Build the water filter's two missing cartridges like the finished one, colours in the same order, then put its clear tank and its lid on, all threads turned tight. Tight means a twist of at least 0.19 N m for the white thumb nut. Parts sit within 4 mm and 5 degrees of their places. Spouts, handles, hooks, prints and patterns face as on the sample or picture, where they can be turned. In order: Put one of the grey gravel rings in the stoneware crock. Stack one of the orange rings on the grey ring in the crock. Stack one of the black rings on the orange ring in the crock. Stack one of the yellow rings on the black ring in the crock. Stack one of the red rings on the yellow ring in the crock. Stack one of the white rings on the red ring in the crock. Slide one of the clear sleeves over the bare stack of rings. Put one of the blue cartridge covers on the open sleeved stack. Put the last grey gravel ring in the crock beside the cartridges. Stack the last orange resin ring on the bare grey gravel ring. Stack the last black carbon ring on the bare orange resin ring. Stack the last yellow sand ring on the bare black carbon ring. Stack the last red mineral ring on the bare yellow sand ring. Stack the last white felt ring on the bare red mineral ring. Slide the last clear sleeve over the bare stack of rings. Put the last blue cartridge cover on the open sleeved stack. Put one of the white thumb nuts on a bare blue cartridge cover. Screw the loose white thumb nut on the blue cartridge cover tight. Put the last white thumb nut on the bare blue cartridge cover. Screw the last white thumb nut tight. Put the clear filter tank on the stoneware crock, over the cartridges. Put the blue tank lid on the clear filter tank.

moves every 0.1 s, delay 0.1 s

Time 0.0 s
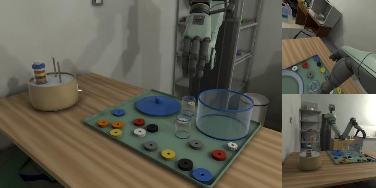C523 R546556439500600500469500405116t519487648i527625649m505626650r484626645e569569514

hold
B500500498
B500500493
B500500487
B500500480
B500500473
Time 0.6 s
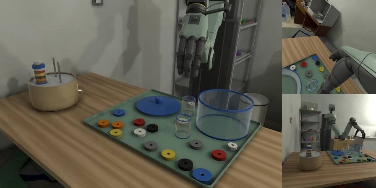C523 R541556440500600500467500406116t519487648i527625649m505626650r484626645e568569515

R499500501 B500500467
B500500462
R499500500 B500500457
R499500500 B500500451
B500500447
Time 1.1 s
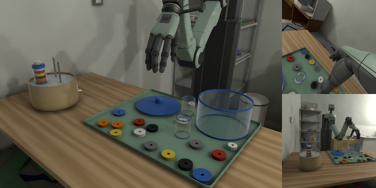C523 R518556452500600500453500412116t519487648i527625649m505626650r484626645e556569521

B500500443
B500500440
B500500437
R500500501 B500500435
B500500433
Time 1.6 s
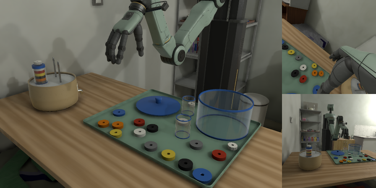C523 R485556476500600500434500425116t519487648i527625649m505626650r484626645e538569534

B500500432
R500499500 B500500433
B500500433
B500500434
B500500435
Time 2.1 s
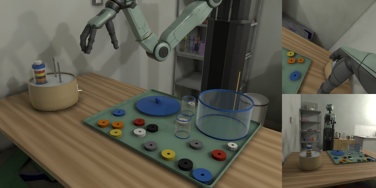C523 R455555512500600500417500444116t519487648i527625649m505626650r484626645e521569555

B500500438
B500500441
B500500444
B500500448
B500500453
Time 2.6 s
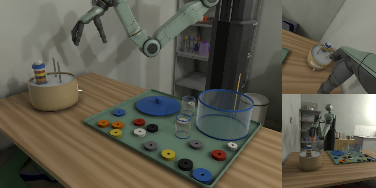C523 R437555550500600500407500465116t519487648i527625649m505626650r484626645e511569576

B500500458
R500500499 B500500463
B500500469
B500500476
R501500499 B500500482
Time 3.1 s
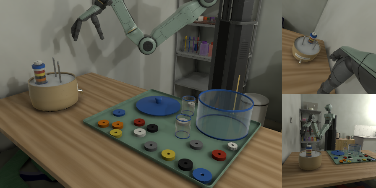C523 R431556575500600500402500478116t519487648i527625649m505626650r484626645e508569591

R501500498 B500500488
hold
B506500499
B517500500
B531500500
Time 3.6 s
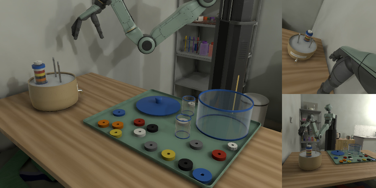C523 R429555579499600500402499481116t519487648i527625649m505626650r484626645e506569595

B542500500
B548500500
B550500500
B547500500
B540500500
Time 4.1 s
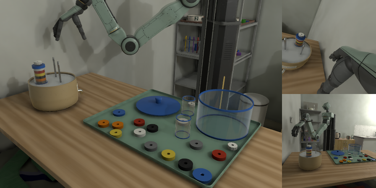C523 R404556575500600500402500481116t519487648i527625649m505626650r484626645e484569591

B529500500
B516500500
hold
hold
hold
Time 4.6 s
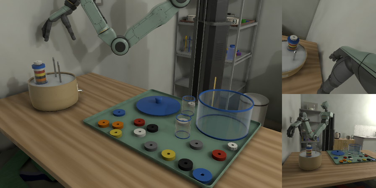C523 R394556573500600500402500481116t519487648i527625649m505626650r484626645e471569588

hold
hold
R500498500
R501490500e500491500
R501482500e500483500
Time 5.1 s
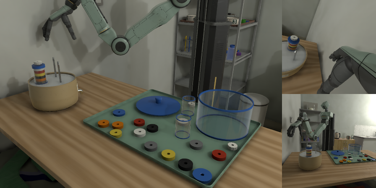C523 R394555573500600500402500481116t519487648i527625649m505626650r484626645e471569588

R500477500e499478500
R500476500e498477500
R500477500e499478500
R500479500e500479500
R500481500e501480500
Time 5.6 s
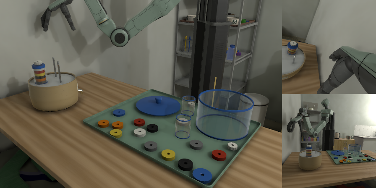C523 R394542573500600500402500481116t519487648i527625649m505626650r484626645e470557588

R500487500e503484500
R500495500
hold
hold
hold
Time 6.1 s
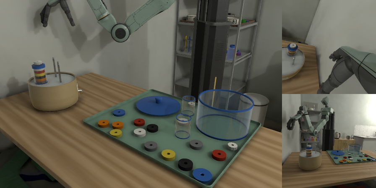C523 R394538573500600500402500481116t519487648i527625649m505626650r484626645e471551588

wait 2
Ri498500500m500490500r500497500
Ri496500500m500464493r500471500
Ri494500499m501438469r501436480
Ri494500499m502442451r502432450
Rm503467451r503456442
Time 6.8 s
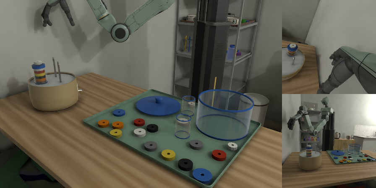C523 R394538573500600500402500481099t519487648i523625649m504586640r484591643e471551588

Rr502486460
hold
Rm501499496r500500493
Rr500501495
Rm500500499
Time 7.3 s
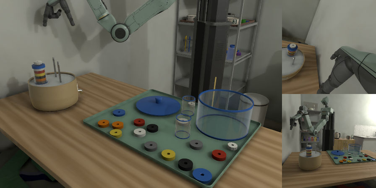C523 R394538573500600500402500481083t520487648i519625648m508552591r487548583e471551588

hold
hold
R505500496499500501500t500503501i500491502
R511500490498501503500t500506501i500487502
R521500480496502505500t500509501i500486501
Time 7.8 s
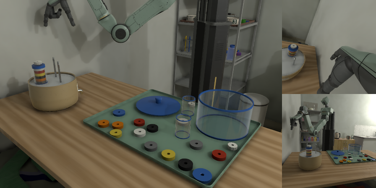C523 R395538571498600499402498482079t520488648i519620649m508552590r487549580e472552588

R531501472495502507500t500510500i500489500
R537502467495503507500t500510500i500490500
R539504465494503506500t500510500i500490500
R539507465495503505500t500510500i500489500
R539510465496503504500t500511500i500495500
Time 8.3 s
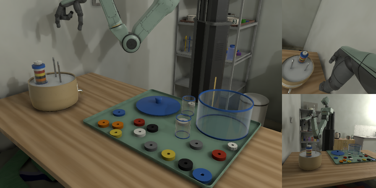C523 R413539555485598490402484488053t520504649i519600650m508552590r487549580e484564580

R539512464496503503500t500511500i500496500
R538514464496503502500i501491499m500500499r500500499
R536517465497503500500t500499500i500499500m501500500r500499500
R535519466498503499500t500499500i500501500
R534521466499503498500t500504499i500499500
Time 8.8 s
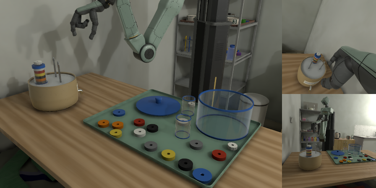C523 R433547535480597484402479495039t520515649i520593650m508552589r487548579e504575570

R534523467500502497500t500503500i500501500m499500500
R533525467500502496500t500502500m499500500
R532526468500503495500
R532526468501503494500
R532527468501502495500
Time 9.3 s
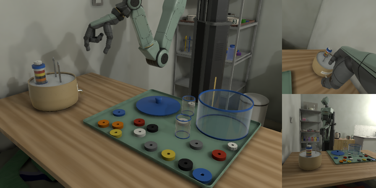C523 R452560516485598485401485501037t520517649i520594650m508552590r487548580e521580565

R532527468500502495500
R532526468500502495500
R532526469501503495500
R532527469501503495500
R528530471500502495500
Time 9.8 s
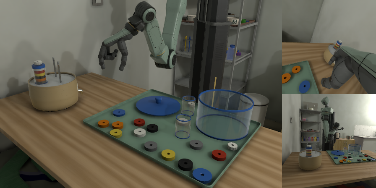C523 R470575498493599488400493506037t520517649i520594650m508552590r487548580e532582562

R523533476500501496500
R517536484500501497500
R511536490
R505528495499500499500
R501517499
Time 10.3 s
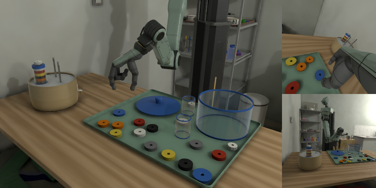C523 R480594488497599489400498509037t520517649i520594650m508552590r487548580e538584563

R500509500
hold
hold
hold
hold
R502499495
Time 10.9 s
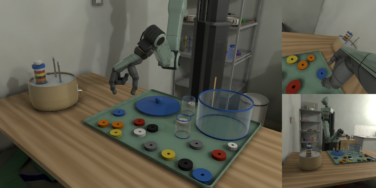C523 R480597488498599488400499509037t520517649i520594650m508552590r487548580e539585566

R506499487500501500500
R511499475499502500500
R516500465499502500500
R519499457499502500500
R520499454499502500500
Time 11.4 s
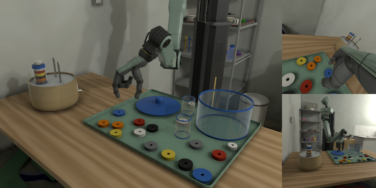C523 R486597475497599487401499512037t520517649i520595650m508552590r487548580e539582558

R521499453499502500500
R521499453498503499500
R521499453498503499500
R521499453498502500500
R521499453498502500500
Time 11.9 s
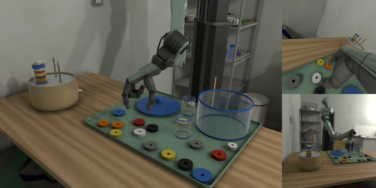C523 R497597449497599486401500517037t520517649i520595650m508552590r487548580e542571538

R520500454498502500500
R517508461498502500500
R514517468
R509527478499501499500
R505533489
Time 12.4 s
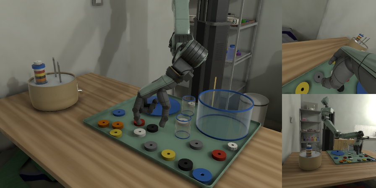C523 R507602427496599484402500520037t520517649i520595650m508552590r487548580e545556521

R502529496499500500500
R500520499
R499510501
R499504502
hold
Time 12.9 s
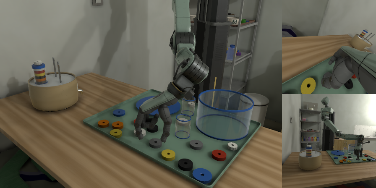C523 R507613425496599484402500521037t520517649i520595650m508552590r487548580e546553518

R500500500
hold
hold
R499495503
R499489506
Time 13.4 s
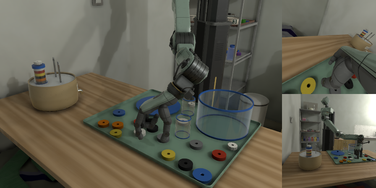C523 R507613425496599483402500521037t520517649i520595650m508552590r487548580e546554518

R498481511
R497475515
R498479513
R499487508
R499494503
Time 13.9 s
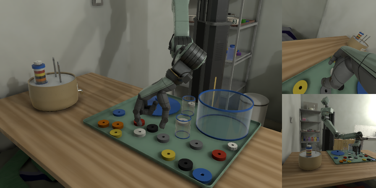C523 R506603431496598483402500521037t520517649i520595650m508552590r487548580e546559523

R499498501
hold
hold
hold
R501501500500498500500
R501501501500495500500
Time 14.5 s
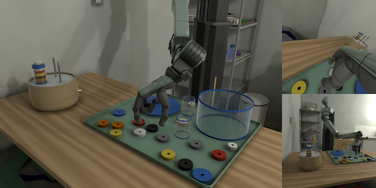C523 R506602432496599483402500520037t520517649i520595650m508552590r487548580e546560524

R502502502500491500500
R503503502500487500500
R504504502499485500500
R504504502499485500500
R503504502500486500500
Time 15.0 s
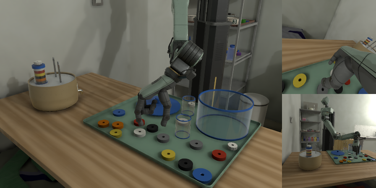C523 R508603433500598483400500499037t520517649i520595650m508552590r487548580e546565530

R503504502500485500500
R504503502500485500500
R504504502500485500500
R504504502500485500500
R504504502500486500500
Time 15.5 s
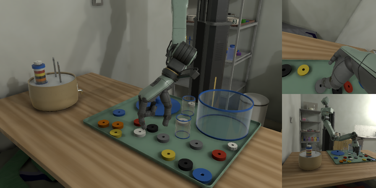C523 R510606434505599484405500470037t520517649i520595650m508552590r487548580e545571538

R503504502499486499500
R503504502499485499500
R504504502500485500500
R504504501500485500500
R504504501500485500500
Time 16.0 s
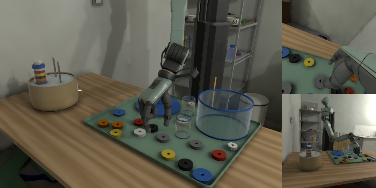C523 R513608434509599486417500444037t520517649i520595650m508552590r487548580e543575544

R504506502500486500500
R504506502499486500500
R503505502499485499500
R503505502500485499500
R504505501500485500500
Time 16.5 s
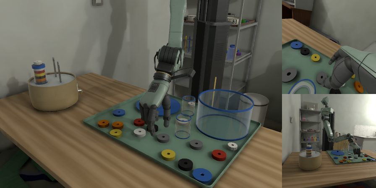C523 R515611435513598489436500423037t520517649i520595650m508552590r487548580e541578549

R504505501500485500500
R504505502500486500500
R504505502500486500500
R504505501500485499500
R503504501500485499500
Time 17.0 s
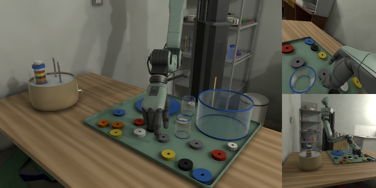C523 R517614436515599493460500408037t520517649i520595650m508552590r487548580e539578550

R503504501500487500500
R503504501500490500500
R502502501500493499500
hold
hold
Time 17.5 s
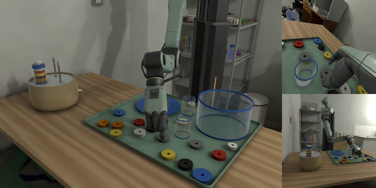C523 R519615437517598497479500402037t520517649i520595650m508552590r487548580e536577550

hold
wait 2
R500505501t500503500i500497500
R499510502t500505500i500495500
R499511502
R500510501t500504500i500496500
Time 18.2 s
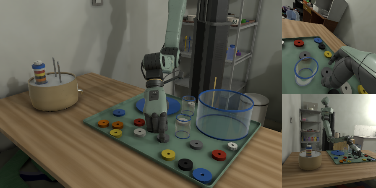C523 R519618437517598497479500402034t520520649i520592650m508552590r487548580e536578550

R500506500t500503500i500496500
Rt500503500i500496500
Rt500504500i500496500
Rt500504500i500496500
Rt500505500i500496500
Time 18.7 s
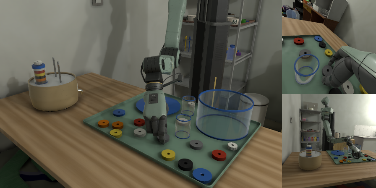C523 R519620438517598497479501402027t520523649i520587650m508552590r487548580e536578551

Ri500496500
Rt500503499i500497499
Rt500508498i500493498m500500497r500501497
R500500500t500512498i501489498m500500496r500500496
R500494500t500507499i501494499
R500486500i501494499m500500496r500500497
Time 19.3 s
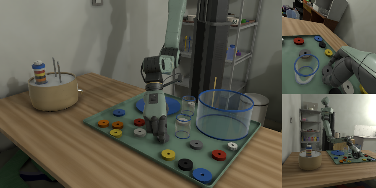C523 R519620438517598497479501402024t520526648i520584649m508552587r487548577e536578551

R499473500m500500496r500500497
R497463502m500500496r500500497
R490458507m500500496r500501497
R482459512m500500496r500501497
R473463517500499500500
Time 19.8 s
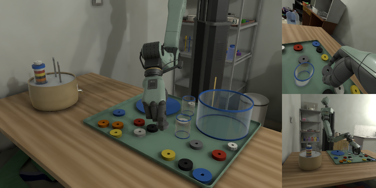C523 R517605439517598496479500402024t520526648i520584650m508552581r487548572e535577549

R465468521m500501497r500501497
R461473524
R460475525
R460475525m500501499r500502499
R460475525
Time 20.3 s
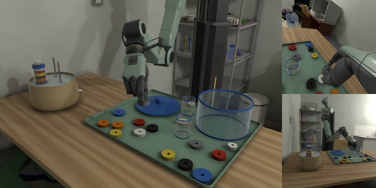C523 R498588450517598496479499402024t520526648i520584650m508553577r487550568e526575549

R460475526
R460476526
R460475525
R461475525
R460476525
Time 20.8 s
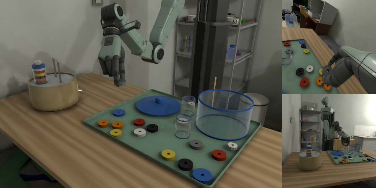C523 R477574465517598496479499402025t520526648i520584650m508554576r487552568e512570550

R460476525
R460477525
R459479526
R459482526
R458483526
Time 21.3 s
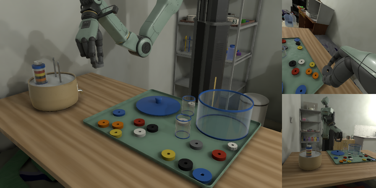C523 R455561479517598496480500402025t520526648i520584650m508554576r487552568e496562552

R458485527
R457487528
R457490528
R456492528
R456494528
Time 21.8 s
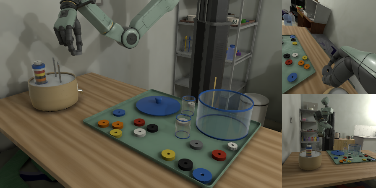C523 R431553494518598496480500402025t520526648i520584650m508554576r487552568e481552559

R457496527
R460499526
R464502523
R477506514
R490510506
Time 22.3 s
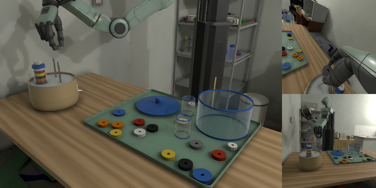C523 R408552509518598496480500402025t520526648i520584650m508554576r487552568e469541567

R498508501
hold
hold
hold
hold
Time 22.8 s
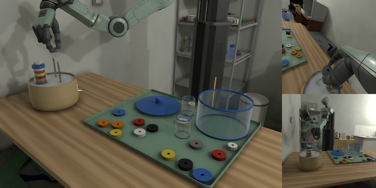C523 R406555511517598496480500402025t520526648i520584650m508554576r487552568e468541568

R501504501500499501500
R501510502500497500500
R501517503500495500500
R501521503500494500500
R501519502500496500500
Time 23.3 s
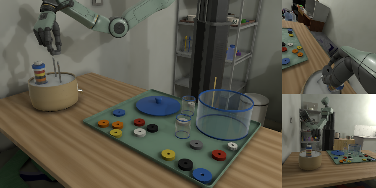C523 R406559511517599497484500401025t520526648i520584650m508554576r487552568e469542569

R500513501
R500506500
hold
hold
hold
Rt502506499
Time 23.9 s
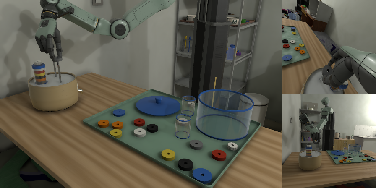C523 R406565512517599498487500401025t520526648i520584650m508554576r487552568e470544569

hold
hold
R501502502t501510498i501491498
R501504503i501490498
R501505502t500511498i501489498
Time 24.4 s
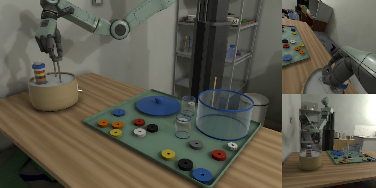C523 R406566512517599498487500401024t521526648i520584650m508554576r487552568e470544569

R500506501
R500505500
hold
hold
hold
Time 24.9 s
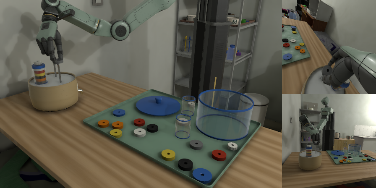C523 R406568513517599498487500401024t520526648i520584650m508554576r487552568e471545570

R500504500
R500510500
R500519500
R500525500
R500528500
R500528500
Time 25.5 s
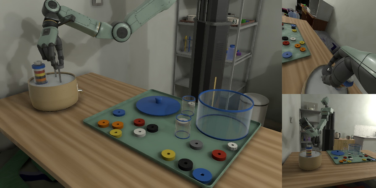C523 R406576513517598498487500401024t520526648i520584650m508554576r487552568e473548570

R500528500
R500526500
R501520500
R500512500
R500505500
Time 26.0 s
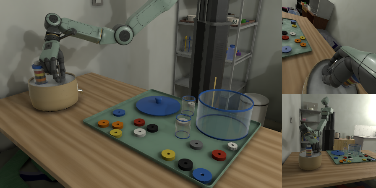C523 R406590512517598498487500401024t520526648i520584650m508554576r487552568e475552571

hold
R500500500
hold
Rt499508499i501492499
R500500500500499500500t500503500i501497500
Rt500499500i500501500
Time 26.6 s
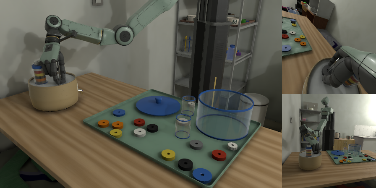C523 R406592512517599498487500401024t520526648i520584650m508554576r487552568e476552571

hold
Rt501499500
Ri500501500
Rt500497500i500503500
R500499500500499500500t500492500i500508500m500499504r500499503
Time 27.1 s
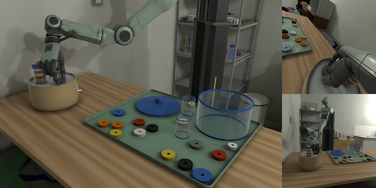C523 R406592512517599498488500401027t520525649i520587650m508554576r487552568e475552571

R500498500t499490500i500508500m500500507r500499506
R500493500t500494500m500500507r500499506
R500485500t500499500m500500507r500499506
R500472500t500501500m500499506r500498505
R500462500m500499505r500498505
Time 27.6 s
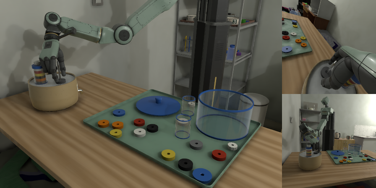C523 R406587512517599498489500401039t520516648i520595650m508553585r487550576e475551571

R500457501
R502456499
R509462492500498499500
R518472483500497499500
R529487474500495500500
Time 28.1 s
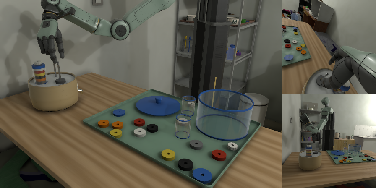C523 R409565510517599498491500400038t520517648i520595650m508553589r487548579e471545569

R538501467500493500500
R540510464501493499500
R539513465500493499500
R538517466500493499500
R537521467500493500500
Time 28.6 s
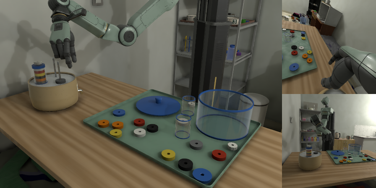C523 R429567492517599501503500400038t520517648i520595650m508553589r487548580e479550559

R535525468499494500500
R534528470499494500500
R532531472500494500500
R531534473500495500500
R529537474499495500500
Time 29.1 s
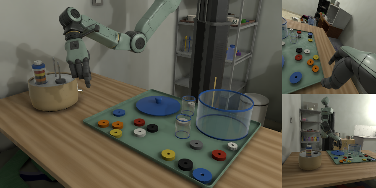C523 R448583475517599503515501401038t520517649i520595650m508553589r487548580e491558552

R526539477499495500500
R521540482500497500500
R515541486500498500500
R509540491499498500500
R505537496
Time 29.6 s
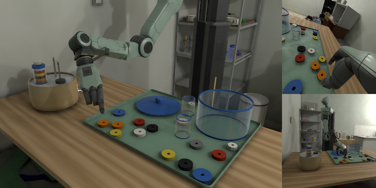C523 R460605464517598505522501402038t520517649i520595650m508553589r487548580e500562548

R502528499
R500518500
R500509500
hold
hold
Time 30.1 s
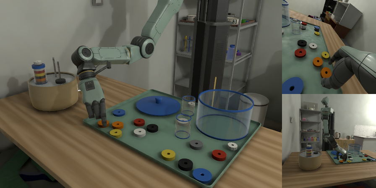C523 R461616464517598504522500403038t520517649i520595650m508553589r487548580e501564549

hold
hold
R500504500t500503500i500497500
R499508500t500505500i500495500
R499510501i500495500
R499509500t500504500i500495500
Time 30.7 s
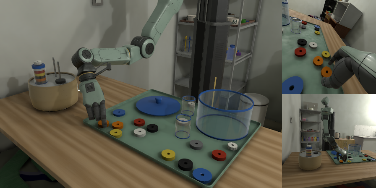C523 R461618464517598504522500403033t520520649i520592650m508553589r487548580e501564549

R500505500t500504500i500495500
Ri500495500
Rt500504500i500495500
Rt500504500i500495500
Rt499500500i500499500
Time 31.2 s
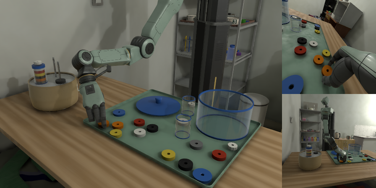C523 R460620464517599504522500403026t520524649i520585650m508553589r487548580e501564549

Rt500504499i500495499
Rt500509499i501491498m500500496r500500497
R500501500t501513498i502487497r500500496
Rm500500496
Rt501514498i502488498m500500496r500500497
R500497500t501512498i501489498m500500496r500500497
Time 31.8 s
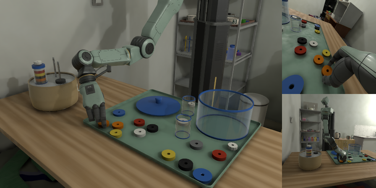C523 R460620464517599504522500403024t520525649i520583650m508553585r487548576e501564549

R500491500t501511498i501490498m500500496r500500497
R500480500t500509498m500500496r500501497
R499467501i501491498r500501497
R496459504m500500497r500501497
R491456508500501499500t501508499i501492499m500501497r500501497
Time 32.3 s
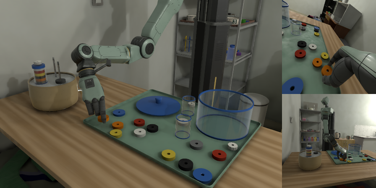C523 R460612464516599504522500403024t520525648i520583650m508553579r487549571e501564549

R486456512500502499500
R480457517501503500500r500501498
R475460522501503500500t500508499r500502499
R473462524500503499500
R471465526500504499500
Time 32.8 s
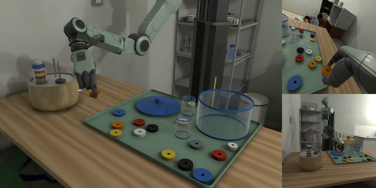C523 R451588472516599503518500402025t520525649i520584650m508554576r487551568e495560550

R469466527501504500500
R468470529501504500500
R466473530500505500500
R465477531500505500500
R464481532501505500500
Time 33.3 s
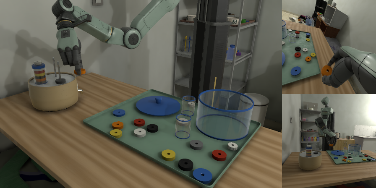C523 R434570487517599501510500400025t520525649i520584650m508554576r487552568e483552556

R462484533501505500500
R462488534500505500500
R463493533500505500500
R465498531500505500500
R473503523500504500500
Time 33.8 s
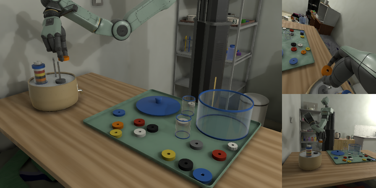C523 R414563505518598500500500400025t520525649i520584650m508554576r487552568e471543565

R486509512
R496509504
R500505501501500501500
hold
hold
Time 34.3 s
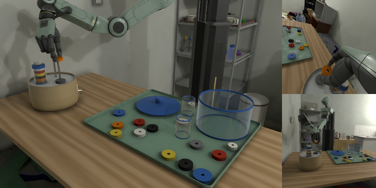C523 R406566512518598499497500400025t520525649i520584650m508554576r487552568e468541569

hold
hold
R499503500
R499507500
R499512500
R500516500
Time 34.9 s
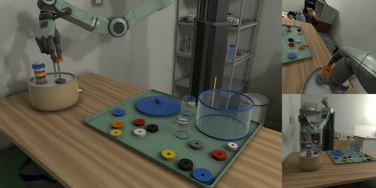C523 R406567512517598500497500400025t520525649i520584650m508554576r487552568e468541569

R500523500
R500530500
R500533500
R500531500
R500525500
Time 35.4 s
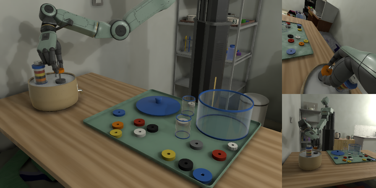C523 R406581512518598500497500400025t520525649i520584650m508554576r487552568e471545570

R500516500
R500507500
hold
hold
Rt500504499i500496499
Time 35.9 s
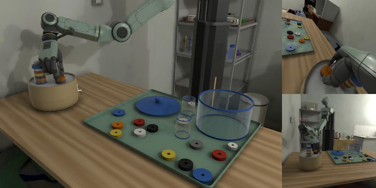C523 R406589512517598500497500400025t520525649i520584650m508554576r487552568e472547570

Rt501500500i500499500
Rt500499500i500501500
hold
R500500500500499500500t500499500i500501500
Ri500501500
Rt500495500i500505500m500500501r500500501
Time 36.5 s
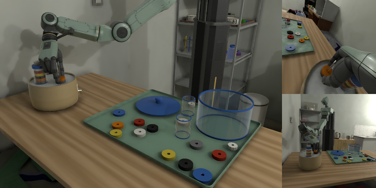C523 R406589512517598500497500400028t520523649i520585650m508554576r487552568e472547570

R500498500t500492500i500510500m500499506r500498505
R500492500m500500507r500499506
R500485500t500498500m500500507r500499506
R500473500m500500507r500499506
R500462500m500499506r500498505
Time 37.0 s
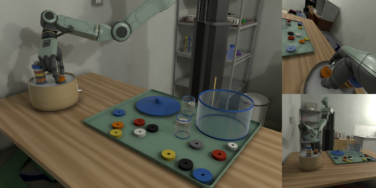C523 R406585512517598500497500400040t520516649i520595650m508553583r487551574e472546570

R500456500r500498504
R503457499t499500500m500500502
R517468491
R532482482
R542494476
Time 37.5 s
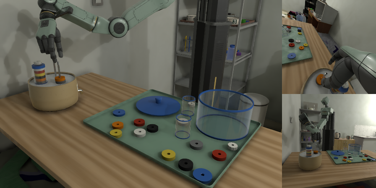C523 R409564511517599499497500400038t519517649i520595650m508553589r487548579e469542568

R547501474
R548505474
R547507475
R546509475
R546511474
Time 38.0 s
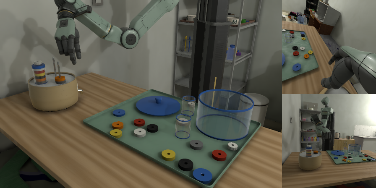C523 R434564497517599500497500400039t519517649i520595650m508553589r487548579e483556561

R546513474
R545515475
R544518476
R544519476
R544521477
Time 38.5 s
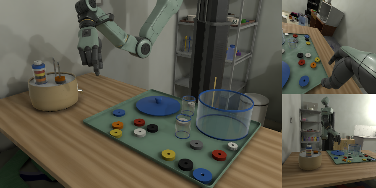C523 R459572483517599500497500400039t519517649i520595650m508553589r487548579e500566556

R543522477
R542523477
R542523477499501500500
R542524477
R542523477
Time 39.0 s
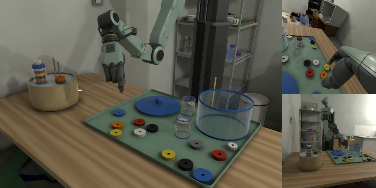C523 R483584469517599500497500400039t519517649i520595650m508553589r487548579e516574555

R542524478
R540526479
R534530482
R527534485
R517537491
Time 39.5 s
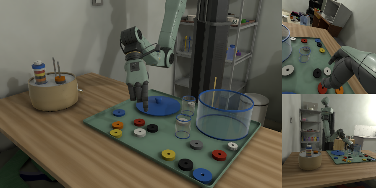C523 R504599457517599500497500400039t519517649i520595650m508553589r487548579e529579556

R508536495
R503529498
R500519500
R499508501
R499502501
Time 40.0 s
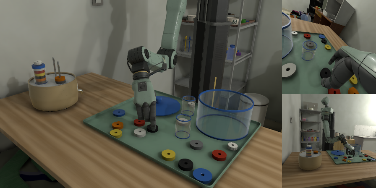C523 R510615454517599499497500400039t519517649i520595650m508553589r487548579e533581560

hold
hold
R500500500
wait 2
R500504500t500503500i500496500
R500509500t500505500i500495500
R500511500i500495500
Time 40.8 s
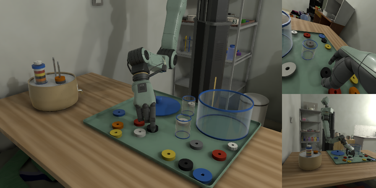C523 R510617454517599499496500400038t519517649i520595650m508553589r487548579e533582560

R500509500t500504500i500494500
R500505500t500504500i500494500
Rt500504500i500494500
Rt500504500i500494500
Rt500505500i500493500
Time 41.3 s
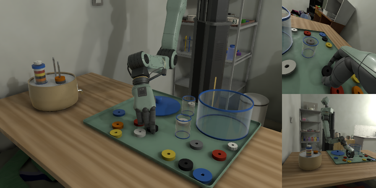C523 R510620454517599499496500400028t519522649i520586650m508553589r487548579e533582561

Rt500501500i500498500
Rt500506499i500494498m500500499
Rt500511498i501490497m500500496r500500497
Rt501515498i502487497r500500496
R500500500t501513498i502489498m500500496
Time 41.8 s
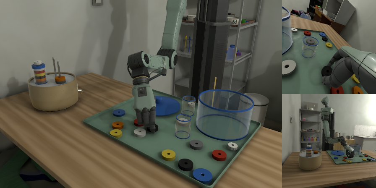C523 R510620454517599499496500400025t519523649i520581650m508553587r487548578e533582560

R500495500m500500496r500500497
R499486500t500509498i501492498m500500496r500500497
R498472501t500505499i500495499m500500496r500500497
R496461502t500504499i500496499m500500497r500501497
R488457506t500505499m500500499
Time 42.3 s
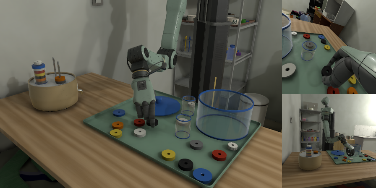C523 R509612455517599499496500400025t519523649i520582650m508553581r487548573e533581560

R479458511t500506499i500495499r500502499
R470464517t501507500i501494499
R462469521i501493499m500500499r500501499
R458473523t500508499i501492498m500501498
R458475523t500509498i501491498m500501497r500501498
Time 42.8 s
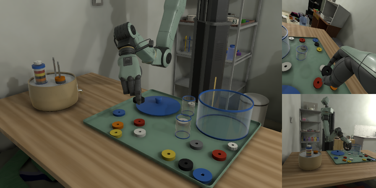C523 R494591463517599498496499400025t520524649i520582650m508553580r487550571e524578556

R458476523r500501498
R457475523t500509499m500500498
R458475523t500508499i501493499
R458476523i501492499
R457478524501500500500t500506499i501494499m500500501
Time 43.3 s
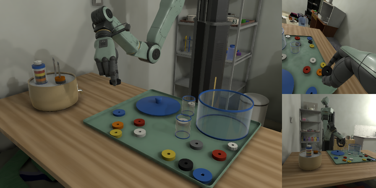C523 R471578476517599499496499400026t519524649i520582650m508554576r487551568e510572556

R456479524t500505499i501495499m500500503r500499502
R456480524m500499504r500499503
R455482525m500499504r500499503
R455485525t500506500
R455487525t501507500i501493499
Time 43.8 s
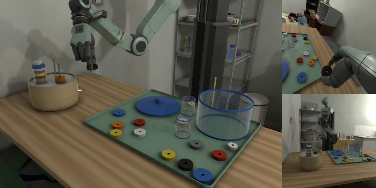C523 R446567490517598499497500400025t519523648i520582650m508553581r487550571e493563558

R454489525t501508499m500501499r500500499
R453491525i501492499m500501498r500500498
R453494526t500509498i501491498m500500497r500501497
R454496526t500508499m500500497
R457498524m500501497r500501498
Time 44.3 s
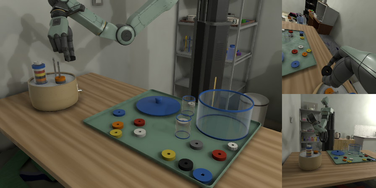C523 R421562504518598499497500400025t520524649i520582650m508553579r487551569e477550564

R461501521
R475507514
R489511506
R497508501
Rt501507499i501494499
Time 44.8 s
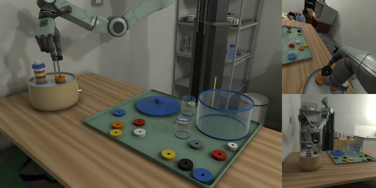C523 R406565512518598499497500400026t519523649i520582650m508554576r487551568e468541569

Rt500505499i500496499m500499502r500499502
Rm500499504r500499503
Rm500499504r500499504
Rm500499503
hold
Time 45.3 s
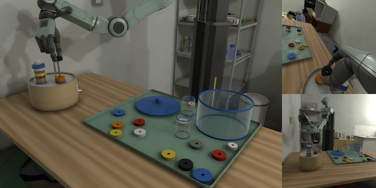C523 R406565512517599499496500400026t519524649i520583650m508553580r487550571e468541569

hold
R500503500
R500506499
R500510499
R500513500
R501520500
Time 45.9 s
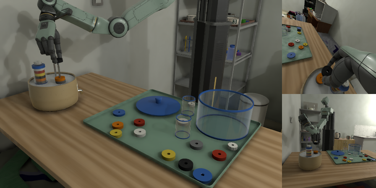C523 R406568512517599499497500400025t519524649i520583650m508552581r487550572e469542569

R501526500
R500529500
R499528500
R500522500
R500514501
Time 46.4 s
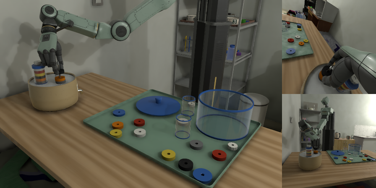C523 R406582512518598499497500400025t519523649i520583650m508552581r487550572e471546570

R500506501
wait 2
Rt500504500i500496500m500500501
Rt500501500i500499500
Rt500499500i500500499m500500499
R500500500500499500500i500501500m500500499
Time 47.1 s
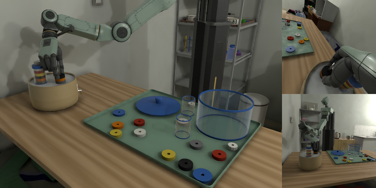C523 R406586512517599499496500400026t519523649i520583651m508552582r487550572e472547570

Rt500499500i500501500
R500499499t500499500i500501500
Rt500497500i500503500
R500498500t500494500i500508500m500500503r500499502
R500493501t500493500i500510500m500500506r500499505
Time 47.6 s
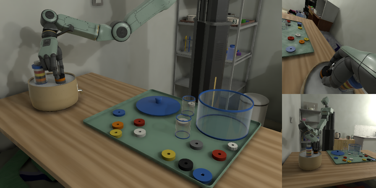C523 R406585512517599500497500400029t519521649i520585650m508552581r487550572e472547570

R500485500t500496500m500500507r500499506
R500472500t501500500
R501461499m500500503r500499503
R503457498t500502500
R508460493
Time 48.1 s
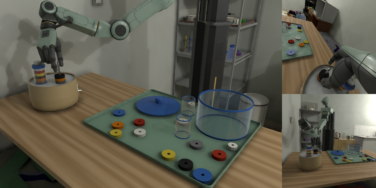C523 R406574512517599499497500400039t520516649i520595650m508552588r487549579e470544569

R522475481500499499500
R536492469
R542502464500499500500
R542504464500499500500
R541505465500499499500
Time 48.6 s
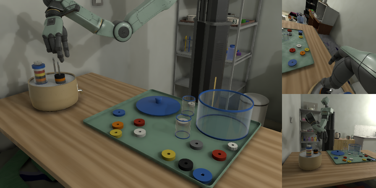C523 R420563500517599500498500400037t519517649i520595650m508552589r487548580e475547562

R541506465500499499500
R541508465
R541509465500499500500
R540511465
R540512466500499499500
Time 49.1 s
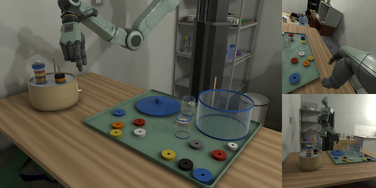C523 R443566480517599500500500400037t519517649i520595650m508552589r487548580e488555552

R540514466499499499500
R539515466499499500500
R539516466
R539516467
R539518467500499500500
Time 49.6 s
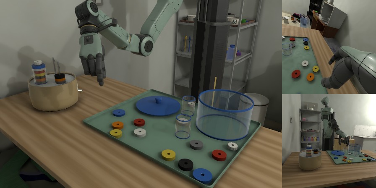C523 R465574461517599501501500400037t519517649i520595650m508552589r487548580e501560545

R539517467
R539517467499499500500
R539517467
R539518467
R539518467499499500500
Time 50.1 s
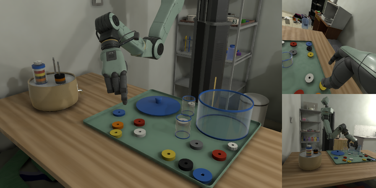C523 R486584442517599501503501400037t519517649i520595650m508552589r487548580e513562538

R538517467
R539517466
R539517466
R537518467499499500500
R532524472
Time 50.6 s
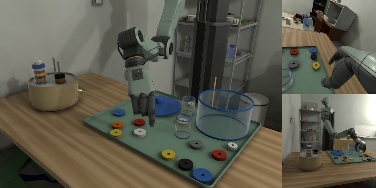C523 R508594423517598501504501400037t519517649i520595650m508552589r487548580e523560529

R526531477
R517536485
R509536492
R502528497
R499519500
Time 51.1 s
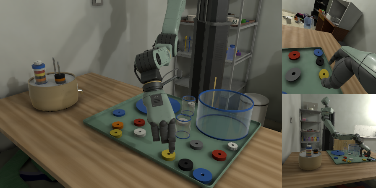C523 R521611412517598502505501400037t519517649i520595650m508552589r487548580e529556524

R499509501
hold
hold
hold
R499500500
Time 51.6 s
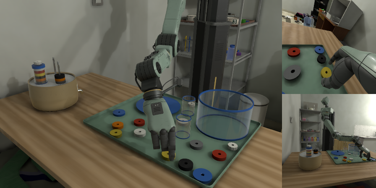C523 R520616412517598501505500400037t519517649i520595650m508552589r487548580e529556524

hold
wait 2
R500504500t500503500i500496500
R500508499t500505500i500495500
R500509499i500495500
R500509500t500504500i500495500
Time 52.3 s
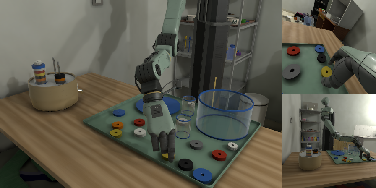C523 R520619412517598501505500400032t519521649i520591650m508552589r487548580e529556523

Rt500504500i500495500
Ri500495500
Rt500504500i500495500
Rt500505500i500494500
Rt500503499i500496499
R500502500t501508498i501492498m500500497r500501497
Rt501513497i502488497m500500496r500500496
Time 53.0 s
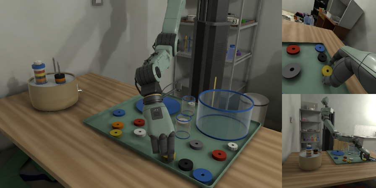C523 R520620412517599501505500400026t519524649i520584650m508552589r487548580e529556523

Rt501514498
R500500500t501513498m500500496r500500497
R500494500t501508499i501493499m500500496r500500497
R500486500m500500496r500500497
R499473501m500500496r500501497
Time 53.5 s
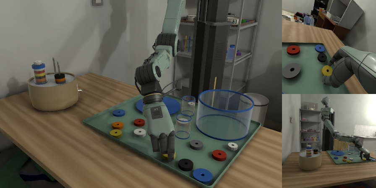C523 R520619412517599501505500400024t519525648i520584650m508552582r487548574e529556523

R496463503m500500496r500501497
R489459509
R482461516m500501497r500501497
R473468523
R466475529501501499500
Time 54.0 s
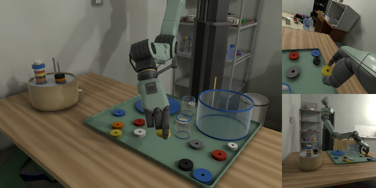C523 R515599417517599500505499400025t520525648i520584650m509553577r487550569e527558526

R462480532m500501499r499502499
R462482533
R462482533501500500500
R461482533501501500500
R461483533
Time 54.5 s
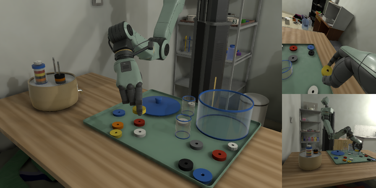C523 R494588435517599500503499400025t520525648i520584650m508554576r486552568e518562535

R462483533
R462483533501501500500
R461482533
R461482533
R462482533
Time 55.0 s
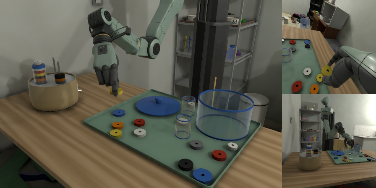C523 R474579453517599500502500400025t520525648i520584650m508554576r486552568e508563542

R462483533501501500500
R462483532
R462484532
R461486533500501500500
R461487534
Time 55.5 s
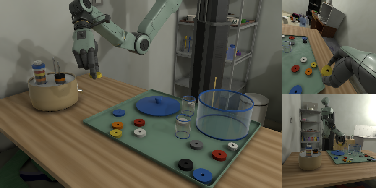C523 R453570471517599500500500400025t520525648i520584650m508554576r486552568e495559548

R461488534
R461489533501501500500
R461491534
R461493534500501500500
R461495534500501500500
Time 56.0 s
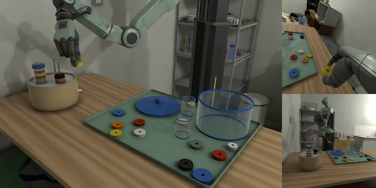C523 R431564490517598500499500400025t520525648i520584650m508554576r486552568e482552556

R461496534
R461497534
R464499532501501500500
R468502528
R479507517500501501500
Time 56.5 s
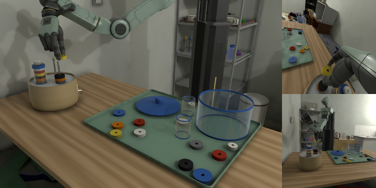C523 R410562509518598500497500400025t520525648i520584650m508554576r486552568e470543566

R491510507
R498507502
R500502500
hold
hold
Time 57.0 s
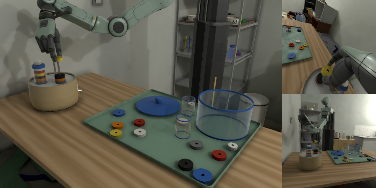C523 R406566512517598500497500400025t520525648i520584650m508554576r486552568e468541569

hold
R500504500
R500508500
R500513500
R499518500
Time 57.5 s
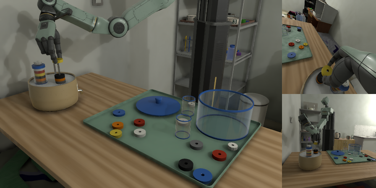C523 R406568512517598500497500400025t520525648i520584650m508554576r486552568e469541569

R500525500
R500530500
R500526500
R500517500
R500508501
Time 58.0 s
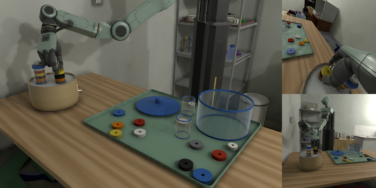C523 R406581512518598500497500400025t520525648i520584650m508554576r486552568e471545570

R500502500
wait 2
Rt500506499i500494499
Rt500502500i500498500
Rt500499500i500501500
R500500500500501500500
Rt500499500i500501500
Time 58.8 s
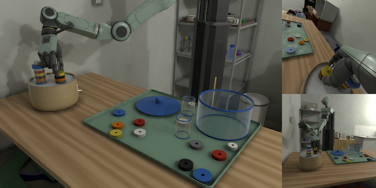C523 R406582512517598499497500400027t520524649i520585650m508554576r486552568e471546570

Rt500499500i500501500
Rt500497500i500503500
R500498500t500494500i500508500m500499504r500498503
R500492500t500494500i500508500m500499507r501497507
R500484500m500500507r501497508
R500471500t500499500m499500507r500499507
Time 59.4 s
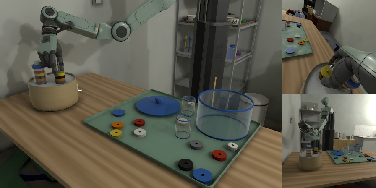C523 R406581512517598499496500400036t519518649i520593650m508553579r486550571e471546570

R502462499m499500506r500500505
R510463494500501500500m500499505r500500503
R521470487m500500503
R534484478m500500502
R543496472500501499500r500500501
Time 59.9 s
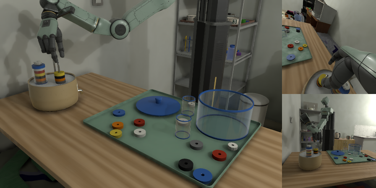C523 R410564509517599499495500400038t519517648i520594650m508552589r487549579e471544567

R547503470
R547504470500501499500
R547505471500502499500
R547506471
R547507470500501500500
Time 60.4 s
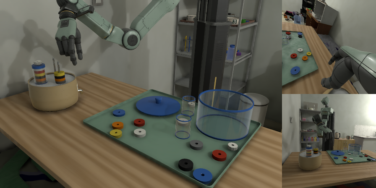C523 R435564493517599499492500400038t519517648i520594650m508553590r487549580e485557559

R546508470500501500500
R546510471500501499500
R546511472500501499500
R545512471
R545512471499501500500
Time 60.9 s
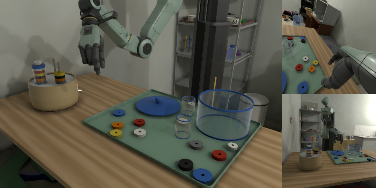C523 R461569477517599499490501401038t519517648i520594650m508553590r487549580e501565553

R546513472499502500500
R546514472
R545514471500501500500
R545513471500501500500
R545514472500502499500
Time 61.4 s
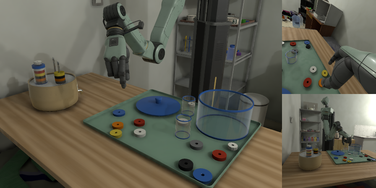C523 R486576460517599498487500401038t519517648i520595650m508553590r487549580e516571548

R545514472
R545514472499501500500
R545514472499501500500
R545514471499501500500
R545513471499502500500
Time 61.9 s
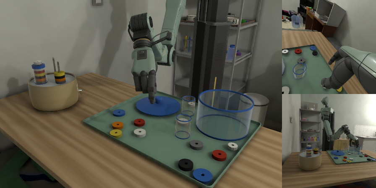C523 R511584444517598498485501401038t519517648i520595650m508553590r487549580e529573544

R545513471
R546513472499501500500
R545513472499502500500
R545513471
R545514471499501500500
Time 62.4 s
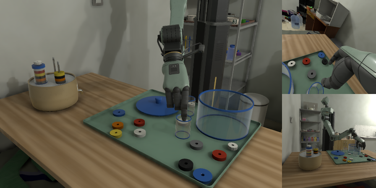C523 R536592428517599497482501402038t519517648i520595650m508553590r487549580e541571537

R544515472499501500500
R539521475499502500500
R532527479
R521534486
R511536492
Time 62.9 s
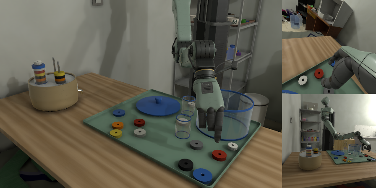C523 R559603414517599497480501402038t519517649i520595650m508553590r487549580e551565530

R503530497
R500520500
R499510501
hold
hold
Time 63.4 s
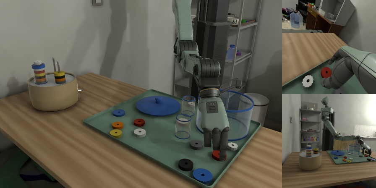C523 R562616411517599497479500402038t519517649i520595650m508553590r487549580e552565530

hold
hold
R499503499t500503500i500496500
R499508499t500505500i500495500
R499510500i500495500
R499509500t500504500i500495500
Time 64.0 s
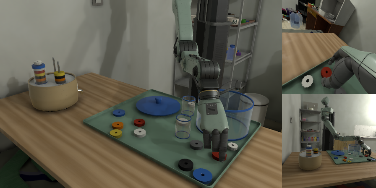C523 R562618411517598496479500402034t519519649i520592650m508553590r487549580e552565530

R500505500t500504500i500495500
Ri500495500
Rt500504500i500494500
Rt500504500i500494500
Rt500505500i500497500
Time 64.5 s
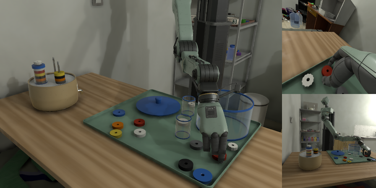C523 R562620411517598496479500402027t519523649i520585650m508553590r487549580e552565530

Ri500495499m500500499r500500499
Rt501509499i501491498m500500496r500500496
Rt501513497i502486496
R500500500t501512498i502488497m500500496r500500496
R500494500t501513498m500500496r500500497
R500485500t500508499i500493499m500500496r500500497
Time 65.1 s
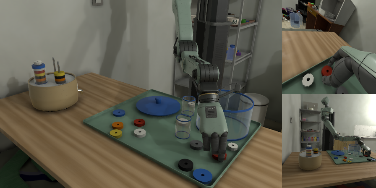C523 R562620411517598497479500402024t519524649i520582650m508553585r487549576e552565530

R498472501t500505499i500496499m500500496r500500497
R495461503m500500497r500501497
R485458509t501506499i501495499m500500499r500501499
R475462516t501507499i501494499
R465471522t501508499i501493499r500501500
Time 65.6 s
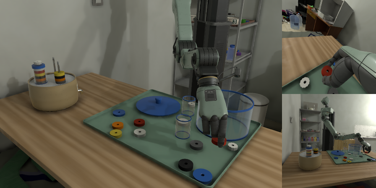C523 R559604413517599496479499402025t519524649i520583650m508553580r487549571e551566530

R458480527i501492499m500500499r500501499
R455485529t500509499i501491499m500501498r500501498
R455486529i501490498m500501497r500501497
R455486528
R454486529m500500498
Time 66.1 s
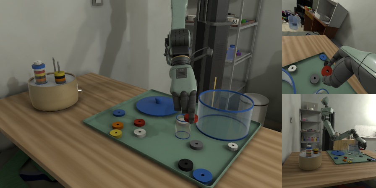C523 R537592427517598495479499402025t519524649i520582650m508554578r487551570e542571538

R454486529i501491498r500500499
R454486529
R454486529
R455486529
R455486529
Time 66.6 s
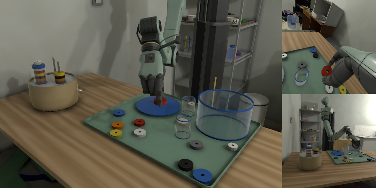C523 R512584443517598495479499402025t519524649i520582650m508554576r487551568e531574545

R454486529
R454486529
R455486529
R455486528
R455486528
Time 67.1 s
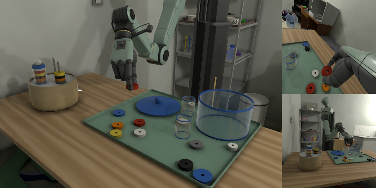C523 R488577459517598496479499402025t519524649i520582650m508554576r487551568e519572549

R455486528t501508499i501493499
R455485529t501507499i501494499m500500501r500500501
R456487529m500500502r500500502
R456488528t501508499r500499502
R455489528i501492499
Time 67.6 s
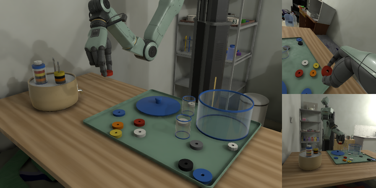C523 R463569475517598496479499402025t519524649i520582650m508554577r487551569e504568553

R454490529t501509499i501491498
R455491529m500500499r500501499
R455492529m500500498r500501498
R455494529
R454495529
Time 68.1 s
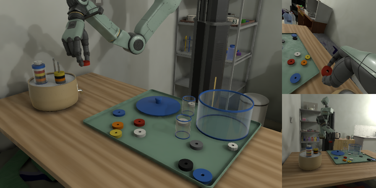C523 R438564491517598496480500402025t519524649i520582650m508554577r487551569e488560559

R454496529
R455497529
R457499528
R462501525
R476507516
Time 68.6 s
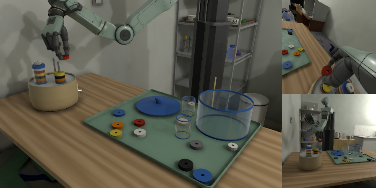C523 R413562508518598496480500402025t519524649i520582650m508554576r487551568e474549567

R489511506
R497508501
Rt500507499i501494499
Rt500505499i501496499m500500502r500499502
Rm500500504r500499503
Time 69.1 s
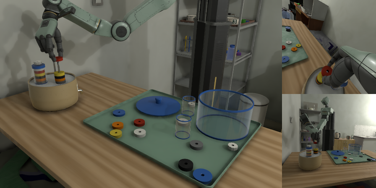C523 R406566512517598496479500402025t519524649i520582650m508554576r487551568e471546570

Rt500506499m500499504r500499504
Rm500499503
hold
hold
R500503500
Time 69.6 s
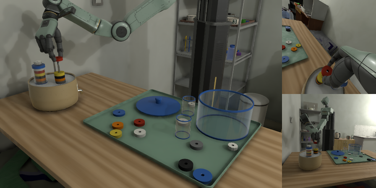C523 R406566512517598496479500402025t519524649i520583650m508552581r487550572e471546570

R500506500
R500510500
R500514500
R500521500
R500525500
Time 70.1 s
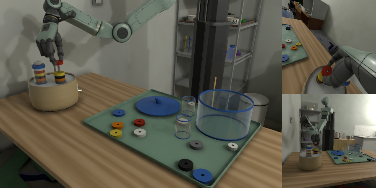C523 R406571512517598496479500402025t519524649i520583650m508552581r487550572e473548570

R500521500
R500514500
R501507500
hold
hold
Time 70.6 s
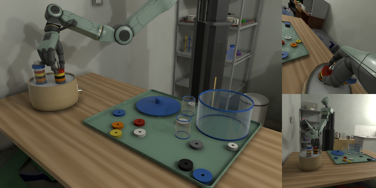C523 R406579512517598496479500402025t519524649i520583650m508552581r487550572e475551571

hold
Rt501504500i500496500m500500501
Rt500501500i500499500
R500500500500501500500t500499500i500500499m500500499
Ri500501500m500500499
Rt500499500i500501500
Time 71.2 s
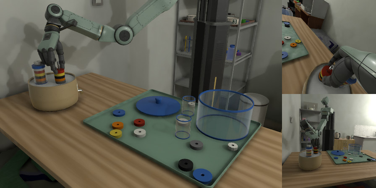C523 R406579512517598496479500402026t519523649i520584650m508552581r487550572e475551571

Rt500499500i500501500
Rt500497500i500503500
R500498500t500494500i500508500m500500503r500499502
R500493500t500493500i499510500m500500506r500499505
R500486500t501496500m500500507r500499505
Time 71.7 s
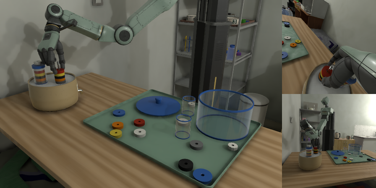C523 R406579512517598496479500402034t519519649i520590650m508552582r487549573e475551571

R500474501t501499500r500499504
R502465499t500501500m500500503r500500503
R512468491t500501500r500500502
R525477482501500500500
R536490475
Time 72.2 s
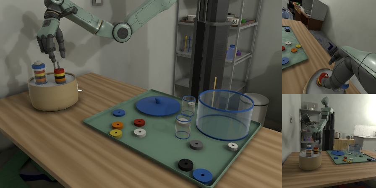C523 R410564509516599496478500402038t519517649i519595650m508552589r487549579e473548569

R541499471500500501500
R543505469
R543506470500500500500
R542508470
R542511470500499500500
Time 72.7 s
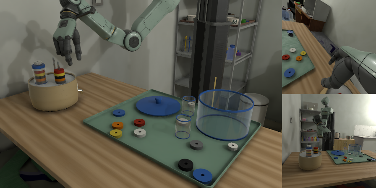C523 R432564493515599497478500402038t519517649i519595650m508552589r487549579e485557561

R541513471500499501500
R541515471
R541517472500500500500
R540519472500500501500
R539520472
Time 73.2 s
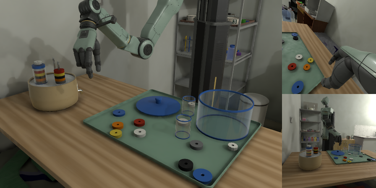C523 R455573477513599497478500402038t519517649i519595650m508552589r487549579e500566555

R538522473
R538524473500500500500
R538524474500500501500
R538524474
R538524474500499501500
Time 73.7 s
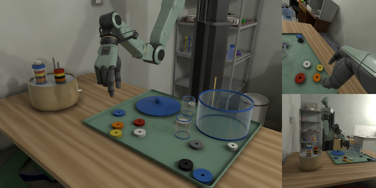C523 R476585462512599498479501402038t519517649i519595650m508552589r487549579e515572552

R537525474
R535527475
R529531479499500501500
R523535484
R514537491
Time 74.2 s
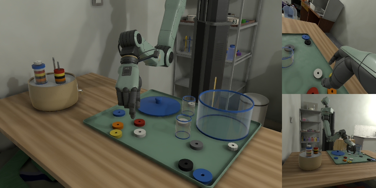C523 R494601448510599499480501402038t519517649i519595650m508552589r487549579e526576550

R507535496
R502527499
R500519500
R499509500
hold
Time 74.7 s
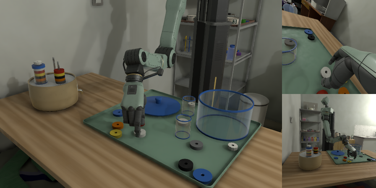C523 R497616446510599498479500402038t519517649i519595650m508552589r487549579e530578553

hold
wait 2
R500504499t500503500i500496500
R499508498t500505500i500495500
R499510499i500495500
R500509500t500504500i500494500
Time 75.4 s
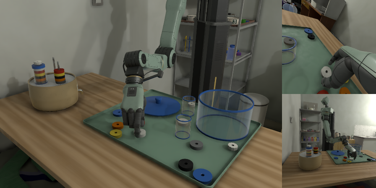C523 R497618446510599498479500402034t520519649i519592650m508552589r487549579e530578553

R500505500t500504500i500494500
R500502500t500504500i501494500
Rt500504500i501494500
Rt500505500i501494500
Rt500501500i500498500
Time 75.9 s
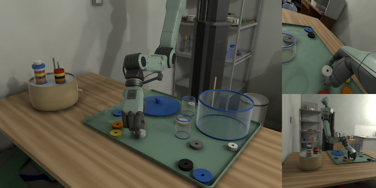C523 R497620446510599498479500402026t519523649i520585650m508552589r487549579e530578554

Rt500505499i500494499r500500499
Rt501510498i501490497m500500497r500500496
Rt501514497i502486496m500500496
R501500501t501512498i502488497r500500496
R501495500i501489498m500500496r500500497
R500487500t501511498i501490498m500500496r500500497
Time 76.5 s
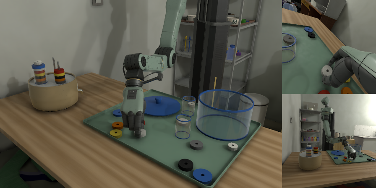C523 R497620446510599498479500402024t520525649i520582650m508552585r487549575e530578554

R498473501t500510498i501491498m500500496r500501497
R496462502m500500496r500501497
R491458506t500509499m500500496r500501497
R484459512m500500496r500501497
R475463518i501491499m500501497
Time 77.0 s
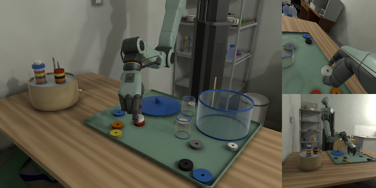C523 R494603448510599497479500402024t519525649i520583650m508552578r487550570e528577551

R467468523
R464472526t501509499i501492499m500502499r500501499
R463474527
R462475527
R462475527
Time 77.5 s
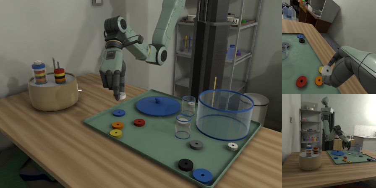C523 R476586461510599497479499402025t520525649i520583650m508554576r487551568e518574552

R463474527
R463476527
R462477527
R461479528
R461481528
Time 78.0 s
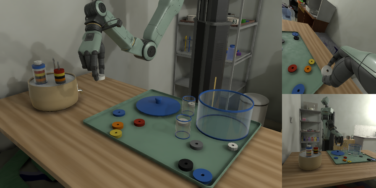C523 R455573476510599497479499402025t520525649i520583650m508554576r487551568e504568554

R460483529
R459485529
R459487529
R459490530
R459492531
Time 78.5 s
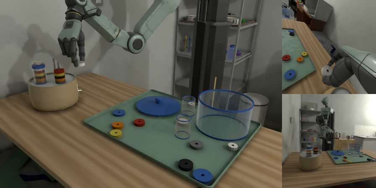C523 R433564493510599497480500402025t520525649i520583650m508554576r487551568e489560559

R458494530
R458496530
R461499528
R466502525
R478506516
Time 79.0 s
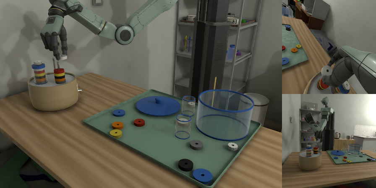C523 R411563509511599498480500402025t520525649i520583650m508554576r487551568e476550567

R491509507
R499507501
hold
R500500499
R500500500
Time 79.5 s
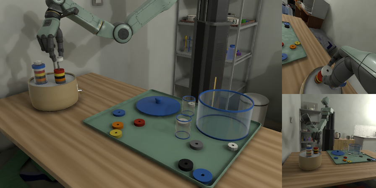C523 R406565512510599498479500402025t520525649i520583650m508554576r487551568e474549569

hold
hold
R499502500t499508499
R499505500
R499508501
R500510501
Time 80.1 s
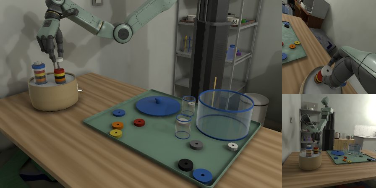C523 R406567512510599498479500402025t519525649i520583650m508554576r487551568e474549569

R500515500
R500520500
R500518500t501508498
R500511500
R500504500
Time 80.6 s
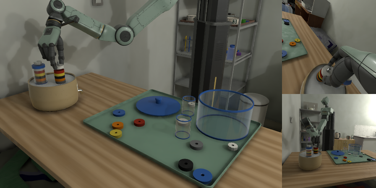C523 R406575512511599498479500402025t518525649i520583650m508554576r487551568e476552570

hold
R500500500
hold
Rt501506500i501494499
Rt500502500i500498500
Rt500499500i500501500
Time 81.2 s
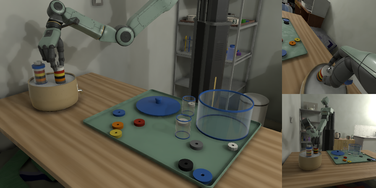C523 R406576512510599498479500402026t519524649i520583650m508554576r487551568e476553570

R500500500500501500500
Rt500499500i500501500
Ri500501500
Rt500497500i500503500
Rt500494500i500508500m500499504r500499503
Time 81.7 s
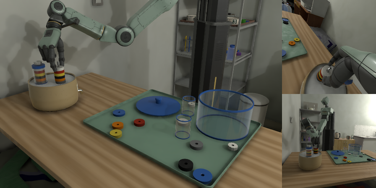C523 R406576512510599498478500402028t519523649i520585651m508554576r487551568e477553570

R500498500t501491500i500511500m500498508r500498507
R501493500500501500500t501490500i500511499m500498509r500497508
R501486500t501490500i500510499m500499508r500499507
R501474500t500494500m500500506r500499505
R504465498t500498500r500500503
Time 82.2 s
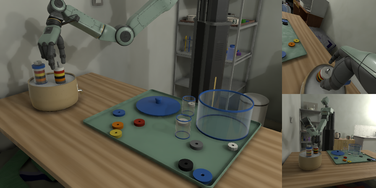C523 R406572512510599498478500403048t520510649i520600650m508552587r487549577e476552570

R520473490t500501500
R537488481500501499500r500500501
R546498476
R547501475500502499500
R547503476
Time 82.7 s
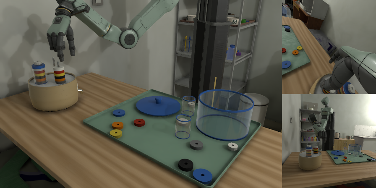C523 R423562504510599497476500403049t520510649i520602650m508552589r487548580e481555566

R546503477500501498500
R546504477500501498500
R547505476500502499500
R547506476500502499500
R546507477
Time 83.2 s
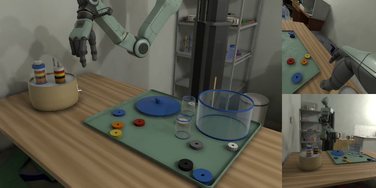C523 R448565490511599497472500404049t520510649i520602650m508552589r487548580e496565559

R546508477499501498500
R546508477499501498500
R546509477500502499500
R546509476500502499500
R546510476
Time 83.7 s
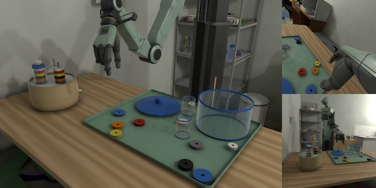C523 R474569477513599496469500405049t520510649i520602650m508552589r487548580e511572555

R545510477499501499500
R545510478499502499500
R546510477
R546510477500501499500
R546510477500502499500
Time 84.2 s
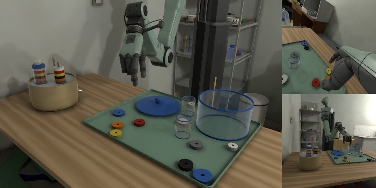C523 R499575464514599495467500406049t520510649i520602650m508552589r487548580e526577553

R546510477499502499500
R546511477499501499500
R545511477499501499500
R543512478499502499500
R538519481
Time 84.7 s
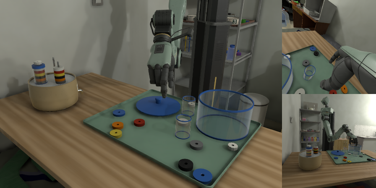C523 R525581451515599494464500407049t520510649i520602650m508552589r487548580e538578550

R531527485
R521533490499501499500
R511534495
R503528499
R500518500
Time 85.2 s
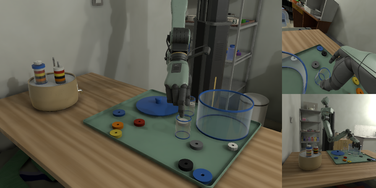C523 R537597444516599494462500407049t520510649i520602650m508552589r487548580e545580553

R499509501500500500500
hold
hold
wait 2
R500503499t500504500i500496500
R500507499t500505500i500494500
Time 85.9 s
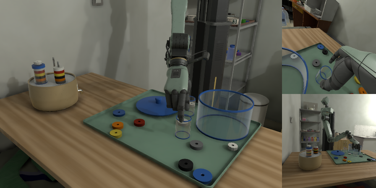C523 R537600444516598494462500407049t520510649i520602650m508552589r487548580e545581555

R500512499t500505500i500494500
R499515499t500505500i500495500
R499514500t500504500i500495500
R500509501t500504500i500495500
R500505501t500504500i500495500
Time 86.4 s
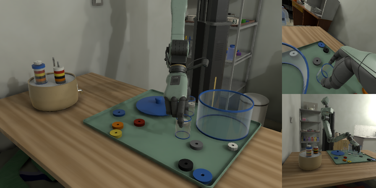C523 R537607444516598494462500407037t520517649i520593650m508552589r487548580e546582556

Rt500504500i500496500
Rt499500500i500500501
Rt500504500i500497500r500500499
Rt500508499i501492499m500500497r500500497
Rt501510499i501490498m500500496r500500496
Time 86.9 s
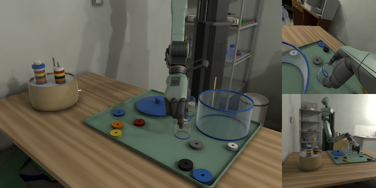C523 R537607444516598494462500407033t519519649i520590650m508552589r487548579e546582557

R500499500
R500493500t501511499i501489499m500500496r500500497
R500484500m500500496r500500497
R498470501m500500496r500500497
R495460502i501489498m500500496r500501497
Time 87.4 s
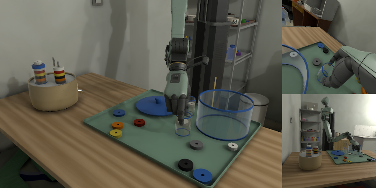C523 R537603444516598494462500407032t519520649i519589650m508552582r487548574e546582556

R485456505m500500496r500501497
R474458510
R464466514m500501497r500501497
R456473517
R452476518
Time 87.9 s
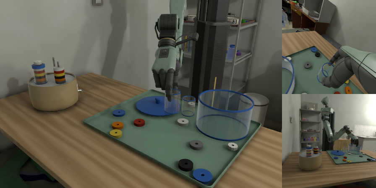C523 R524582449516598493462500407032t519520649i519589650m508553577r487550569e540578550

R452477518m500501499r500502499
R453478518
R452478518
R452478518
R452478518
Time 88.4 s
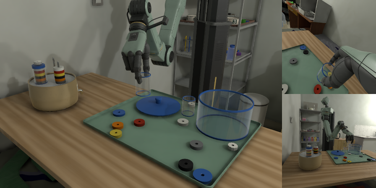C523 R497569459516598493462500407033t519520649i519589650m508554576r487552568e526574548

R453479518
R453479519
R453479520
R452480521
R452483522
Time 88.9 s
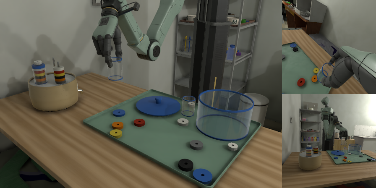C523 R471558470516598494462500407033t519520649i519589650m508554576r487552568e509567547

R453485523
R453487525
R453488527
R454490528
R454492529
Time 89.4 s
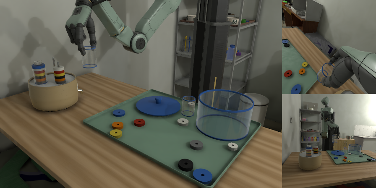C523 R445550484517598494463500407033t519520649i519589650m508554576r487552568e491558552

R454495530
R455497532
R456498533
R457498533
R459500531
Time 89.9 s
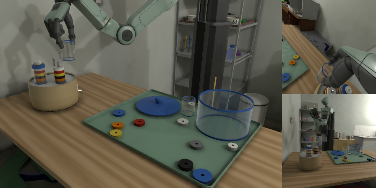C523 R420548502517598494463500407033t519520649i519589650m508554576r487552568e477550561

R463502528
R476506518
R490510508
R498508502
R500503500
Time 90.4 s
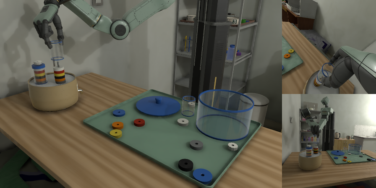C523 R406552512517598494463500407033t519520649i519589650m508554576r487552568e470544569

hold
hold
hold
hold
R499515497
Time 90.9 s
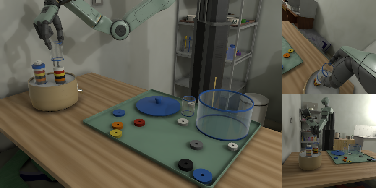C523 R406552512516598494462500407033t519520649i519589650m508554576r487552568e471545569

R497529495t500512498i502489498
R498525497
R499512499500500501500
Ri501488498
hold
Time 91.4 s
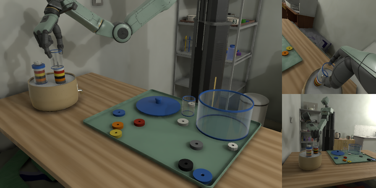C523 R405561511516599494462500407032t519521648i520589650m508554576r487552568e473548569

R500503500
hold
R500502500
R500498500
R500492500
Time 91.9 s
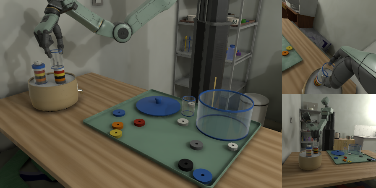C523 R405561511516599494462500407033t519520648i519589650m508554576r487552568e473548569

R500485500
R501480500
R500481500
R500486500
R500493500
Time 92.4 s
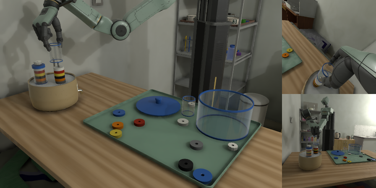C523 R405553511515599494462500407033t519520648i519589650m508554576r487552568e471545568

hold
hold
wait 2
R500516500
R500530500
R500526500
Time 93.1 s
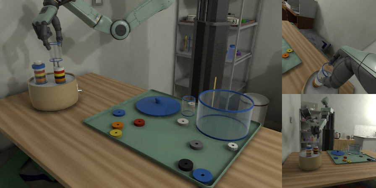C523 R405554511515599494462500407033t519520648i519589650m508554576r487552568e471545568

R500513500
hold
hold
R500504500t502511499
hold
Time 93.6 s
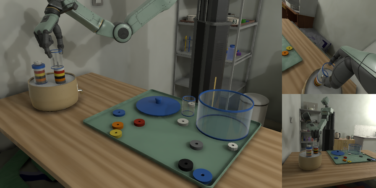C523 R405561511515599494462500407033t519521648i519589650m508554576r487552568e473548569

R500503500
R501499500
R501493500
R500485500
R500480500
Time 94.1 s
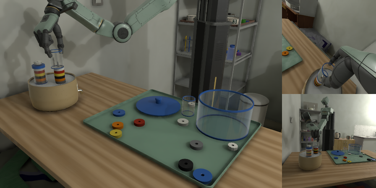C523 R405560511516599494462500407033t520520649i519589650m508554576r487552568e473548569

R500481500
R500486500
R500493500
R500498500
hold
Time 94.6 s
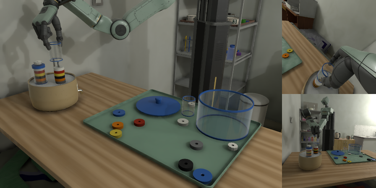C523 R405552511516599494462500407033t520520649i519589650m508554576r487552568e470544568

hold
hold
R500515500
R500529500501500501500
R500526500
R500513500
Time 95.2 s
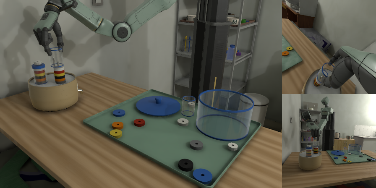C523 R405560511515599495462501407033t520520649i519589650m508554576r487552568e472547569

hold
R500504501
hold
hold
R501499500
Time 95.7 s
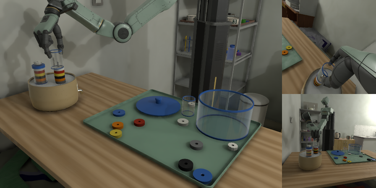C523 R405561511514599495462500407033t520520649i519589650m508554576r487552568e473548569

R501493501
R500486500
R500480500t500512498
R500481500
R500486501
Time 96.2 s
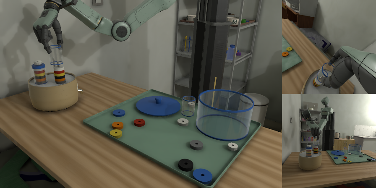C523 R405555511515599495462501407033t520520649i519589650m508554576r487552568e472546568

R500493501
hold
hold
hold
hold
R502515502499500500500
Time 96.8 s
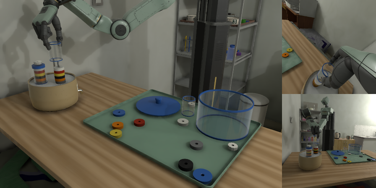C523 R405552511515599495462501407033t519520648i519589650m508554576r487552568e471544568

R504529504
R503526504499500499500
R501513502
hold
R500501500
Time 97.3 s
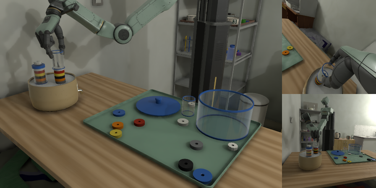C523 R406562512515599493462500407033t519520648i519589650m508554576r487552568e474550570

hold
hold
R501504500
R501510500
R500518500
R500525500
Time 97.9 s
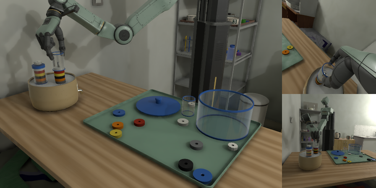C523 R406564512515599493462500407033t519520648i519589650m508554576r487552568e475551570

R500528500
R500527500
R500520500
R500512500
R500506501
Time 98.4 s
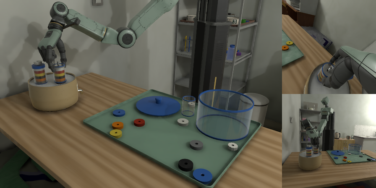C523 R406578512516599493463500407033t519520648i519589650m508554576r487552568e479556572

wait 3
Rt500506499i501494499
Rt500501500i500500501
Rt500499500i500501500
hold
R500501499500501500500t500499500i500501499
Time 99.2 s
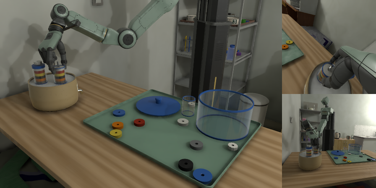C523 R406579512515599493462500407035t519519648i519591650m508554576r487552568e479556572

R500500499t500499500i500501500
Rt500495500i500505500m500500501r500500501
R500498500t500492500i500509500m500499506r500498505
R500493500t500494500m500499507r500497508
R500486500t500498500m500500507r500497508
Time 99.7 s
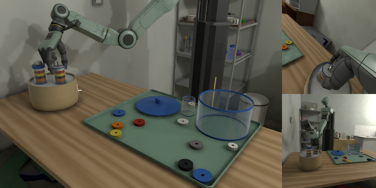C523 R406579512515599493462500408044t519512648i519598650m508553579r487551571e479557572

R500473500m500500507r500499506
R503464500m500499506r500500504
R515468495501500501500m500499505
R529479490501500502500
R541493485501500502500
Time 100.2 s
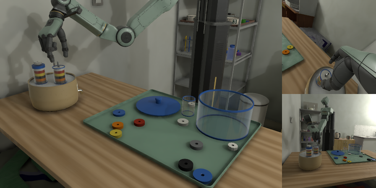C523 R410564511514599494461499408046t519512648i519600650m508552589r487549579e477553570

R548503483501500502500
R550510483502499502500
R549514483502499503500
R548519483
R546523484501500502500
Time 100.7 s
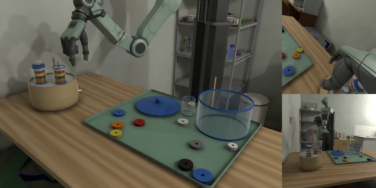C523 R436568502508600496462500408046t519512648i519600650m508552590r487549579e493566565

R544526485502499503500
R542529485501499502500
R540532486501500502500
R538534487501500502500
R535536488501499502500
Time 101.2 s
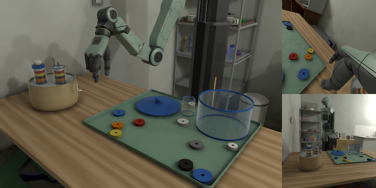C523 R459584493503600499462500408046t519512648i519600650m508552590r487549579e514578567

R531539489
R526541492500500501500
R519541494500500501500
R512539496500500501500
R506536498
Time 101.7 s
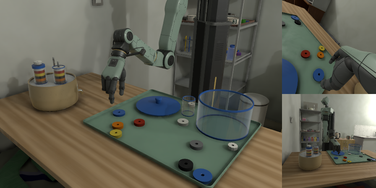C523 R474605488500600500463500407046t519512648i519600650m508552590r487549579e531586574

R503528500
R501518500
R500509500
hold
hold
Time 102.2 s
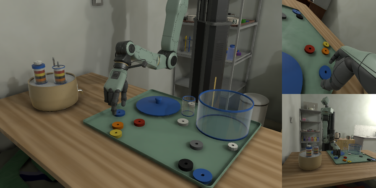C523 R475616488500600500462500407046t519512648i519600650m508552590r487549579e535587579

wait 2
R500504500t500504500i500496500
R499508499t500506500i500494500
R499510499
R500509499t500505500i500495500
R500506500t500504500i500495500
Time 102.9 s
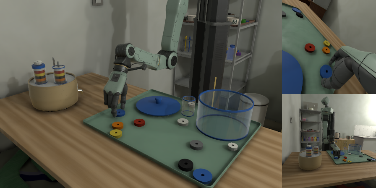C523 R474620488500600500462500407038t519517648i519595650m508552590r487549579e536587579

Rt500504500i500495500
hold
Rt500504500i500499500
Ri501496500m500500499
Rt501508499i502491499m500500497r500500497
Rt501512498i502487498m500499496
Rm500500496r500500496
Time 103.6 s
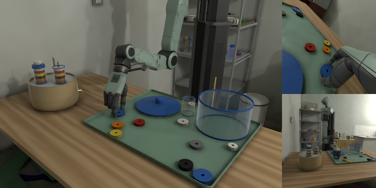C523 R474620488500600500462500407032t519520648i519591650m508552588r487549579e536587579

R501501500i501488499m500500496r500500497
R501495500i501489499m500500496r500500497
R500487501t500509499i501490499m500500496r500500497
R499474501t500507500i501493499m500500496r500501497
R497462501m500500496r500501497
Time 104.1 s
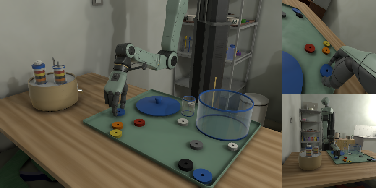C523 R474618488500600500462500407031t520521648i519590650m508552582r487549573e535587579

R492456502m500500496r500501497
R486455504m500501497r500501497
R478456507
R472458510
R468461512m500501499r500501499
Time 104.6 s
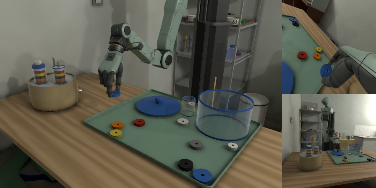C523 R468595490500600500462499407032t519521649i519590650m508553576r487551568e526584571

R465463512
R463465513
R461468514
R459471514
R457474515
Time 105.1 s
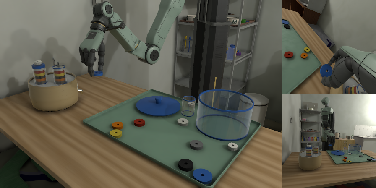C523 R449575497500600500463500407032t519521649i519590650m508554575r487552568e507575565

R455478516
R454482517
R453486517
R452490517
R454495516
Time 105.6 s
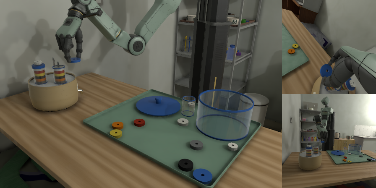C523 R424564506501600500463500407032t519521649i519590650m508554575r487552568e488562565

R460500514
R475506509
R490510504
R498508500
hold
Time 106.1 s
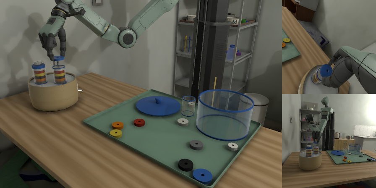C523 R407565512501600500463500407032t519521649i519590650m508554575r487552568e479555568

hold
hold
hold
R500503500
R500507500
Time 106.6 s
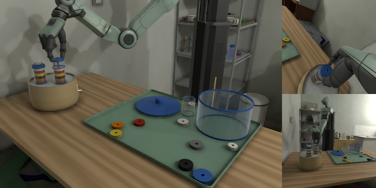C523 R407566512500600500462500407032t519521649i519590650m508554575r487552567e480556568

R499510501
R499512501
R500513500
R501512500
hold
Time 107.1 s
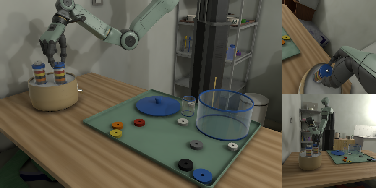C523 R406572512500600500462500407032t519521649i519590650m508554575r487552568e482558569

R500502500
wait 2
Rt501506499i501495499
Rt500502500i500498500
Rt500499500i500501500
hold
R500500500500501500500t500499500i500501500
Rt500499500i500501500
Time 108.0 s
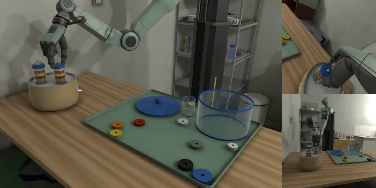C523 R406573512500600500462500407035t519519649i519591650m508554575r487552568e482558569

Rt500497500i500503500
R500499500t500494500i500506500m500499504r500499503
R500493500t500495500m500498508r500499506
R501485499t500497500m500499510r500499506
R507477496500501500500m500500508r500499507
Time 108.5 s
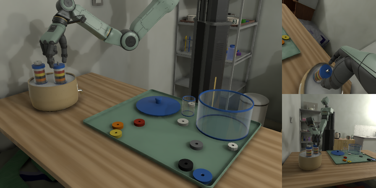C523 R406571512500600500462500408042t519514649i519597650m508552581r487551572e482558569

R516473491500502500500m499500506r500499506
R529482482499503499500r500498505
R540495475499503498500t500501500m500500502
R546503472500503498500
R546504472499504498500
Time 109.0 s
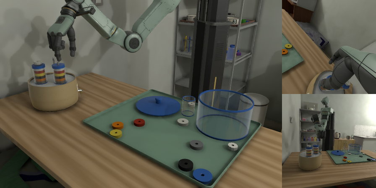C523 R421563503501600499457500410042t519514649i519598650m508552589r487548579e486560564

R546505473499504498500
R546506473499504498500
R545507473499504498500
R545508473499503498500
R545510473499503498500
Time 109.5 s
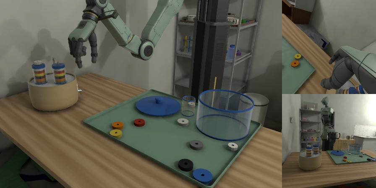C523 R446566488504600497450499413042t519514649i519598650m508552589r487548580e501568558

R544512473499504499500
R544513473499504499500
R544513473499503498500
R544515474499503498500
R544516474499504498500
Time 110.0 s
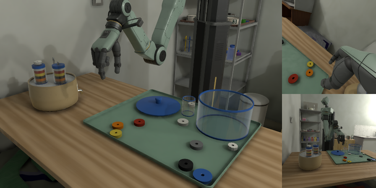C523 R471573472506600495444499417042t519514649i519598650m508552589r487548580e517574553

R544515474499504498500
R543515474499504499500
R544516474499503499500
R544516474499503499500
R544515474498504498500
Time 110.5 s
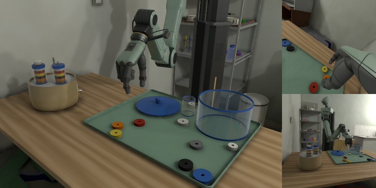C523 R496581458508599493438500421042t519514649i519598650m508552589r487548580e531577551

R544515474498504498500
R543515474499503499500
R543515474499503499500
R544516474498504498500
R544516474498504498500
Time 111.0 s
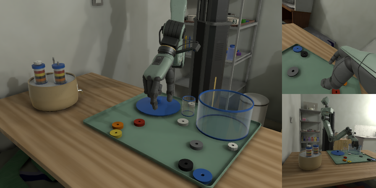C523 R520590443510599491433500426042t519514649i519598650m508552589r487548580e542577547

R544515474499504499500
R542517475499503499500
R537523478498503499500
R529529483498503499500
R519535489
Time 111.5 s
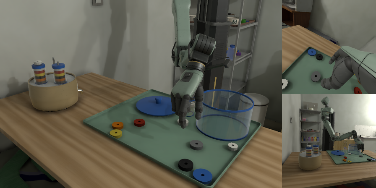C523 R542601429511599488427500431042t519514649i519598650m508552589r487548580e552574541

R510536494
R503528498500500499500
R500519500
R499509501
hold
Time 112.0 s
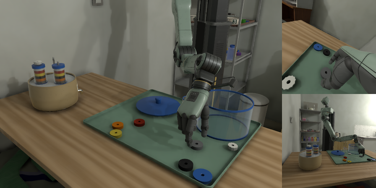C523 R546616426512599488427501432042t519514649i519598650m508552589r487548580e554574542

hold
hold
hold
R500504500t500503500i500496500
R500509499t500505500i500495500
R500511499i500495500
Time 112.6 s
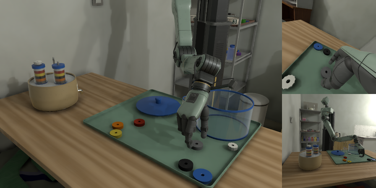C523 R546617426512599488427500432040t519516649i519596650m508552589r487548580e554574542

R499509499t500504500i500495500
R499505500t500504500i500495500
Rt500504500i500495500
Ri500495500
Rt500505500i500495500
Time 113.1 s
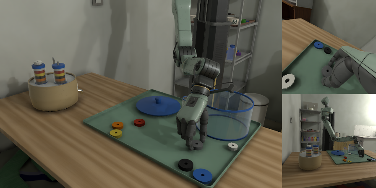C523 R546620426512598488427501432031t520520649i519588650m508552589r487548580e554574542

Rt500505500i501495500
Rt500506500i501495500
Rt500506499i501495500
Rt500504499i500498499
Rt500508498i500494498m500500498r500500498
Rt501513498i501489498m500500496r500500496
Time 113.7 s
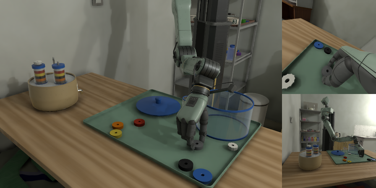C523 R546620426512599488427501432025t520524649i520583650m508552589r487548580e554574542

R500500500i501489498
R500494500t500511498i501490498m500500496r500500496
R500485500t500506499i501494499m500500496r500500497
R499472501t500504499i501497499m500500496r500500497
R495461504t500504500m500500497r500501498
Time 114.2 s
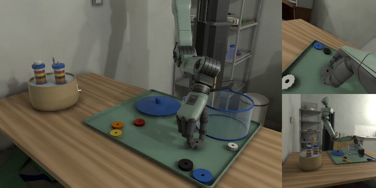C523 R546617426512599488427500432024t520525649i520583650m508552583r487548574e554574542

R486459510r500502499
R476463516500500500500i500495500
R466471523t500506499i500494499
R460479527m500501499r500500499
R457484529t500507499i501493499m500501498r500501498
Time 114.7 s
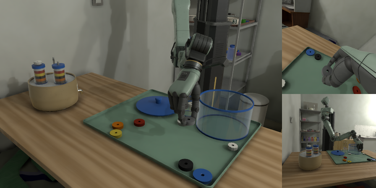C523 R536598433512598487427500432025t520524649i520583650m508552580r487550572e550575544

R456486530t500508499i501493499m500501497r500501497
R456486530
R456486530m500500498r500501498
R456486530
R457486530
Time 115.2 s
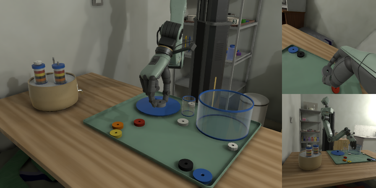C523 R512589450512598487427500432025t519525649i520583650m508554577r487551569e541579552

R457486530
R457486529
R457486529
R456486530
R456486530
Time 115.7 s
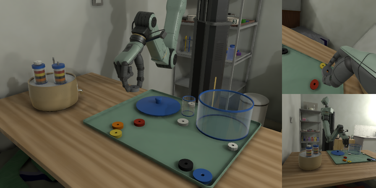C523 R489581466512598487427500432025t519525649i520583650m508554577r487552568e531580557

R457486529
R457485529
R457486530
R457486530
R457486529
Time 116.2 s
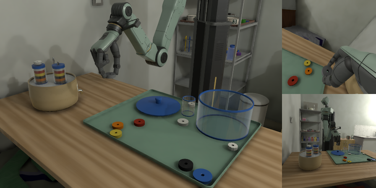C523 R465574483512598487427500432025t519525649i520583650m508554577r487552568e518578560

R457487529
R456488530
R456489530
R456490530
R456491530
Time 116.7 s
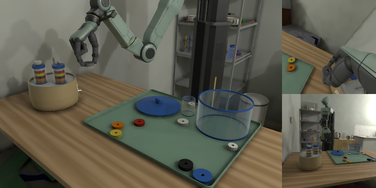C523 R440567500512598487427500432025t519525649i520583650m508554577r487552568e503572565

R456492531
R456494531
R456495531
R456496530
R456498530
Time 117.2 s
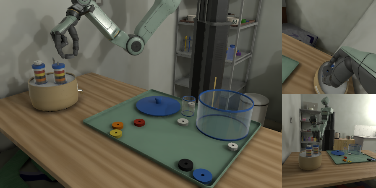C523 R416563517513598487427500432025t519525649i520583650m508554577r487552568e488564572

R458500529
R463501525
R476506516
R490511507
R498508502
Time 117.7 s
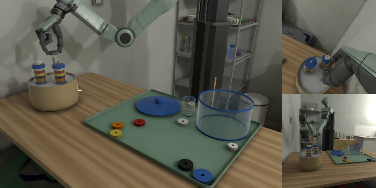C523 R395564531513598487427500432025t519525649i520583650m508554577r487552568e477556579

Rt501506499
Rt501504499i500496499m500500501r500499501
Rt501503499m500500503r500499502
Rm500499504r500498503
Rr500499503
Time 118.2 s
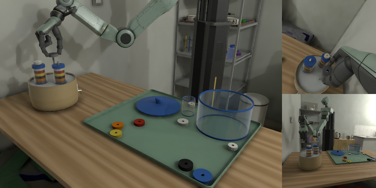C523 R395566532512598487427500432025t520524649i520583650m508553578r487551569e477556579

hold
Rt500505500m500500501
R500501500t500508500i501493499
R500502499t500510499i501491498m500501498r500501498
R499503499m500501497r500501497
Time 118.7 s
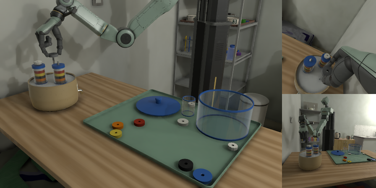C523 R395566532512598487427500432025t520524649i520583650m508553581r487550572e477557579

R499505499t500505499i500495499
R500506500i501495499r500500499
R500504500m500500501r500500501
hold
R500500500
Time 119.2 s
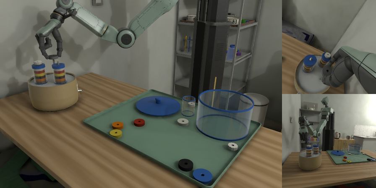C523 R395568531512598487427500432025t520524649i520583650m508553579r487551570e478557579

hold
R500501500
R500505500
R500510500
R501518500
R501525500
R500528500
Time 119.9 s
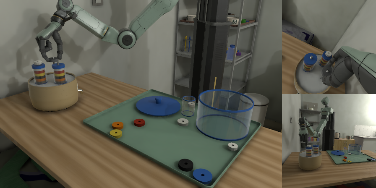C523 R395573531512598487427500432025t520524649i520583650m508554579r487551570e480559580

R500528500
R500528500
R500527501
R500521500
R500512500
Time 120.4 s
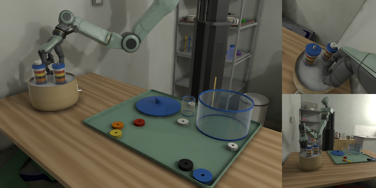C523 R395589531512598487427500432025t519524649i520583650m508554579r487551570e484564581

R501505500
hold
R500501500
hold
Rt501504499i500496499
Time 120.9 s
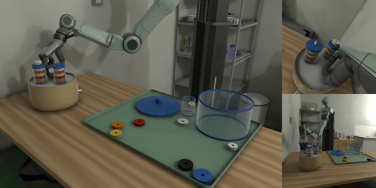C523 R395592531512598487427500432025t519524649i520583650m508554579r487551570e485565581

Rt500501500i500499500
Rt500499500i500501500
hold
Rt500499500i500501500
R500500500500499500500t500498500
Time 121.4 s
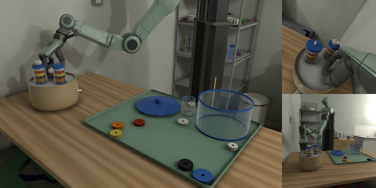C523 R395592531512598487427500432027t520524649i520585650m508554579r487551570e485565581

Rt500496500i500503500
Rt500492500i500508500m500499503r500499503
R500499500t500490500i500509500m500499506r500498505
R500493500t500491500m500500507r500499506
R500484500t500499500m499500506r500499506
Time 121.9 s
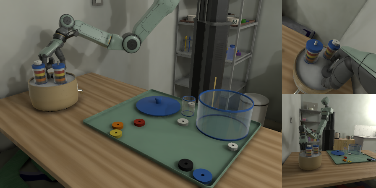C523 R395591531512598488428500431039t519515649i520593650m508552584r487549574e485564581

R500471500t500503500m499500504r500499504
R500460500t500504500m500500503
R500454500
R502455498m500500501r500500501
R511463490t500501500
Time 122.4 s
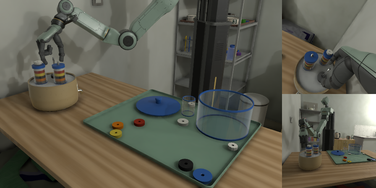C523 R395572531512599487427500431038t519516649i520594650m508553589r487548579e480560580

R522474481
R533487472
R539498465
R542505463
R542508464
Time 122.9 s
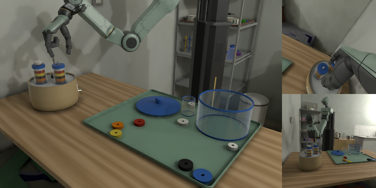C523 R410563517511599488427500431038t519517649i520594650m508553590r487548580e483561573

R541510464
R540512464
R539515465
R539518466
R539520467
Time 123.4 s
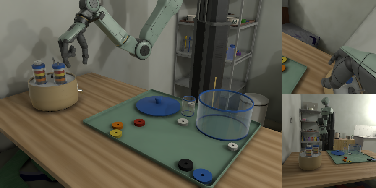C523 R433570497512599488427500431038t519517649i520594650m508553590r487548580e498569564

R538522467
R538525467
R537526468
R536527469499501500500
R536527469
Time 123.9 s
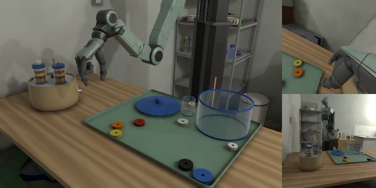C523 R453583479512599488427500431038t519517649i520594650m508553590r487548580e514576560

R536527469
R535529470500500500500
R530533474
R523537480
R515538487
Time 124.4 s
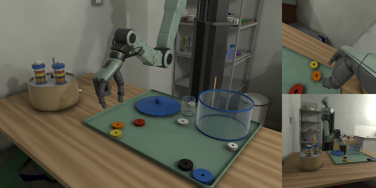C523 R472600463512599488427500432038t519517649i520594650m508553590r487548580e526580559

R508538494
R503530498
R501519500
R500509500
R499503500
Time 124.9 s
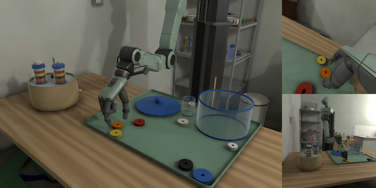C523 R475616460512599488427500432038t519517649i520594650m508553590r487548580e530582562

hold
hold
hold
R500504500t500503500i500497500
R500508499t500505500i500495500
R500510499
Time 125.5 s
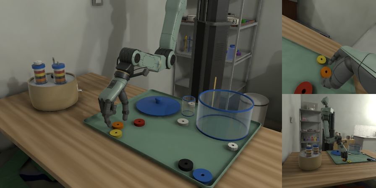C523 R475618460512599488427500432035t519519649i520593650m508553590r487548580e530582563

R500509499t500504500i500495500
R500505500t500503500i500495500
Rt500503500i500495500
Rt500504500i500495500
Rt500504500i500495500
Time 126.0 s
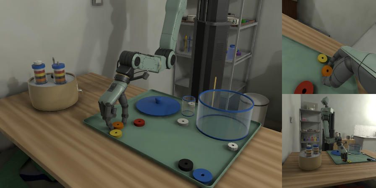C523 R475620460512598487427500432027t520523649i520586650m508552590r487548580e531582563

Rt500501500i499500500
Rt500505499i500496499m500500499r500500499
Rt501510498i501491498m500500496r500500497
Rt501513498i502487497r500500496
R500500500i501489498m500500496r500500496
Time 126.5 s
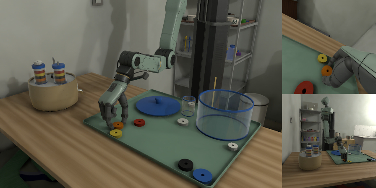C523 R475620460512599488427500432025t520525648i520584650m508553587r487548578e531582563

R500494500t500507499i501493499m500500496r500500497
R500485500m500500496r500500497
R498471501t500507499m500500496r500500497
R496460503m500500496r500501497
R490456509m500500496r500501497
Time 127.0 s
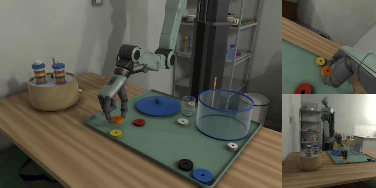C523 R474611460512598487427500432025t519525648i520584650m508553581r487549573e530582562

R483458515
R474462522m500501497r500501497
R468467528
R465470531
R464471532t501507499r499502499
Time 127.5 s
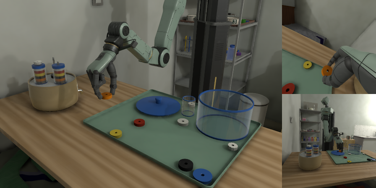C523 R462590471512598487427500432025t519525648i520584650m508554576r487550568e522579560

R464472531t501506499i500493499
R464472531t501507499r500501500
R464474531t501506500
R464475532t501505500i501494499m500500501
R463478533i501495499m500500502r500499502
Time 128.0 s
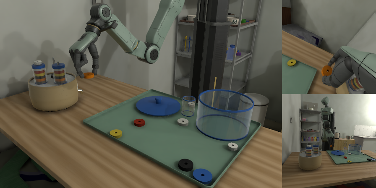C523 R442575489512598487427500432025t519525649i520584650m508554576r486552568e508574562

R462480534i501494499m500500503
R461483534t501507499m500500502
R461485534i501493499m501500500
R460487535t501508498m500500498r500500499
R460489536r500501498
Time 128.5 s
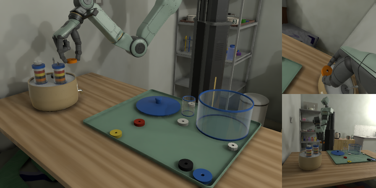C523 R421565508512598487427500432025t520525649i520584650m508554578r486551570e493567567

R460493536t500508499
R460495535t500507499i501492498m500500499
R461498534
R466501530
R478507520
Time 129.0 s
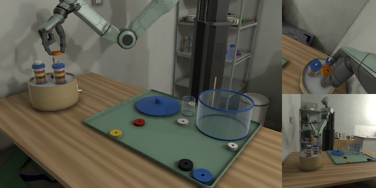C523 R399562528512598487427500432025t519525649i520583650m508554576r486552568e479558576

R490510509
R498508502
hold
hold
hold
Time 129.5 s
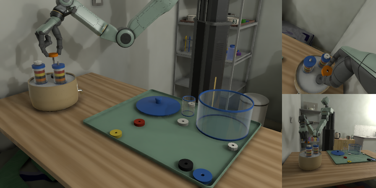C523 R395566532512598487427500432025t519525649i520583650m508554576r486552568e477556579

hold
R500503499
R500507499
R500512500
R499516500
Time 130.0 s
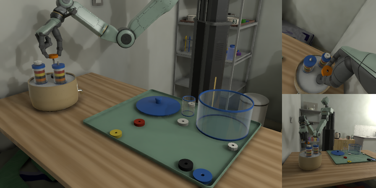C523 R395568531512598487427500432025t519525649i520583650m508554576r486552568e478557579

R499524500
R500530500
R500533500
R501531500
R501524500
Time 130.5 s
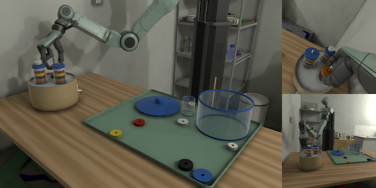C523 R395583531512598487427500432025t519524649i520583650m508554576r486552568e482562580

R500516500
R500508500
hold
hold
Rt501504500i500497500
Rt500499500i500499500
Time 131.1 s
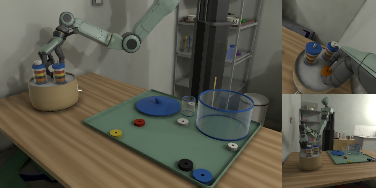C523 R395589531512598487427500432025t519524649i520583650m508554576r486552568e485564581

Ri500501500
R500500500500501500500t500499500
Ri500501500
Rt500499500i500501500
Rt500495500i500505500m500500501r500500501
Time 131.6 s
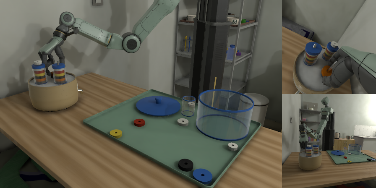C523 R395589531512598487426500432028t519523649i520585650m508554576r486552568e485564581

R500499500t500493500i500509500m500499506r500498505
R500493500m500500507r500497508
R500484500t501498500i500505500m500500507r500497508
R500471500m500500507r500499506
R500460500t500501500m500499506r500500504
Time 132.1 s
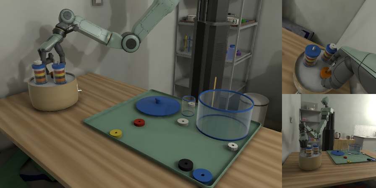C523 R395584531512598487426500433039t519516649i520594650m508553584r486548576e484563581

R500454500
R503455498500501499500m500500502
R515469486499503499500
R529484472497504499500
R538496464497505498500
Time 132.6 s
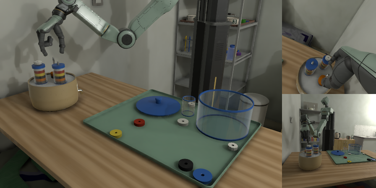C523 R399563527511598485424499435038t519517649i520595650m508552589r486549579e479558578

R541501462497506498500
R541504463496506498500
R540504464496506498500
R539505464497506498500
R540507463497506498500
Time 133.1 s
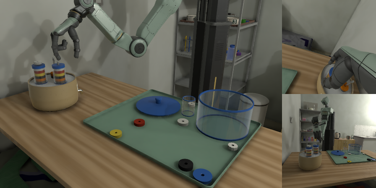C523 R421564506512597477417497445038t519517649i520595650m508553589r486549579e493567569

R540509462496506499500
R540509463496506499500
R540510464496506498500
R539511464496506498500
R539513464497506499500
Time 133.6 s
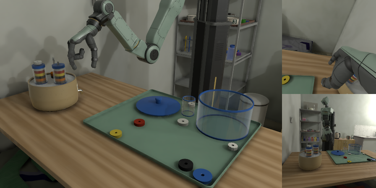C523 R443569485511595469411496455038t519517649i520595650m508553589r486549579e509574562

R539513464497506499500
R540514465496506498500
R539514464496506498500
R539514464497506499500
R539513464497506499500
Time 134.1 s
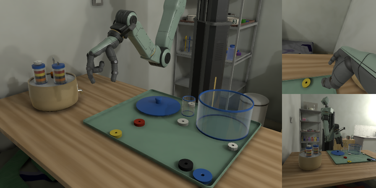C523 R465576465509592462406496467038t519517649i520595650m508553589r486549579e523578557

R539513465496506499500
R539514465496506499500
R540514464496505498500
R540513464496505498500
R539513464496506499500
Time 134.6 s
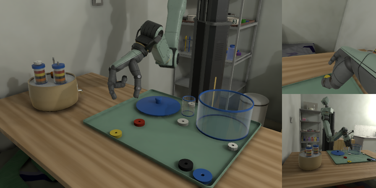C523 R486584444507589455403496478038t519517649i520595650m508553589r486549579e534578552

R539514464496506499500
R539514465497506499500
R539513465497506499500
R539513464496506498500
R539513464496506498500
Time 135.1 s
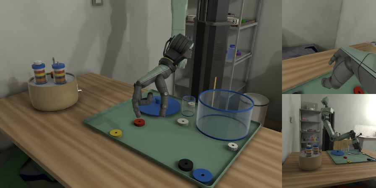C523 R508591424503586449401497490038t519517649i520595650m508553589r486549579e544574541

R540513464496506499500
R538514466496506499500
R532519471497505499500
R526523477498504499500
R518529484498503499500
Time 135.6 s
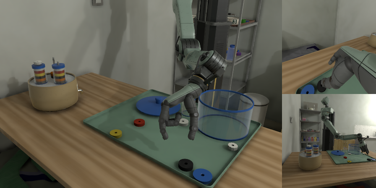C523 R527601405498583444400499501038t519517649i520595650m508553589r486549579e554563527

R511534490
R505532495
R501524499
R500513501
R499505501
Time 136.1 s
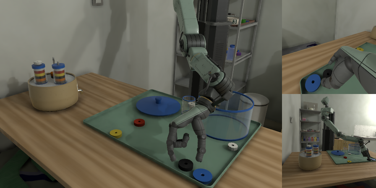C523 R532616401498582443400500503038t519517649i520595650m508553589r486549579e557556520

hold
hold
hold
R501504501t500502500i499498500
R501508501t500505500i499495500
R501510501i500495500
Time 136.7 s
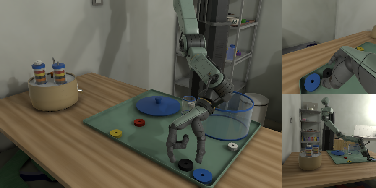C523 R532617401498582443400500503037t519517649i520594650m508553589r486549579e557556520

R501509501t500504500i500495500
R500505500t500504500i500495500
R500502500t500504500i500495500
Rt500504500i501495500
Rt499505500i500495500
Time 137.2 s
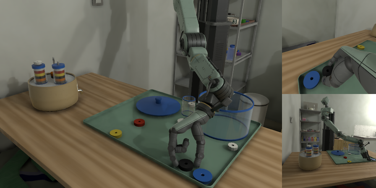C523 R532620401498582443400500503028t520523649i519587650m508552589r486549579e557555519

R499502500500500500500t499500500i500499500
Rt499505499i500495499m500500499
Rt500510498i501490498m500500496r500500496
Rt500514497i502487497
R500500501t500512498i502489498m500500496
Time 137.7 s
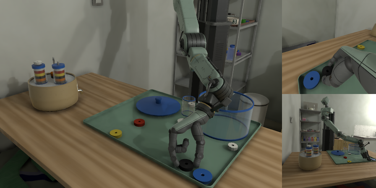C523 R532620401498582442400500503025t520525649i520584650m508553588r486549578e557555519

R500495501m500500496r500500497
R500486500t500510498i501490498m500500496r500500497
R499473501t500506499i500493499m500500496r500500497
R497463503t501504499i500495499m500500496r500501497
R490462509t501504500i500496500m500500498
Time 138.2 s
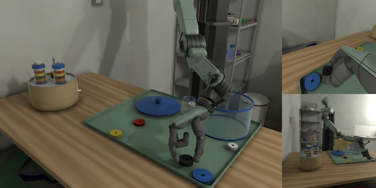C523 R532614401498582443400500503024t520525648i520584650m508553581r486549573e557557522

R484466515i501495499m500501500r500501499
R476473521t501506499i501494499m500500501
R469479528t501507499i501493499
R464484534t500508499m500500499r500501499
R462486535i501492499m500501497r500501498
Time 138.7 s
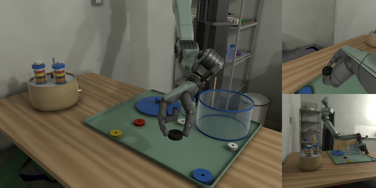C523 R522597411498582443400500503025t520525649i520584650m508553580r486550571e552567531

R462487535i501492498r500501498
R462487535t501508499m500501498r500501498
R462487535
R462488535
R462488535
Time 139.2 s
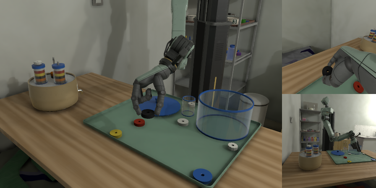C523 R501589431498582443400500503025t520525649i520584650m508554577r486552568e544576546

R462487535t501507499i500494499m500500499
R463487535m500499500
R463487535r500499501
R463486535m500499502
R462487535t501506499i501495499r500499502
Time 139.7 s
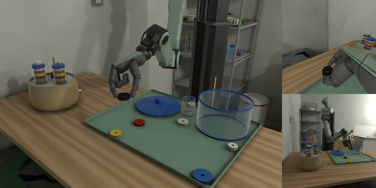C523 R481582450499582442400500503025t520525649i520584650m508554577r486552568e537581556

R462487535i501494499
R463487535i501495499m500500501
R463487534i501494499m500500501
R463487534t501507499i501493499
R463486535t501508499i501492499m500500499r500500499
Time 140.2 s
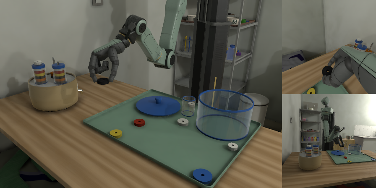C523 R460575470499582443400500503025t520525649i520584650m508553579r486551570e529582563

R463487535m500501498r500501498
R463488535
R462489535m500501498
R462489535r500500499
R462490536
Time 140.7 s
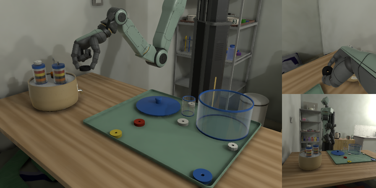C523 R439568490499582442400500503025t521525649i520584650m508554577r486552568e519581568

R462492536
R462493536
R462494536
R462495536
R462496536
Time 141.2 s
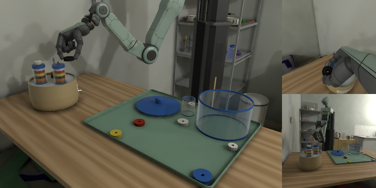C523 R418564510499582443400500503025t521525649i520584650m508554576r486551567e506577574

R462497536
R464499534
R466501532
R475505524
R487510512
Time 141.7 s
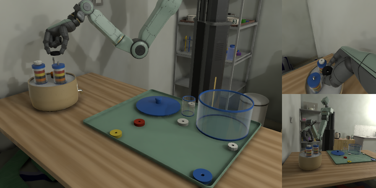C523 R398563529499582443400500503025t521525649i520584650m508554576r486551567e494572582

R496509504
Rt500506499i500494499m500499501r500500501
Rt501504499i500496499m500499503r500499502
R501500500500501500500m500499504r500499504
Rm500499504
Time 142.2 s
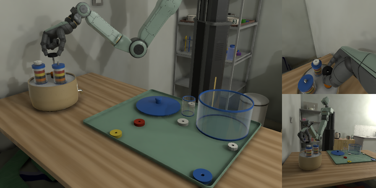C523 R395566533498582443400500503025t521525649i520584650m508553577r486551568e494572584

R500500499t500504500r500499503
Rt500505499i501495499
R500500500t500506499i501494499r500499500
Rt500508499i501493499m500501499r500501499
R500502501m500501498r500501498
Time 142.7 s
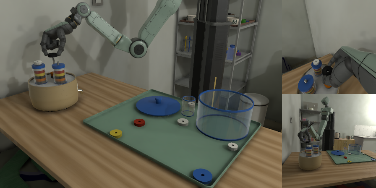C523 R395566532498582443400500504025t521525648i520584650m508552581r486549572e494572583

R500504500i501492499m500501497r500501497
R499508500t501508499m500500497r500501497
R500512500m500500497
R500518500t500506499i500495499m500500499
R500524500t500504499i500496499m500500502r500499502
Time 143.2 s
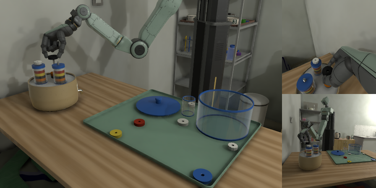C523 R395569533498582443400500504025t521525649i520584650m508553577r486551568e496573584

R500527500m500500504r500499503
R500529500r500499503
R500524500t501505500m500499503r500499502
R500517500
R500509500t501507499i501495499m499500500
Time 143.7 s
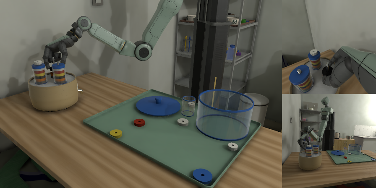C523 R395583533498582443400500504026t520524648i520584650m508553581r486550572e501577585

R500503500i501494499m500501498r500501499
Rt501508499i501493499m500501497r500501498
Rt501509499i501492499m500501497r500501497
Rt500508499
Rt500504499i500497499r500500499
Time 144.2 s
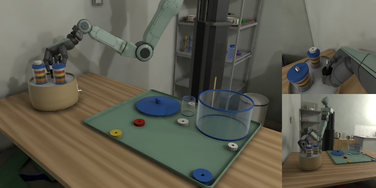C523 R395586533498582443400500504025t521525649i520584650m508554578r486550570e502577585

Rt500499500i500501500m500499502r500500502
hold
R500500500t500499500i500501500
Rt500499500i500501500
Rt500498500i500502500
R500500500500501500500t500495500i500506500m500500501r500499501
Rt500493500i500508500m500500505r500498504
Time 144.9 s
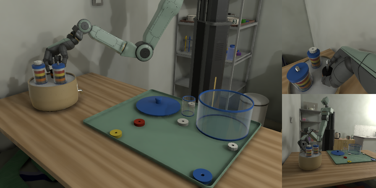C523 R394586533498582443400500504028t521523649i520586650m508553580r486551571e502577585

R500495500t499496500i500507500m500500507r500499506
R500489500m500500507r500499506
R500478500
R500467500m500500503r500500502
R501459499r500500501
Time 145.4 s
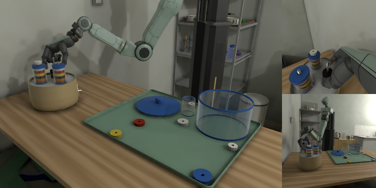C523 R395581533497582442400500505038t520517649i520595650m508553588r486549578e501576585

R502457497r500500501
R511467487502502499500
R525483473504505498500
R535496462505507498500
R537502459506507498500
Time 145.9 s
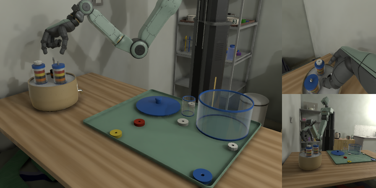C523 R400563527496583445400501509038t520517649i520595650m508553589r486549579e496572579

R537505459506507498500
R536506460505507498500
R535508461505507498500
R535510461506507498500
R535513461506507498500
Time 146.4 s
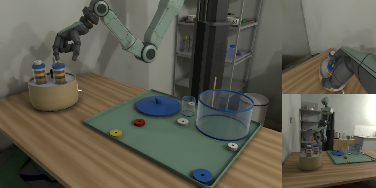C523 R419565505491589455403503524038t520517649i520595650m508553589r486549579e506574564

R535514462505507498500
R534516463505507497500
R533518463505507498500
R533520463505506498500
R533521464505506498500
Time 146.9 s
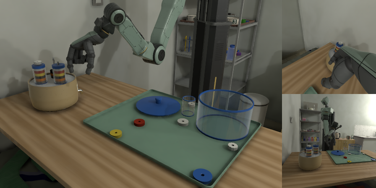C523 R438574484489593465407503538038t520517649i520595650m508553589r486549579e517573551

R532522465505506498500
R532522465504506498500
R532523465504507498500
R532522464505507498500
R531522465505506498500
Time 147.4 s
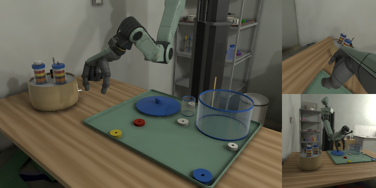C523 R456587465488596476413502549038t520517649i520595650m508553589r486549579e524568538

R529522468504506498500
R526524472503505498500
R521529477503504498500
R516534482502503499500
R510536489501502499500
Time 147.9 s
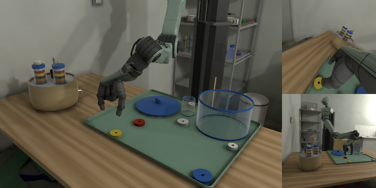C523 R471601448489598485419500559038t520517649i520595650m508553589r486549579e529557524

R506533495
R502524498
R500515500
hold
hold
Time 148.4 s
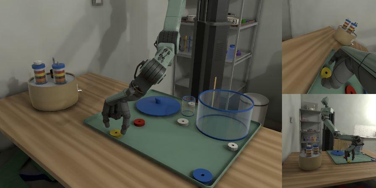C523 R474616445489599487420500560038t520517649i520595650m508553589r486549579e530553520

R500500501
hold
hold
R500504500t500501500i500499500
R501508501t500505500i500496500
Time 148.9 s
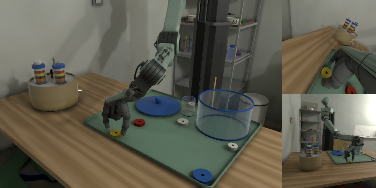C523 R474616445489598486420500560038t520517649i520595650m508553589r486549579e530553520

R501510501i500495500
R500509500t500505500i500495500
R500505500t500504500i500495500
Rt500504500i500495500
Rt500504500i500495500
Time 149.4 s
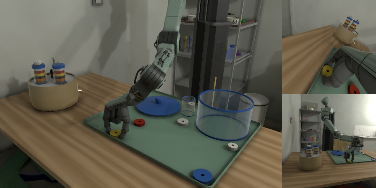C523 R475620445490598486420500560030t520522649i520589650m508553589r486549579e530553520

Rt500504500i500495500
Rt500505500i500495500
Rt500501500i500499500
Rt500505499i500495499m500500499
Rt500510498i501490498m500500496r500500497
R500500501t500513497i501488497
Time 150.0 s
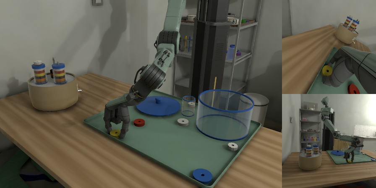C523 R475620445490598486420500560026t520524649i520584650m508553589r486549579e530553520

R500494501t500511498i501490498m500500496r500500496
R499486500m500500496r500500497
R498472501t501507499i501493499m500500496r500500497
R496461503t501504499i501496499m500500496r500500497
R490456508i501495499r500501497
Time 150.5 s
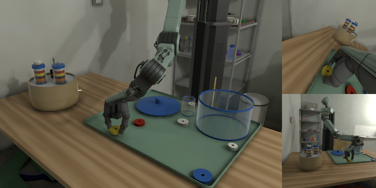C523 R474614445490598486420500560024t519525648i520583650m508553583r486549574e530554521

R482457515t500506499
R473463522t500507499i500494499r500501499
R467469526t500508499i500493499m500500499r500501499
R463472528i501492499m500501498r500501498
R462473530t500509499i501491498m500501497r500501498
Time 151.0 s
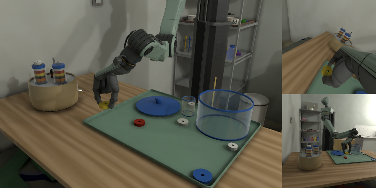C523 R463592455490598486420500560024t520525648i520584650m508553580r486550571e525557526

R463474530r500501498
R463474530m500500498r500501498
R463474530t501509499
R463475531
R464477533
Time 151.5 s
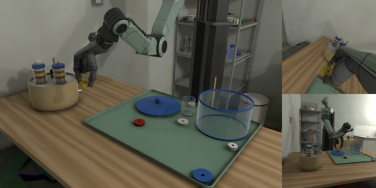C523 R442577471490598486420500560025t519525649i520583650m508554576r486552568e514558532

R464479535t501508499i501493499
R464481536
R465484538t501509499i501492499
R466487540
R467489541t500506499i501494499
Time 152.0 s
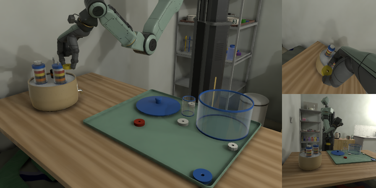C523 R423566491490599486420500560024t520525649i520584650m508554576r486552568e502557539

R468491542t500505499m500500502r500499502
R469494544t500506499
R470497545t500506499m500499503r500499503
R471499545t500505499i500496499
R474500543t500506499i500495499m500500502
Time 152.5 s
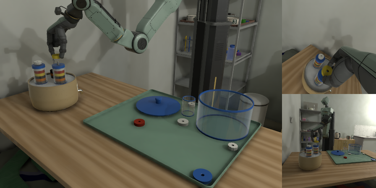C523 R405562515490599486420500560025t519525649i520584650m508553578r486551570e492558550

R477502538i501494499
R485507525
R494510511t501505499i501495499
R498507503m500500501r500499501
hold
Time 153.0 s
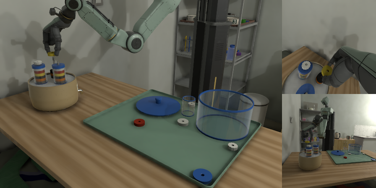C523 R395565532490598486420500560025t519525649i520584650m508553580r486550571e488560560

Rr500500501
hold
hold
R501504500
R500508500
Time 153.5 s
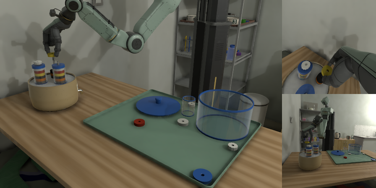C523 R395565532490598486420500560025t520525648i520584650m508553581r486550572e488560560

R500513500
R500518500
R500525500
R500529500
R500526500
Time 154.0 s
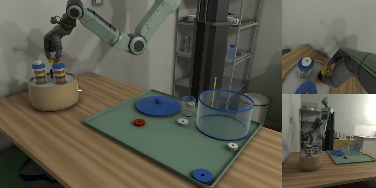C523 R395574532490599486420500560025t520525648i520584650m508553581r486550572e491563562

R500517500
R500508500
hold
hold
Rt500503500i500496500m500500501r500500501
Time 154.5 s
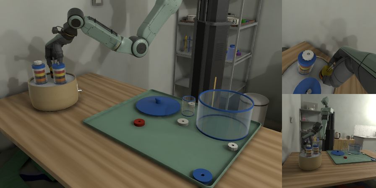C523 R395582532490598486420500560025t520525648i520584650m508553581r486550572e494566563

Rt500501500i500499500r500500501
Rt500499500i500500499m500500499r500500499
R500500500500499500500i500501500m500500499r500500499
Rt500499500i500501500
Rt500499500i500501500
Rt500497500i500503500
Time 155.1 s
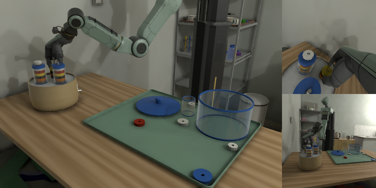C523 R395582532490598486420500560027t520524649i520586650m508553581r486550572e494566563

R500499500t500494500i500508500m500500503r500499502
R501493500t500493500i500509500m500499506r500499505
R501485500t500496500i500506500m500500506r500499506
R500473500m500500505r500499505
R501464499500499500500m500500503
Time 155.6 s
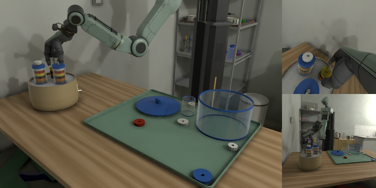C523 R395578532490598486420500560038t519517649i520595650m508553587r486549577e493565563

R506463495
R513467487500498500500m500500501r500500501
R525481476500495499500
R534494468500494499500
R539502465501494500500
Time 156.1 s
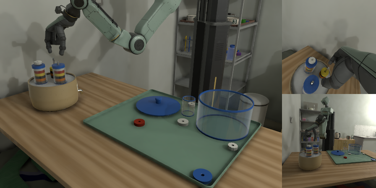C523 R403562524490598485417500555038t520517649i520595650m508552589r486548580e491560557

R539503465500493500500
R540505466500493499500
R540506467500493499500
R541509469500493499500
R541511470500494500500
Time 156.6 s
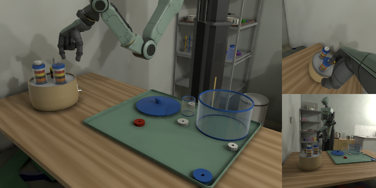C523 R425565505492599485410500544038t520517649i520595650m508552589r486548580e503565550

R541514471500494500500
R542515473500494499500
R543517475499494499500
R542519477499494499500
R542521478500494499500
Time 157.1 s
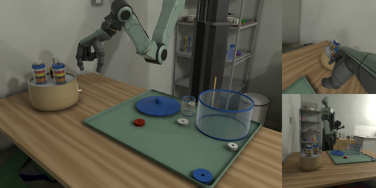C523 R449573490494598484406500534038t520517649i520595650m508552589r486548580e518571548

R542522479500494500500
R542523480500494500500
R542524481500494499500
R542524481500495499500
R542524480499495499500
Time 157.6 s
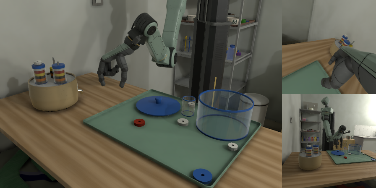C523 R472586478496599484403499523038t520517649i520595650m508552589r486548580e531577551

R542524481499494499500
R540525482500494500500
R534530485500496500500
R526534488500497499500
R516537492500497499500
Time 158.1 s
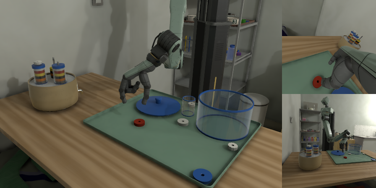C523 R493601468497599483401499514038t520517649i520595650m508552589r486548580e542580554

R508536496
R503528499
R501518500
R500508500
hold
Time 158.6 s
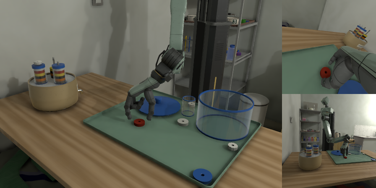C523 R497616466498599483401500512038t520517649i520595650m508552589r486548580e544582558

hold
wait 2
R499504500t500504500i500496500
R499508499t500505500i500495500
R499510499t500505500i500495500
R500509500t500504500i500495500
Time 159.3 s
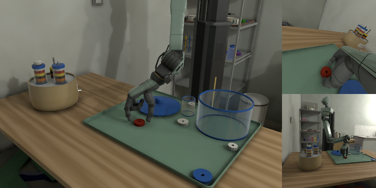C523 R496618466498599483401500512034t520520649i520592650m508552589r486548580e544582559

Rt500504500i500495500
R500501500i500495500
R500501500t500504500i500495500
Rt500504500i500494500
Rt500501500i500498500
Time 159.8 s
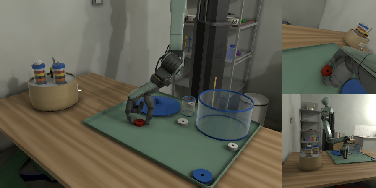C523 R496620466498599483401500512027t519523649i520585650m508552589r486548580e544583559

Rt501506499i501494499m500500499r500500499
Rt501511498i501490497m500500496r500500496
Rt501514498i501487497
R500500500t501510498i501492498m500500496r500500496
R500494500t501507499i501494499m500500496r500500497
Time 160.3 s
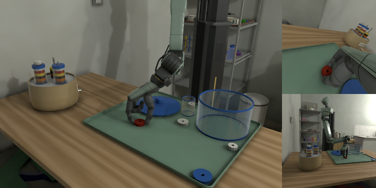C523 R497620466498599483401500512025t519524649i520583650m508553586r486548576e544583559

R499485500m500500496r500500497
R498472501t500506499i500495499m500500496r500501497
R496461503t500504499i500497499m500500496r500501497
R488456508t500503500m500500498r500501498
R479458513t500504500m500500501r500501500
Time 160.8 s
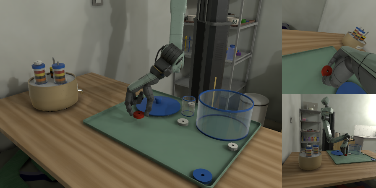C523 R496609467498598483401500512025t519524648i520584650m508553580r486549572e543582557

R469465519i501495499m500500501r500501500
R462471523t501506499i501494499
R459475526t501507499m500501499r500501499
R459476526t501508499i501493499m500501498r500501498
R459476526m500501497r500501497
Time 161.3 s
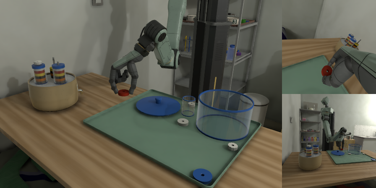C523 R478590478498599483401500512025t519524649i520584650m508553580r486550571e536580556

R459476526
R459476527m500500498
R459477527
R458478527
R457478527
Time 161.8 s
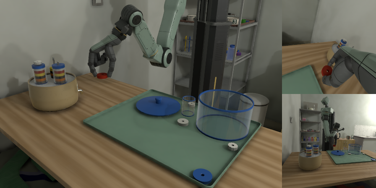C523 R456577493498599483401500512025t519525649i520584650m508554576r486551568e524578556

R457481527
R457483527
R456485528
R455487529
R455489529
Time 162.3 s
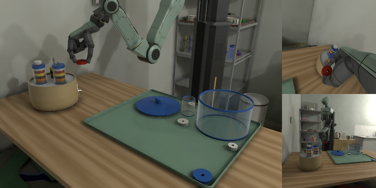C523 R432567508499599483401501512025t519525649i520584650m508554576r486551568e508572558

R455491529
R455494529
R455496529
R457498527
R462501524
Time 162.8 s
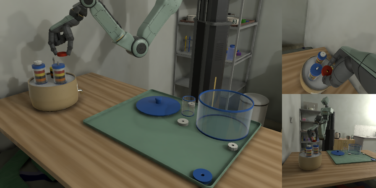C523 R406562524499599483401501512025t519525649i520584650m508554576r486551568e493565565

R476507516
R489511507
R498508501
R500502499
hold
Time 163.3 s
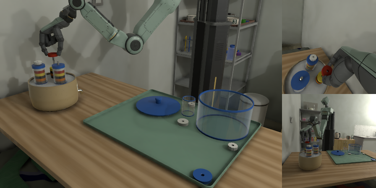C523 R395566532498599483401500512025t519525649i520584650m508554576r486551568e488563569

hold
hold
R501503499
R500507499
R500511500
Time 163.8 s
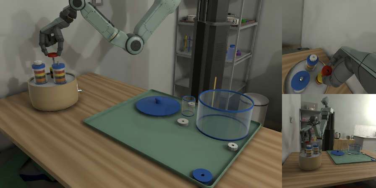C523 R395566532498599483401500512025t519525649i520584650m508554576r486551568e488564569

R500514501
R500521500
R500525500t500505499i500495499
R500521500t500503500i500497500m500500502r500499502
R500514500m500499504r500499503
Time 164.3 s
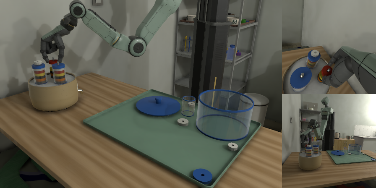C523 R395576532498599483401500512025t519525649i520584650m508554576r486551568e492567571

R500507500t501504499i501496499r500499503
Rt501504499m500499503r500499502
hold
hold
Rt500503500i500497500r500500501
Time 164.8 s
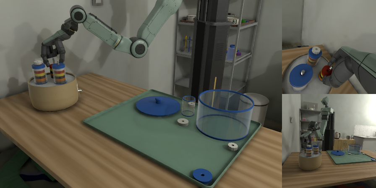C523 R395580532498599483401500512025t519524648i520584650m508552581r486550571e494569571

Rt500501500i500499500r500500501
Rt500499500i500501500r500500499
Rr500500499
R500500500500499500500t500499500i500501500
Rt500499500i500501500
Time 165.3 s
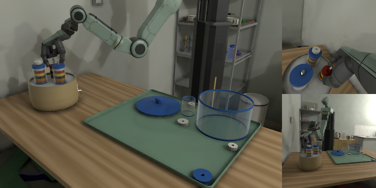C523 R395580532498599483401500512027t519523649i520586650m508552581r486550571e494569571

Rt500497500i500503500
R500498500t500494500i500508500m500500502r500500503
R500492500i500508500m500500505r500499505
R500484500m500500506r500499506
R500472500m500500505r500499505
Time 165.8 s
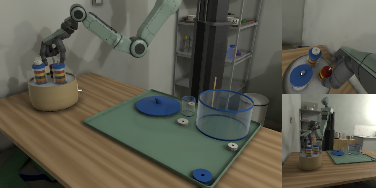C523 R395577532498599483401500511036t519518649i520594650m508552584r487549575e493568571

R503463499m500500504
R517468493500498500500r500500502
R532480485500496500500
R543492481501495500500
R549499478501494499500
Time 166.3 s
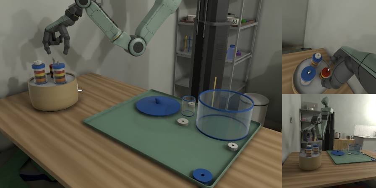C523 R404563527498598483400499508038t519517649i520595650m508552589r487548579e491565568

R550504477501493499500
R550505478501494499500
R550507478501494499500
R551509478501494499500
R550510478501494499500
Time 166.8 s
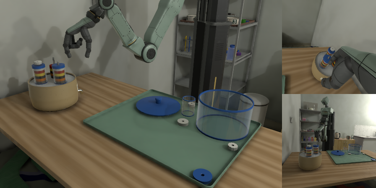C523 R432565515499599485400499496038t519517649i520595650m508552589r486548580e505573564

R550511478501494499500
R549513478500494499500
R549514478500494499500
R549515479501494500500
R548516479501494500500
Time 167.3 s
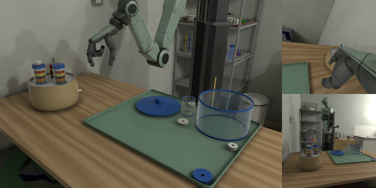C523 R459571503501599486401499485038t519517649i520595650m508552589r486548580e522580563

R547516479500494499500
R547516479500494499500
R548517479501494499500
R548517479501494499500
R548516479500494499500
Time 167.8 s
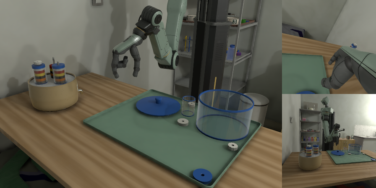C523 R486580491502599488403499475038t519517649i520595650m508552589r486548580e536584566

R547516479500494500500
R547517479501494500500
R547516479501494499500
R548516479500494499500
R548516479500494499500
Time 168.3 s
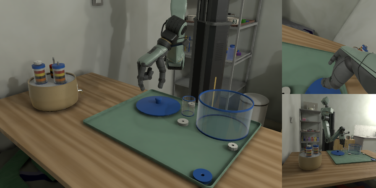C523 R512589479503599489407499464038t519517649i520595650m508552589r486548580e546586568

R547517480500494499500
R545518480500494499500
R540524482500495499500
R533530485500496500500
R522535490
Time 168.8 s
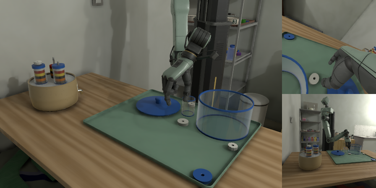C523 R536601468504599491411500455038t519517649i520595650m508552589r486548580e553586567

R511536495500499499500
R503529499
R500519500
R500509500
hold
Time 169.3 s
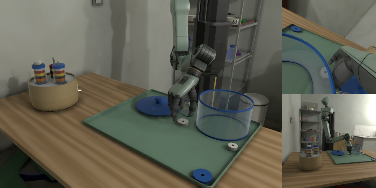C523 R541616466505600491411500454038t519517649i520595650m508552589r486548580e554587570

hold
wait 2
R500504499t500504500i499497500
R501508499t500505500i499495500
R501510499t500505500i500495500
R500509500t500504500i500495500
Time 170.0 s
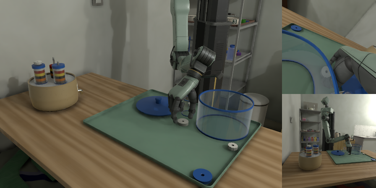C523 R541618466505599491411500454034t519520649i519592650m508552589r486548580e554587571

R500506500t500504500i500495500
Ri500495500
Rt501504500i501495500
Rt501505500i501495500
R500501501500499500500t501500500i500499500
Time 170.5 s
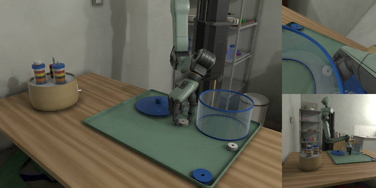C523 R541620466505599491411500454026t519524649i520585650m508552589r486548580e554587571

Rt500505499i500496499m499500499r500500499
R500502500500500500500t500509498i501491498m500500496r500500497
Rt500513498i501487498r500500496
R500500500t501512498i502489498m500500496
R500494500i501490498m500500496r500500497
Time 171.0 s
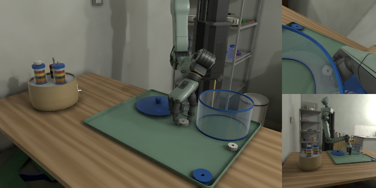C523 R541620466505599491412500453024t519525648i520584650m508552586r487548576e554587572

R499485500t501507499i501493499m500500496r500500497
R498471501m500500496r500500497
R495461503t500507499m500500496r500501497
R485458506m500500496r500501497
R474461511
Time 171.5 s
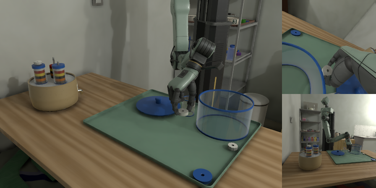C523 R540606467505599490412500453024t520525648i520584650m508552579r486549572e554586569

R463470516m500501498r500501497
R455477519
R453481521
R452483521m500501499r500502499
R452484521
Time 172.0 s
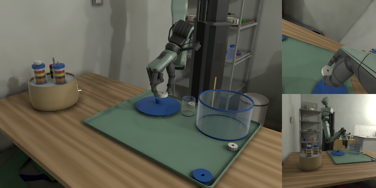C523 R517592477505599491412500453025t519525648i520584650m508553577r486550568e548586569

R453483521
R453483520
R453483520
R452483521
R452483521
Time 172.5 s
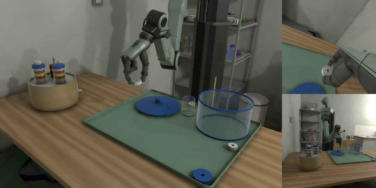C523 R491583488506599491412501453025t519525648i520584650m508554576r486552568e539586569

R452483521
R453483521
R453483521
R452483520
R452484521
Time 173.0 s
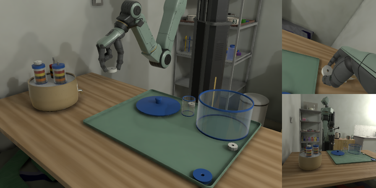C523 R465573500506599491412500453025t519525648i520584650m508554576r486552568e525582566

R452485521
R452487521
R452488522
R451489522
R451491522
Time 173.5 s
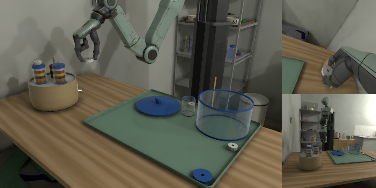C523 R438566512506599491412501453025t519525648i520584650m508554576r486552568e507575566

R451493522
R450494521
R450495521
R451497522
R454499521
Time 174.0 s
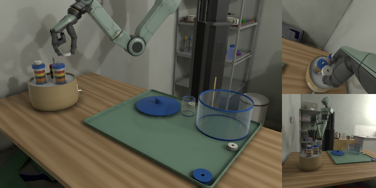C523 R410562525506599491412501453025t519525648i520584650m508554576r486552568e490566571

R459502518
R473507511
R488511504
R497508500
hold
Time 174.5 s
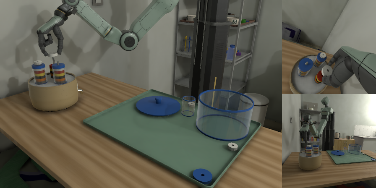C523 R395565531506599491412501453025t519525648i520584650m508554576r486552568e482560575

hold
hold
hold
R500503500
R500506500
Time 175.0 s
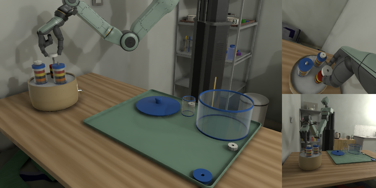C523 R395566531505599491412500453025t519525648i520584650m508554576r486552568e482560575

R500508501
R500510501
R501515500
R501519500
R500517500
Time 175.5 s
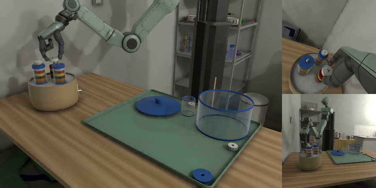C523 R395572532505599491412500453025t519525648i520584650m508554576r486552568e484563576

R499511500
R500506500
hold
hold
hold
Rt500505500i501494499
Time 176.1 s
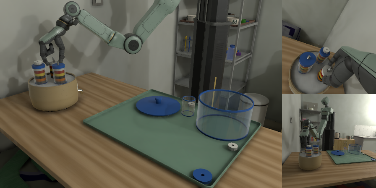C523 R395576531505599491412500453025t519525648i520584650m508554576r486552568e486565577

Rt500502500i500498500
Rt500500499i500501500
R500500500500501500500t500500499
Rt500499500i500501500
Ri500501500
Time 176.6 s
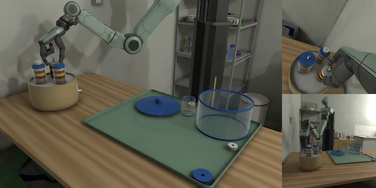C523 R395576532505599491411500454027t519524648i520586650m508554576r486552568e487565577

Rt500497500i500503500
R500498500t500494500i500508500m500499504r500498503
R500493500t500491500i500510500m500500507r500497507
R500485500t501490500i500511499m500500507r500497508
R501473500t501491500i500509500m500500507r500499507
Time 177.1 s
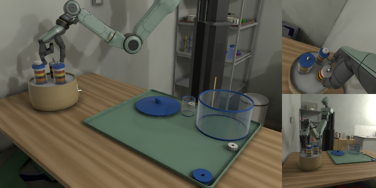C523 R395574531505599491411500454039t519516649i520595650m508554581r487549572e486564576

R505465499t500495500m500499506r500499505
R523474494499500499500m500499505
R541488489r500500502
R550497486498500499500t500501500
R552501486498500498500
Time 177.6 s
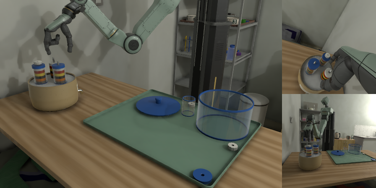C523 R407562528505599489411499454049t519509648i520602650m508553589r487548579e486564574

R552503487498500498500
R551504487498499498500
R552505487498499498500
R552505486498500497500
R552506486
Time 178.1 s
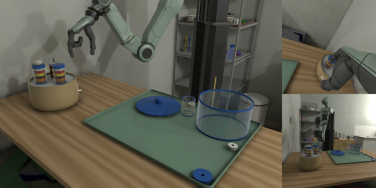C523 R435564521506599485411499454048t519510648i520602650m508553589r487549579e502574572

R552507487498499498500
R551508487498499498500
R551508487498499498500
R552509487498499498500
R551510487498500498500
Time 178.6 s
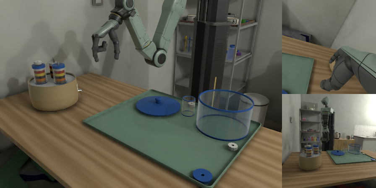C523 R464567513509598481411499454048t519510648i520602650m508553589r487549579e520582572

R551510487498500498500
R551510487498499498500
R550509487498499498500
R550509487498500498500
R550510487498500498500
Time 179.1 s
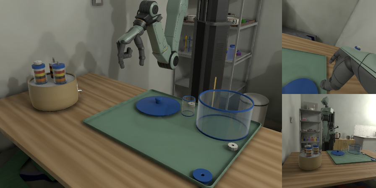C523 R492572505511597477411499454048t519510648i520602650m508553589r487549579e537587578

R550510487498499498500
R550509487498499498500
R550509487498499498500
R550509487498499498500
R550510487498500498500
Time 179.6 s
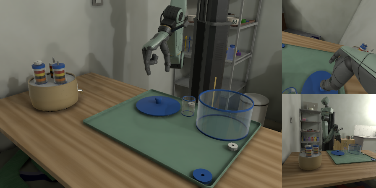C523 R520578498513596474411499453048t519510648i520602650m508553589r487549579e548589585

R549510487498500498500
R549512487498499498500
R543519489498499498500
R535526491498499498500
R523532494
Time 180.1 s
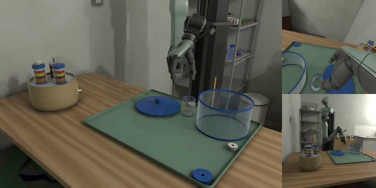C523 R546586491515594471412499453048t519510648i520602650m508553589r487549579e552590589

R512534497
R503528499
R500519500
R499509500
hold
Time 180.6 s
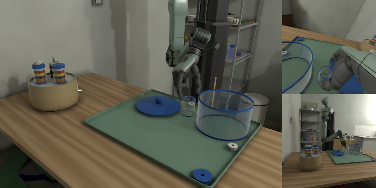C523 R551600489516594470412500453048t519510648i520602650m508553589r487549579e551590597

R500500500
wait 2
R499502497t500504500i500498500
R499505495t500506500i500496500
R499511496
R500516499t500505500i500496500
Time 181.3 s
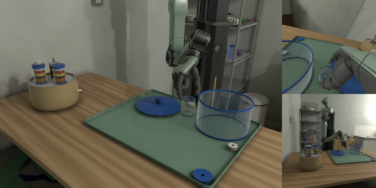C523 R550602488516594470412500453043t519514649i520600650m508553589r487549579e551590597

R500514501t500504500i500496500
R500510501t500504500i500495500
Rt500504500i500495500
R500502500i500495500
Rt500503500i500494500
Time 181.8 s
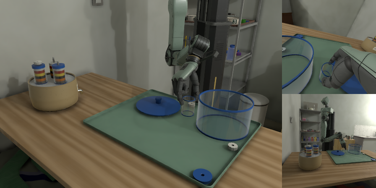C523 R550608488516594470412500453034t519520649i520593650m508553589r487549579e550590600

Rt500499500i500499500
Rt500503500i500496499r500500499
Rt501508499i501492499m500500496r500500496
R500499500t501510499i501490499
R500493500i501491499m500500496r500500496
R500485500t500511499i501489499m500500496r500500497
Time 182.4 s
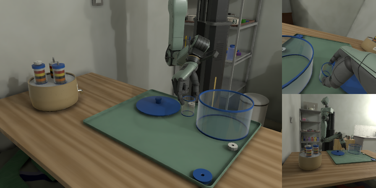C523 R550608488516594470412500453032t520521649i520590650m508553586r487549576e550590600

R498473500i501489498m500500496r500500497
R495463500m500500496r500501497
R486459501m500500496r500501497
R475461503
R464468504m500500497r500501497
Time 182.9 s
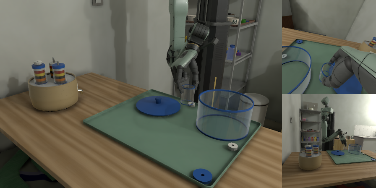C523 R547592488516594470412500453031t519521649i519589650m508553580r487550571e552590592

R456476505
R452480506m500501498r500501498
R450482506
R450482505
R450482506
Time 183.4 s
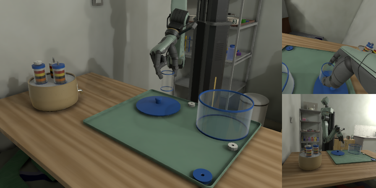C523 R524578491517594470412500452032t519521649i519589650m508554576r486551568e549589584

R451483506
R451483506
R451482505
R451482505
R450483505
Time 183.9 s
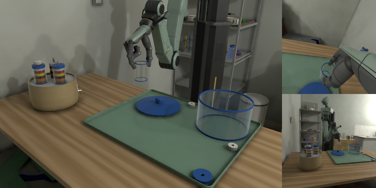C523 R496568495517594470412500452032t519521649i519589650m508554576r486551568e537586573

R450483506
R451482506
R451482507
R450483508
R450485510
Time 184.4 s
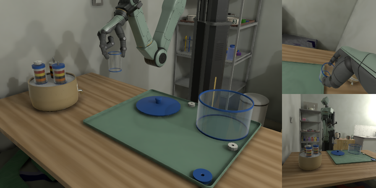C523 R468559498517594470412500452032t519521649i519589650m508554576r486551568e517579565

R451486512
R451487514
R452489516
R452491518
R452492521
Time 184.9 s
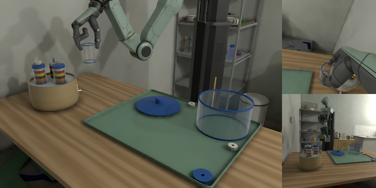C523 R441552505517594470412501452032t519521649i519589650m508554576r486551568e498570565

R453494523
R454496524
R455497526
R456498528
R457499528
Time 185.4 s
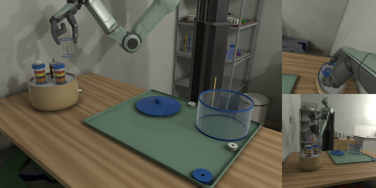C523 R415549518517594470412501452032t519521649i519589650m508554576r486551568e483561573

R459500527
R464502524
R478507515
R491511507
R498508501
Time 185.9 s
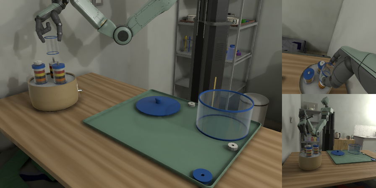C523 R395550532517594470412500452032t519521649i519589650m508554576r486551568e474553580

hold
hold
hold
hold
R501505500
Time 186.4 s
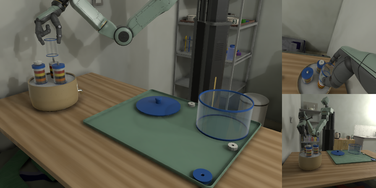C523 R394552532516594470412500453032t519521649i519589650m508554576r486551568e475554581

R501512500
R500518500
R500520500501500499500
R501517500
R501514499
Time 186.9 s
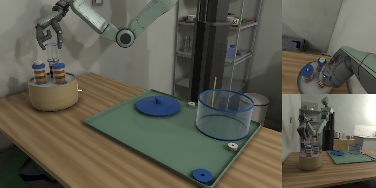C523 R394559532517594471412501453032t519521649i519589650m508554576r486551568e477557581

R500519500
R500525500
R500530500
R500531500
R500524500
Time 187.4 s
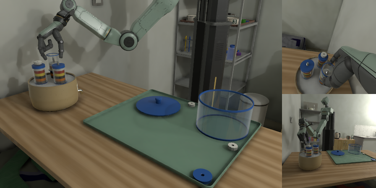C523 R395572532517594471412501453032t519521649i519589650m508554576r486551568e482562582

R501515500
R501507500
hold
hold
Rt500509499i501493499r500501499
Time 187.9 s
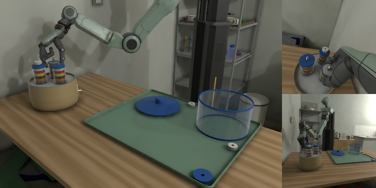C523 R395579532517594471412501453032t519521649i519589650m508554576r486551568e485565583

Rt500503500i500498500r500501500
Rt500499500i500501500r500499500
Rr500499501
Rt500499500
R500500500500499500500t500499500i500501500
Rt500497500i500503500
R499499500t500493500i500507500m500499504r500499503
R499493500t500493500i500508500m500499508r500499506
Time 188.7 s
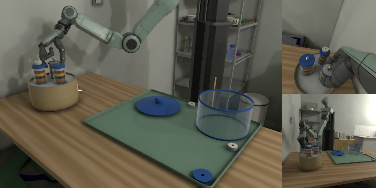C523 R395579532517594471412501452037t519518649i519593650m508554576r486551569e485564583

R500485500m500498509r500498507
R500472500m500500507r500499507
R502464499m500500505r500499505
R513468489
R526479478499500499500m500500502r500500502
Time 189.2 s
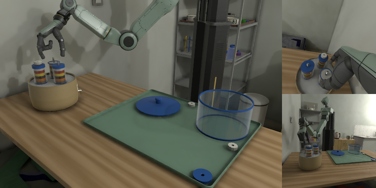C523 R395566531517594471412501452046t519512649i519600650m508552588r487548578e481561582

R536491470499499498500t500501500
R539498467
R540502466500499498500
R541503466499499498500
R541505466499499498500
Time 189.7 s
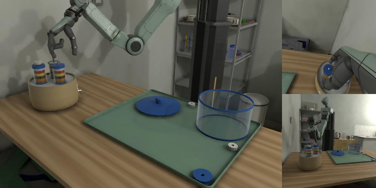C523 R416563514519594470413502451045t519512649i519600650m508552589r487548580e489566574

R541505465499499498500
R540506466499499498500
R540507466499499498500
R540508466499499498500
R540508467499500498500
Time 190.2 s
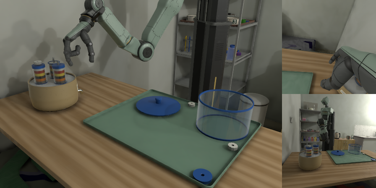C523 R438566495522592469413504450045t519512649i519600650m508552589r487548580e501572566

R540510467499500498500
R540510466499499498500
R540511466
R540511467499499499500
R540511467499499498500
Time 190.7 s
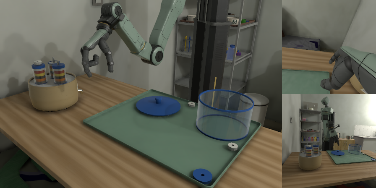C523 R461572476525591468414506450045t519512649i519600650m508552589r487548580e514576560

R540510467
R540510467499500499500
R540512467499499498500
R540511467499499498500
R539511467
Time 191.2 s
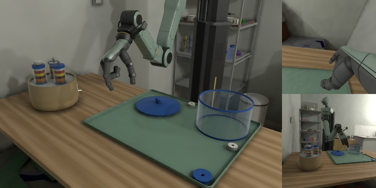C523 R483578457528590467415508449045t519512649i519600650m508552589r487548580e525577555

R540511467498500499500
R540511466498499498500
R540511467
R540510467499500498500
R540510467
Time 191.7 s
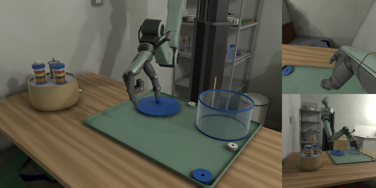C523 R505584438530589466415509448045t519512649i519600650m508552589r487548580e534576548

R539511467499499499500
R539511467498499499500
R539511467498500498500
R540510467
R540510467499500499500
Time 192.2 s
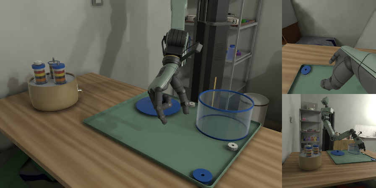C523 R527590419533588465416511447045t519512649i519600650m508552589r487548580e542572539

R540511467499499498500
R538512468
R533519472499500499500
R528526477498500499500
R518533485
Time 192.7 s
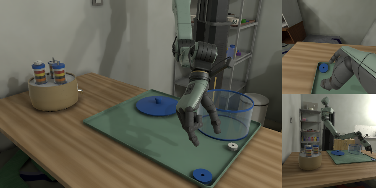C523 R548599402536587465417512446045t519512649i519600650m508552589r487548580e550563527

R508535492
R502528497
R500518499
R499509501
hold
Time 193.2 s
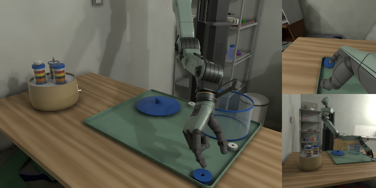C523 R552614398536586464417512446045t519512649i519600650m508552589r487548580e553561525

hold
hold
R499500500
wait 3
R500503500
R501507500
R501509501
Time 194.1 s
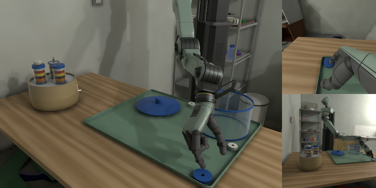C523 R552614398536586464417512446045t519512649i519600650m508552589r487548580e553561525

R501508501
R501504504
R502503508
R503503510
R503503512
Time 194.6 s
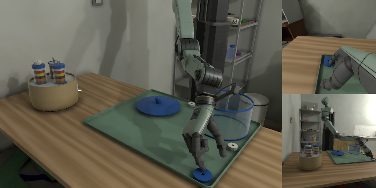C523 R552617400536586463417511446045t519512649i520600650m508552589r487548580e553563527

R504503513
R504502513
R503502511i499499500
R502501508501500499500
R501495505
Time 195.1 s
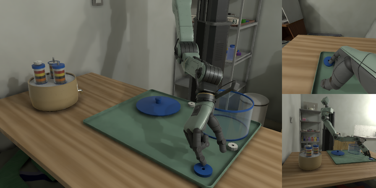C523 R554617406535586463417511446045t519512649i520601650m508552589r487548580e554568533

R500489502
R500491501
R500496500
hold
hold
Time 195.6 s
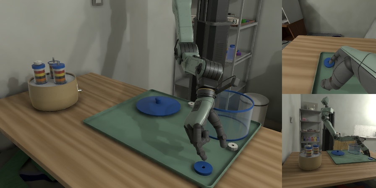C523 R555614407536586464417512446045t519512649i519600650m508552589r487548580e554568534

R497500498501500501500
R495500494501500503500
R490501488502500506500
R487502483503500509500
R485503481504499510500
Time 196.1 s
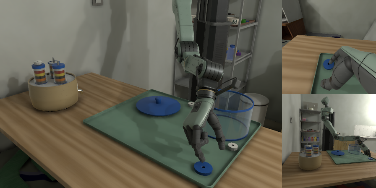C523 R552614404532588465416509446045t519512649i519600650m508552589r487548580e554565530

R485504482504499509500
R489502487503500507500
R493501493501500505500
hold
hold
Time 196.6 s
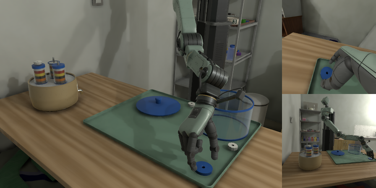C523 R545616397519594471416500445045t519512649i519600650m508552589r487548580e554554519

hold
R500500500
hold
hold
R501504500t500501500i500498500
R501508501t500505500i500495500
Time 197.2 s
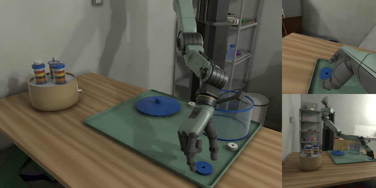C523 R545616396519594471416500445045t519512649i519600650m508552589r487548580e554554519

R501510501
R500510501t500505500i500495500
R500505500t500504500i500495500
Rt500504500i500495500
Rt500504500i500495500
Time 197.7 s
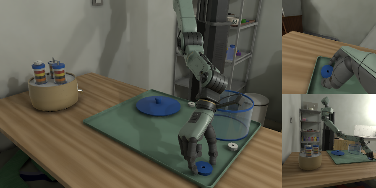C523 R545620397519594471416500445036t519517649i519592650m508552589r487548580e554553518

Rt500504500i501495500
Rt500505500i501495500
Rt500500499i500499500
Rt500505499i500496499r500500499
Rt500510499i501491499m500500497r500500497
Rt500513499i501488498m500500496r500500496
R499494500t500508499i501494499
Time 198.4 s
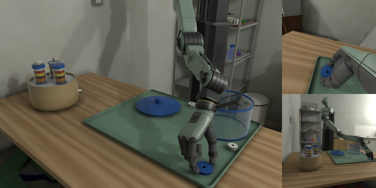C523 R545620397519594471416500445031t520520649i520587650m508552587r487548578e554553518

R499485501t500508499i501493499m500500496r500500497
R498471501t500508499m500500496r500500497
R496461504i501492499m500500496r500500497
R488460511m500500496r500501497
R480465518501500500500m500500496r500501497
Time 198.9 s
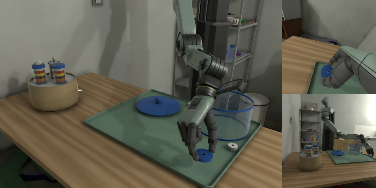C523 R543607398519594471416500445031t520520649i520587650m508552581r487549573e553556520

R471473525
R464481531m500501497r500501497
R460486535
R459486536
R459487536m500501499r500502498
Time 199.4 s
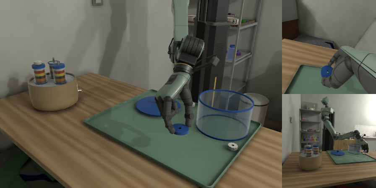C523 R525594414519594471416500445031t520520649i520587650m508553576r487550569e546566531

R459488536
R459488536
R459487536
R458487537
R458487536
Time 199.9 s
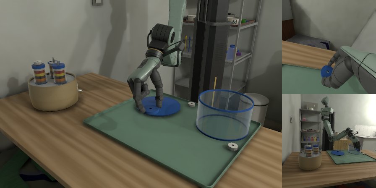C523 R503587434519594471416500445032t520520649i520587650m508554575r486552567e537574543

R459487536
R459487536
R459488536
R459487535
R459487536
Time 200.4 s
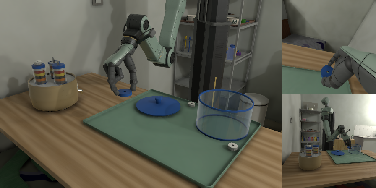C523 R481580454519594471416500445032t520520649i520587650m508554575r486552567e528577552

R460487536
R460487535
R459487535
R459487535
R460487536
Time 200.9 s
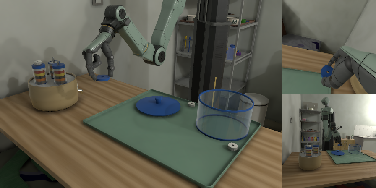C523 R458573474519594471416500445032t520520649i520587650m508554575r486552567e517576558

R460487536
R459488536
R459489536
R459491536
R459492536t502508499
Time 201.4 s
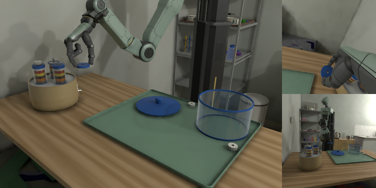C523 R436566494519594471416500445032t520520649i520587650m508554575r486552567e503572564

R459493536
R459494536
R459494536
R458496537
R459497537
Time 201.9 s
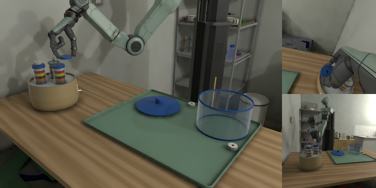C523 R413563515519594471416500445032t521520649i520587650m508554575r486552567e489566573

R461499535
R463500533
R473505523t499508499
R486510512
R496510504
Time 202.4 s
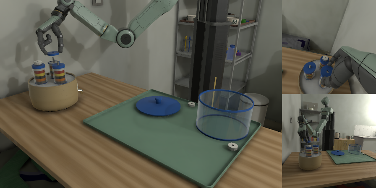C523 R395564531519594471416500445032t520520649i520587650m508554575r486552567e478558582

hold
hold
hold
hold
R500503499
R500506498
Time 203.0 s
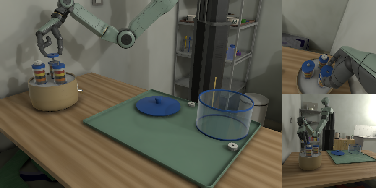C523 R394566532519594471416500445031t520520649i520587650m508554575r486552567e478558582

R500510499
R500512500
R500513500
R500512500
R500507500
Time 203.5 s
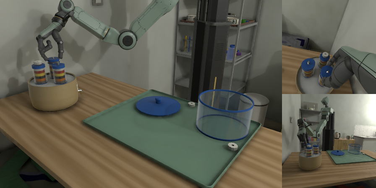C523 R394571531519594471416500445032t520520649i520586650m508554575r486552567e480560583

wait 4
Rt500504500i500496500
Rt500499500i500499500
Ri500501500
hold
Rt500499500i500501500
R500500500500499500500i500501500
Rt500495500i500506500m500500501r500500501
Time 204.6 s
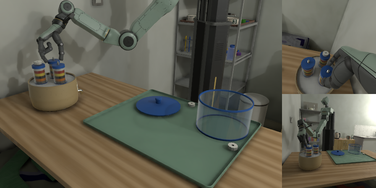C523 R394573531519594471416500445035t520518649i520588650m508554575r486552567e481561583

Rt500493500i500511500m500499506r500498505
R500496500t500495500i500509500m500499507r500498506
R500490500t500499500i500504500m500500507r500499506
R500483500t500502500m499500507r500499506
R500479500m499499506r500499506
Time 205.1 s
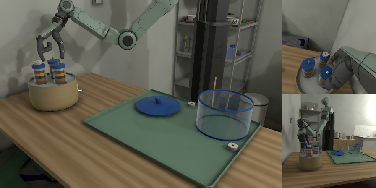C523 R394570531519594472417500445045t520512649i519598650m508553583r487550574e480560583

R500481500m500499505r500498505
R500487500
R500494500
hold
hold
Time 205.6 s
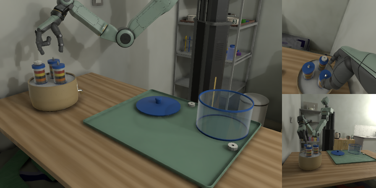C523 R394563531519594472417500445043t520514649i519598650m508552589r487548580e477557582

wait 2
Rt500497501i501504501m499500505
Rt500489501i504513501m499503524
Rt500480500i507520500m498527548
Rt500478498i508517499m500564551
Rt500484498i507514498m501561533
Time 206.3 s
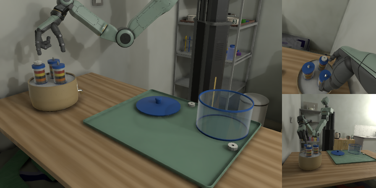C523 R394563531519594472417500445073t520498650i525615651m506566629r487548580e477557582

Rm502542511
Ri502504499m501519500
hold
hold
hold
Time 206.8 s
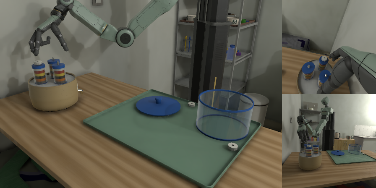C523 R394563531519594472417500445116t520487647i530625649m508625649r487548580e477557582

R501500500t500503501m500499500
R507500499500498501500t500509502i500496501m500495501
R516500497499496502500t500512501i500493501m500491501
R530500495499492504500t500512500i500491500m500489500
R543500494499489506500t500510500i500490500m500489500
R551501493498487507500t500509500i500490500m501490500
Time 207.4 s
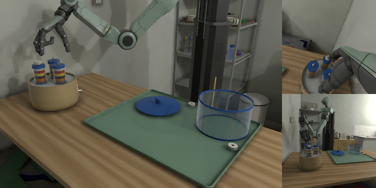C523 R401563530517594472421496439099t520499649i530618650m508616650r487548580e481561582

R554503493498485507500t500510500i500490500m501490500
R555505492499485506500t500511500i500490500m500489500
R555506492500485505500t500510500i500490500m500489500
R555507492500485505500t500509500i500489500m500489500
R555508491500484504500t500509500i500489500m500489500
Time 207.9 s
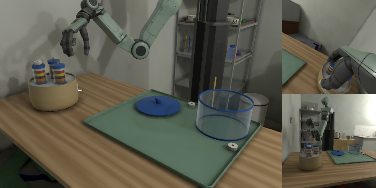C523 R430565526511596474440485421067t520515649i530601650m508599650r487548580e498574583

R554509492500485503500t500508500i500489500m500495500
R554511492501485503500t500502500i500495500m500495500
R553513492502485503500t500502500i500496500m500496500
R553513491502485502500m500498500
R553514491502485502500t500506499i500496499m500497499r500501498
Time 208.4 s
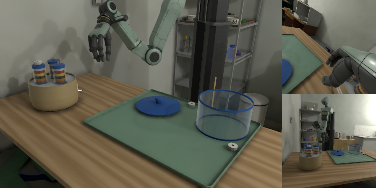C523 R460570522509597478466482408046t520523649i530588650m508588650r487548580e516583584

R553515492503486502500t500502500i500499500m500499500r500501500
R553516492503486502500r500500501
R553516492502485502500
R553515492502485502500
R553515492503486502500
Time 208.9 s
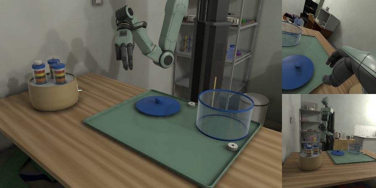C523 R489578517508599485493486401041t520526649i530586650m508586650r487548580e533588586

R553516491503486502500
R553516491502486502500
R553515492502486502500
R553515492502486502500
R553516492502486502500
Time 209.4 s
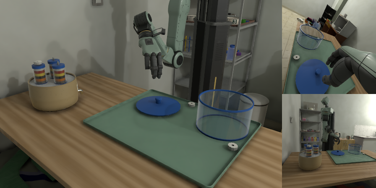C523 R518587513506600493519492402042t520526649i530586650m508586650r487548580e547590592

R553516492502486502500
R552515492502486502500
R550516492502486501500
R545522493502488501500
R538529494501490501500
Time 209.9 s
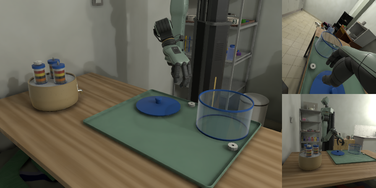C523 R546595508502600499545498410042t520526649i530586650m508586650r487548580e552590598

R527535496500493500500
R515538498500496500500
R506531499
R502521500
R500511500
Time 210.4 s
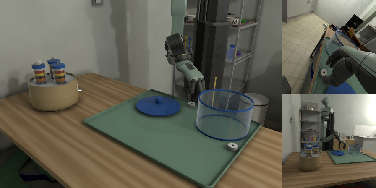C523 R558612507500600501554501416042t520526649i530586650m508586650r487548580e553590606

R500504500
hold
hold
hold
R500505499t500504500i500496500m500497500
R500510499t500506500i500494500m500495500
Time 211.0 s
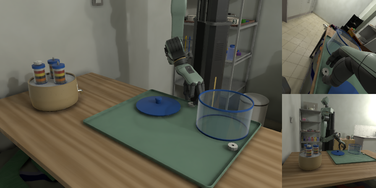C523 R559615507500600500554500416042t520526649i530586650m508586650r487548580e553589608

R500512500m500495500
R500511500t500505500i500494500m500495500
R500506500t500505500i500494500m500495500
Rt500505500i500494500m500495500
Rt500501500i500499500m500495500
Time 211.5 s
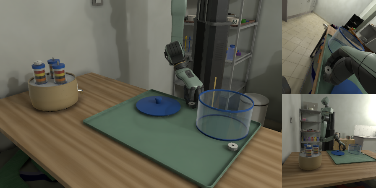C523 R559620506500600500554500416027t520533649i530578650m508579650r487548580e553589609

Rt500503499i500498499m500499499
Rt500508498i500496499m500498499r500500498
Rt501513497i499493498m500496498r500500496
Rt501515496i499492498m500494498
Rr500500496
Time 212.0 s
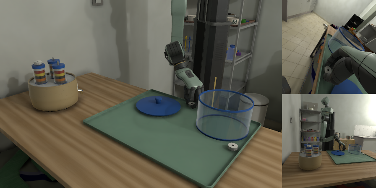C523 R559620506500600500554500416024t519534649i531576650m508577650r487548578e553589609

Rm499494498r500500497
Rr500500497
R500500500t502513497r500501497
R500494500
R500486500i499492498r500501497
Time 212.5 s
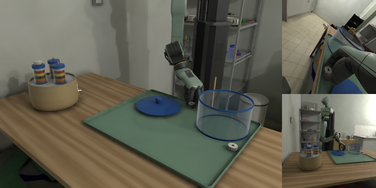C523 R559620506500600500554500416023t519535649i531576650m508576650r487549573e553589609

R498473500
R495463500r500501497
R486459499499501501500
R476460499498502501500
R465467498498503501500r500501499
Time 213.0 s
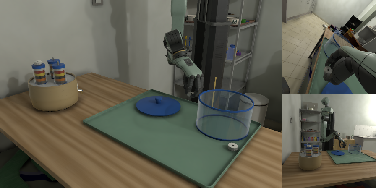C523 R556605506499600499554499416022t519535649i531576650m508576650r487550569e552590602

R456474498498504502500
R452479498497505503500
R451481498497505503500
R450481499497505503500
R449481499497505503500
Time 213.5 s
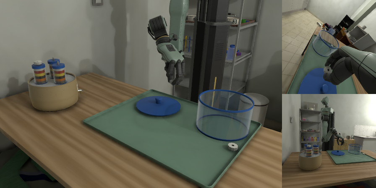C523 R533590505496600493547496412022t519535649i531576650m508576650r487551568e548590591

R449481498497505504500
R450481498497504504500
R451481498497504503500
R450481498497505503500
R450481499497505503500t503513497
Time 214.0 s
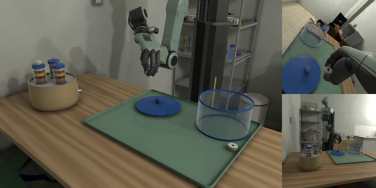C523 R505580504490599487540492409022t519535649i531576650m508576650r487551568e535587580

R451481499497505503500
R451482499497505503500
R450484500498505502500
R449486501499505501500
R449487501500505500500
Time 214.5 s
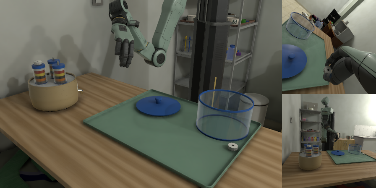C523 R477570504485597483532488406023t520535649i531576650m508576650r487551568e517581573

R449488502500506500500
R449489503501506499500
R448492504502505498500
R447493505503505498500
R447495506503506497500
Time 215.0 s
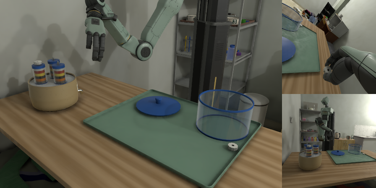C523 R448564506487598486522489403023t520535649i531576650m508576650r487551568e498571570

R448496506504506496500
R448498507505506495500
R447499508505507495500
R450501507505506495500
R457503506505505496500
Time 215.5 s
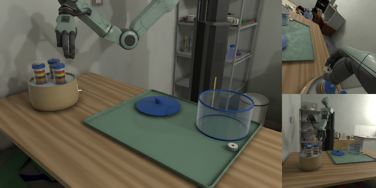C523 R419562510496600495511495401023t520535649i531576650m508576650r487551568e479555568

R473507504503504498500
R488511502i498491498
R497508500
Rt502509498i498493498m501496499
hold
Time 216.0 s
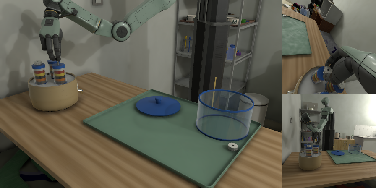C523 R406565513500600500505500400023t520534649i531576651m508576650r487551568e472546569

Rt502510498
Ri499494498
hold
hold
R500501500
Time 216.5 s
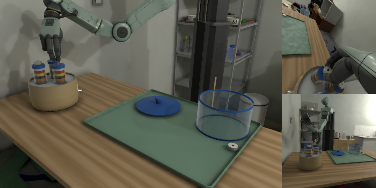C523 R406566512500600500505500400023t520534649i530575650m509576650r487551568e472547569

R500503500
R500504500
R500505500
R500506500t502512497m499496498
R500506500i499493498
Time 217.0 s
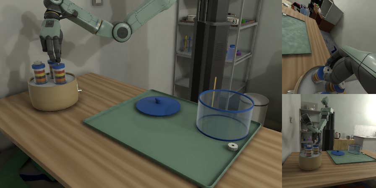C523 R406567512500600500505500400023t520534649i530575650m509576650r487551568e473547569

R500505500
R500504500
R500504500
R500503500
R500503500t502513497m500496499
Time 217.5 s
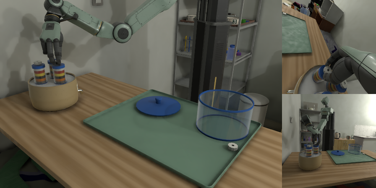C523 R406570513500600500505500400023t520534649i530575650m508575649r487551568e473548569

Rt502514497i499492498
R500500500
hold
Rt501514496
hold
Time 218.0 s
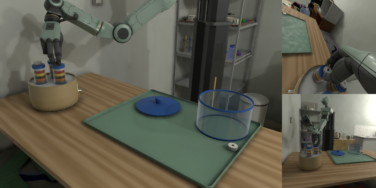C523 R406570513500600500505500400023t520534649i531575650m508575650r487551568e473548569

hold
hold
R500501499500518500500
R500501499501536500500
R501500499500542500500
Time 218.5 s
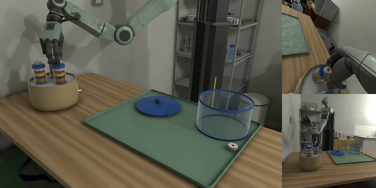C523 R406570513500600500486500401022t520534649i531575650m508575650r487551568e475551569

R500501499500543500500
R500501500500539500500
R500500500500523501500
R500500500500508501500
hold
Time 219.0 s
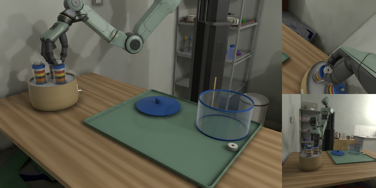C523 R407570513500600500432500427022t518534649i531575650m508576650r487551568e487562567

Rt504514497m500495498
Rt503510498i499495498m500496499
Rt501503500i500498500m500499500
Rt499500500i500501500m500501500
Rt499500500
Rt500500499i500501500m500501500
Rt500499500i500501500m500501500
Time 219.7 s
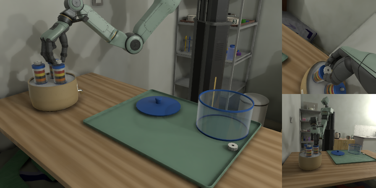C523 R406570513500600500432499427026t518532649i531577650m508577650r487551568e487562567

Rt500497500i500503500m500504500
Rt501494500i500508500m500507500r500499504
Rt501496500i500506500r500499506
Rt501499500m500503500r500499506
Rr500499506
Rr500499506
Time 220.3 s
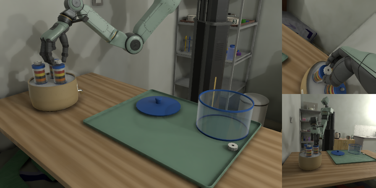C523 R406570513500600500432499427037t519528649i531584651m508584650r487550573e487562567

R500500499r500499505
R498501497
R497501495
R502501490500497500500
R506500484500495500500
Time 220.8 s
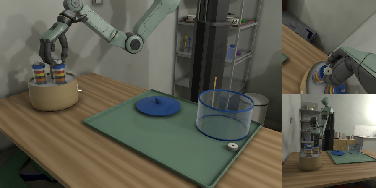C523 R406570512500600500432500427037t519528649i531584651m508584650r487549580e487562567

R503500481500494500500t501503500
R497500481500494500500t501504499
R491500483500494500500t501505499
R486500488500494500500t500505499
R482500495500495500500t499504500
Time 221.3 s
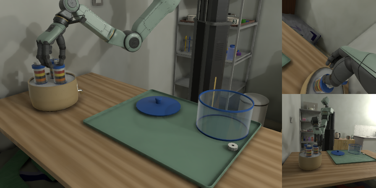C523 R406570502500600500440500420037t521528649i531584651m508584650r487549580e485558563

R481500502499495500500
R485500510499494500500
R490500516499494501500t498498500
R498500518500494501500
R504500518500494500500t499495500
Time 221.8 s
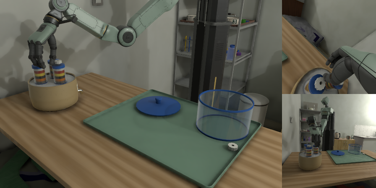C523 R397570504500600500449500414032t520533648i531584651m508584650r487549580e478552564

R511500516500494500500t500494501
R515501512500495500500t501494501
R518501506500495499500
R518500501500495499500t504497500
R511500498500497500500
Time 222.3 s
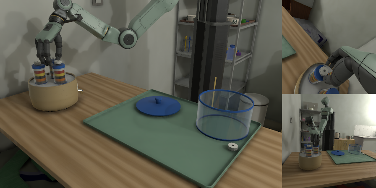C523 R403570512500600500459500409038t517527649i531584651m508584650r487549580e480556569

Rt502501500
R500500500t501502500
Rt500503500
Rt500503500
Rt500503500
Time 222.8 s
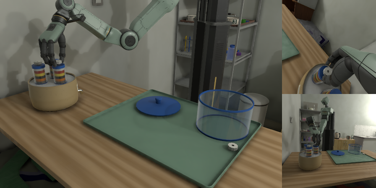C523 R406570511500600500461500408038t519527649i531584651m508584650r487549580e482557569

R501500498500499500500t500504500
R506500494500497500500
R511500488500495500500t501504499
R509500483500494500500t502505499
R504500480500494500500t501506499
R497500480500494500500
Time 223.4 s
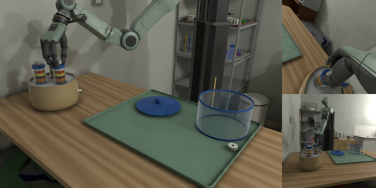C523 R409570507500600500467500406039t520526649i531584651m508584650r487549580e482557567

R491500483500494500500t499505499
R486500489500494500500
R483500496500494500500t498501500
R483500504499495500500t499497501
R486500511499495501500
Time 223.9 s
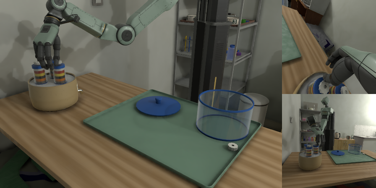C523 R404571500501600501478501402032t520533648i531584651m508584650r487549580e476549562

R491500516500494501500t500496501
R498500519500494500500t500495501
R505500519500495500500t500494500
R510500516500495500500t501494500
R515500511500494500500t502495500
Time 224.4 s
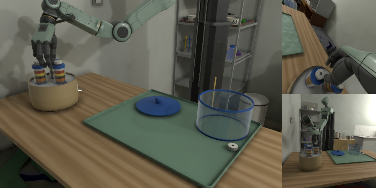C523 R400571508500600500489500401034t518531649i531584651m508584650r487549580e473547567

R518501507500494500500t503497500
R519500500500494499500t503499500
R518500493500494499500t503501500
R514500488500495500500t501503500
R509500484500495500500t501504500
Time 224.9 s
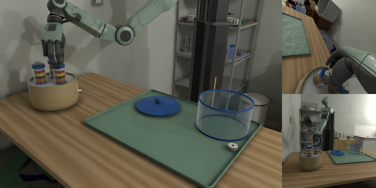C523 R410571510500600500500500400041t520524649i531584651m508584650r487549580e476552568

R504500481500494499500t500505500
R497501481500494499500t499506500
R490501484500494500500t498505500
R485501489500494500500
R482501498500494500500t497501500
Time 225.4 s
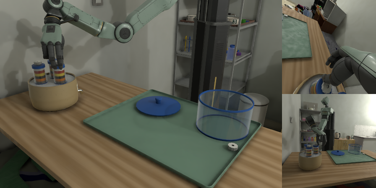C523 R411571500500600500511500401035t522530649i531584651m508584650r487549580e474546562

R482501506499495501500t497500500
R486501512499495501500
R492501517500494500500t498497500
R498501519500494500500t499495500
R503501519500495500500t500494500
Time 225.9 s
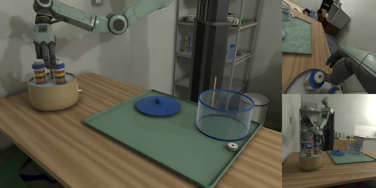C523 R403571504500600500522500402031t518534648i531584651m508584650r487549580e468537563

R510501516500495500500t501493501
R515500512500494500500t503495501
R519500506500494500500t504496501
R520501500500494499500t505499500
R518500493500494499500t504502500
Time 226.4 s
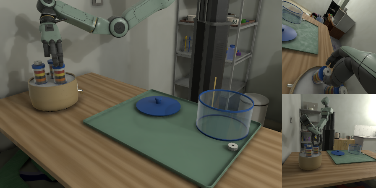C523 R408571511499600500533500405040t517525649i531584651m508584650r487549580e470542566

R511501492500495499500t503504500
R491501501t502505500
R475501510500497500500t501506500
R479501509500487500500t497505499
R491501504500480500500t495503499
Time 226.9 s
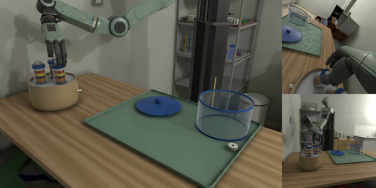C523 R409571511500600500540500409037t525528649i531584651m508584650r487549580e468539566

R499500500500486500500t497501500
Rt498499500
hold
Rm500499500
hold
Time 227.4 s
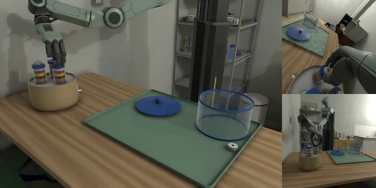C523 R407571512500600500558500418036t519530649i531584651m508584650r487549580e463529564

hold
hold
R500500500500501500500t500501500i500496499m500498499
R500500500500502500500t500504500i500493499m500495499
R499499500500503500500m500499500
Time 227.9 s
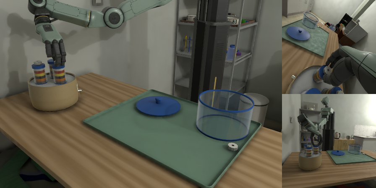C523 R406571512500600500557500418035t519529649i531583650m508584650r487549580e463529564

R499499500500506500500t500499500i500496500
R500500501500515500500t501513497i499495499m500494498r500500498
R500500501499524500500t502526492i498488496m500487495r500500496
R500500501499527500500t504537487i497482494m499482493
R501500500500529500500t505533487i497481493m499488495r500500496
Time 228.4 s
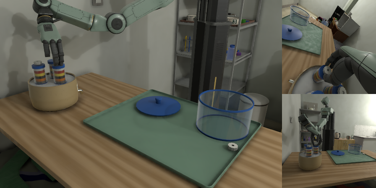C523 R406571512500600500537500407026t518534648i531580650m508577648r487549578e467538567

R501500499501534500500t505534487i497476492m499489496r500500497
R501500498501538501500r500500497
R501500498500540501500i496476492r500501497
R501500498500542501500t506534487r500501497
R500500498501542500500
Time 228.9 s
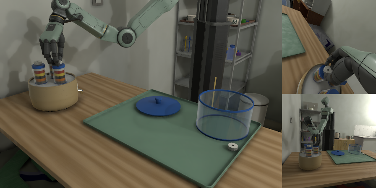C523 R406571513500600499471499404023t517535648i533580650m507574647r487549572e480556570

R500500498501542500500r500501497
R500500498501543500500
R500500498502543500500
R500500497502543500500r500501498
R500500497502543501500
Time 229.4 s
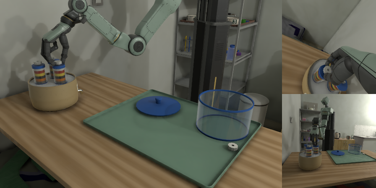C523 R406571513501600499410500456023t518535648i532580650m507573647r487551569e491564564

R500500497502544500500
R500500497501544500500
R499500497501544500500
R499500498502544499500
R499500498502539499500t508535487i496476492
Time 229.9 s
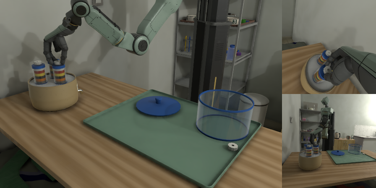C523 R406571513499600498407500537023t517535648i532580650m507574647r487552567e494559551

R499500498501523499500
hold
hold
hold
hold
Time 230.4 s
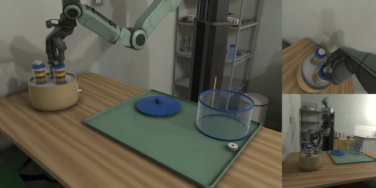C523 R407571513499600500427500568022t518536648i533580651m507574648r487552567e491552545

R499500499t506524492i496483494m501493497
R499500499500499499500t502507498i499495499m500498499
R499500499500498499500t500499500i500501500m499500500
R499500499500497499500m499500500
R499500499500496499500i500502500m500501500
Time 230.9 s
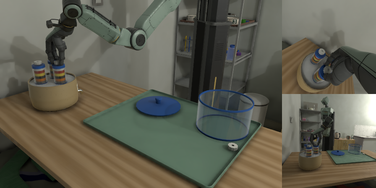C523 R407571513499600500426500567025t518534648i532580651m506575648r487552567e491553545

R500500499501493499500t500500499
R500500499501479499500t500497500i500504500m501504500
R499500499500464500500t501494500m501508501r500498504
R500500500500457500500t501495500i499502499m502509501r500497507
R501501501500456500500t501498500i499500499m501506501r500497508
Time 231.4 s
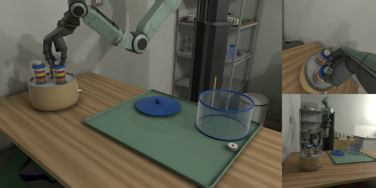C523 R406571512500600500406500533035t518529648i532585651m507582649r487550569e493558550

R500501501499456500500i499499500m501501501r500499507
R500500500499456500500i499499500m500498501r500500505
R500500500500456500500t501500501r500500504
R500501501500457499500
R499500501499457499500
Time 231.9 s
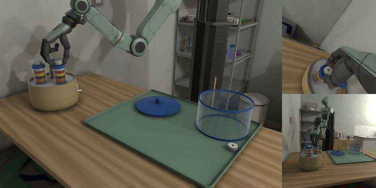C523 R407571512499600501412500452036t519528649i531584650m508583650r487548579e492565563

R499500500499457499500
R500500500500457499500
R500501501500457499500
R500500501499458499500
R500500500499460499500
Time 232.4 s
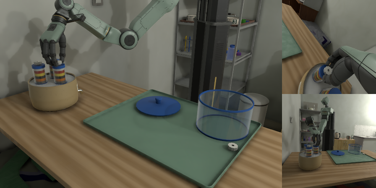C523 R407571513499600501475501403036t519528649i531584650m508583650r487548580e481557569

R500500500500462499500
R500500500500465499500m500501500
R500500500500469499500
R500500500500472500500
R501500500500475500500
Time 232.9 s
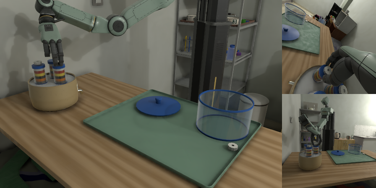C523 R406571513500600500541500409036t519528649i531584650m508583650r487548580e468539567

R501499500500484500500
hold
hold
hold
hold
R499500500500501500500t500503500i500498500m500498500
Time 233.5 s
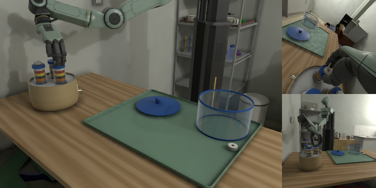C523 R407571512500600500558500418036t519528649i531584650m508584650r487548580e464530564

R499501499500502500500t500506500i500495500m500495500
R500500499500503500500t500506500i500495500
R500500500500506500500t500502500i500495500m500495500
R500500500500515500500t500501499i500501500m500495500
R501500500500524500500i500502500m500495500
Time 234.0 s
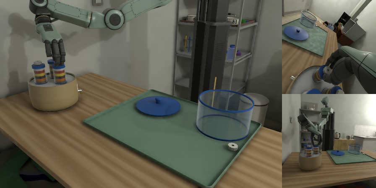C523 R406571512500600500553500415028t519532649i531578650m508578650r487548580e464532565

R501500500500528500500m500495500
R501501500500531500500m500498500
R500501500500535500500t502512498i499494499m500495498r500500499
R500501500500538500500t503526493i498487497m500490495r500500497
R501500500500540500500t505538486i498482494m499483492r500500496
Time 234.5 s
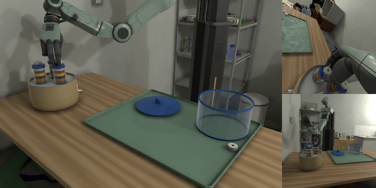C523 R406571512500600500500500400026t519532649i530579650m508574650r487548579e474550569

R501500499500542500500m499483491r500500496
R501500498500543500500t505536486i498484495m499481491r500500496
R501500498500543501500r500500497
R501500498501542501500r500501497
R501500498501542500500r500501497
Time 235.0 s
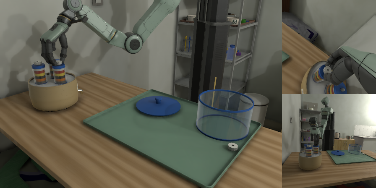C523 R406571513501600499428500431021t518535648i530574649m509574650r487548573e488563567

R501500498501543500500
R501500498501543500500r500501497
R501500498501544500500
R501500498501545500500
R500500499502544500500t510536486m498479490r500502499
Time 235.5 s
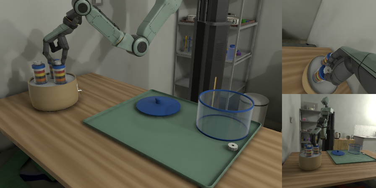C523 R406571513500600499400500506020t515535648i531574649m509575650r487550569e494563556

R501500499502544499500
R501500499501538499500
R501500499501522500500t514536486m498478490r500500499
R501499500500500500500
Rt519536486i498488495m497477489
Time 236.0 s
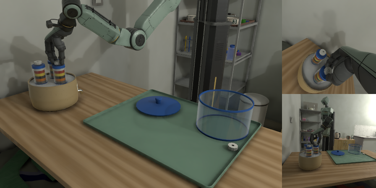C523 R406571512499600500426499567019t510536647i531572649m509576650r487552568e491552545

hold
R500500500
Rt518536486i497487495m500478490
Rt517534487m500480491
Rt509517496i498493498m500490496
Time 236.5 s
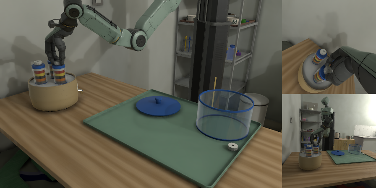C523 R406571513499600499422500563019t513536648i532573649m507575650r487551567e491554546

Rt499500500i500499500m499500500
Ri500501500m500501500
Rt500500499
Rt501500500i500501500m500500499
Rt502499500i500502500m500501500
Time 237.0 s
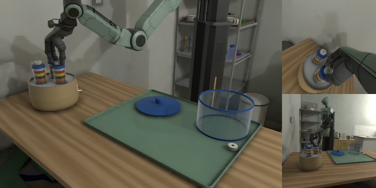C523 R406571512499600499422500563023t511534648i532575649m506577650r487551567e491553546

Rt503495500i500506500m500505500r500499501
Rt506493500i499510500m501508500r500498506
Rt506495501i499507501m502507500r500499507
Rt504499501i499503501m502502500r500500508
Rt502501501r500499506
Rr500499505
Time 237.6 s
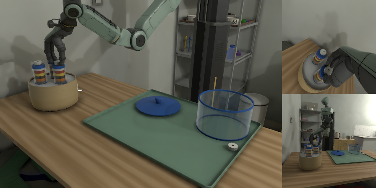C523 R406571512499600499422500563038t518527649i531584650m508585650r487550574e491553546

Rt501501500r500499503
hold
hold
R500499501500499500500
R501499501500497500500
R501499501500486500500
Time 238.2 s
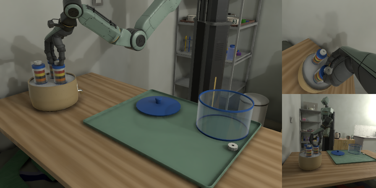C523 R406570512499600499422500563036t519529649i531583650m508583650r487549579e491553546

R500499500500471500500
R500500501500463500500
R500500501500461501500
R500500500500460501500
R500500500500460500500
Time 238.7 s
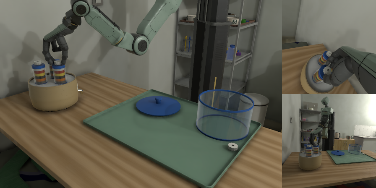C523 R406570513500600500401500515036t519529649i531583650m508583650r487549579e494562554

R500500500499471500500
R500499500499487500500
hold
hold
Rt500501500i500499500
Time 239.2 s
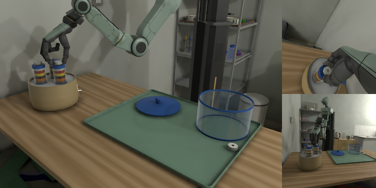C523 R406570513499600500404499473036t519529649i531583650m508583650r487549579e493564561

Rt500504500i500495500m500496500
R500500501500501500500t500505500i500494500m500495500
Rt500505500i500494500m500495500
R500500500500501500500t501500500i500494500m500495500
R500500500500502500500t500499500i500494500m500495500
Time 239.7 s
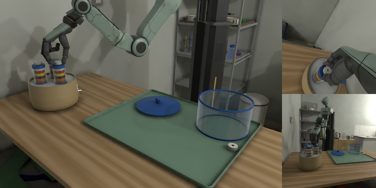C523 R406570513499600500403499474027t519533649i531577650m508579650r487549579e493565561

Ri500499500m500495500
R500501500500501500500t501508499i499495499m500497499
R501501500500504500500t502523494i498489496m500492496r500500498
R501501500500517500500t504536487i497482493m499486493r500500496
R500501500500530500500t503530489i497484494m499487494
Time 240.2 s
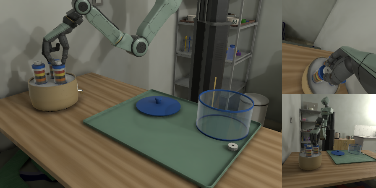C523 R406570513499600499402499479022t519534649i531574650m508575650r487549579e494564560

R500501500500537499500t505526491i498486495m499488495r500500497
R500500501500538499500t508527491i497486495m499486494r500500497
R500500501500538500500t511531489i497484495m499483493r500500497
R500500501500536500500t513534487i496483494m499481492r500501497
R501500502501523500500t515536485i496483493m499480490r500501497
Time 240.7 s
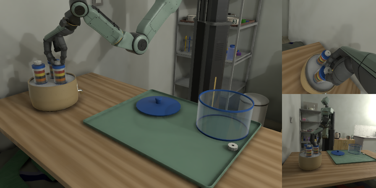C523 R406570512499600498409500542020t512536648i531572650m508576650r487549573e493558550

R501500502501509499500r500501497
R501500502t518536485r500501497
R501499501500500500500
Rt519537485r500501498
hold
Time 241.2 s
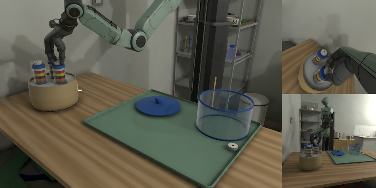C523 R406570512499600499419499559019t511536647i531571649m508577649r487550569e492555546

hold
Rt520537485i497483493m498479491r500501500
Rt516530490i497486495m499483493
Rt507512498i499495499m500493498
Rt499500500i499500500m501500500r500499500
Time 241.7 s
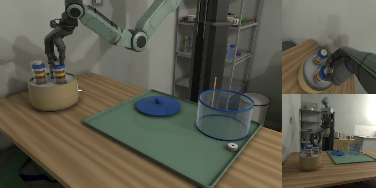C523 R406570512498600499419499559020t512536647i531571650m508577650r487552568e492555547

Rt500499500i499501500m500501500
hold
Rt501499500i500501500m500500499
Rt501498499i500503499m500502499
Rt504494500i500509499m500506499r500499503
Rt506494501i500512500m499508500r500499506
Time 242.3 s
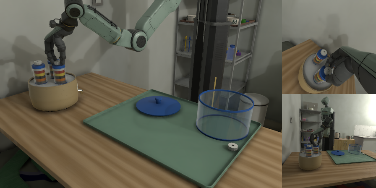C523 R406570512499600499420499560025t510533647i531574650m509580650r487551568e492554546

Rt506497501i499509500m499504500r500499506
Rt505500501i499503501m500500501r500499507
Ri500499500m500497500r500499506
hold
Rt501500500i500499500r500500502
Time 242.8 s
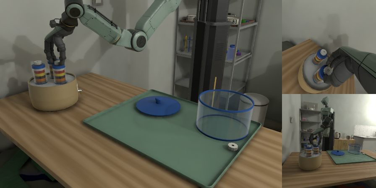C523 R406570512499600499420499560037t518529648i530585650m508585650r487549577e492554546

Rr500500501
Rt501498500i500502500m500502500
Rt501497500m500503500
R500499500i500502500
R500493500t500499500
R501487499500499500500
R509482491499497501500
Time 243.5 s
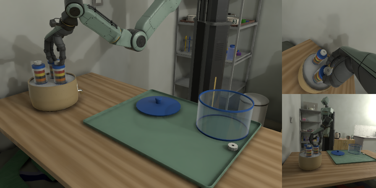C523 R406569512499600499420499560041t520526649i531586650m508586650r487549579e491554546

R520482482499494501500
R531488472499491502500
R538496465498489502500
R541500462498488502500
R540501463498489502500
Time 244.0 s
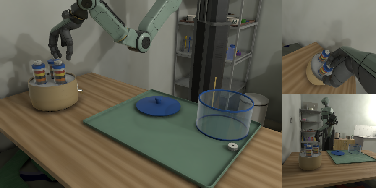C523 R418562500496600497413498548041t520526649i531586650m508587650r487549579e498556541

R540500463497489502500
R540500464497488501500
R541501464498488501500
R542502466499488502500
R543503468499488501500
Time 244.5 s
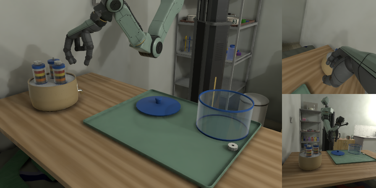C523 R441562480493599491404496528041t520526649i531586650m508587650r487549579e512561536

R545504469499488501500
R546505471499488501500
R546506473499488500500
R547507475500488500500
R548508477501488500500
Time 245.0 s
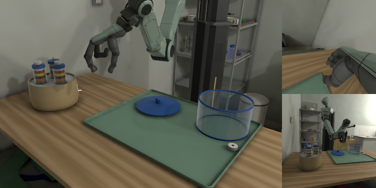C523 R466565462493599489400493505041t520526649i531586650m508587650r487549579e526564534

R549509479501488499500
R550509480501489499500
R550510482501489499500
R550511483502488499500
R550511483502488499500
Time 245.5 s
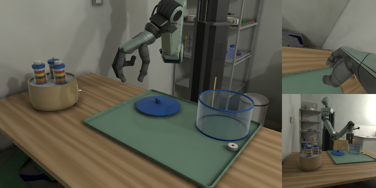C523 R493570450495599490402493483041t520526649i531586650m508587650r487549579e538567533

R551511483502489499500
R551511483502489500500
R550511483501488500500
R550510483501488499500
R550510483502489499500
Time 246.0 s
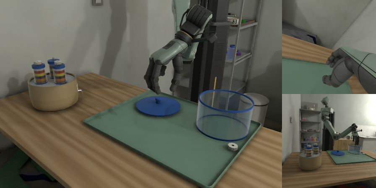C523 R521576441497600493408494461041t520526649i531586650m508587650r487549579e550568533

R550510483502489499500
R550511483502488499500
R550511483501488499500
R551511483501489499500
R550512484501489499500
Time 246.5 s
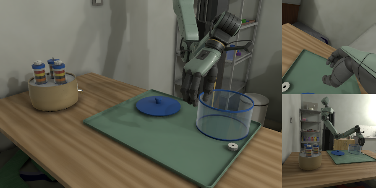C523 R549582431499600497419497442041t520526649i531586650m508587650r487549579e561565530

R549513484501489499500
R542520485501490499500
R533529489501492500500
R520535493500495500500
R509537496499497499500
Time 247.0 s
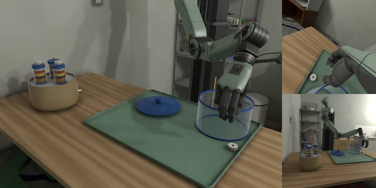C523 R574593423499600500431500428041t520526649i531586650m508587650r487549579e570561527

R503538499
R500537500
R499530501
R499520501
R499509500
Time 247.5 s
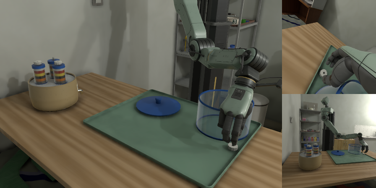C523 R577612422500600500433500426041t520526649i531586650m508587650r487549579e570563530

R499503500
hold
hold
hold
R500505501t500503500i500497500m500497500
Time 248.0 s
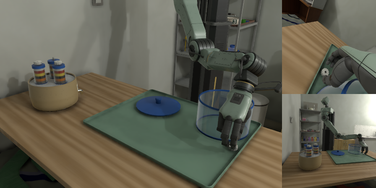C523 R577615422500600499433500426041t520526649i531586650m508587650r487549579e570563530

R500510501501500500500t500505500i500496500m500496500
R500512500i500495500m500496500
R500511500t500504500i500495500m500496500
R500507501t500504500i500496500m500496500
Ri500495500m500496500
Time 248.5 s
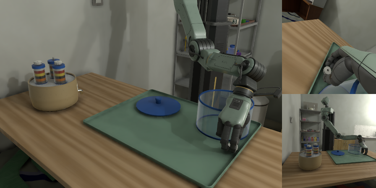C523 R577620422500600500433501426030t520532649i531580650m508581650r487549579e570563530

R500500500t500504500i500495500m500496500
Rt500504500i500498500m500496500
Rt500499500i500501500m500496500
Rt500501500i500499500m501500500
Rt500506498i499495499m500499499r500500499
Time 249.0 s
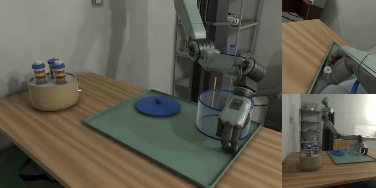C523 R577620422500600500433500426025t520533649i531577650m508576650r487549579e570563530

Rt501512497i499494498m500497498r500500496
Rt501510498i499495499
Rr500500496
R500499500r500500497
R500493500r500500497
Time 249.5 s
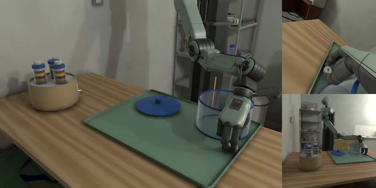C523 R577620422500600500433500426023t519535649i531576650m508577649r487549575e570563530

R500485500t501509498i499494498m499496499r500501497
R500472500r500501497
R500461500t501510498r500501497
R500456500r500501497
R500455500t502512497i499494498m500495498
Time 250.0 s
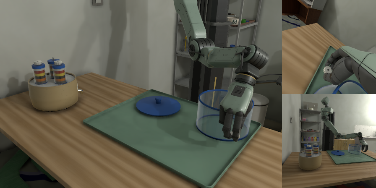C523 R577606422500600500433500426023t519535649i530576650m508576649r487550570e570563530

R498454501t502513497i499493498r500501498
R494455503r499501499
R483460510
R472467517
R462479523
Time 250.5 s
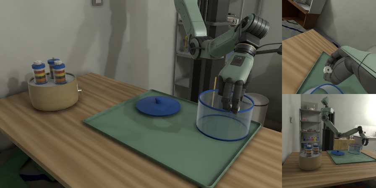C523 R572582425500600500433500426022t519535649i531576650m508576649r486551568e570560527

R456489526
R453494528
R453495528
R452495528
R452495527
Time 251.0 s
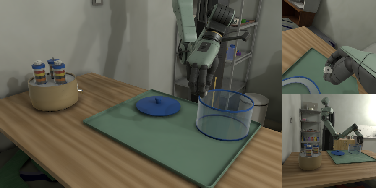C523 R548576440501600499433500426022t519535649i531576650m508576649r486551568e559568534

R453495527
R453495528
R454495528
R454494527
R454495528
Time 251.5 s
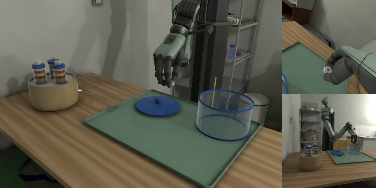C523 R522573455501600500433500426022t519535649i531576650m508576649r486551568e546574542

R454495528
R454494527
R454494527
R454494527
R454494527
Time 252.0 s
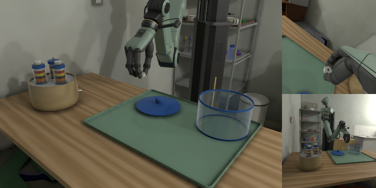C523 R496570471501600500433500426022t519535649i531576650m508576649r486551568e534577549

R454494527
R454494528
R454494528
R454494527
R455494527
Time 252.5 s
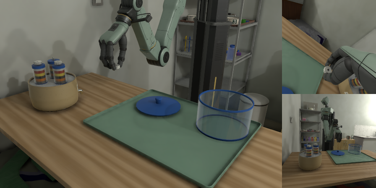C523 R471567486501600500433500426022t519535649i531576650m508576649r486551568e521576555

R455495528
R454495528
R454495527
R454495527
R454495527
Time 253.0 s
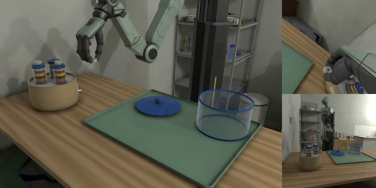C523 R446564502501600500433501426022t519535649i531576650m508576649r486551568e507573561

R454496527
R454497528
R454497528
R454498528
R454498527
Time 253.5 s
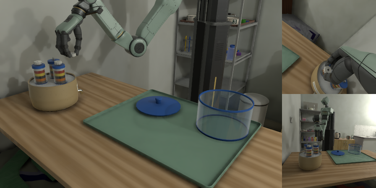C523 R420562517501600500433501426022t519535649i531576650m508576649r486551568e492566568

R454499527
R457500526
R462502523500501502500
R476507515
R490511506
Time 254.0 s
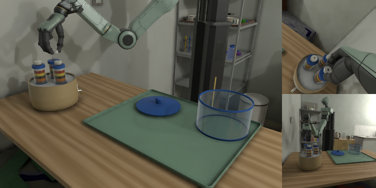C523 R397563531500600500433500426022t519535649i531576650m508576649r486551568e479558575

R498508501
hold
hold
hold
hold
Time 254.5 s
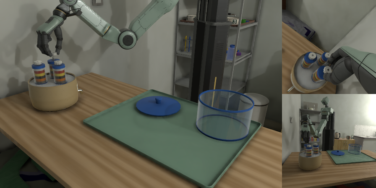C523 R396565532499600500433500426022t519535649i531576650m508576649r486551568e480558577

R499501499
R499503498
R499505498
R499506499
R500505500
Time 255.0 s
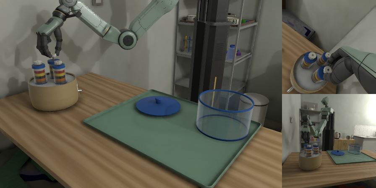C523 R395567532499600500433500426022t519535649i531576650m508576649r486551568e480558576

R500506500
R500506500
R500504500
R500503500
R500503500
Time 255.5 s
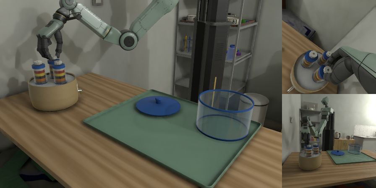C523 R395570532500600500433500426022t519535649i531576650m508576649r486551568e481560577

R499503500
hold
hold
R499501500
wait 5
R500501499500518499500t500513496m500497499
R500501499500537499500
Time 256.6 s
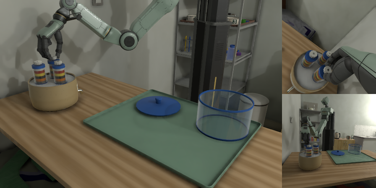C523 R395570532499600500433500426022t519535649i531576650m508576649r486551568e481560577

R500501499500543500500
R500501500500544501500
R499501500501539501500
R499500500501522501500
R499500500501507500500t503513497m500496499
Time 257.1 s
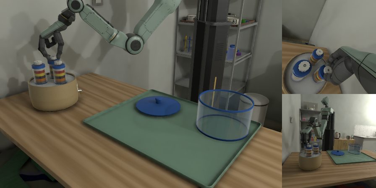C523 R395570532500600499400500490022t518535648i531575650m508576649r486551568e488563568

hold
hold
Rt502508498i500496499m500497499
R499500500500500501500t500502500i500499500m500499500
R498500500500500505500t499500500i500501500m500501500
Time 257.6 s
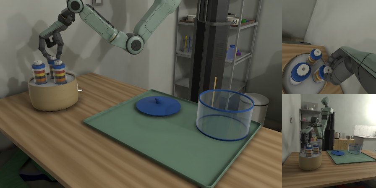C523 R395570532500600500400500497022t518535648i531575650m508576649r486551568e488563567

R497499498499500510500t499500500
R497498492499499513500t500501499i500502500m500502500
R495498486499497513500t501502499i500502500m500502500
R491498485499496513500t502502499i500504500m500504500
R487498489499496513500t502503499i500506500m500505500r500498504
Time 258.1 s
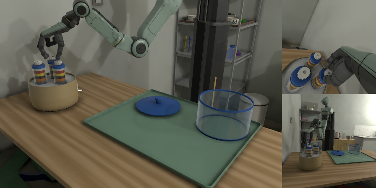C523 R393569528483599499402483494032t517526649i531577650m508578649r486551568e494568567

R483499496499496508500t501503499r501497507
R481500502499496503500t501503499m500503500r501497508
R481500510500496501500r500499507
R486501516500496501500t499501500i500501500r500500505
R495501520500496500500
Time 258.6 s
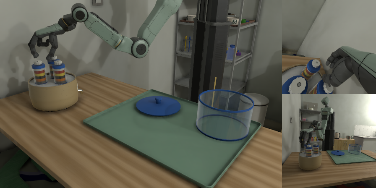C523 R384568527471596496405471487034t522530648i531583650m508583649r487548576e494568569

R505501521500496500500t497498501
R512501517500496500500t497495501r500500501
R518502510500495500500t497493501
R520502503500496500500t499492501
R519501497500496500500t500493501
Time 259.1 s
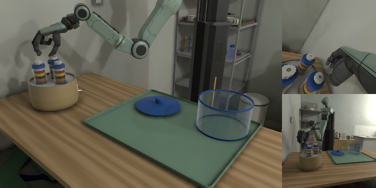C523 R387568535471596494407470480033t518532648i531584650m508584649r487548580e496571575

R516500490500496499500t502495501
R512500486500496499500
R506501483500496500500t503499501
R499501482500496500500t503501500
R493501483500496500500
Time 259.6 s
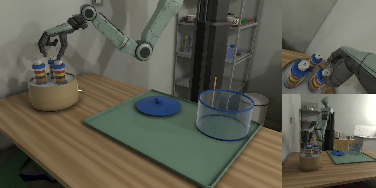C523 R394568530472596492408470473040t517525649i531584650m508584649r486548580e500574574

R487501486500496500500t504503500
R483501491499496500500t503504500
R480501497499496500500t501504500
R481501505500496500500t500504499
R484500512500496500500t498503499
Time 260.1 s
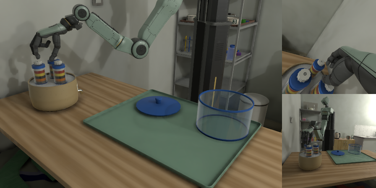C523 R387568524473596490410471466038t522527649i531584650m508584649r486548580e494569572

R491500518499497501500
R499501521500496501500t495498500
R508501520500496500500
R515501515500496500500t497494501
R519501508500496500500t499493501
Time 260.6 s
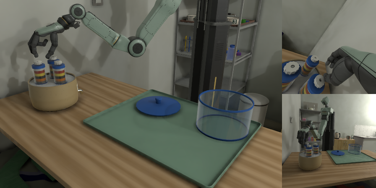C523 R384568532474596488413471460031t519534648i531584650m508584649r486548580e492569578

R519500501500496500500t500493501
R517500495500496500500t501495501
R515500489500496500500
R510501485500496499500t503499501
R504501481500496499500t504499501
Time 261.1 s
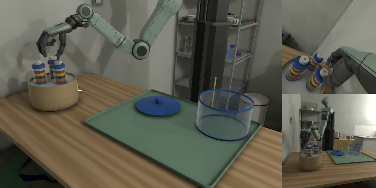C523 R394568532474596486417470453039t516526649i531584650m508584649r486548580e497573579

R497501481500496500500t505501500
R491502483500496500500t505503500
R485503486499496500500t503505499
R481502491499496500500
R479501500500497500500t501504499
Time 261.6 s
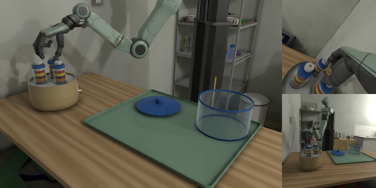C523 R392568523476596484421471446040t521525649i531584650m508584649r486548580e494570576

R480501507500497501500t499503500
R486500516499496501500t497502500
R494500521499496501500t496499500
R503501521500496500500t495496501
R510501518500496500500
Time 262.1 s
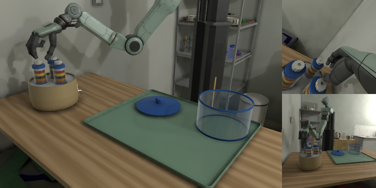C523 R384568527477596482425471441031t522534648i531584650m508584649r486548580e488566579

R515501512500496500500t498493501
R518501506500496500500t500494501
R518500500500496500500t501494500
R518500494500496500500t504494501
R514501487500496499500t505495501
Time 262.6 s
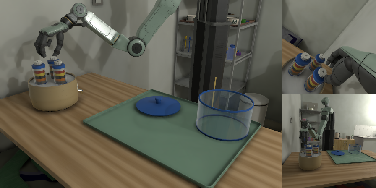C523 R392568533478595480429470436036t515529648i531584650m508584649r486548580e492570583

R508501482500496499500t506498501
R502502480500496499500
R496503479500496500500t509503500
R489503481499496500500t509507500
R484504483499497500500t510513499
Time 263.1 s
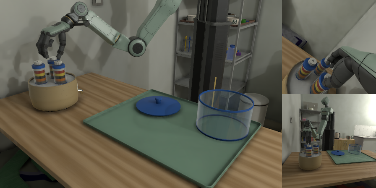C523 R395567526480596480435471430049t514516649i531584650m508584649r486548580e491569580

R479504491499497500500t504515499
R478502501500496500500t500509499
R482501511503496497500t498505499
R488502516507496494500t496501500m500500501
R497504517510496493500t495497500
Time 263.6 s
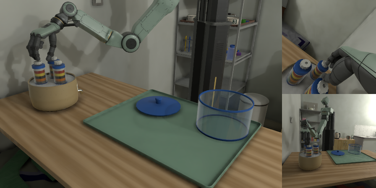C523 R386569523484597480439475425032t525533648i531584650m508583649r486548580e483562579

R506506516511497493500t496496501i499497500
R519508514511499492500t498495501
R530505510510497492500t501490502i500499500
R525502505507482495500t505488502
R514500500503466498500t510488503
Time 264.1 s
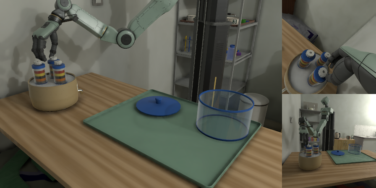C523 R391571532498600497442497418029t512536647i531583650m508583650r486548580e478557578

R502500499501461500500t505495501
R498501500500463500500t500502500
R499500500500465499500
R501500500500469499500
R501500499500474500500m501502500
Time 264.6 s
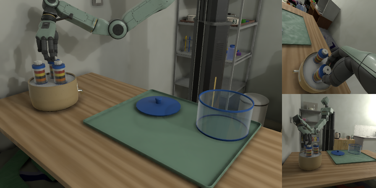C523 R395571532500600500506500400037t520527649i531583650m508582650r486548580e467543578

R500500499500477500500
R499500500500477500500
R500500500500482500500m500502501
R501500500500491500500t500501500
Rm500500501
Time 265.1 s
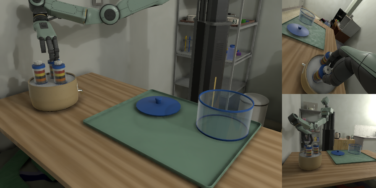C523 R395571531500600500548500412037t520528649i531583650m509584649r486548580e458525575

hold
hold
R500500500500501500500t500504500i500497500m500497500
R501500499500502500500t500506500i500495500m500494500
R501500499501504500500t500506500i500495500m500494500
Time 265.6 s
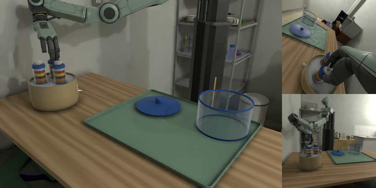C523 R395571531500600499549499413033t520531649i531582650m509582650r486548580e458525575

R500500500501506500500t500501500i500495500m500494500
R500500500500513500500t500500499i500495500m500494499
R501501500500521500500i500495500m500494500
R501501500500524500500i500499500m500497500
R500501500500526500500t501516496i499495498m499494497r500500499
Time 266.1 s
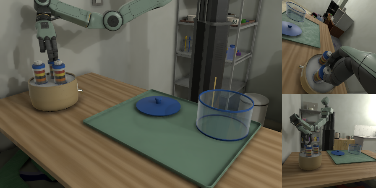C523 R395571531500600500526500403025t519531649i531574650m509574650r486548580e462534577

R499501500500530500500t503531491i498489496m499488494r500500496
R499501500500534500500t506540485i497483493m498483491
R499500500500538501500t508538486i497484494r500500496
R499500499500540501500t511537486i497483494m499481491r500500497
R499500499500542500500r500500497
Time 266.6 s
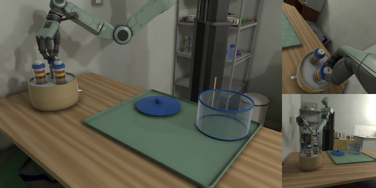C523 R396571532500600500464500407020t513535648i531573649m507574649r487548575e474552579

R499500499500543500500t514537486r500501497
R500500499500543501500
R499500500501543501500t518537486i496486494m498480491r500501497
R499500501501543500500
R500500501500489500500t524536486m497478490r500501497
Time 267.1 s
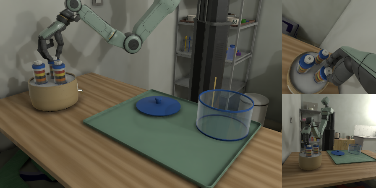C523 R395571531500600499408500460017t506536647i531569648m509576650r486549570e486563573

Rt526537486i497489495
Rt526537485i497488495r500501498
hold
Rt520537485i496483493m500480490r500501499
Rt514525492i498488496m500487494
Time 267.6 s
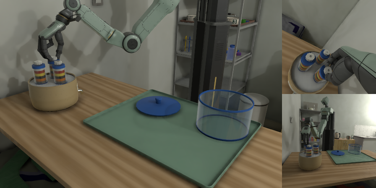C523 R396571531500600499417500444019t513536648i531572649m507575650r486551568e485563575

Rt503506499i500497499m500497499
Rt499500500i500501500m499500500r500499501
Rt500499500m499500500
Ri500501500m500500499
Rt502500500i500501500m500501500
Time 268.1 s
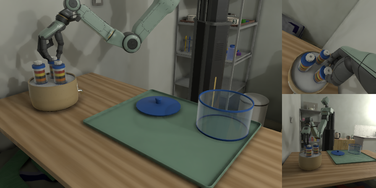C523 R396571531500600499417500445024t511533648i531574649m506577650r486550568e485562574

Rt502498500i500504500m500504500
Rt504494500i500510500m500508500r500499504
Rt506494500m501506500r500499506
Rt505498501i499505501r500499507
Rr500499507
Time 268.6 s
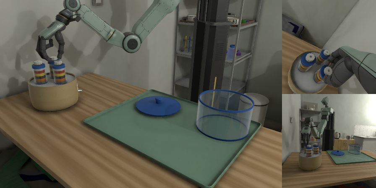C523 R396571531500600499417500445037t517527648i531583649m507584650r487549573e485563574

hold
Rt501501500r500500503
hold
Rr500500501
Rt500503500i500497500m501498500
R500500500500501500500t500505500i500494500m501495500
Rt500505500i500494500m500495500
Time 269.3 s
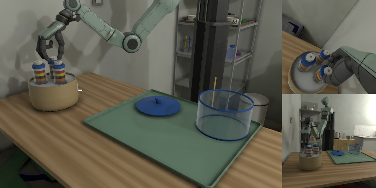C523 R396571531500600499417500445035t519529649i530583650m508583650r487548579e485563574

R500499500500501500500t500505500i500497500m500495500
Rt501500500i500499499m500495500
R499500500500501500500m500495500
Rt501511497i500494498m500496498
R500501500500501500500t502525493i499488497m499491496r500500497
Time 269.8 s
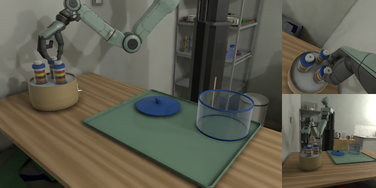C523 R395570531500600499415500447027t520531649i531578650m508576650r487548579e485563574

R501501500500506500500t502525493r500500496
R500501500500520500500t502526492i499491498m499490496
R499501500500533500500t503528491i498489497m499487495r500500497
R499501500500538500500t505532488i498488496m499484493r500500497
R499501501501539500500t509535486i497488495m499481491r500500497
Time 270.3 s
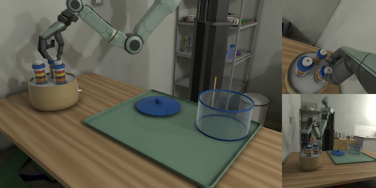C523 R396571531500600499404500472021t515535648i531572649m508578650r487548575e488564571

R499501502501539499500t513537485i497488495m499480491r500501497
R500500503500534499500t516536486r500501497
R500500503501520500500t520536486m498479491r500501497
R501500504501508499500t523536486r500501497
R501500504t525536486
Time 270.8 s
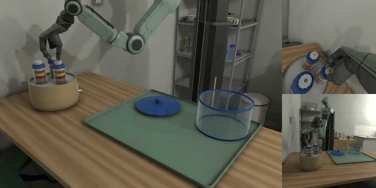C523 R395571530499600499405500530017t505537646i530568648m509579650r487550570e489561561

R500499501500500500500t526536485m499478490r500501498
hold
Rt528537485r500501499
hold
Rt528537484
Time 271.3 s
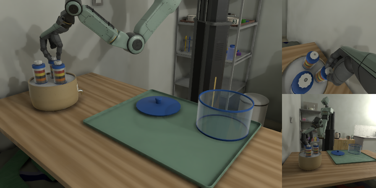C523 R396571531499600499405499530017t507537647i530568648m508579650r486551567e489561561

Rt525537486m499479491
Rt514518496i499495498m499489496
Rt499500500i500499500m499500500
Ri500501500
Rt501500500m500501500
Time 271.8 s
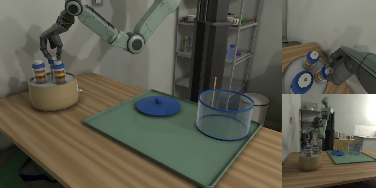C523 R395571531499600499405499531019t506536647i531569648m508579650r486551567e489561561

R500500501t503500500i500502500
Rt503499500i500502500m500502500
Rt504495500i500507501m500506500r500499501
Rt510492501i500513501m500508500r500498506
Rt512494501i500512501m500505500r500499507
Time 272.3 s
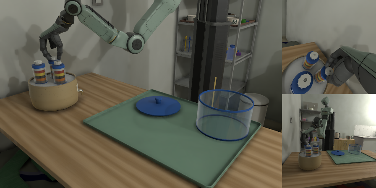C523 R395571531499600499405500531026t507533647i531572648m508582650r487551567e489561561

Rt508498501i500506501r500500508
Rt504501501m500499500r500499506
Rm500498500r500499505
Rm500497500r500499503
Rt501501500
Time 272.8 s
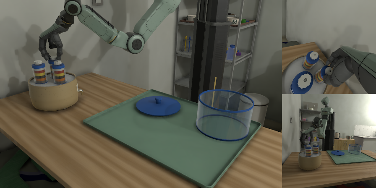C523 R395571531499600499405500531038t518528649i531583650m508586650r487549578e489561561

Rt501500500i500501500m501500500
Rt501498500i500503500m500503500
Rm500503500
R500497500
R500493500m500499500
R500486500m500499500
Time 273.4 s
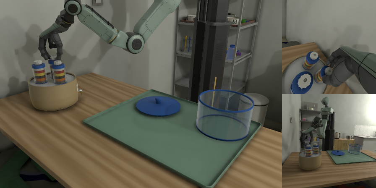C523 R395570531499600499405500531041t519526649i531586650m508587650r487549579e488560561

R500480500
R500479500
R500484500
R500492500
hold
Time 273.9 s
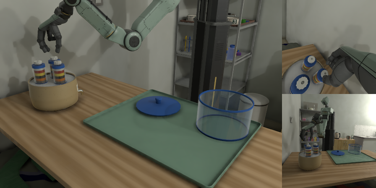C523 R395561531499600499405500531041t520526649i531586650m508586650r487549579e485557559

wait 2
Rt500498500i500503501m500501500
Rt500489502i499513503m500507502r500499507
Rt500476502i498522502m499521502r499500530
Rt500469500i497531499m498529501r497532559
Rt500472497m497525500r497565557
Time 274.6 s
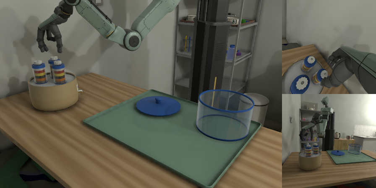C523 R395561531499600499405500531075t519509651i529604653m508601652r486546601e485556559

Ri498515497m498520498r498575531
Ri499506498r500540507
Rr500519498
Rt500502501i500499500m500501499r500504498
R504500499499499501500t500508501i500496500m500496499r500500499
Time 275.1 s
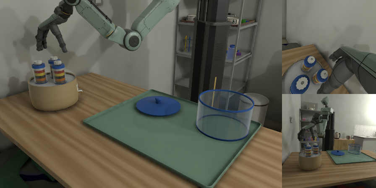C523 R395561531499600499405500531116t519487647i527623650m505626650r484622646e485556559

R509500497497499502500t500512501i500494500m500493500r500493499
R519500493493498504500t500511501i500494499m500491500r500491500
R530500488490496506500t500508500i500495498m500490500r500490500
R539500484487495508500t500505499i500494499m500489500r500490500
R544501482486495508500t500503498i500492500m500489500r500489500
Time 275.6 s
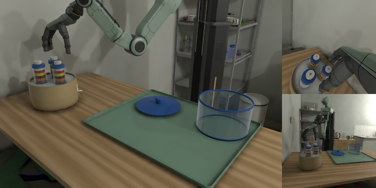C523 R405561526491599487404495527092t519502650i527612650m505614650r484611645e492563561

R547502481486495507500t500506499i500490500m500489500r500489500
R548502479486495506500t500508500i500489500m500489500r500489500
R549502478488494505500t500510500i500489500m500489500r500489500
R549502477490494503500t500511500i500490500m500489500r500489500
R548502477492494501500t500511500i500490500m500489500r500495500
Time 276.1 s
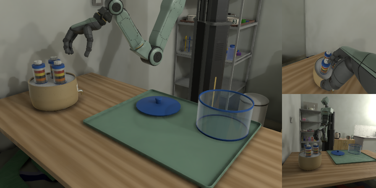C523 R431561513481591462403488520065t519513649i527596650m505596650r484594645e514579568

R548502476493494500500t500510500i500495500m500495500r500495500
R548502476495494499500t500503500i500499500m499500500
R548502476497494498500t501508499i500494499m500497499r500498500
R548502476498494497500t500499500i501498500m500498500
R548503475499494496500t500502500
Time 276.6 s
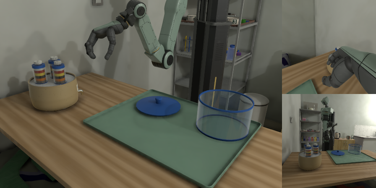C523 R458562500486586452401490510043t520525648i527586650m505588649r484587645e529584570

R547502475500493495500t500510499i500495500m500498500
R547502475501493494500t501522496i499488498m500495499
R547502475501494494500t500501500i499500500m500499500
R547502475501494495500t499491502i500506501m500502501
R548502475501493495500t499487502m500503501
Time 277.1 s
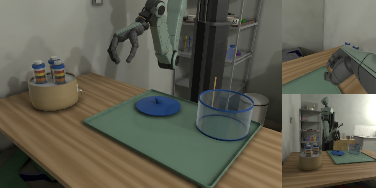C523 R484563486499587451400498499029t520535647i527581649m505584649r484587645e536584566

R548502476500493495500
R547502476500494495500
R547502475501494495500
R547502475501493495500
R547502476501493495500
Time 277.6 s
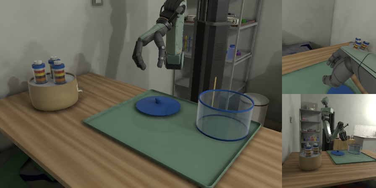C523 R511564473511587452401506488042t519525648i527587650m505587650r484587645e543583559

R547502476500494495500
R547501476500494495500
R547501476500494495500
R547502475500494495500
R544508477500494495500
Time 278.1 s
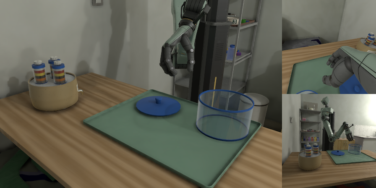C523 R538565459524586455404515477042t519525648i527587650m505587650r484587645e551580551

R540516480500494495500
R529525485500496496500
R517533491500497498500
R507532497
R501524500
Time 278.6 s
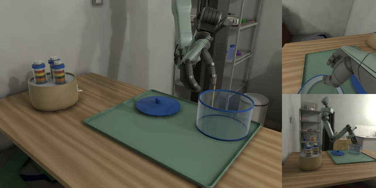C523 R555578451532585458407521470042t519525648i527587650m505587650r484587645e556580552

R499514500
hold
hold
R500500501
hold
hold
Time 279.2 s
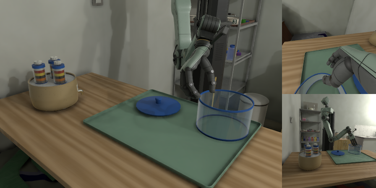C523 R555582450533585458407521469042t519525648i527587650m505587650r484587645e556582556

R500500500t500501500i500498500m500499500
R500504499t500504500i500495500m500496500r500496500
R500510499t500505500i500494500m500495500r500495500
R501516499i500494500m500495500r500495500
R501519498t500504500i500494500m500495500r500495500
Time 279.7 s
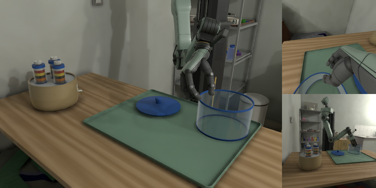C523 R555585450533585458407521469034t519529648i527581650m505583650r484583645e556582557

R501520499t500503500i500494500m500495500r500495500
R500519500t500504500i500493500m500495500r500495500
R500516500t500504500i500493500m500495500r500495500
R500511500t500504500i500493500m500495500r500495500
R500506501t500504500i500493499m500495500r500495500
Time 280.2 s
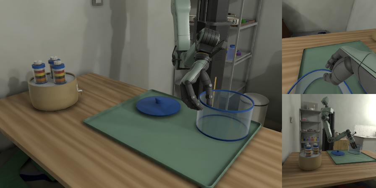C523 R555595450533585458407521469020t519535649i527571651m505575650r484576645e555584561

Rt500504500i500493499m500495500r500495500
Rt500504500i500494500m500495500r500495500
Rt500504500m500494500r500495500
Rt500505500m500494500r500495500
Rt500505500m500494499r500495500
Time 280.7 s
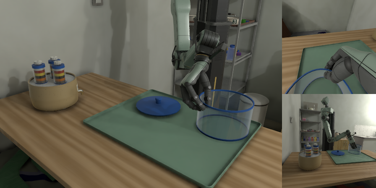C523 R555596450533585458407521470005t520541649i527563651m505566650r484568645e555584562

R500500500t500505500r500495500
Rt500501500i500498500m500499500
Rt501514495i500491497m500496498r500494500
Rt503528488i499483492m501491495
Rt505537482i499479489m501488493r501494497
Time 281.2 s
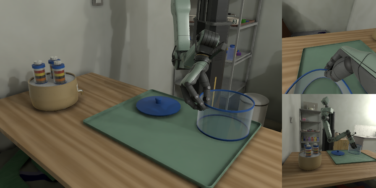C523 R555596450532585458407520469000t520545648i527560650m505563650r483561646e555584562

Rm501489494r501493497
R500498500i499478490
R500493500i500477489r501496498
R500485500t504535483i499477489r501496498
R498473501
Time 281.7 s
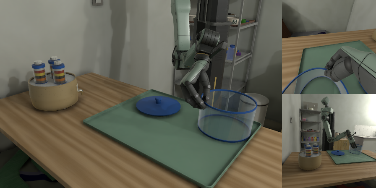C523 R555594450532585458407520469000t520546648i527560650m506562649r484558645e555584562

R495462502
R487459504
R478463507
R468472510500500500500
R462479512
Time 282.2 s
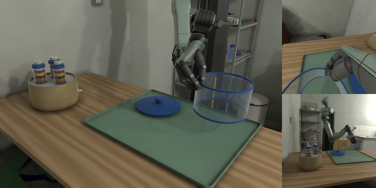C523 R548575452532585457407520469000t520546648i527560650m506561649r484558645e554581554

R460484514499500500500
R459486514
R458488514499500501500
R458488513
R459488514
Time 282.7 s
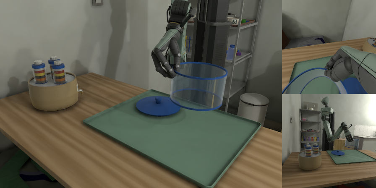C523 R525567460531584456407518469000t520546648i527560650m506561649r484558645e545581554

R459487514499501501500
R458487514
R459487513
R459487513499500501500m500491496
R458488514
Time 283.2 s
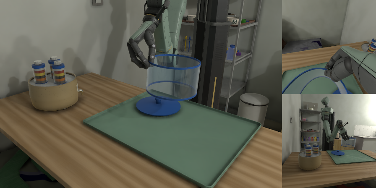C523 R502560467530584455406516469000t520546648i527560650m506562649r484558645e534579553

R458487514
R459487514499501500500
R459487514499501501500
R459487514499500501500
R459487514499500501500
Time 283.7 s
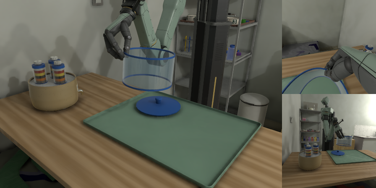C523 R479553475528584453406514469000t520546648i527560650m504561649r484558645e521576554

R458487514
R458487514499501501500
R459488513
R459488513499500500500
R459487514499500500500
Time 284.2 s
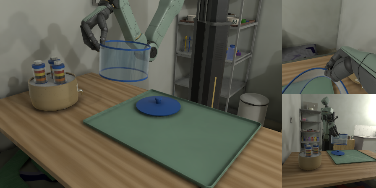C523 R456547483527583452406512469000t520546648i527560650m504561649r484558645e506570555

R459487515499500501500
R459487514
R458488514
R458489514499501500500
R458490514
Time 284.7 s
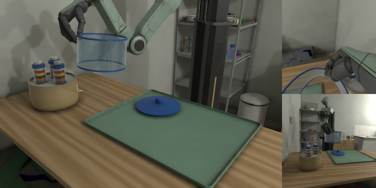C523 R433540490526583451406511468000t520546648i527560650m504561649r484558645e491561559

R458490514500501500500
R458491514501501500500t502536483i498477489
R458492514
R457493514501500499500
R457494514502500498500
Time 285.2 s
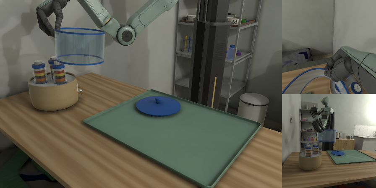C523 R409536498527583451406512468000t520546648i527560650m504561649r484558645e477551563

R457495514502501498500
R457496513502501498500
R458497513503501498500
R459498513503501499500
R463499511503501499500
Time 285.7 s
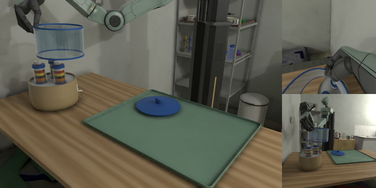C523 R386534506531584455407517469000t520546648i528560650m504561649r484558645e464533567

R467500510503501498500
R473503508
R484508505502500500500
R494510502501500500500
hold
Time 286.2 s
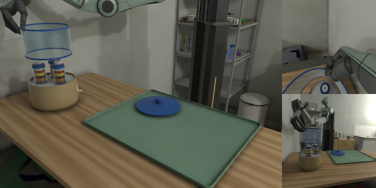C523 R372536511533585458407521469000t520546648i528559650m504561649r484558645e457517570

R501502499
hold
hold
R500499500
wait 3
R499504503500500498500
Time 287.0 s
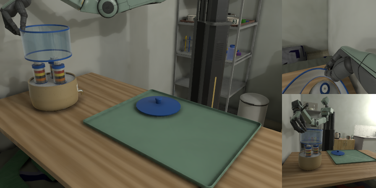C523 R371537511532585458407520470000t520545648i528559650m504561649r484558645e457518570

R497510506
R496519507500500498500
R497526506
R499531503
R500533501
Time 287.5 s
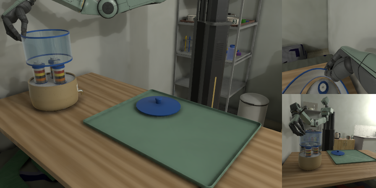C523 R370545513534584458407522470000t520545648i528559650m504561649r484558645e457519572

R501534500
R501532500
R500525501
R500518501
R500512500
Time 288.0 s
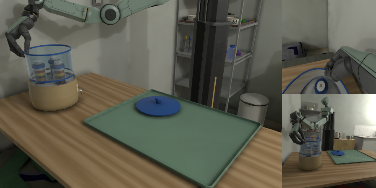C523 R370563513534584458407522469000t520545648i528559650m504561649r484558645e459526572

R501509500
R501507500
R500507500
R500504500
hold
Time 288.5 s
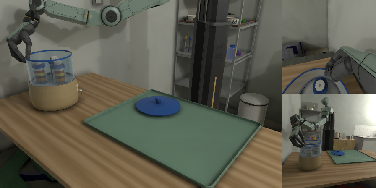C523 R370568513534584457407522470000t520545648i528559650m504561649r484558645e460528573

hold
hold
R500500500
Rt502537482
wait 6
R500501500t501527489i498484493m501494498r501497499
R500502500t500508497i499495498m500498499r500499500
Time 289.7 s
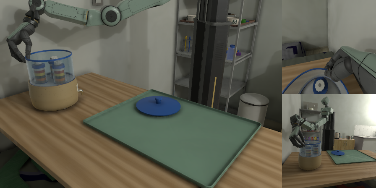C523 R370568513534584458407522470000t520545648i527559650m504561649r484558645e460528573

Rt500499500i502500500m500501500r500501500
Ri503500500
Rt501501500i501501500r500502500
R500502500500499500500t500501500i500502500m500502500r500502500
Rt500498499i501505500m500504500r500504500
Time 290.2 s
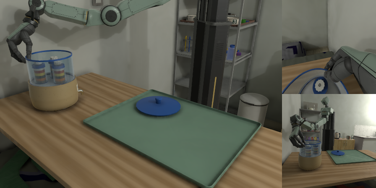C523 R370568513534584458407522469000t520542649i527561650m505562649r484559645e460528573

R500499500t500494499i501514501m500509500r500509500
R500493500t499490499i500515499m500512500r500511500
R500485500t499490501i499513500m500512501r500515500
R500472500t500490501i499510500m501512501
R502463500t500490500i500510500m501511500r500512500
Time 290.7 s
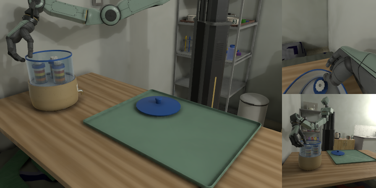C523 R370564513535584458408522469026t519532648i527577650m505577650r484574645e460527573

R510468499501499502500t500489500i500510500m500511500r500513501
R519479499501498503500t500491500i500510500m500510500r500513500
R525487498500498503500t500495500m500506500r500509500
R529493498500498504500t500499500i500503500
R534499498501497504500t500501500
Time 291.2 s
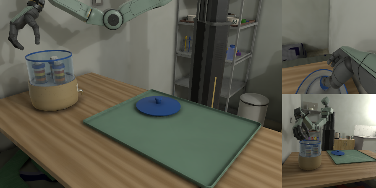C523 R378551513530586459407517468053t519520649i527591650m505591650r484592645e462532572

R536501498501497505500
R539502497501497505500
R544504497501496505500
R548505496501496505500
R552507496502496505500
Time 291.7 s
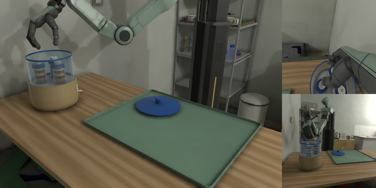C523 R400551512522590462407507463052t519521649i527591650m505591650r484592645e475551571

R555509496503495505500
R554510496504495505500
R554511496504495504500
R554513496504495503500
R553514496504496503500
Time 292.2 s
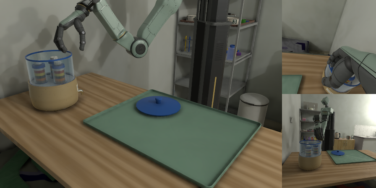C523 R429556510515594469410500457052t519521649i527591650m505591650r484592645e494568569

R553515496505496503500
R553517496505496502500
R552517496505496502500
R552517496506495502500
R552517496506495502500
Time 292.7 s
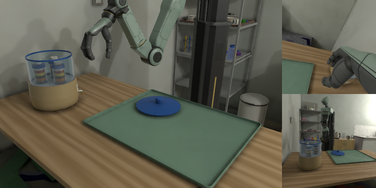C523 R457565508510597478413498451052t519521649i527591650m505591650r484592645e514579570

R553518496505496502500
R552517496505496502500
R552517496505496502500
R551517496505496502500
R550517497505497502500
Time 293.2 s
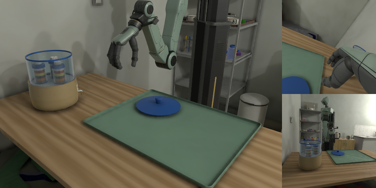C523 R486574506506599488416498445052t519521649i527591650m505591650r484592645e534586575

R550516497505497502500
R549517496505496502500
R547521496505496502500
R540526497504497501500
R530532498503498501500
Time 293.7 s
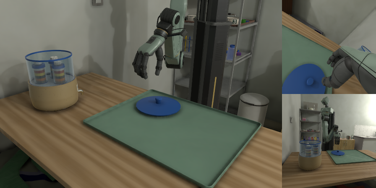C523 R512585504501600498420499440052t519521649i527591650m505591650r484592645e547589584

R519537499
R509538500500499499500
R503533500500499499500
R501524500
R500514500
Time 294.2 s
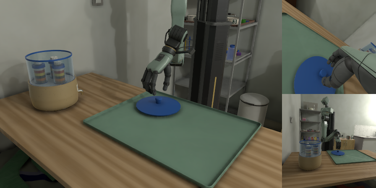C523 R520603504500600501421500438052t519521649i527591650m505591650r484592645e551590598

hold
R499501500
hold
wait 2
R500503499t500503500i500497500m500497500r500497500
R500507499t500505500i500495500m500495500r500495500
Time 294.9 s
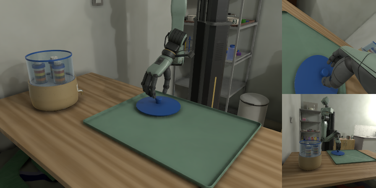C523 R519606504500600500421500438052t519521649i527591650m505591650r484592645e552590601

R500512499t500505500m500495500
R500515498t500504500i500496500m500495500r500495500
R500514499t500504500i500496500m500495500r500495500
R500510500t500504500i500496500m500495500r500495500
Rt500504500i500496500m500495500r500495500
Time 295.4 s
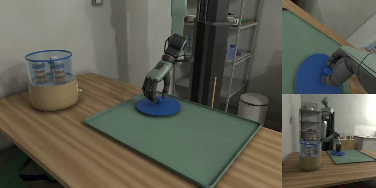C523 R519612503500600500421500438039t519527649i527585650m505584650r484585645e552590603

Rt500504500i500496500m500495500r500496500
Rt500504500i500496500m500495500r500496500
Rt500505500i500496500m500495500r500496500
Rt500505500i500496500m500495500r500496500
Rt500499500i500496500m500500499r500496500
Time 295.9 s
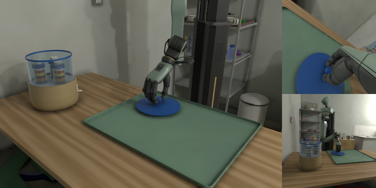C523 R519613503500600500421500438027t520532649i527579650m505577650r484578645e552590604

Ri500496500m500500499r500496500
Rt500499499i500495500r500496500
Rt500507499i500499500m500498500r500496500
Rt501515497i500496498m500496499
Rm500497499
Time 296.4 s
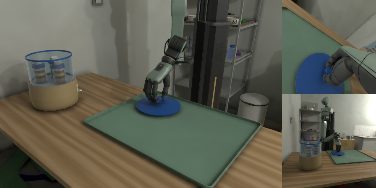C523 R519613503500600500421500438025t519531649i527574650m505576650r484572645e552590604

Rt501513497i500494498m500496499
R500499500t501516496i500491498m500494498
R500493500t501515496
R500484500t501516496i499491497m501493498
R498471500
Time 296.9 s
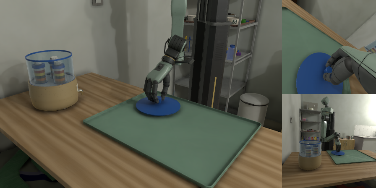C523 R519612503500600500421500438022t520535649i528575650m505576650r484571645e552590603

R495461501500500501500t501517496i499490497
R488458501499500501500t501519494i500489497m500493497
R481460502499500501500t501522493i500488496m500492496
R473464504499500502500t502523493
R467469504498500503500
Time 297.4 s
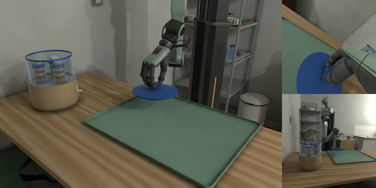C523 R514593504499600498421498438022t520535649i528575650m505576650r484571645e550590592

R463473505498500504500t501522493i499488496
R461474505498500504500
R461475505497500504500
R462475505497500504500
R462475505498501504500
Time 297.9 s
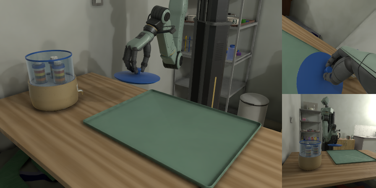C523 R494577507493600494422491438021t520535649i527574650m505576649r484571645e544589582

R461476505498501503500
R461476505497500503500
R462475505497500504500
R462475505498500504500
R461476505498500504500
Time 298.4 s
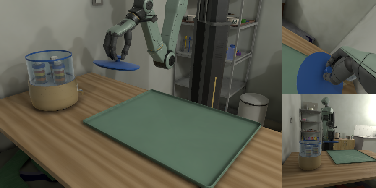C523 R472564509487599489422483439021t520535649i527574650m505576649r484571645e530585572

R460477505498501503500
R459478505498501502500
R459480505
R458482505
R457484505501500500500
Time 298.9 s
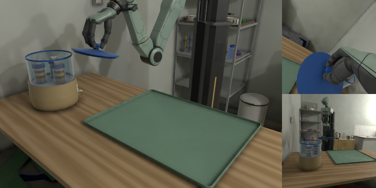C523 R450551512483598486423478440021t520535649i527574650m505576649r484571645e512577567

R456486505501500499500
R455488505502500498500
R454489505502500498500
R454491505503500497500
R454493504504500496500
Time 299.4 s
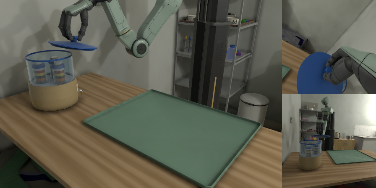C523 R425544515487599489422483439021t520535649i527574650m505576649r484571645e493566565

R453495504504501495500
R454498504505501495500
R459506504505500495500
R467513503504500496500
R482516501
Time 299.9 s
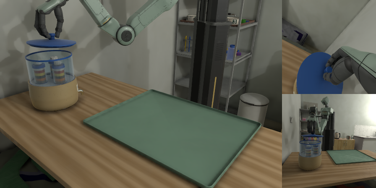C523 R400543518498600498421498438021t520535649i527574650m505576649r484571645e476549565

R495515500
R501510499
R501503499500500500500
R500500500500500500500
hold
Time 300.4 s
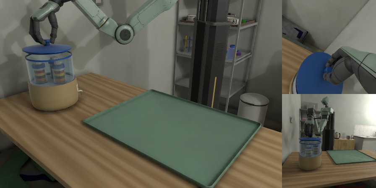C523 R396549518500600500421500438021t520535649i527574650m505576649r484571645e475549565

hold
hold
R502505499501500500500
R502510499503500499500
R501512499503500499500
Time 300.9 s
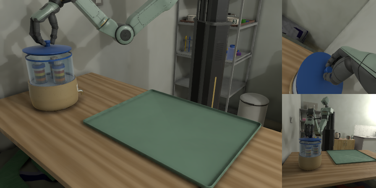C523 R396551519500600501421501438021t520535649i527574650m505576649r484571645e476550565

R501512499502500499500
R501511500
R501508500
hold
R500501500
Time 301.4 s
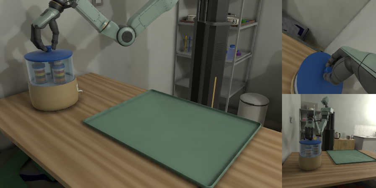C523 R396556518501600504421503438021t520535649i527574650m505576649r484571645e478552565

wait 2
Rt500511497i500494498m500495498
Rt500499500i500499500m500499500
Ri500501500m500501500r500501500
hold
Rt500501500i500501500m500501500r500502500
R500500500500499500500t500499500i500501500m500501500r500502500
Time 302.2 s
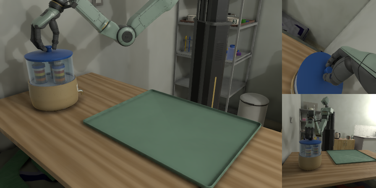C523 R396556518501600504421504438025t520533649i527576650m505577649r484571645e478552565

Rt500496500i500505500m500505500r500506500
R500499500t500491500i500509500m500509500r500512500
R500494500t500490500i500512500m500511500r500516500
R501486500499500501500t500490500i500512500m500511500r500516500
R506476502499500503500t500490500i500512500m501511500r500514500
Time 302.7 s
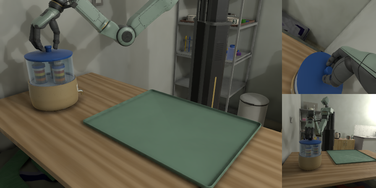C523 R396556518501600504422504438042t520525649i527585650m505586649r484584645e477551565

R512469505499500504500t500490500i500511500m501511500r500512500
R521469508498500504500t500492500i500508500
R526473510498500504500
R522482509499500503500
R514489505500500502500
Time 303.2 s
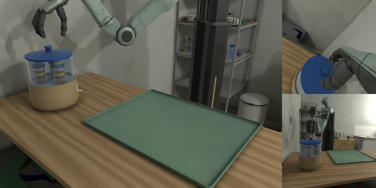C523 R404541521494600501422495438069t519512649i527600650m506600649r484601645e478552565

R506496502
hold
R500500501
hold
hold
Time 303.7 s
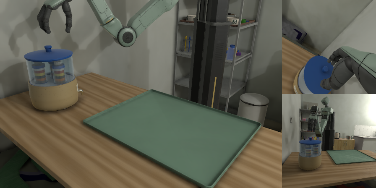C523 R408538523492600501422494438070t519512649i527600650m506600649r484601645e478552565

hold
R500500499
hold
hold
hold
hold
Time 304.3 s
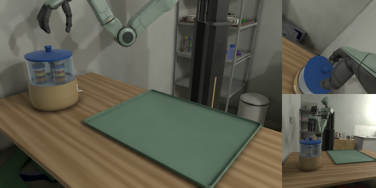C523 R408538523492600501422494438070t519512649i527600650m506600649r484601645e478552565

hold
hold
hold
hold
hold
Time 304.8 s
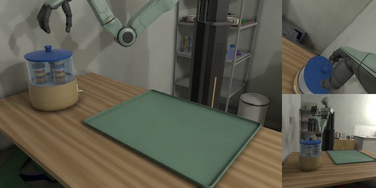C523 R408538523492600501422494438070t519512649i527600650m506600649r484601645e478552565

done
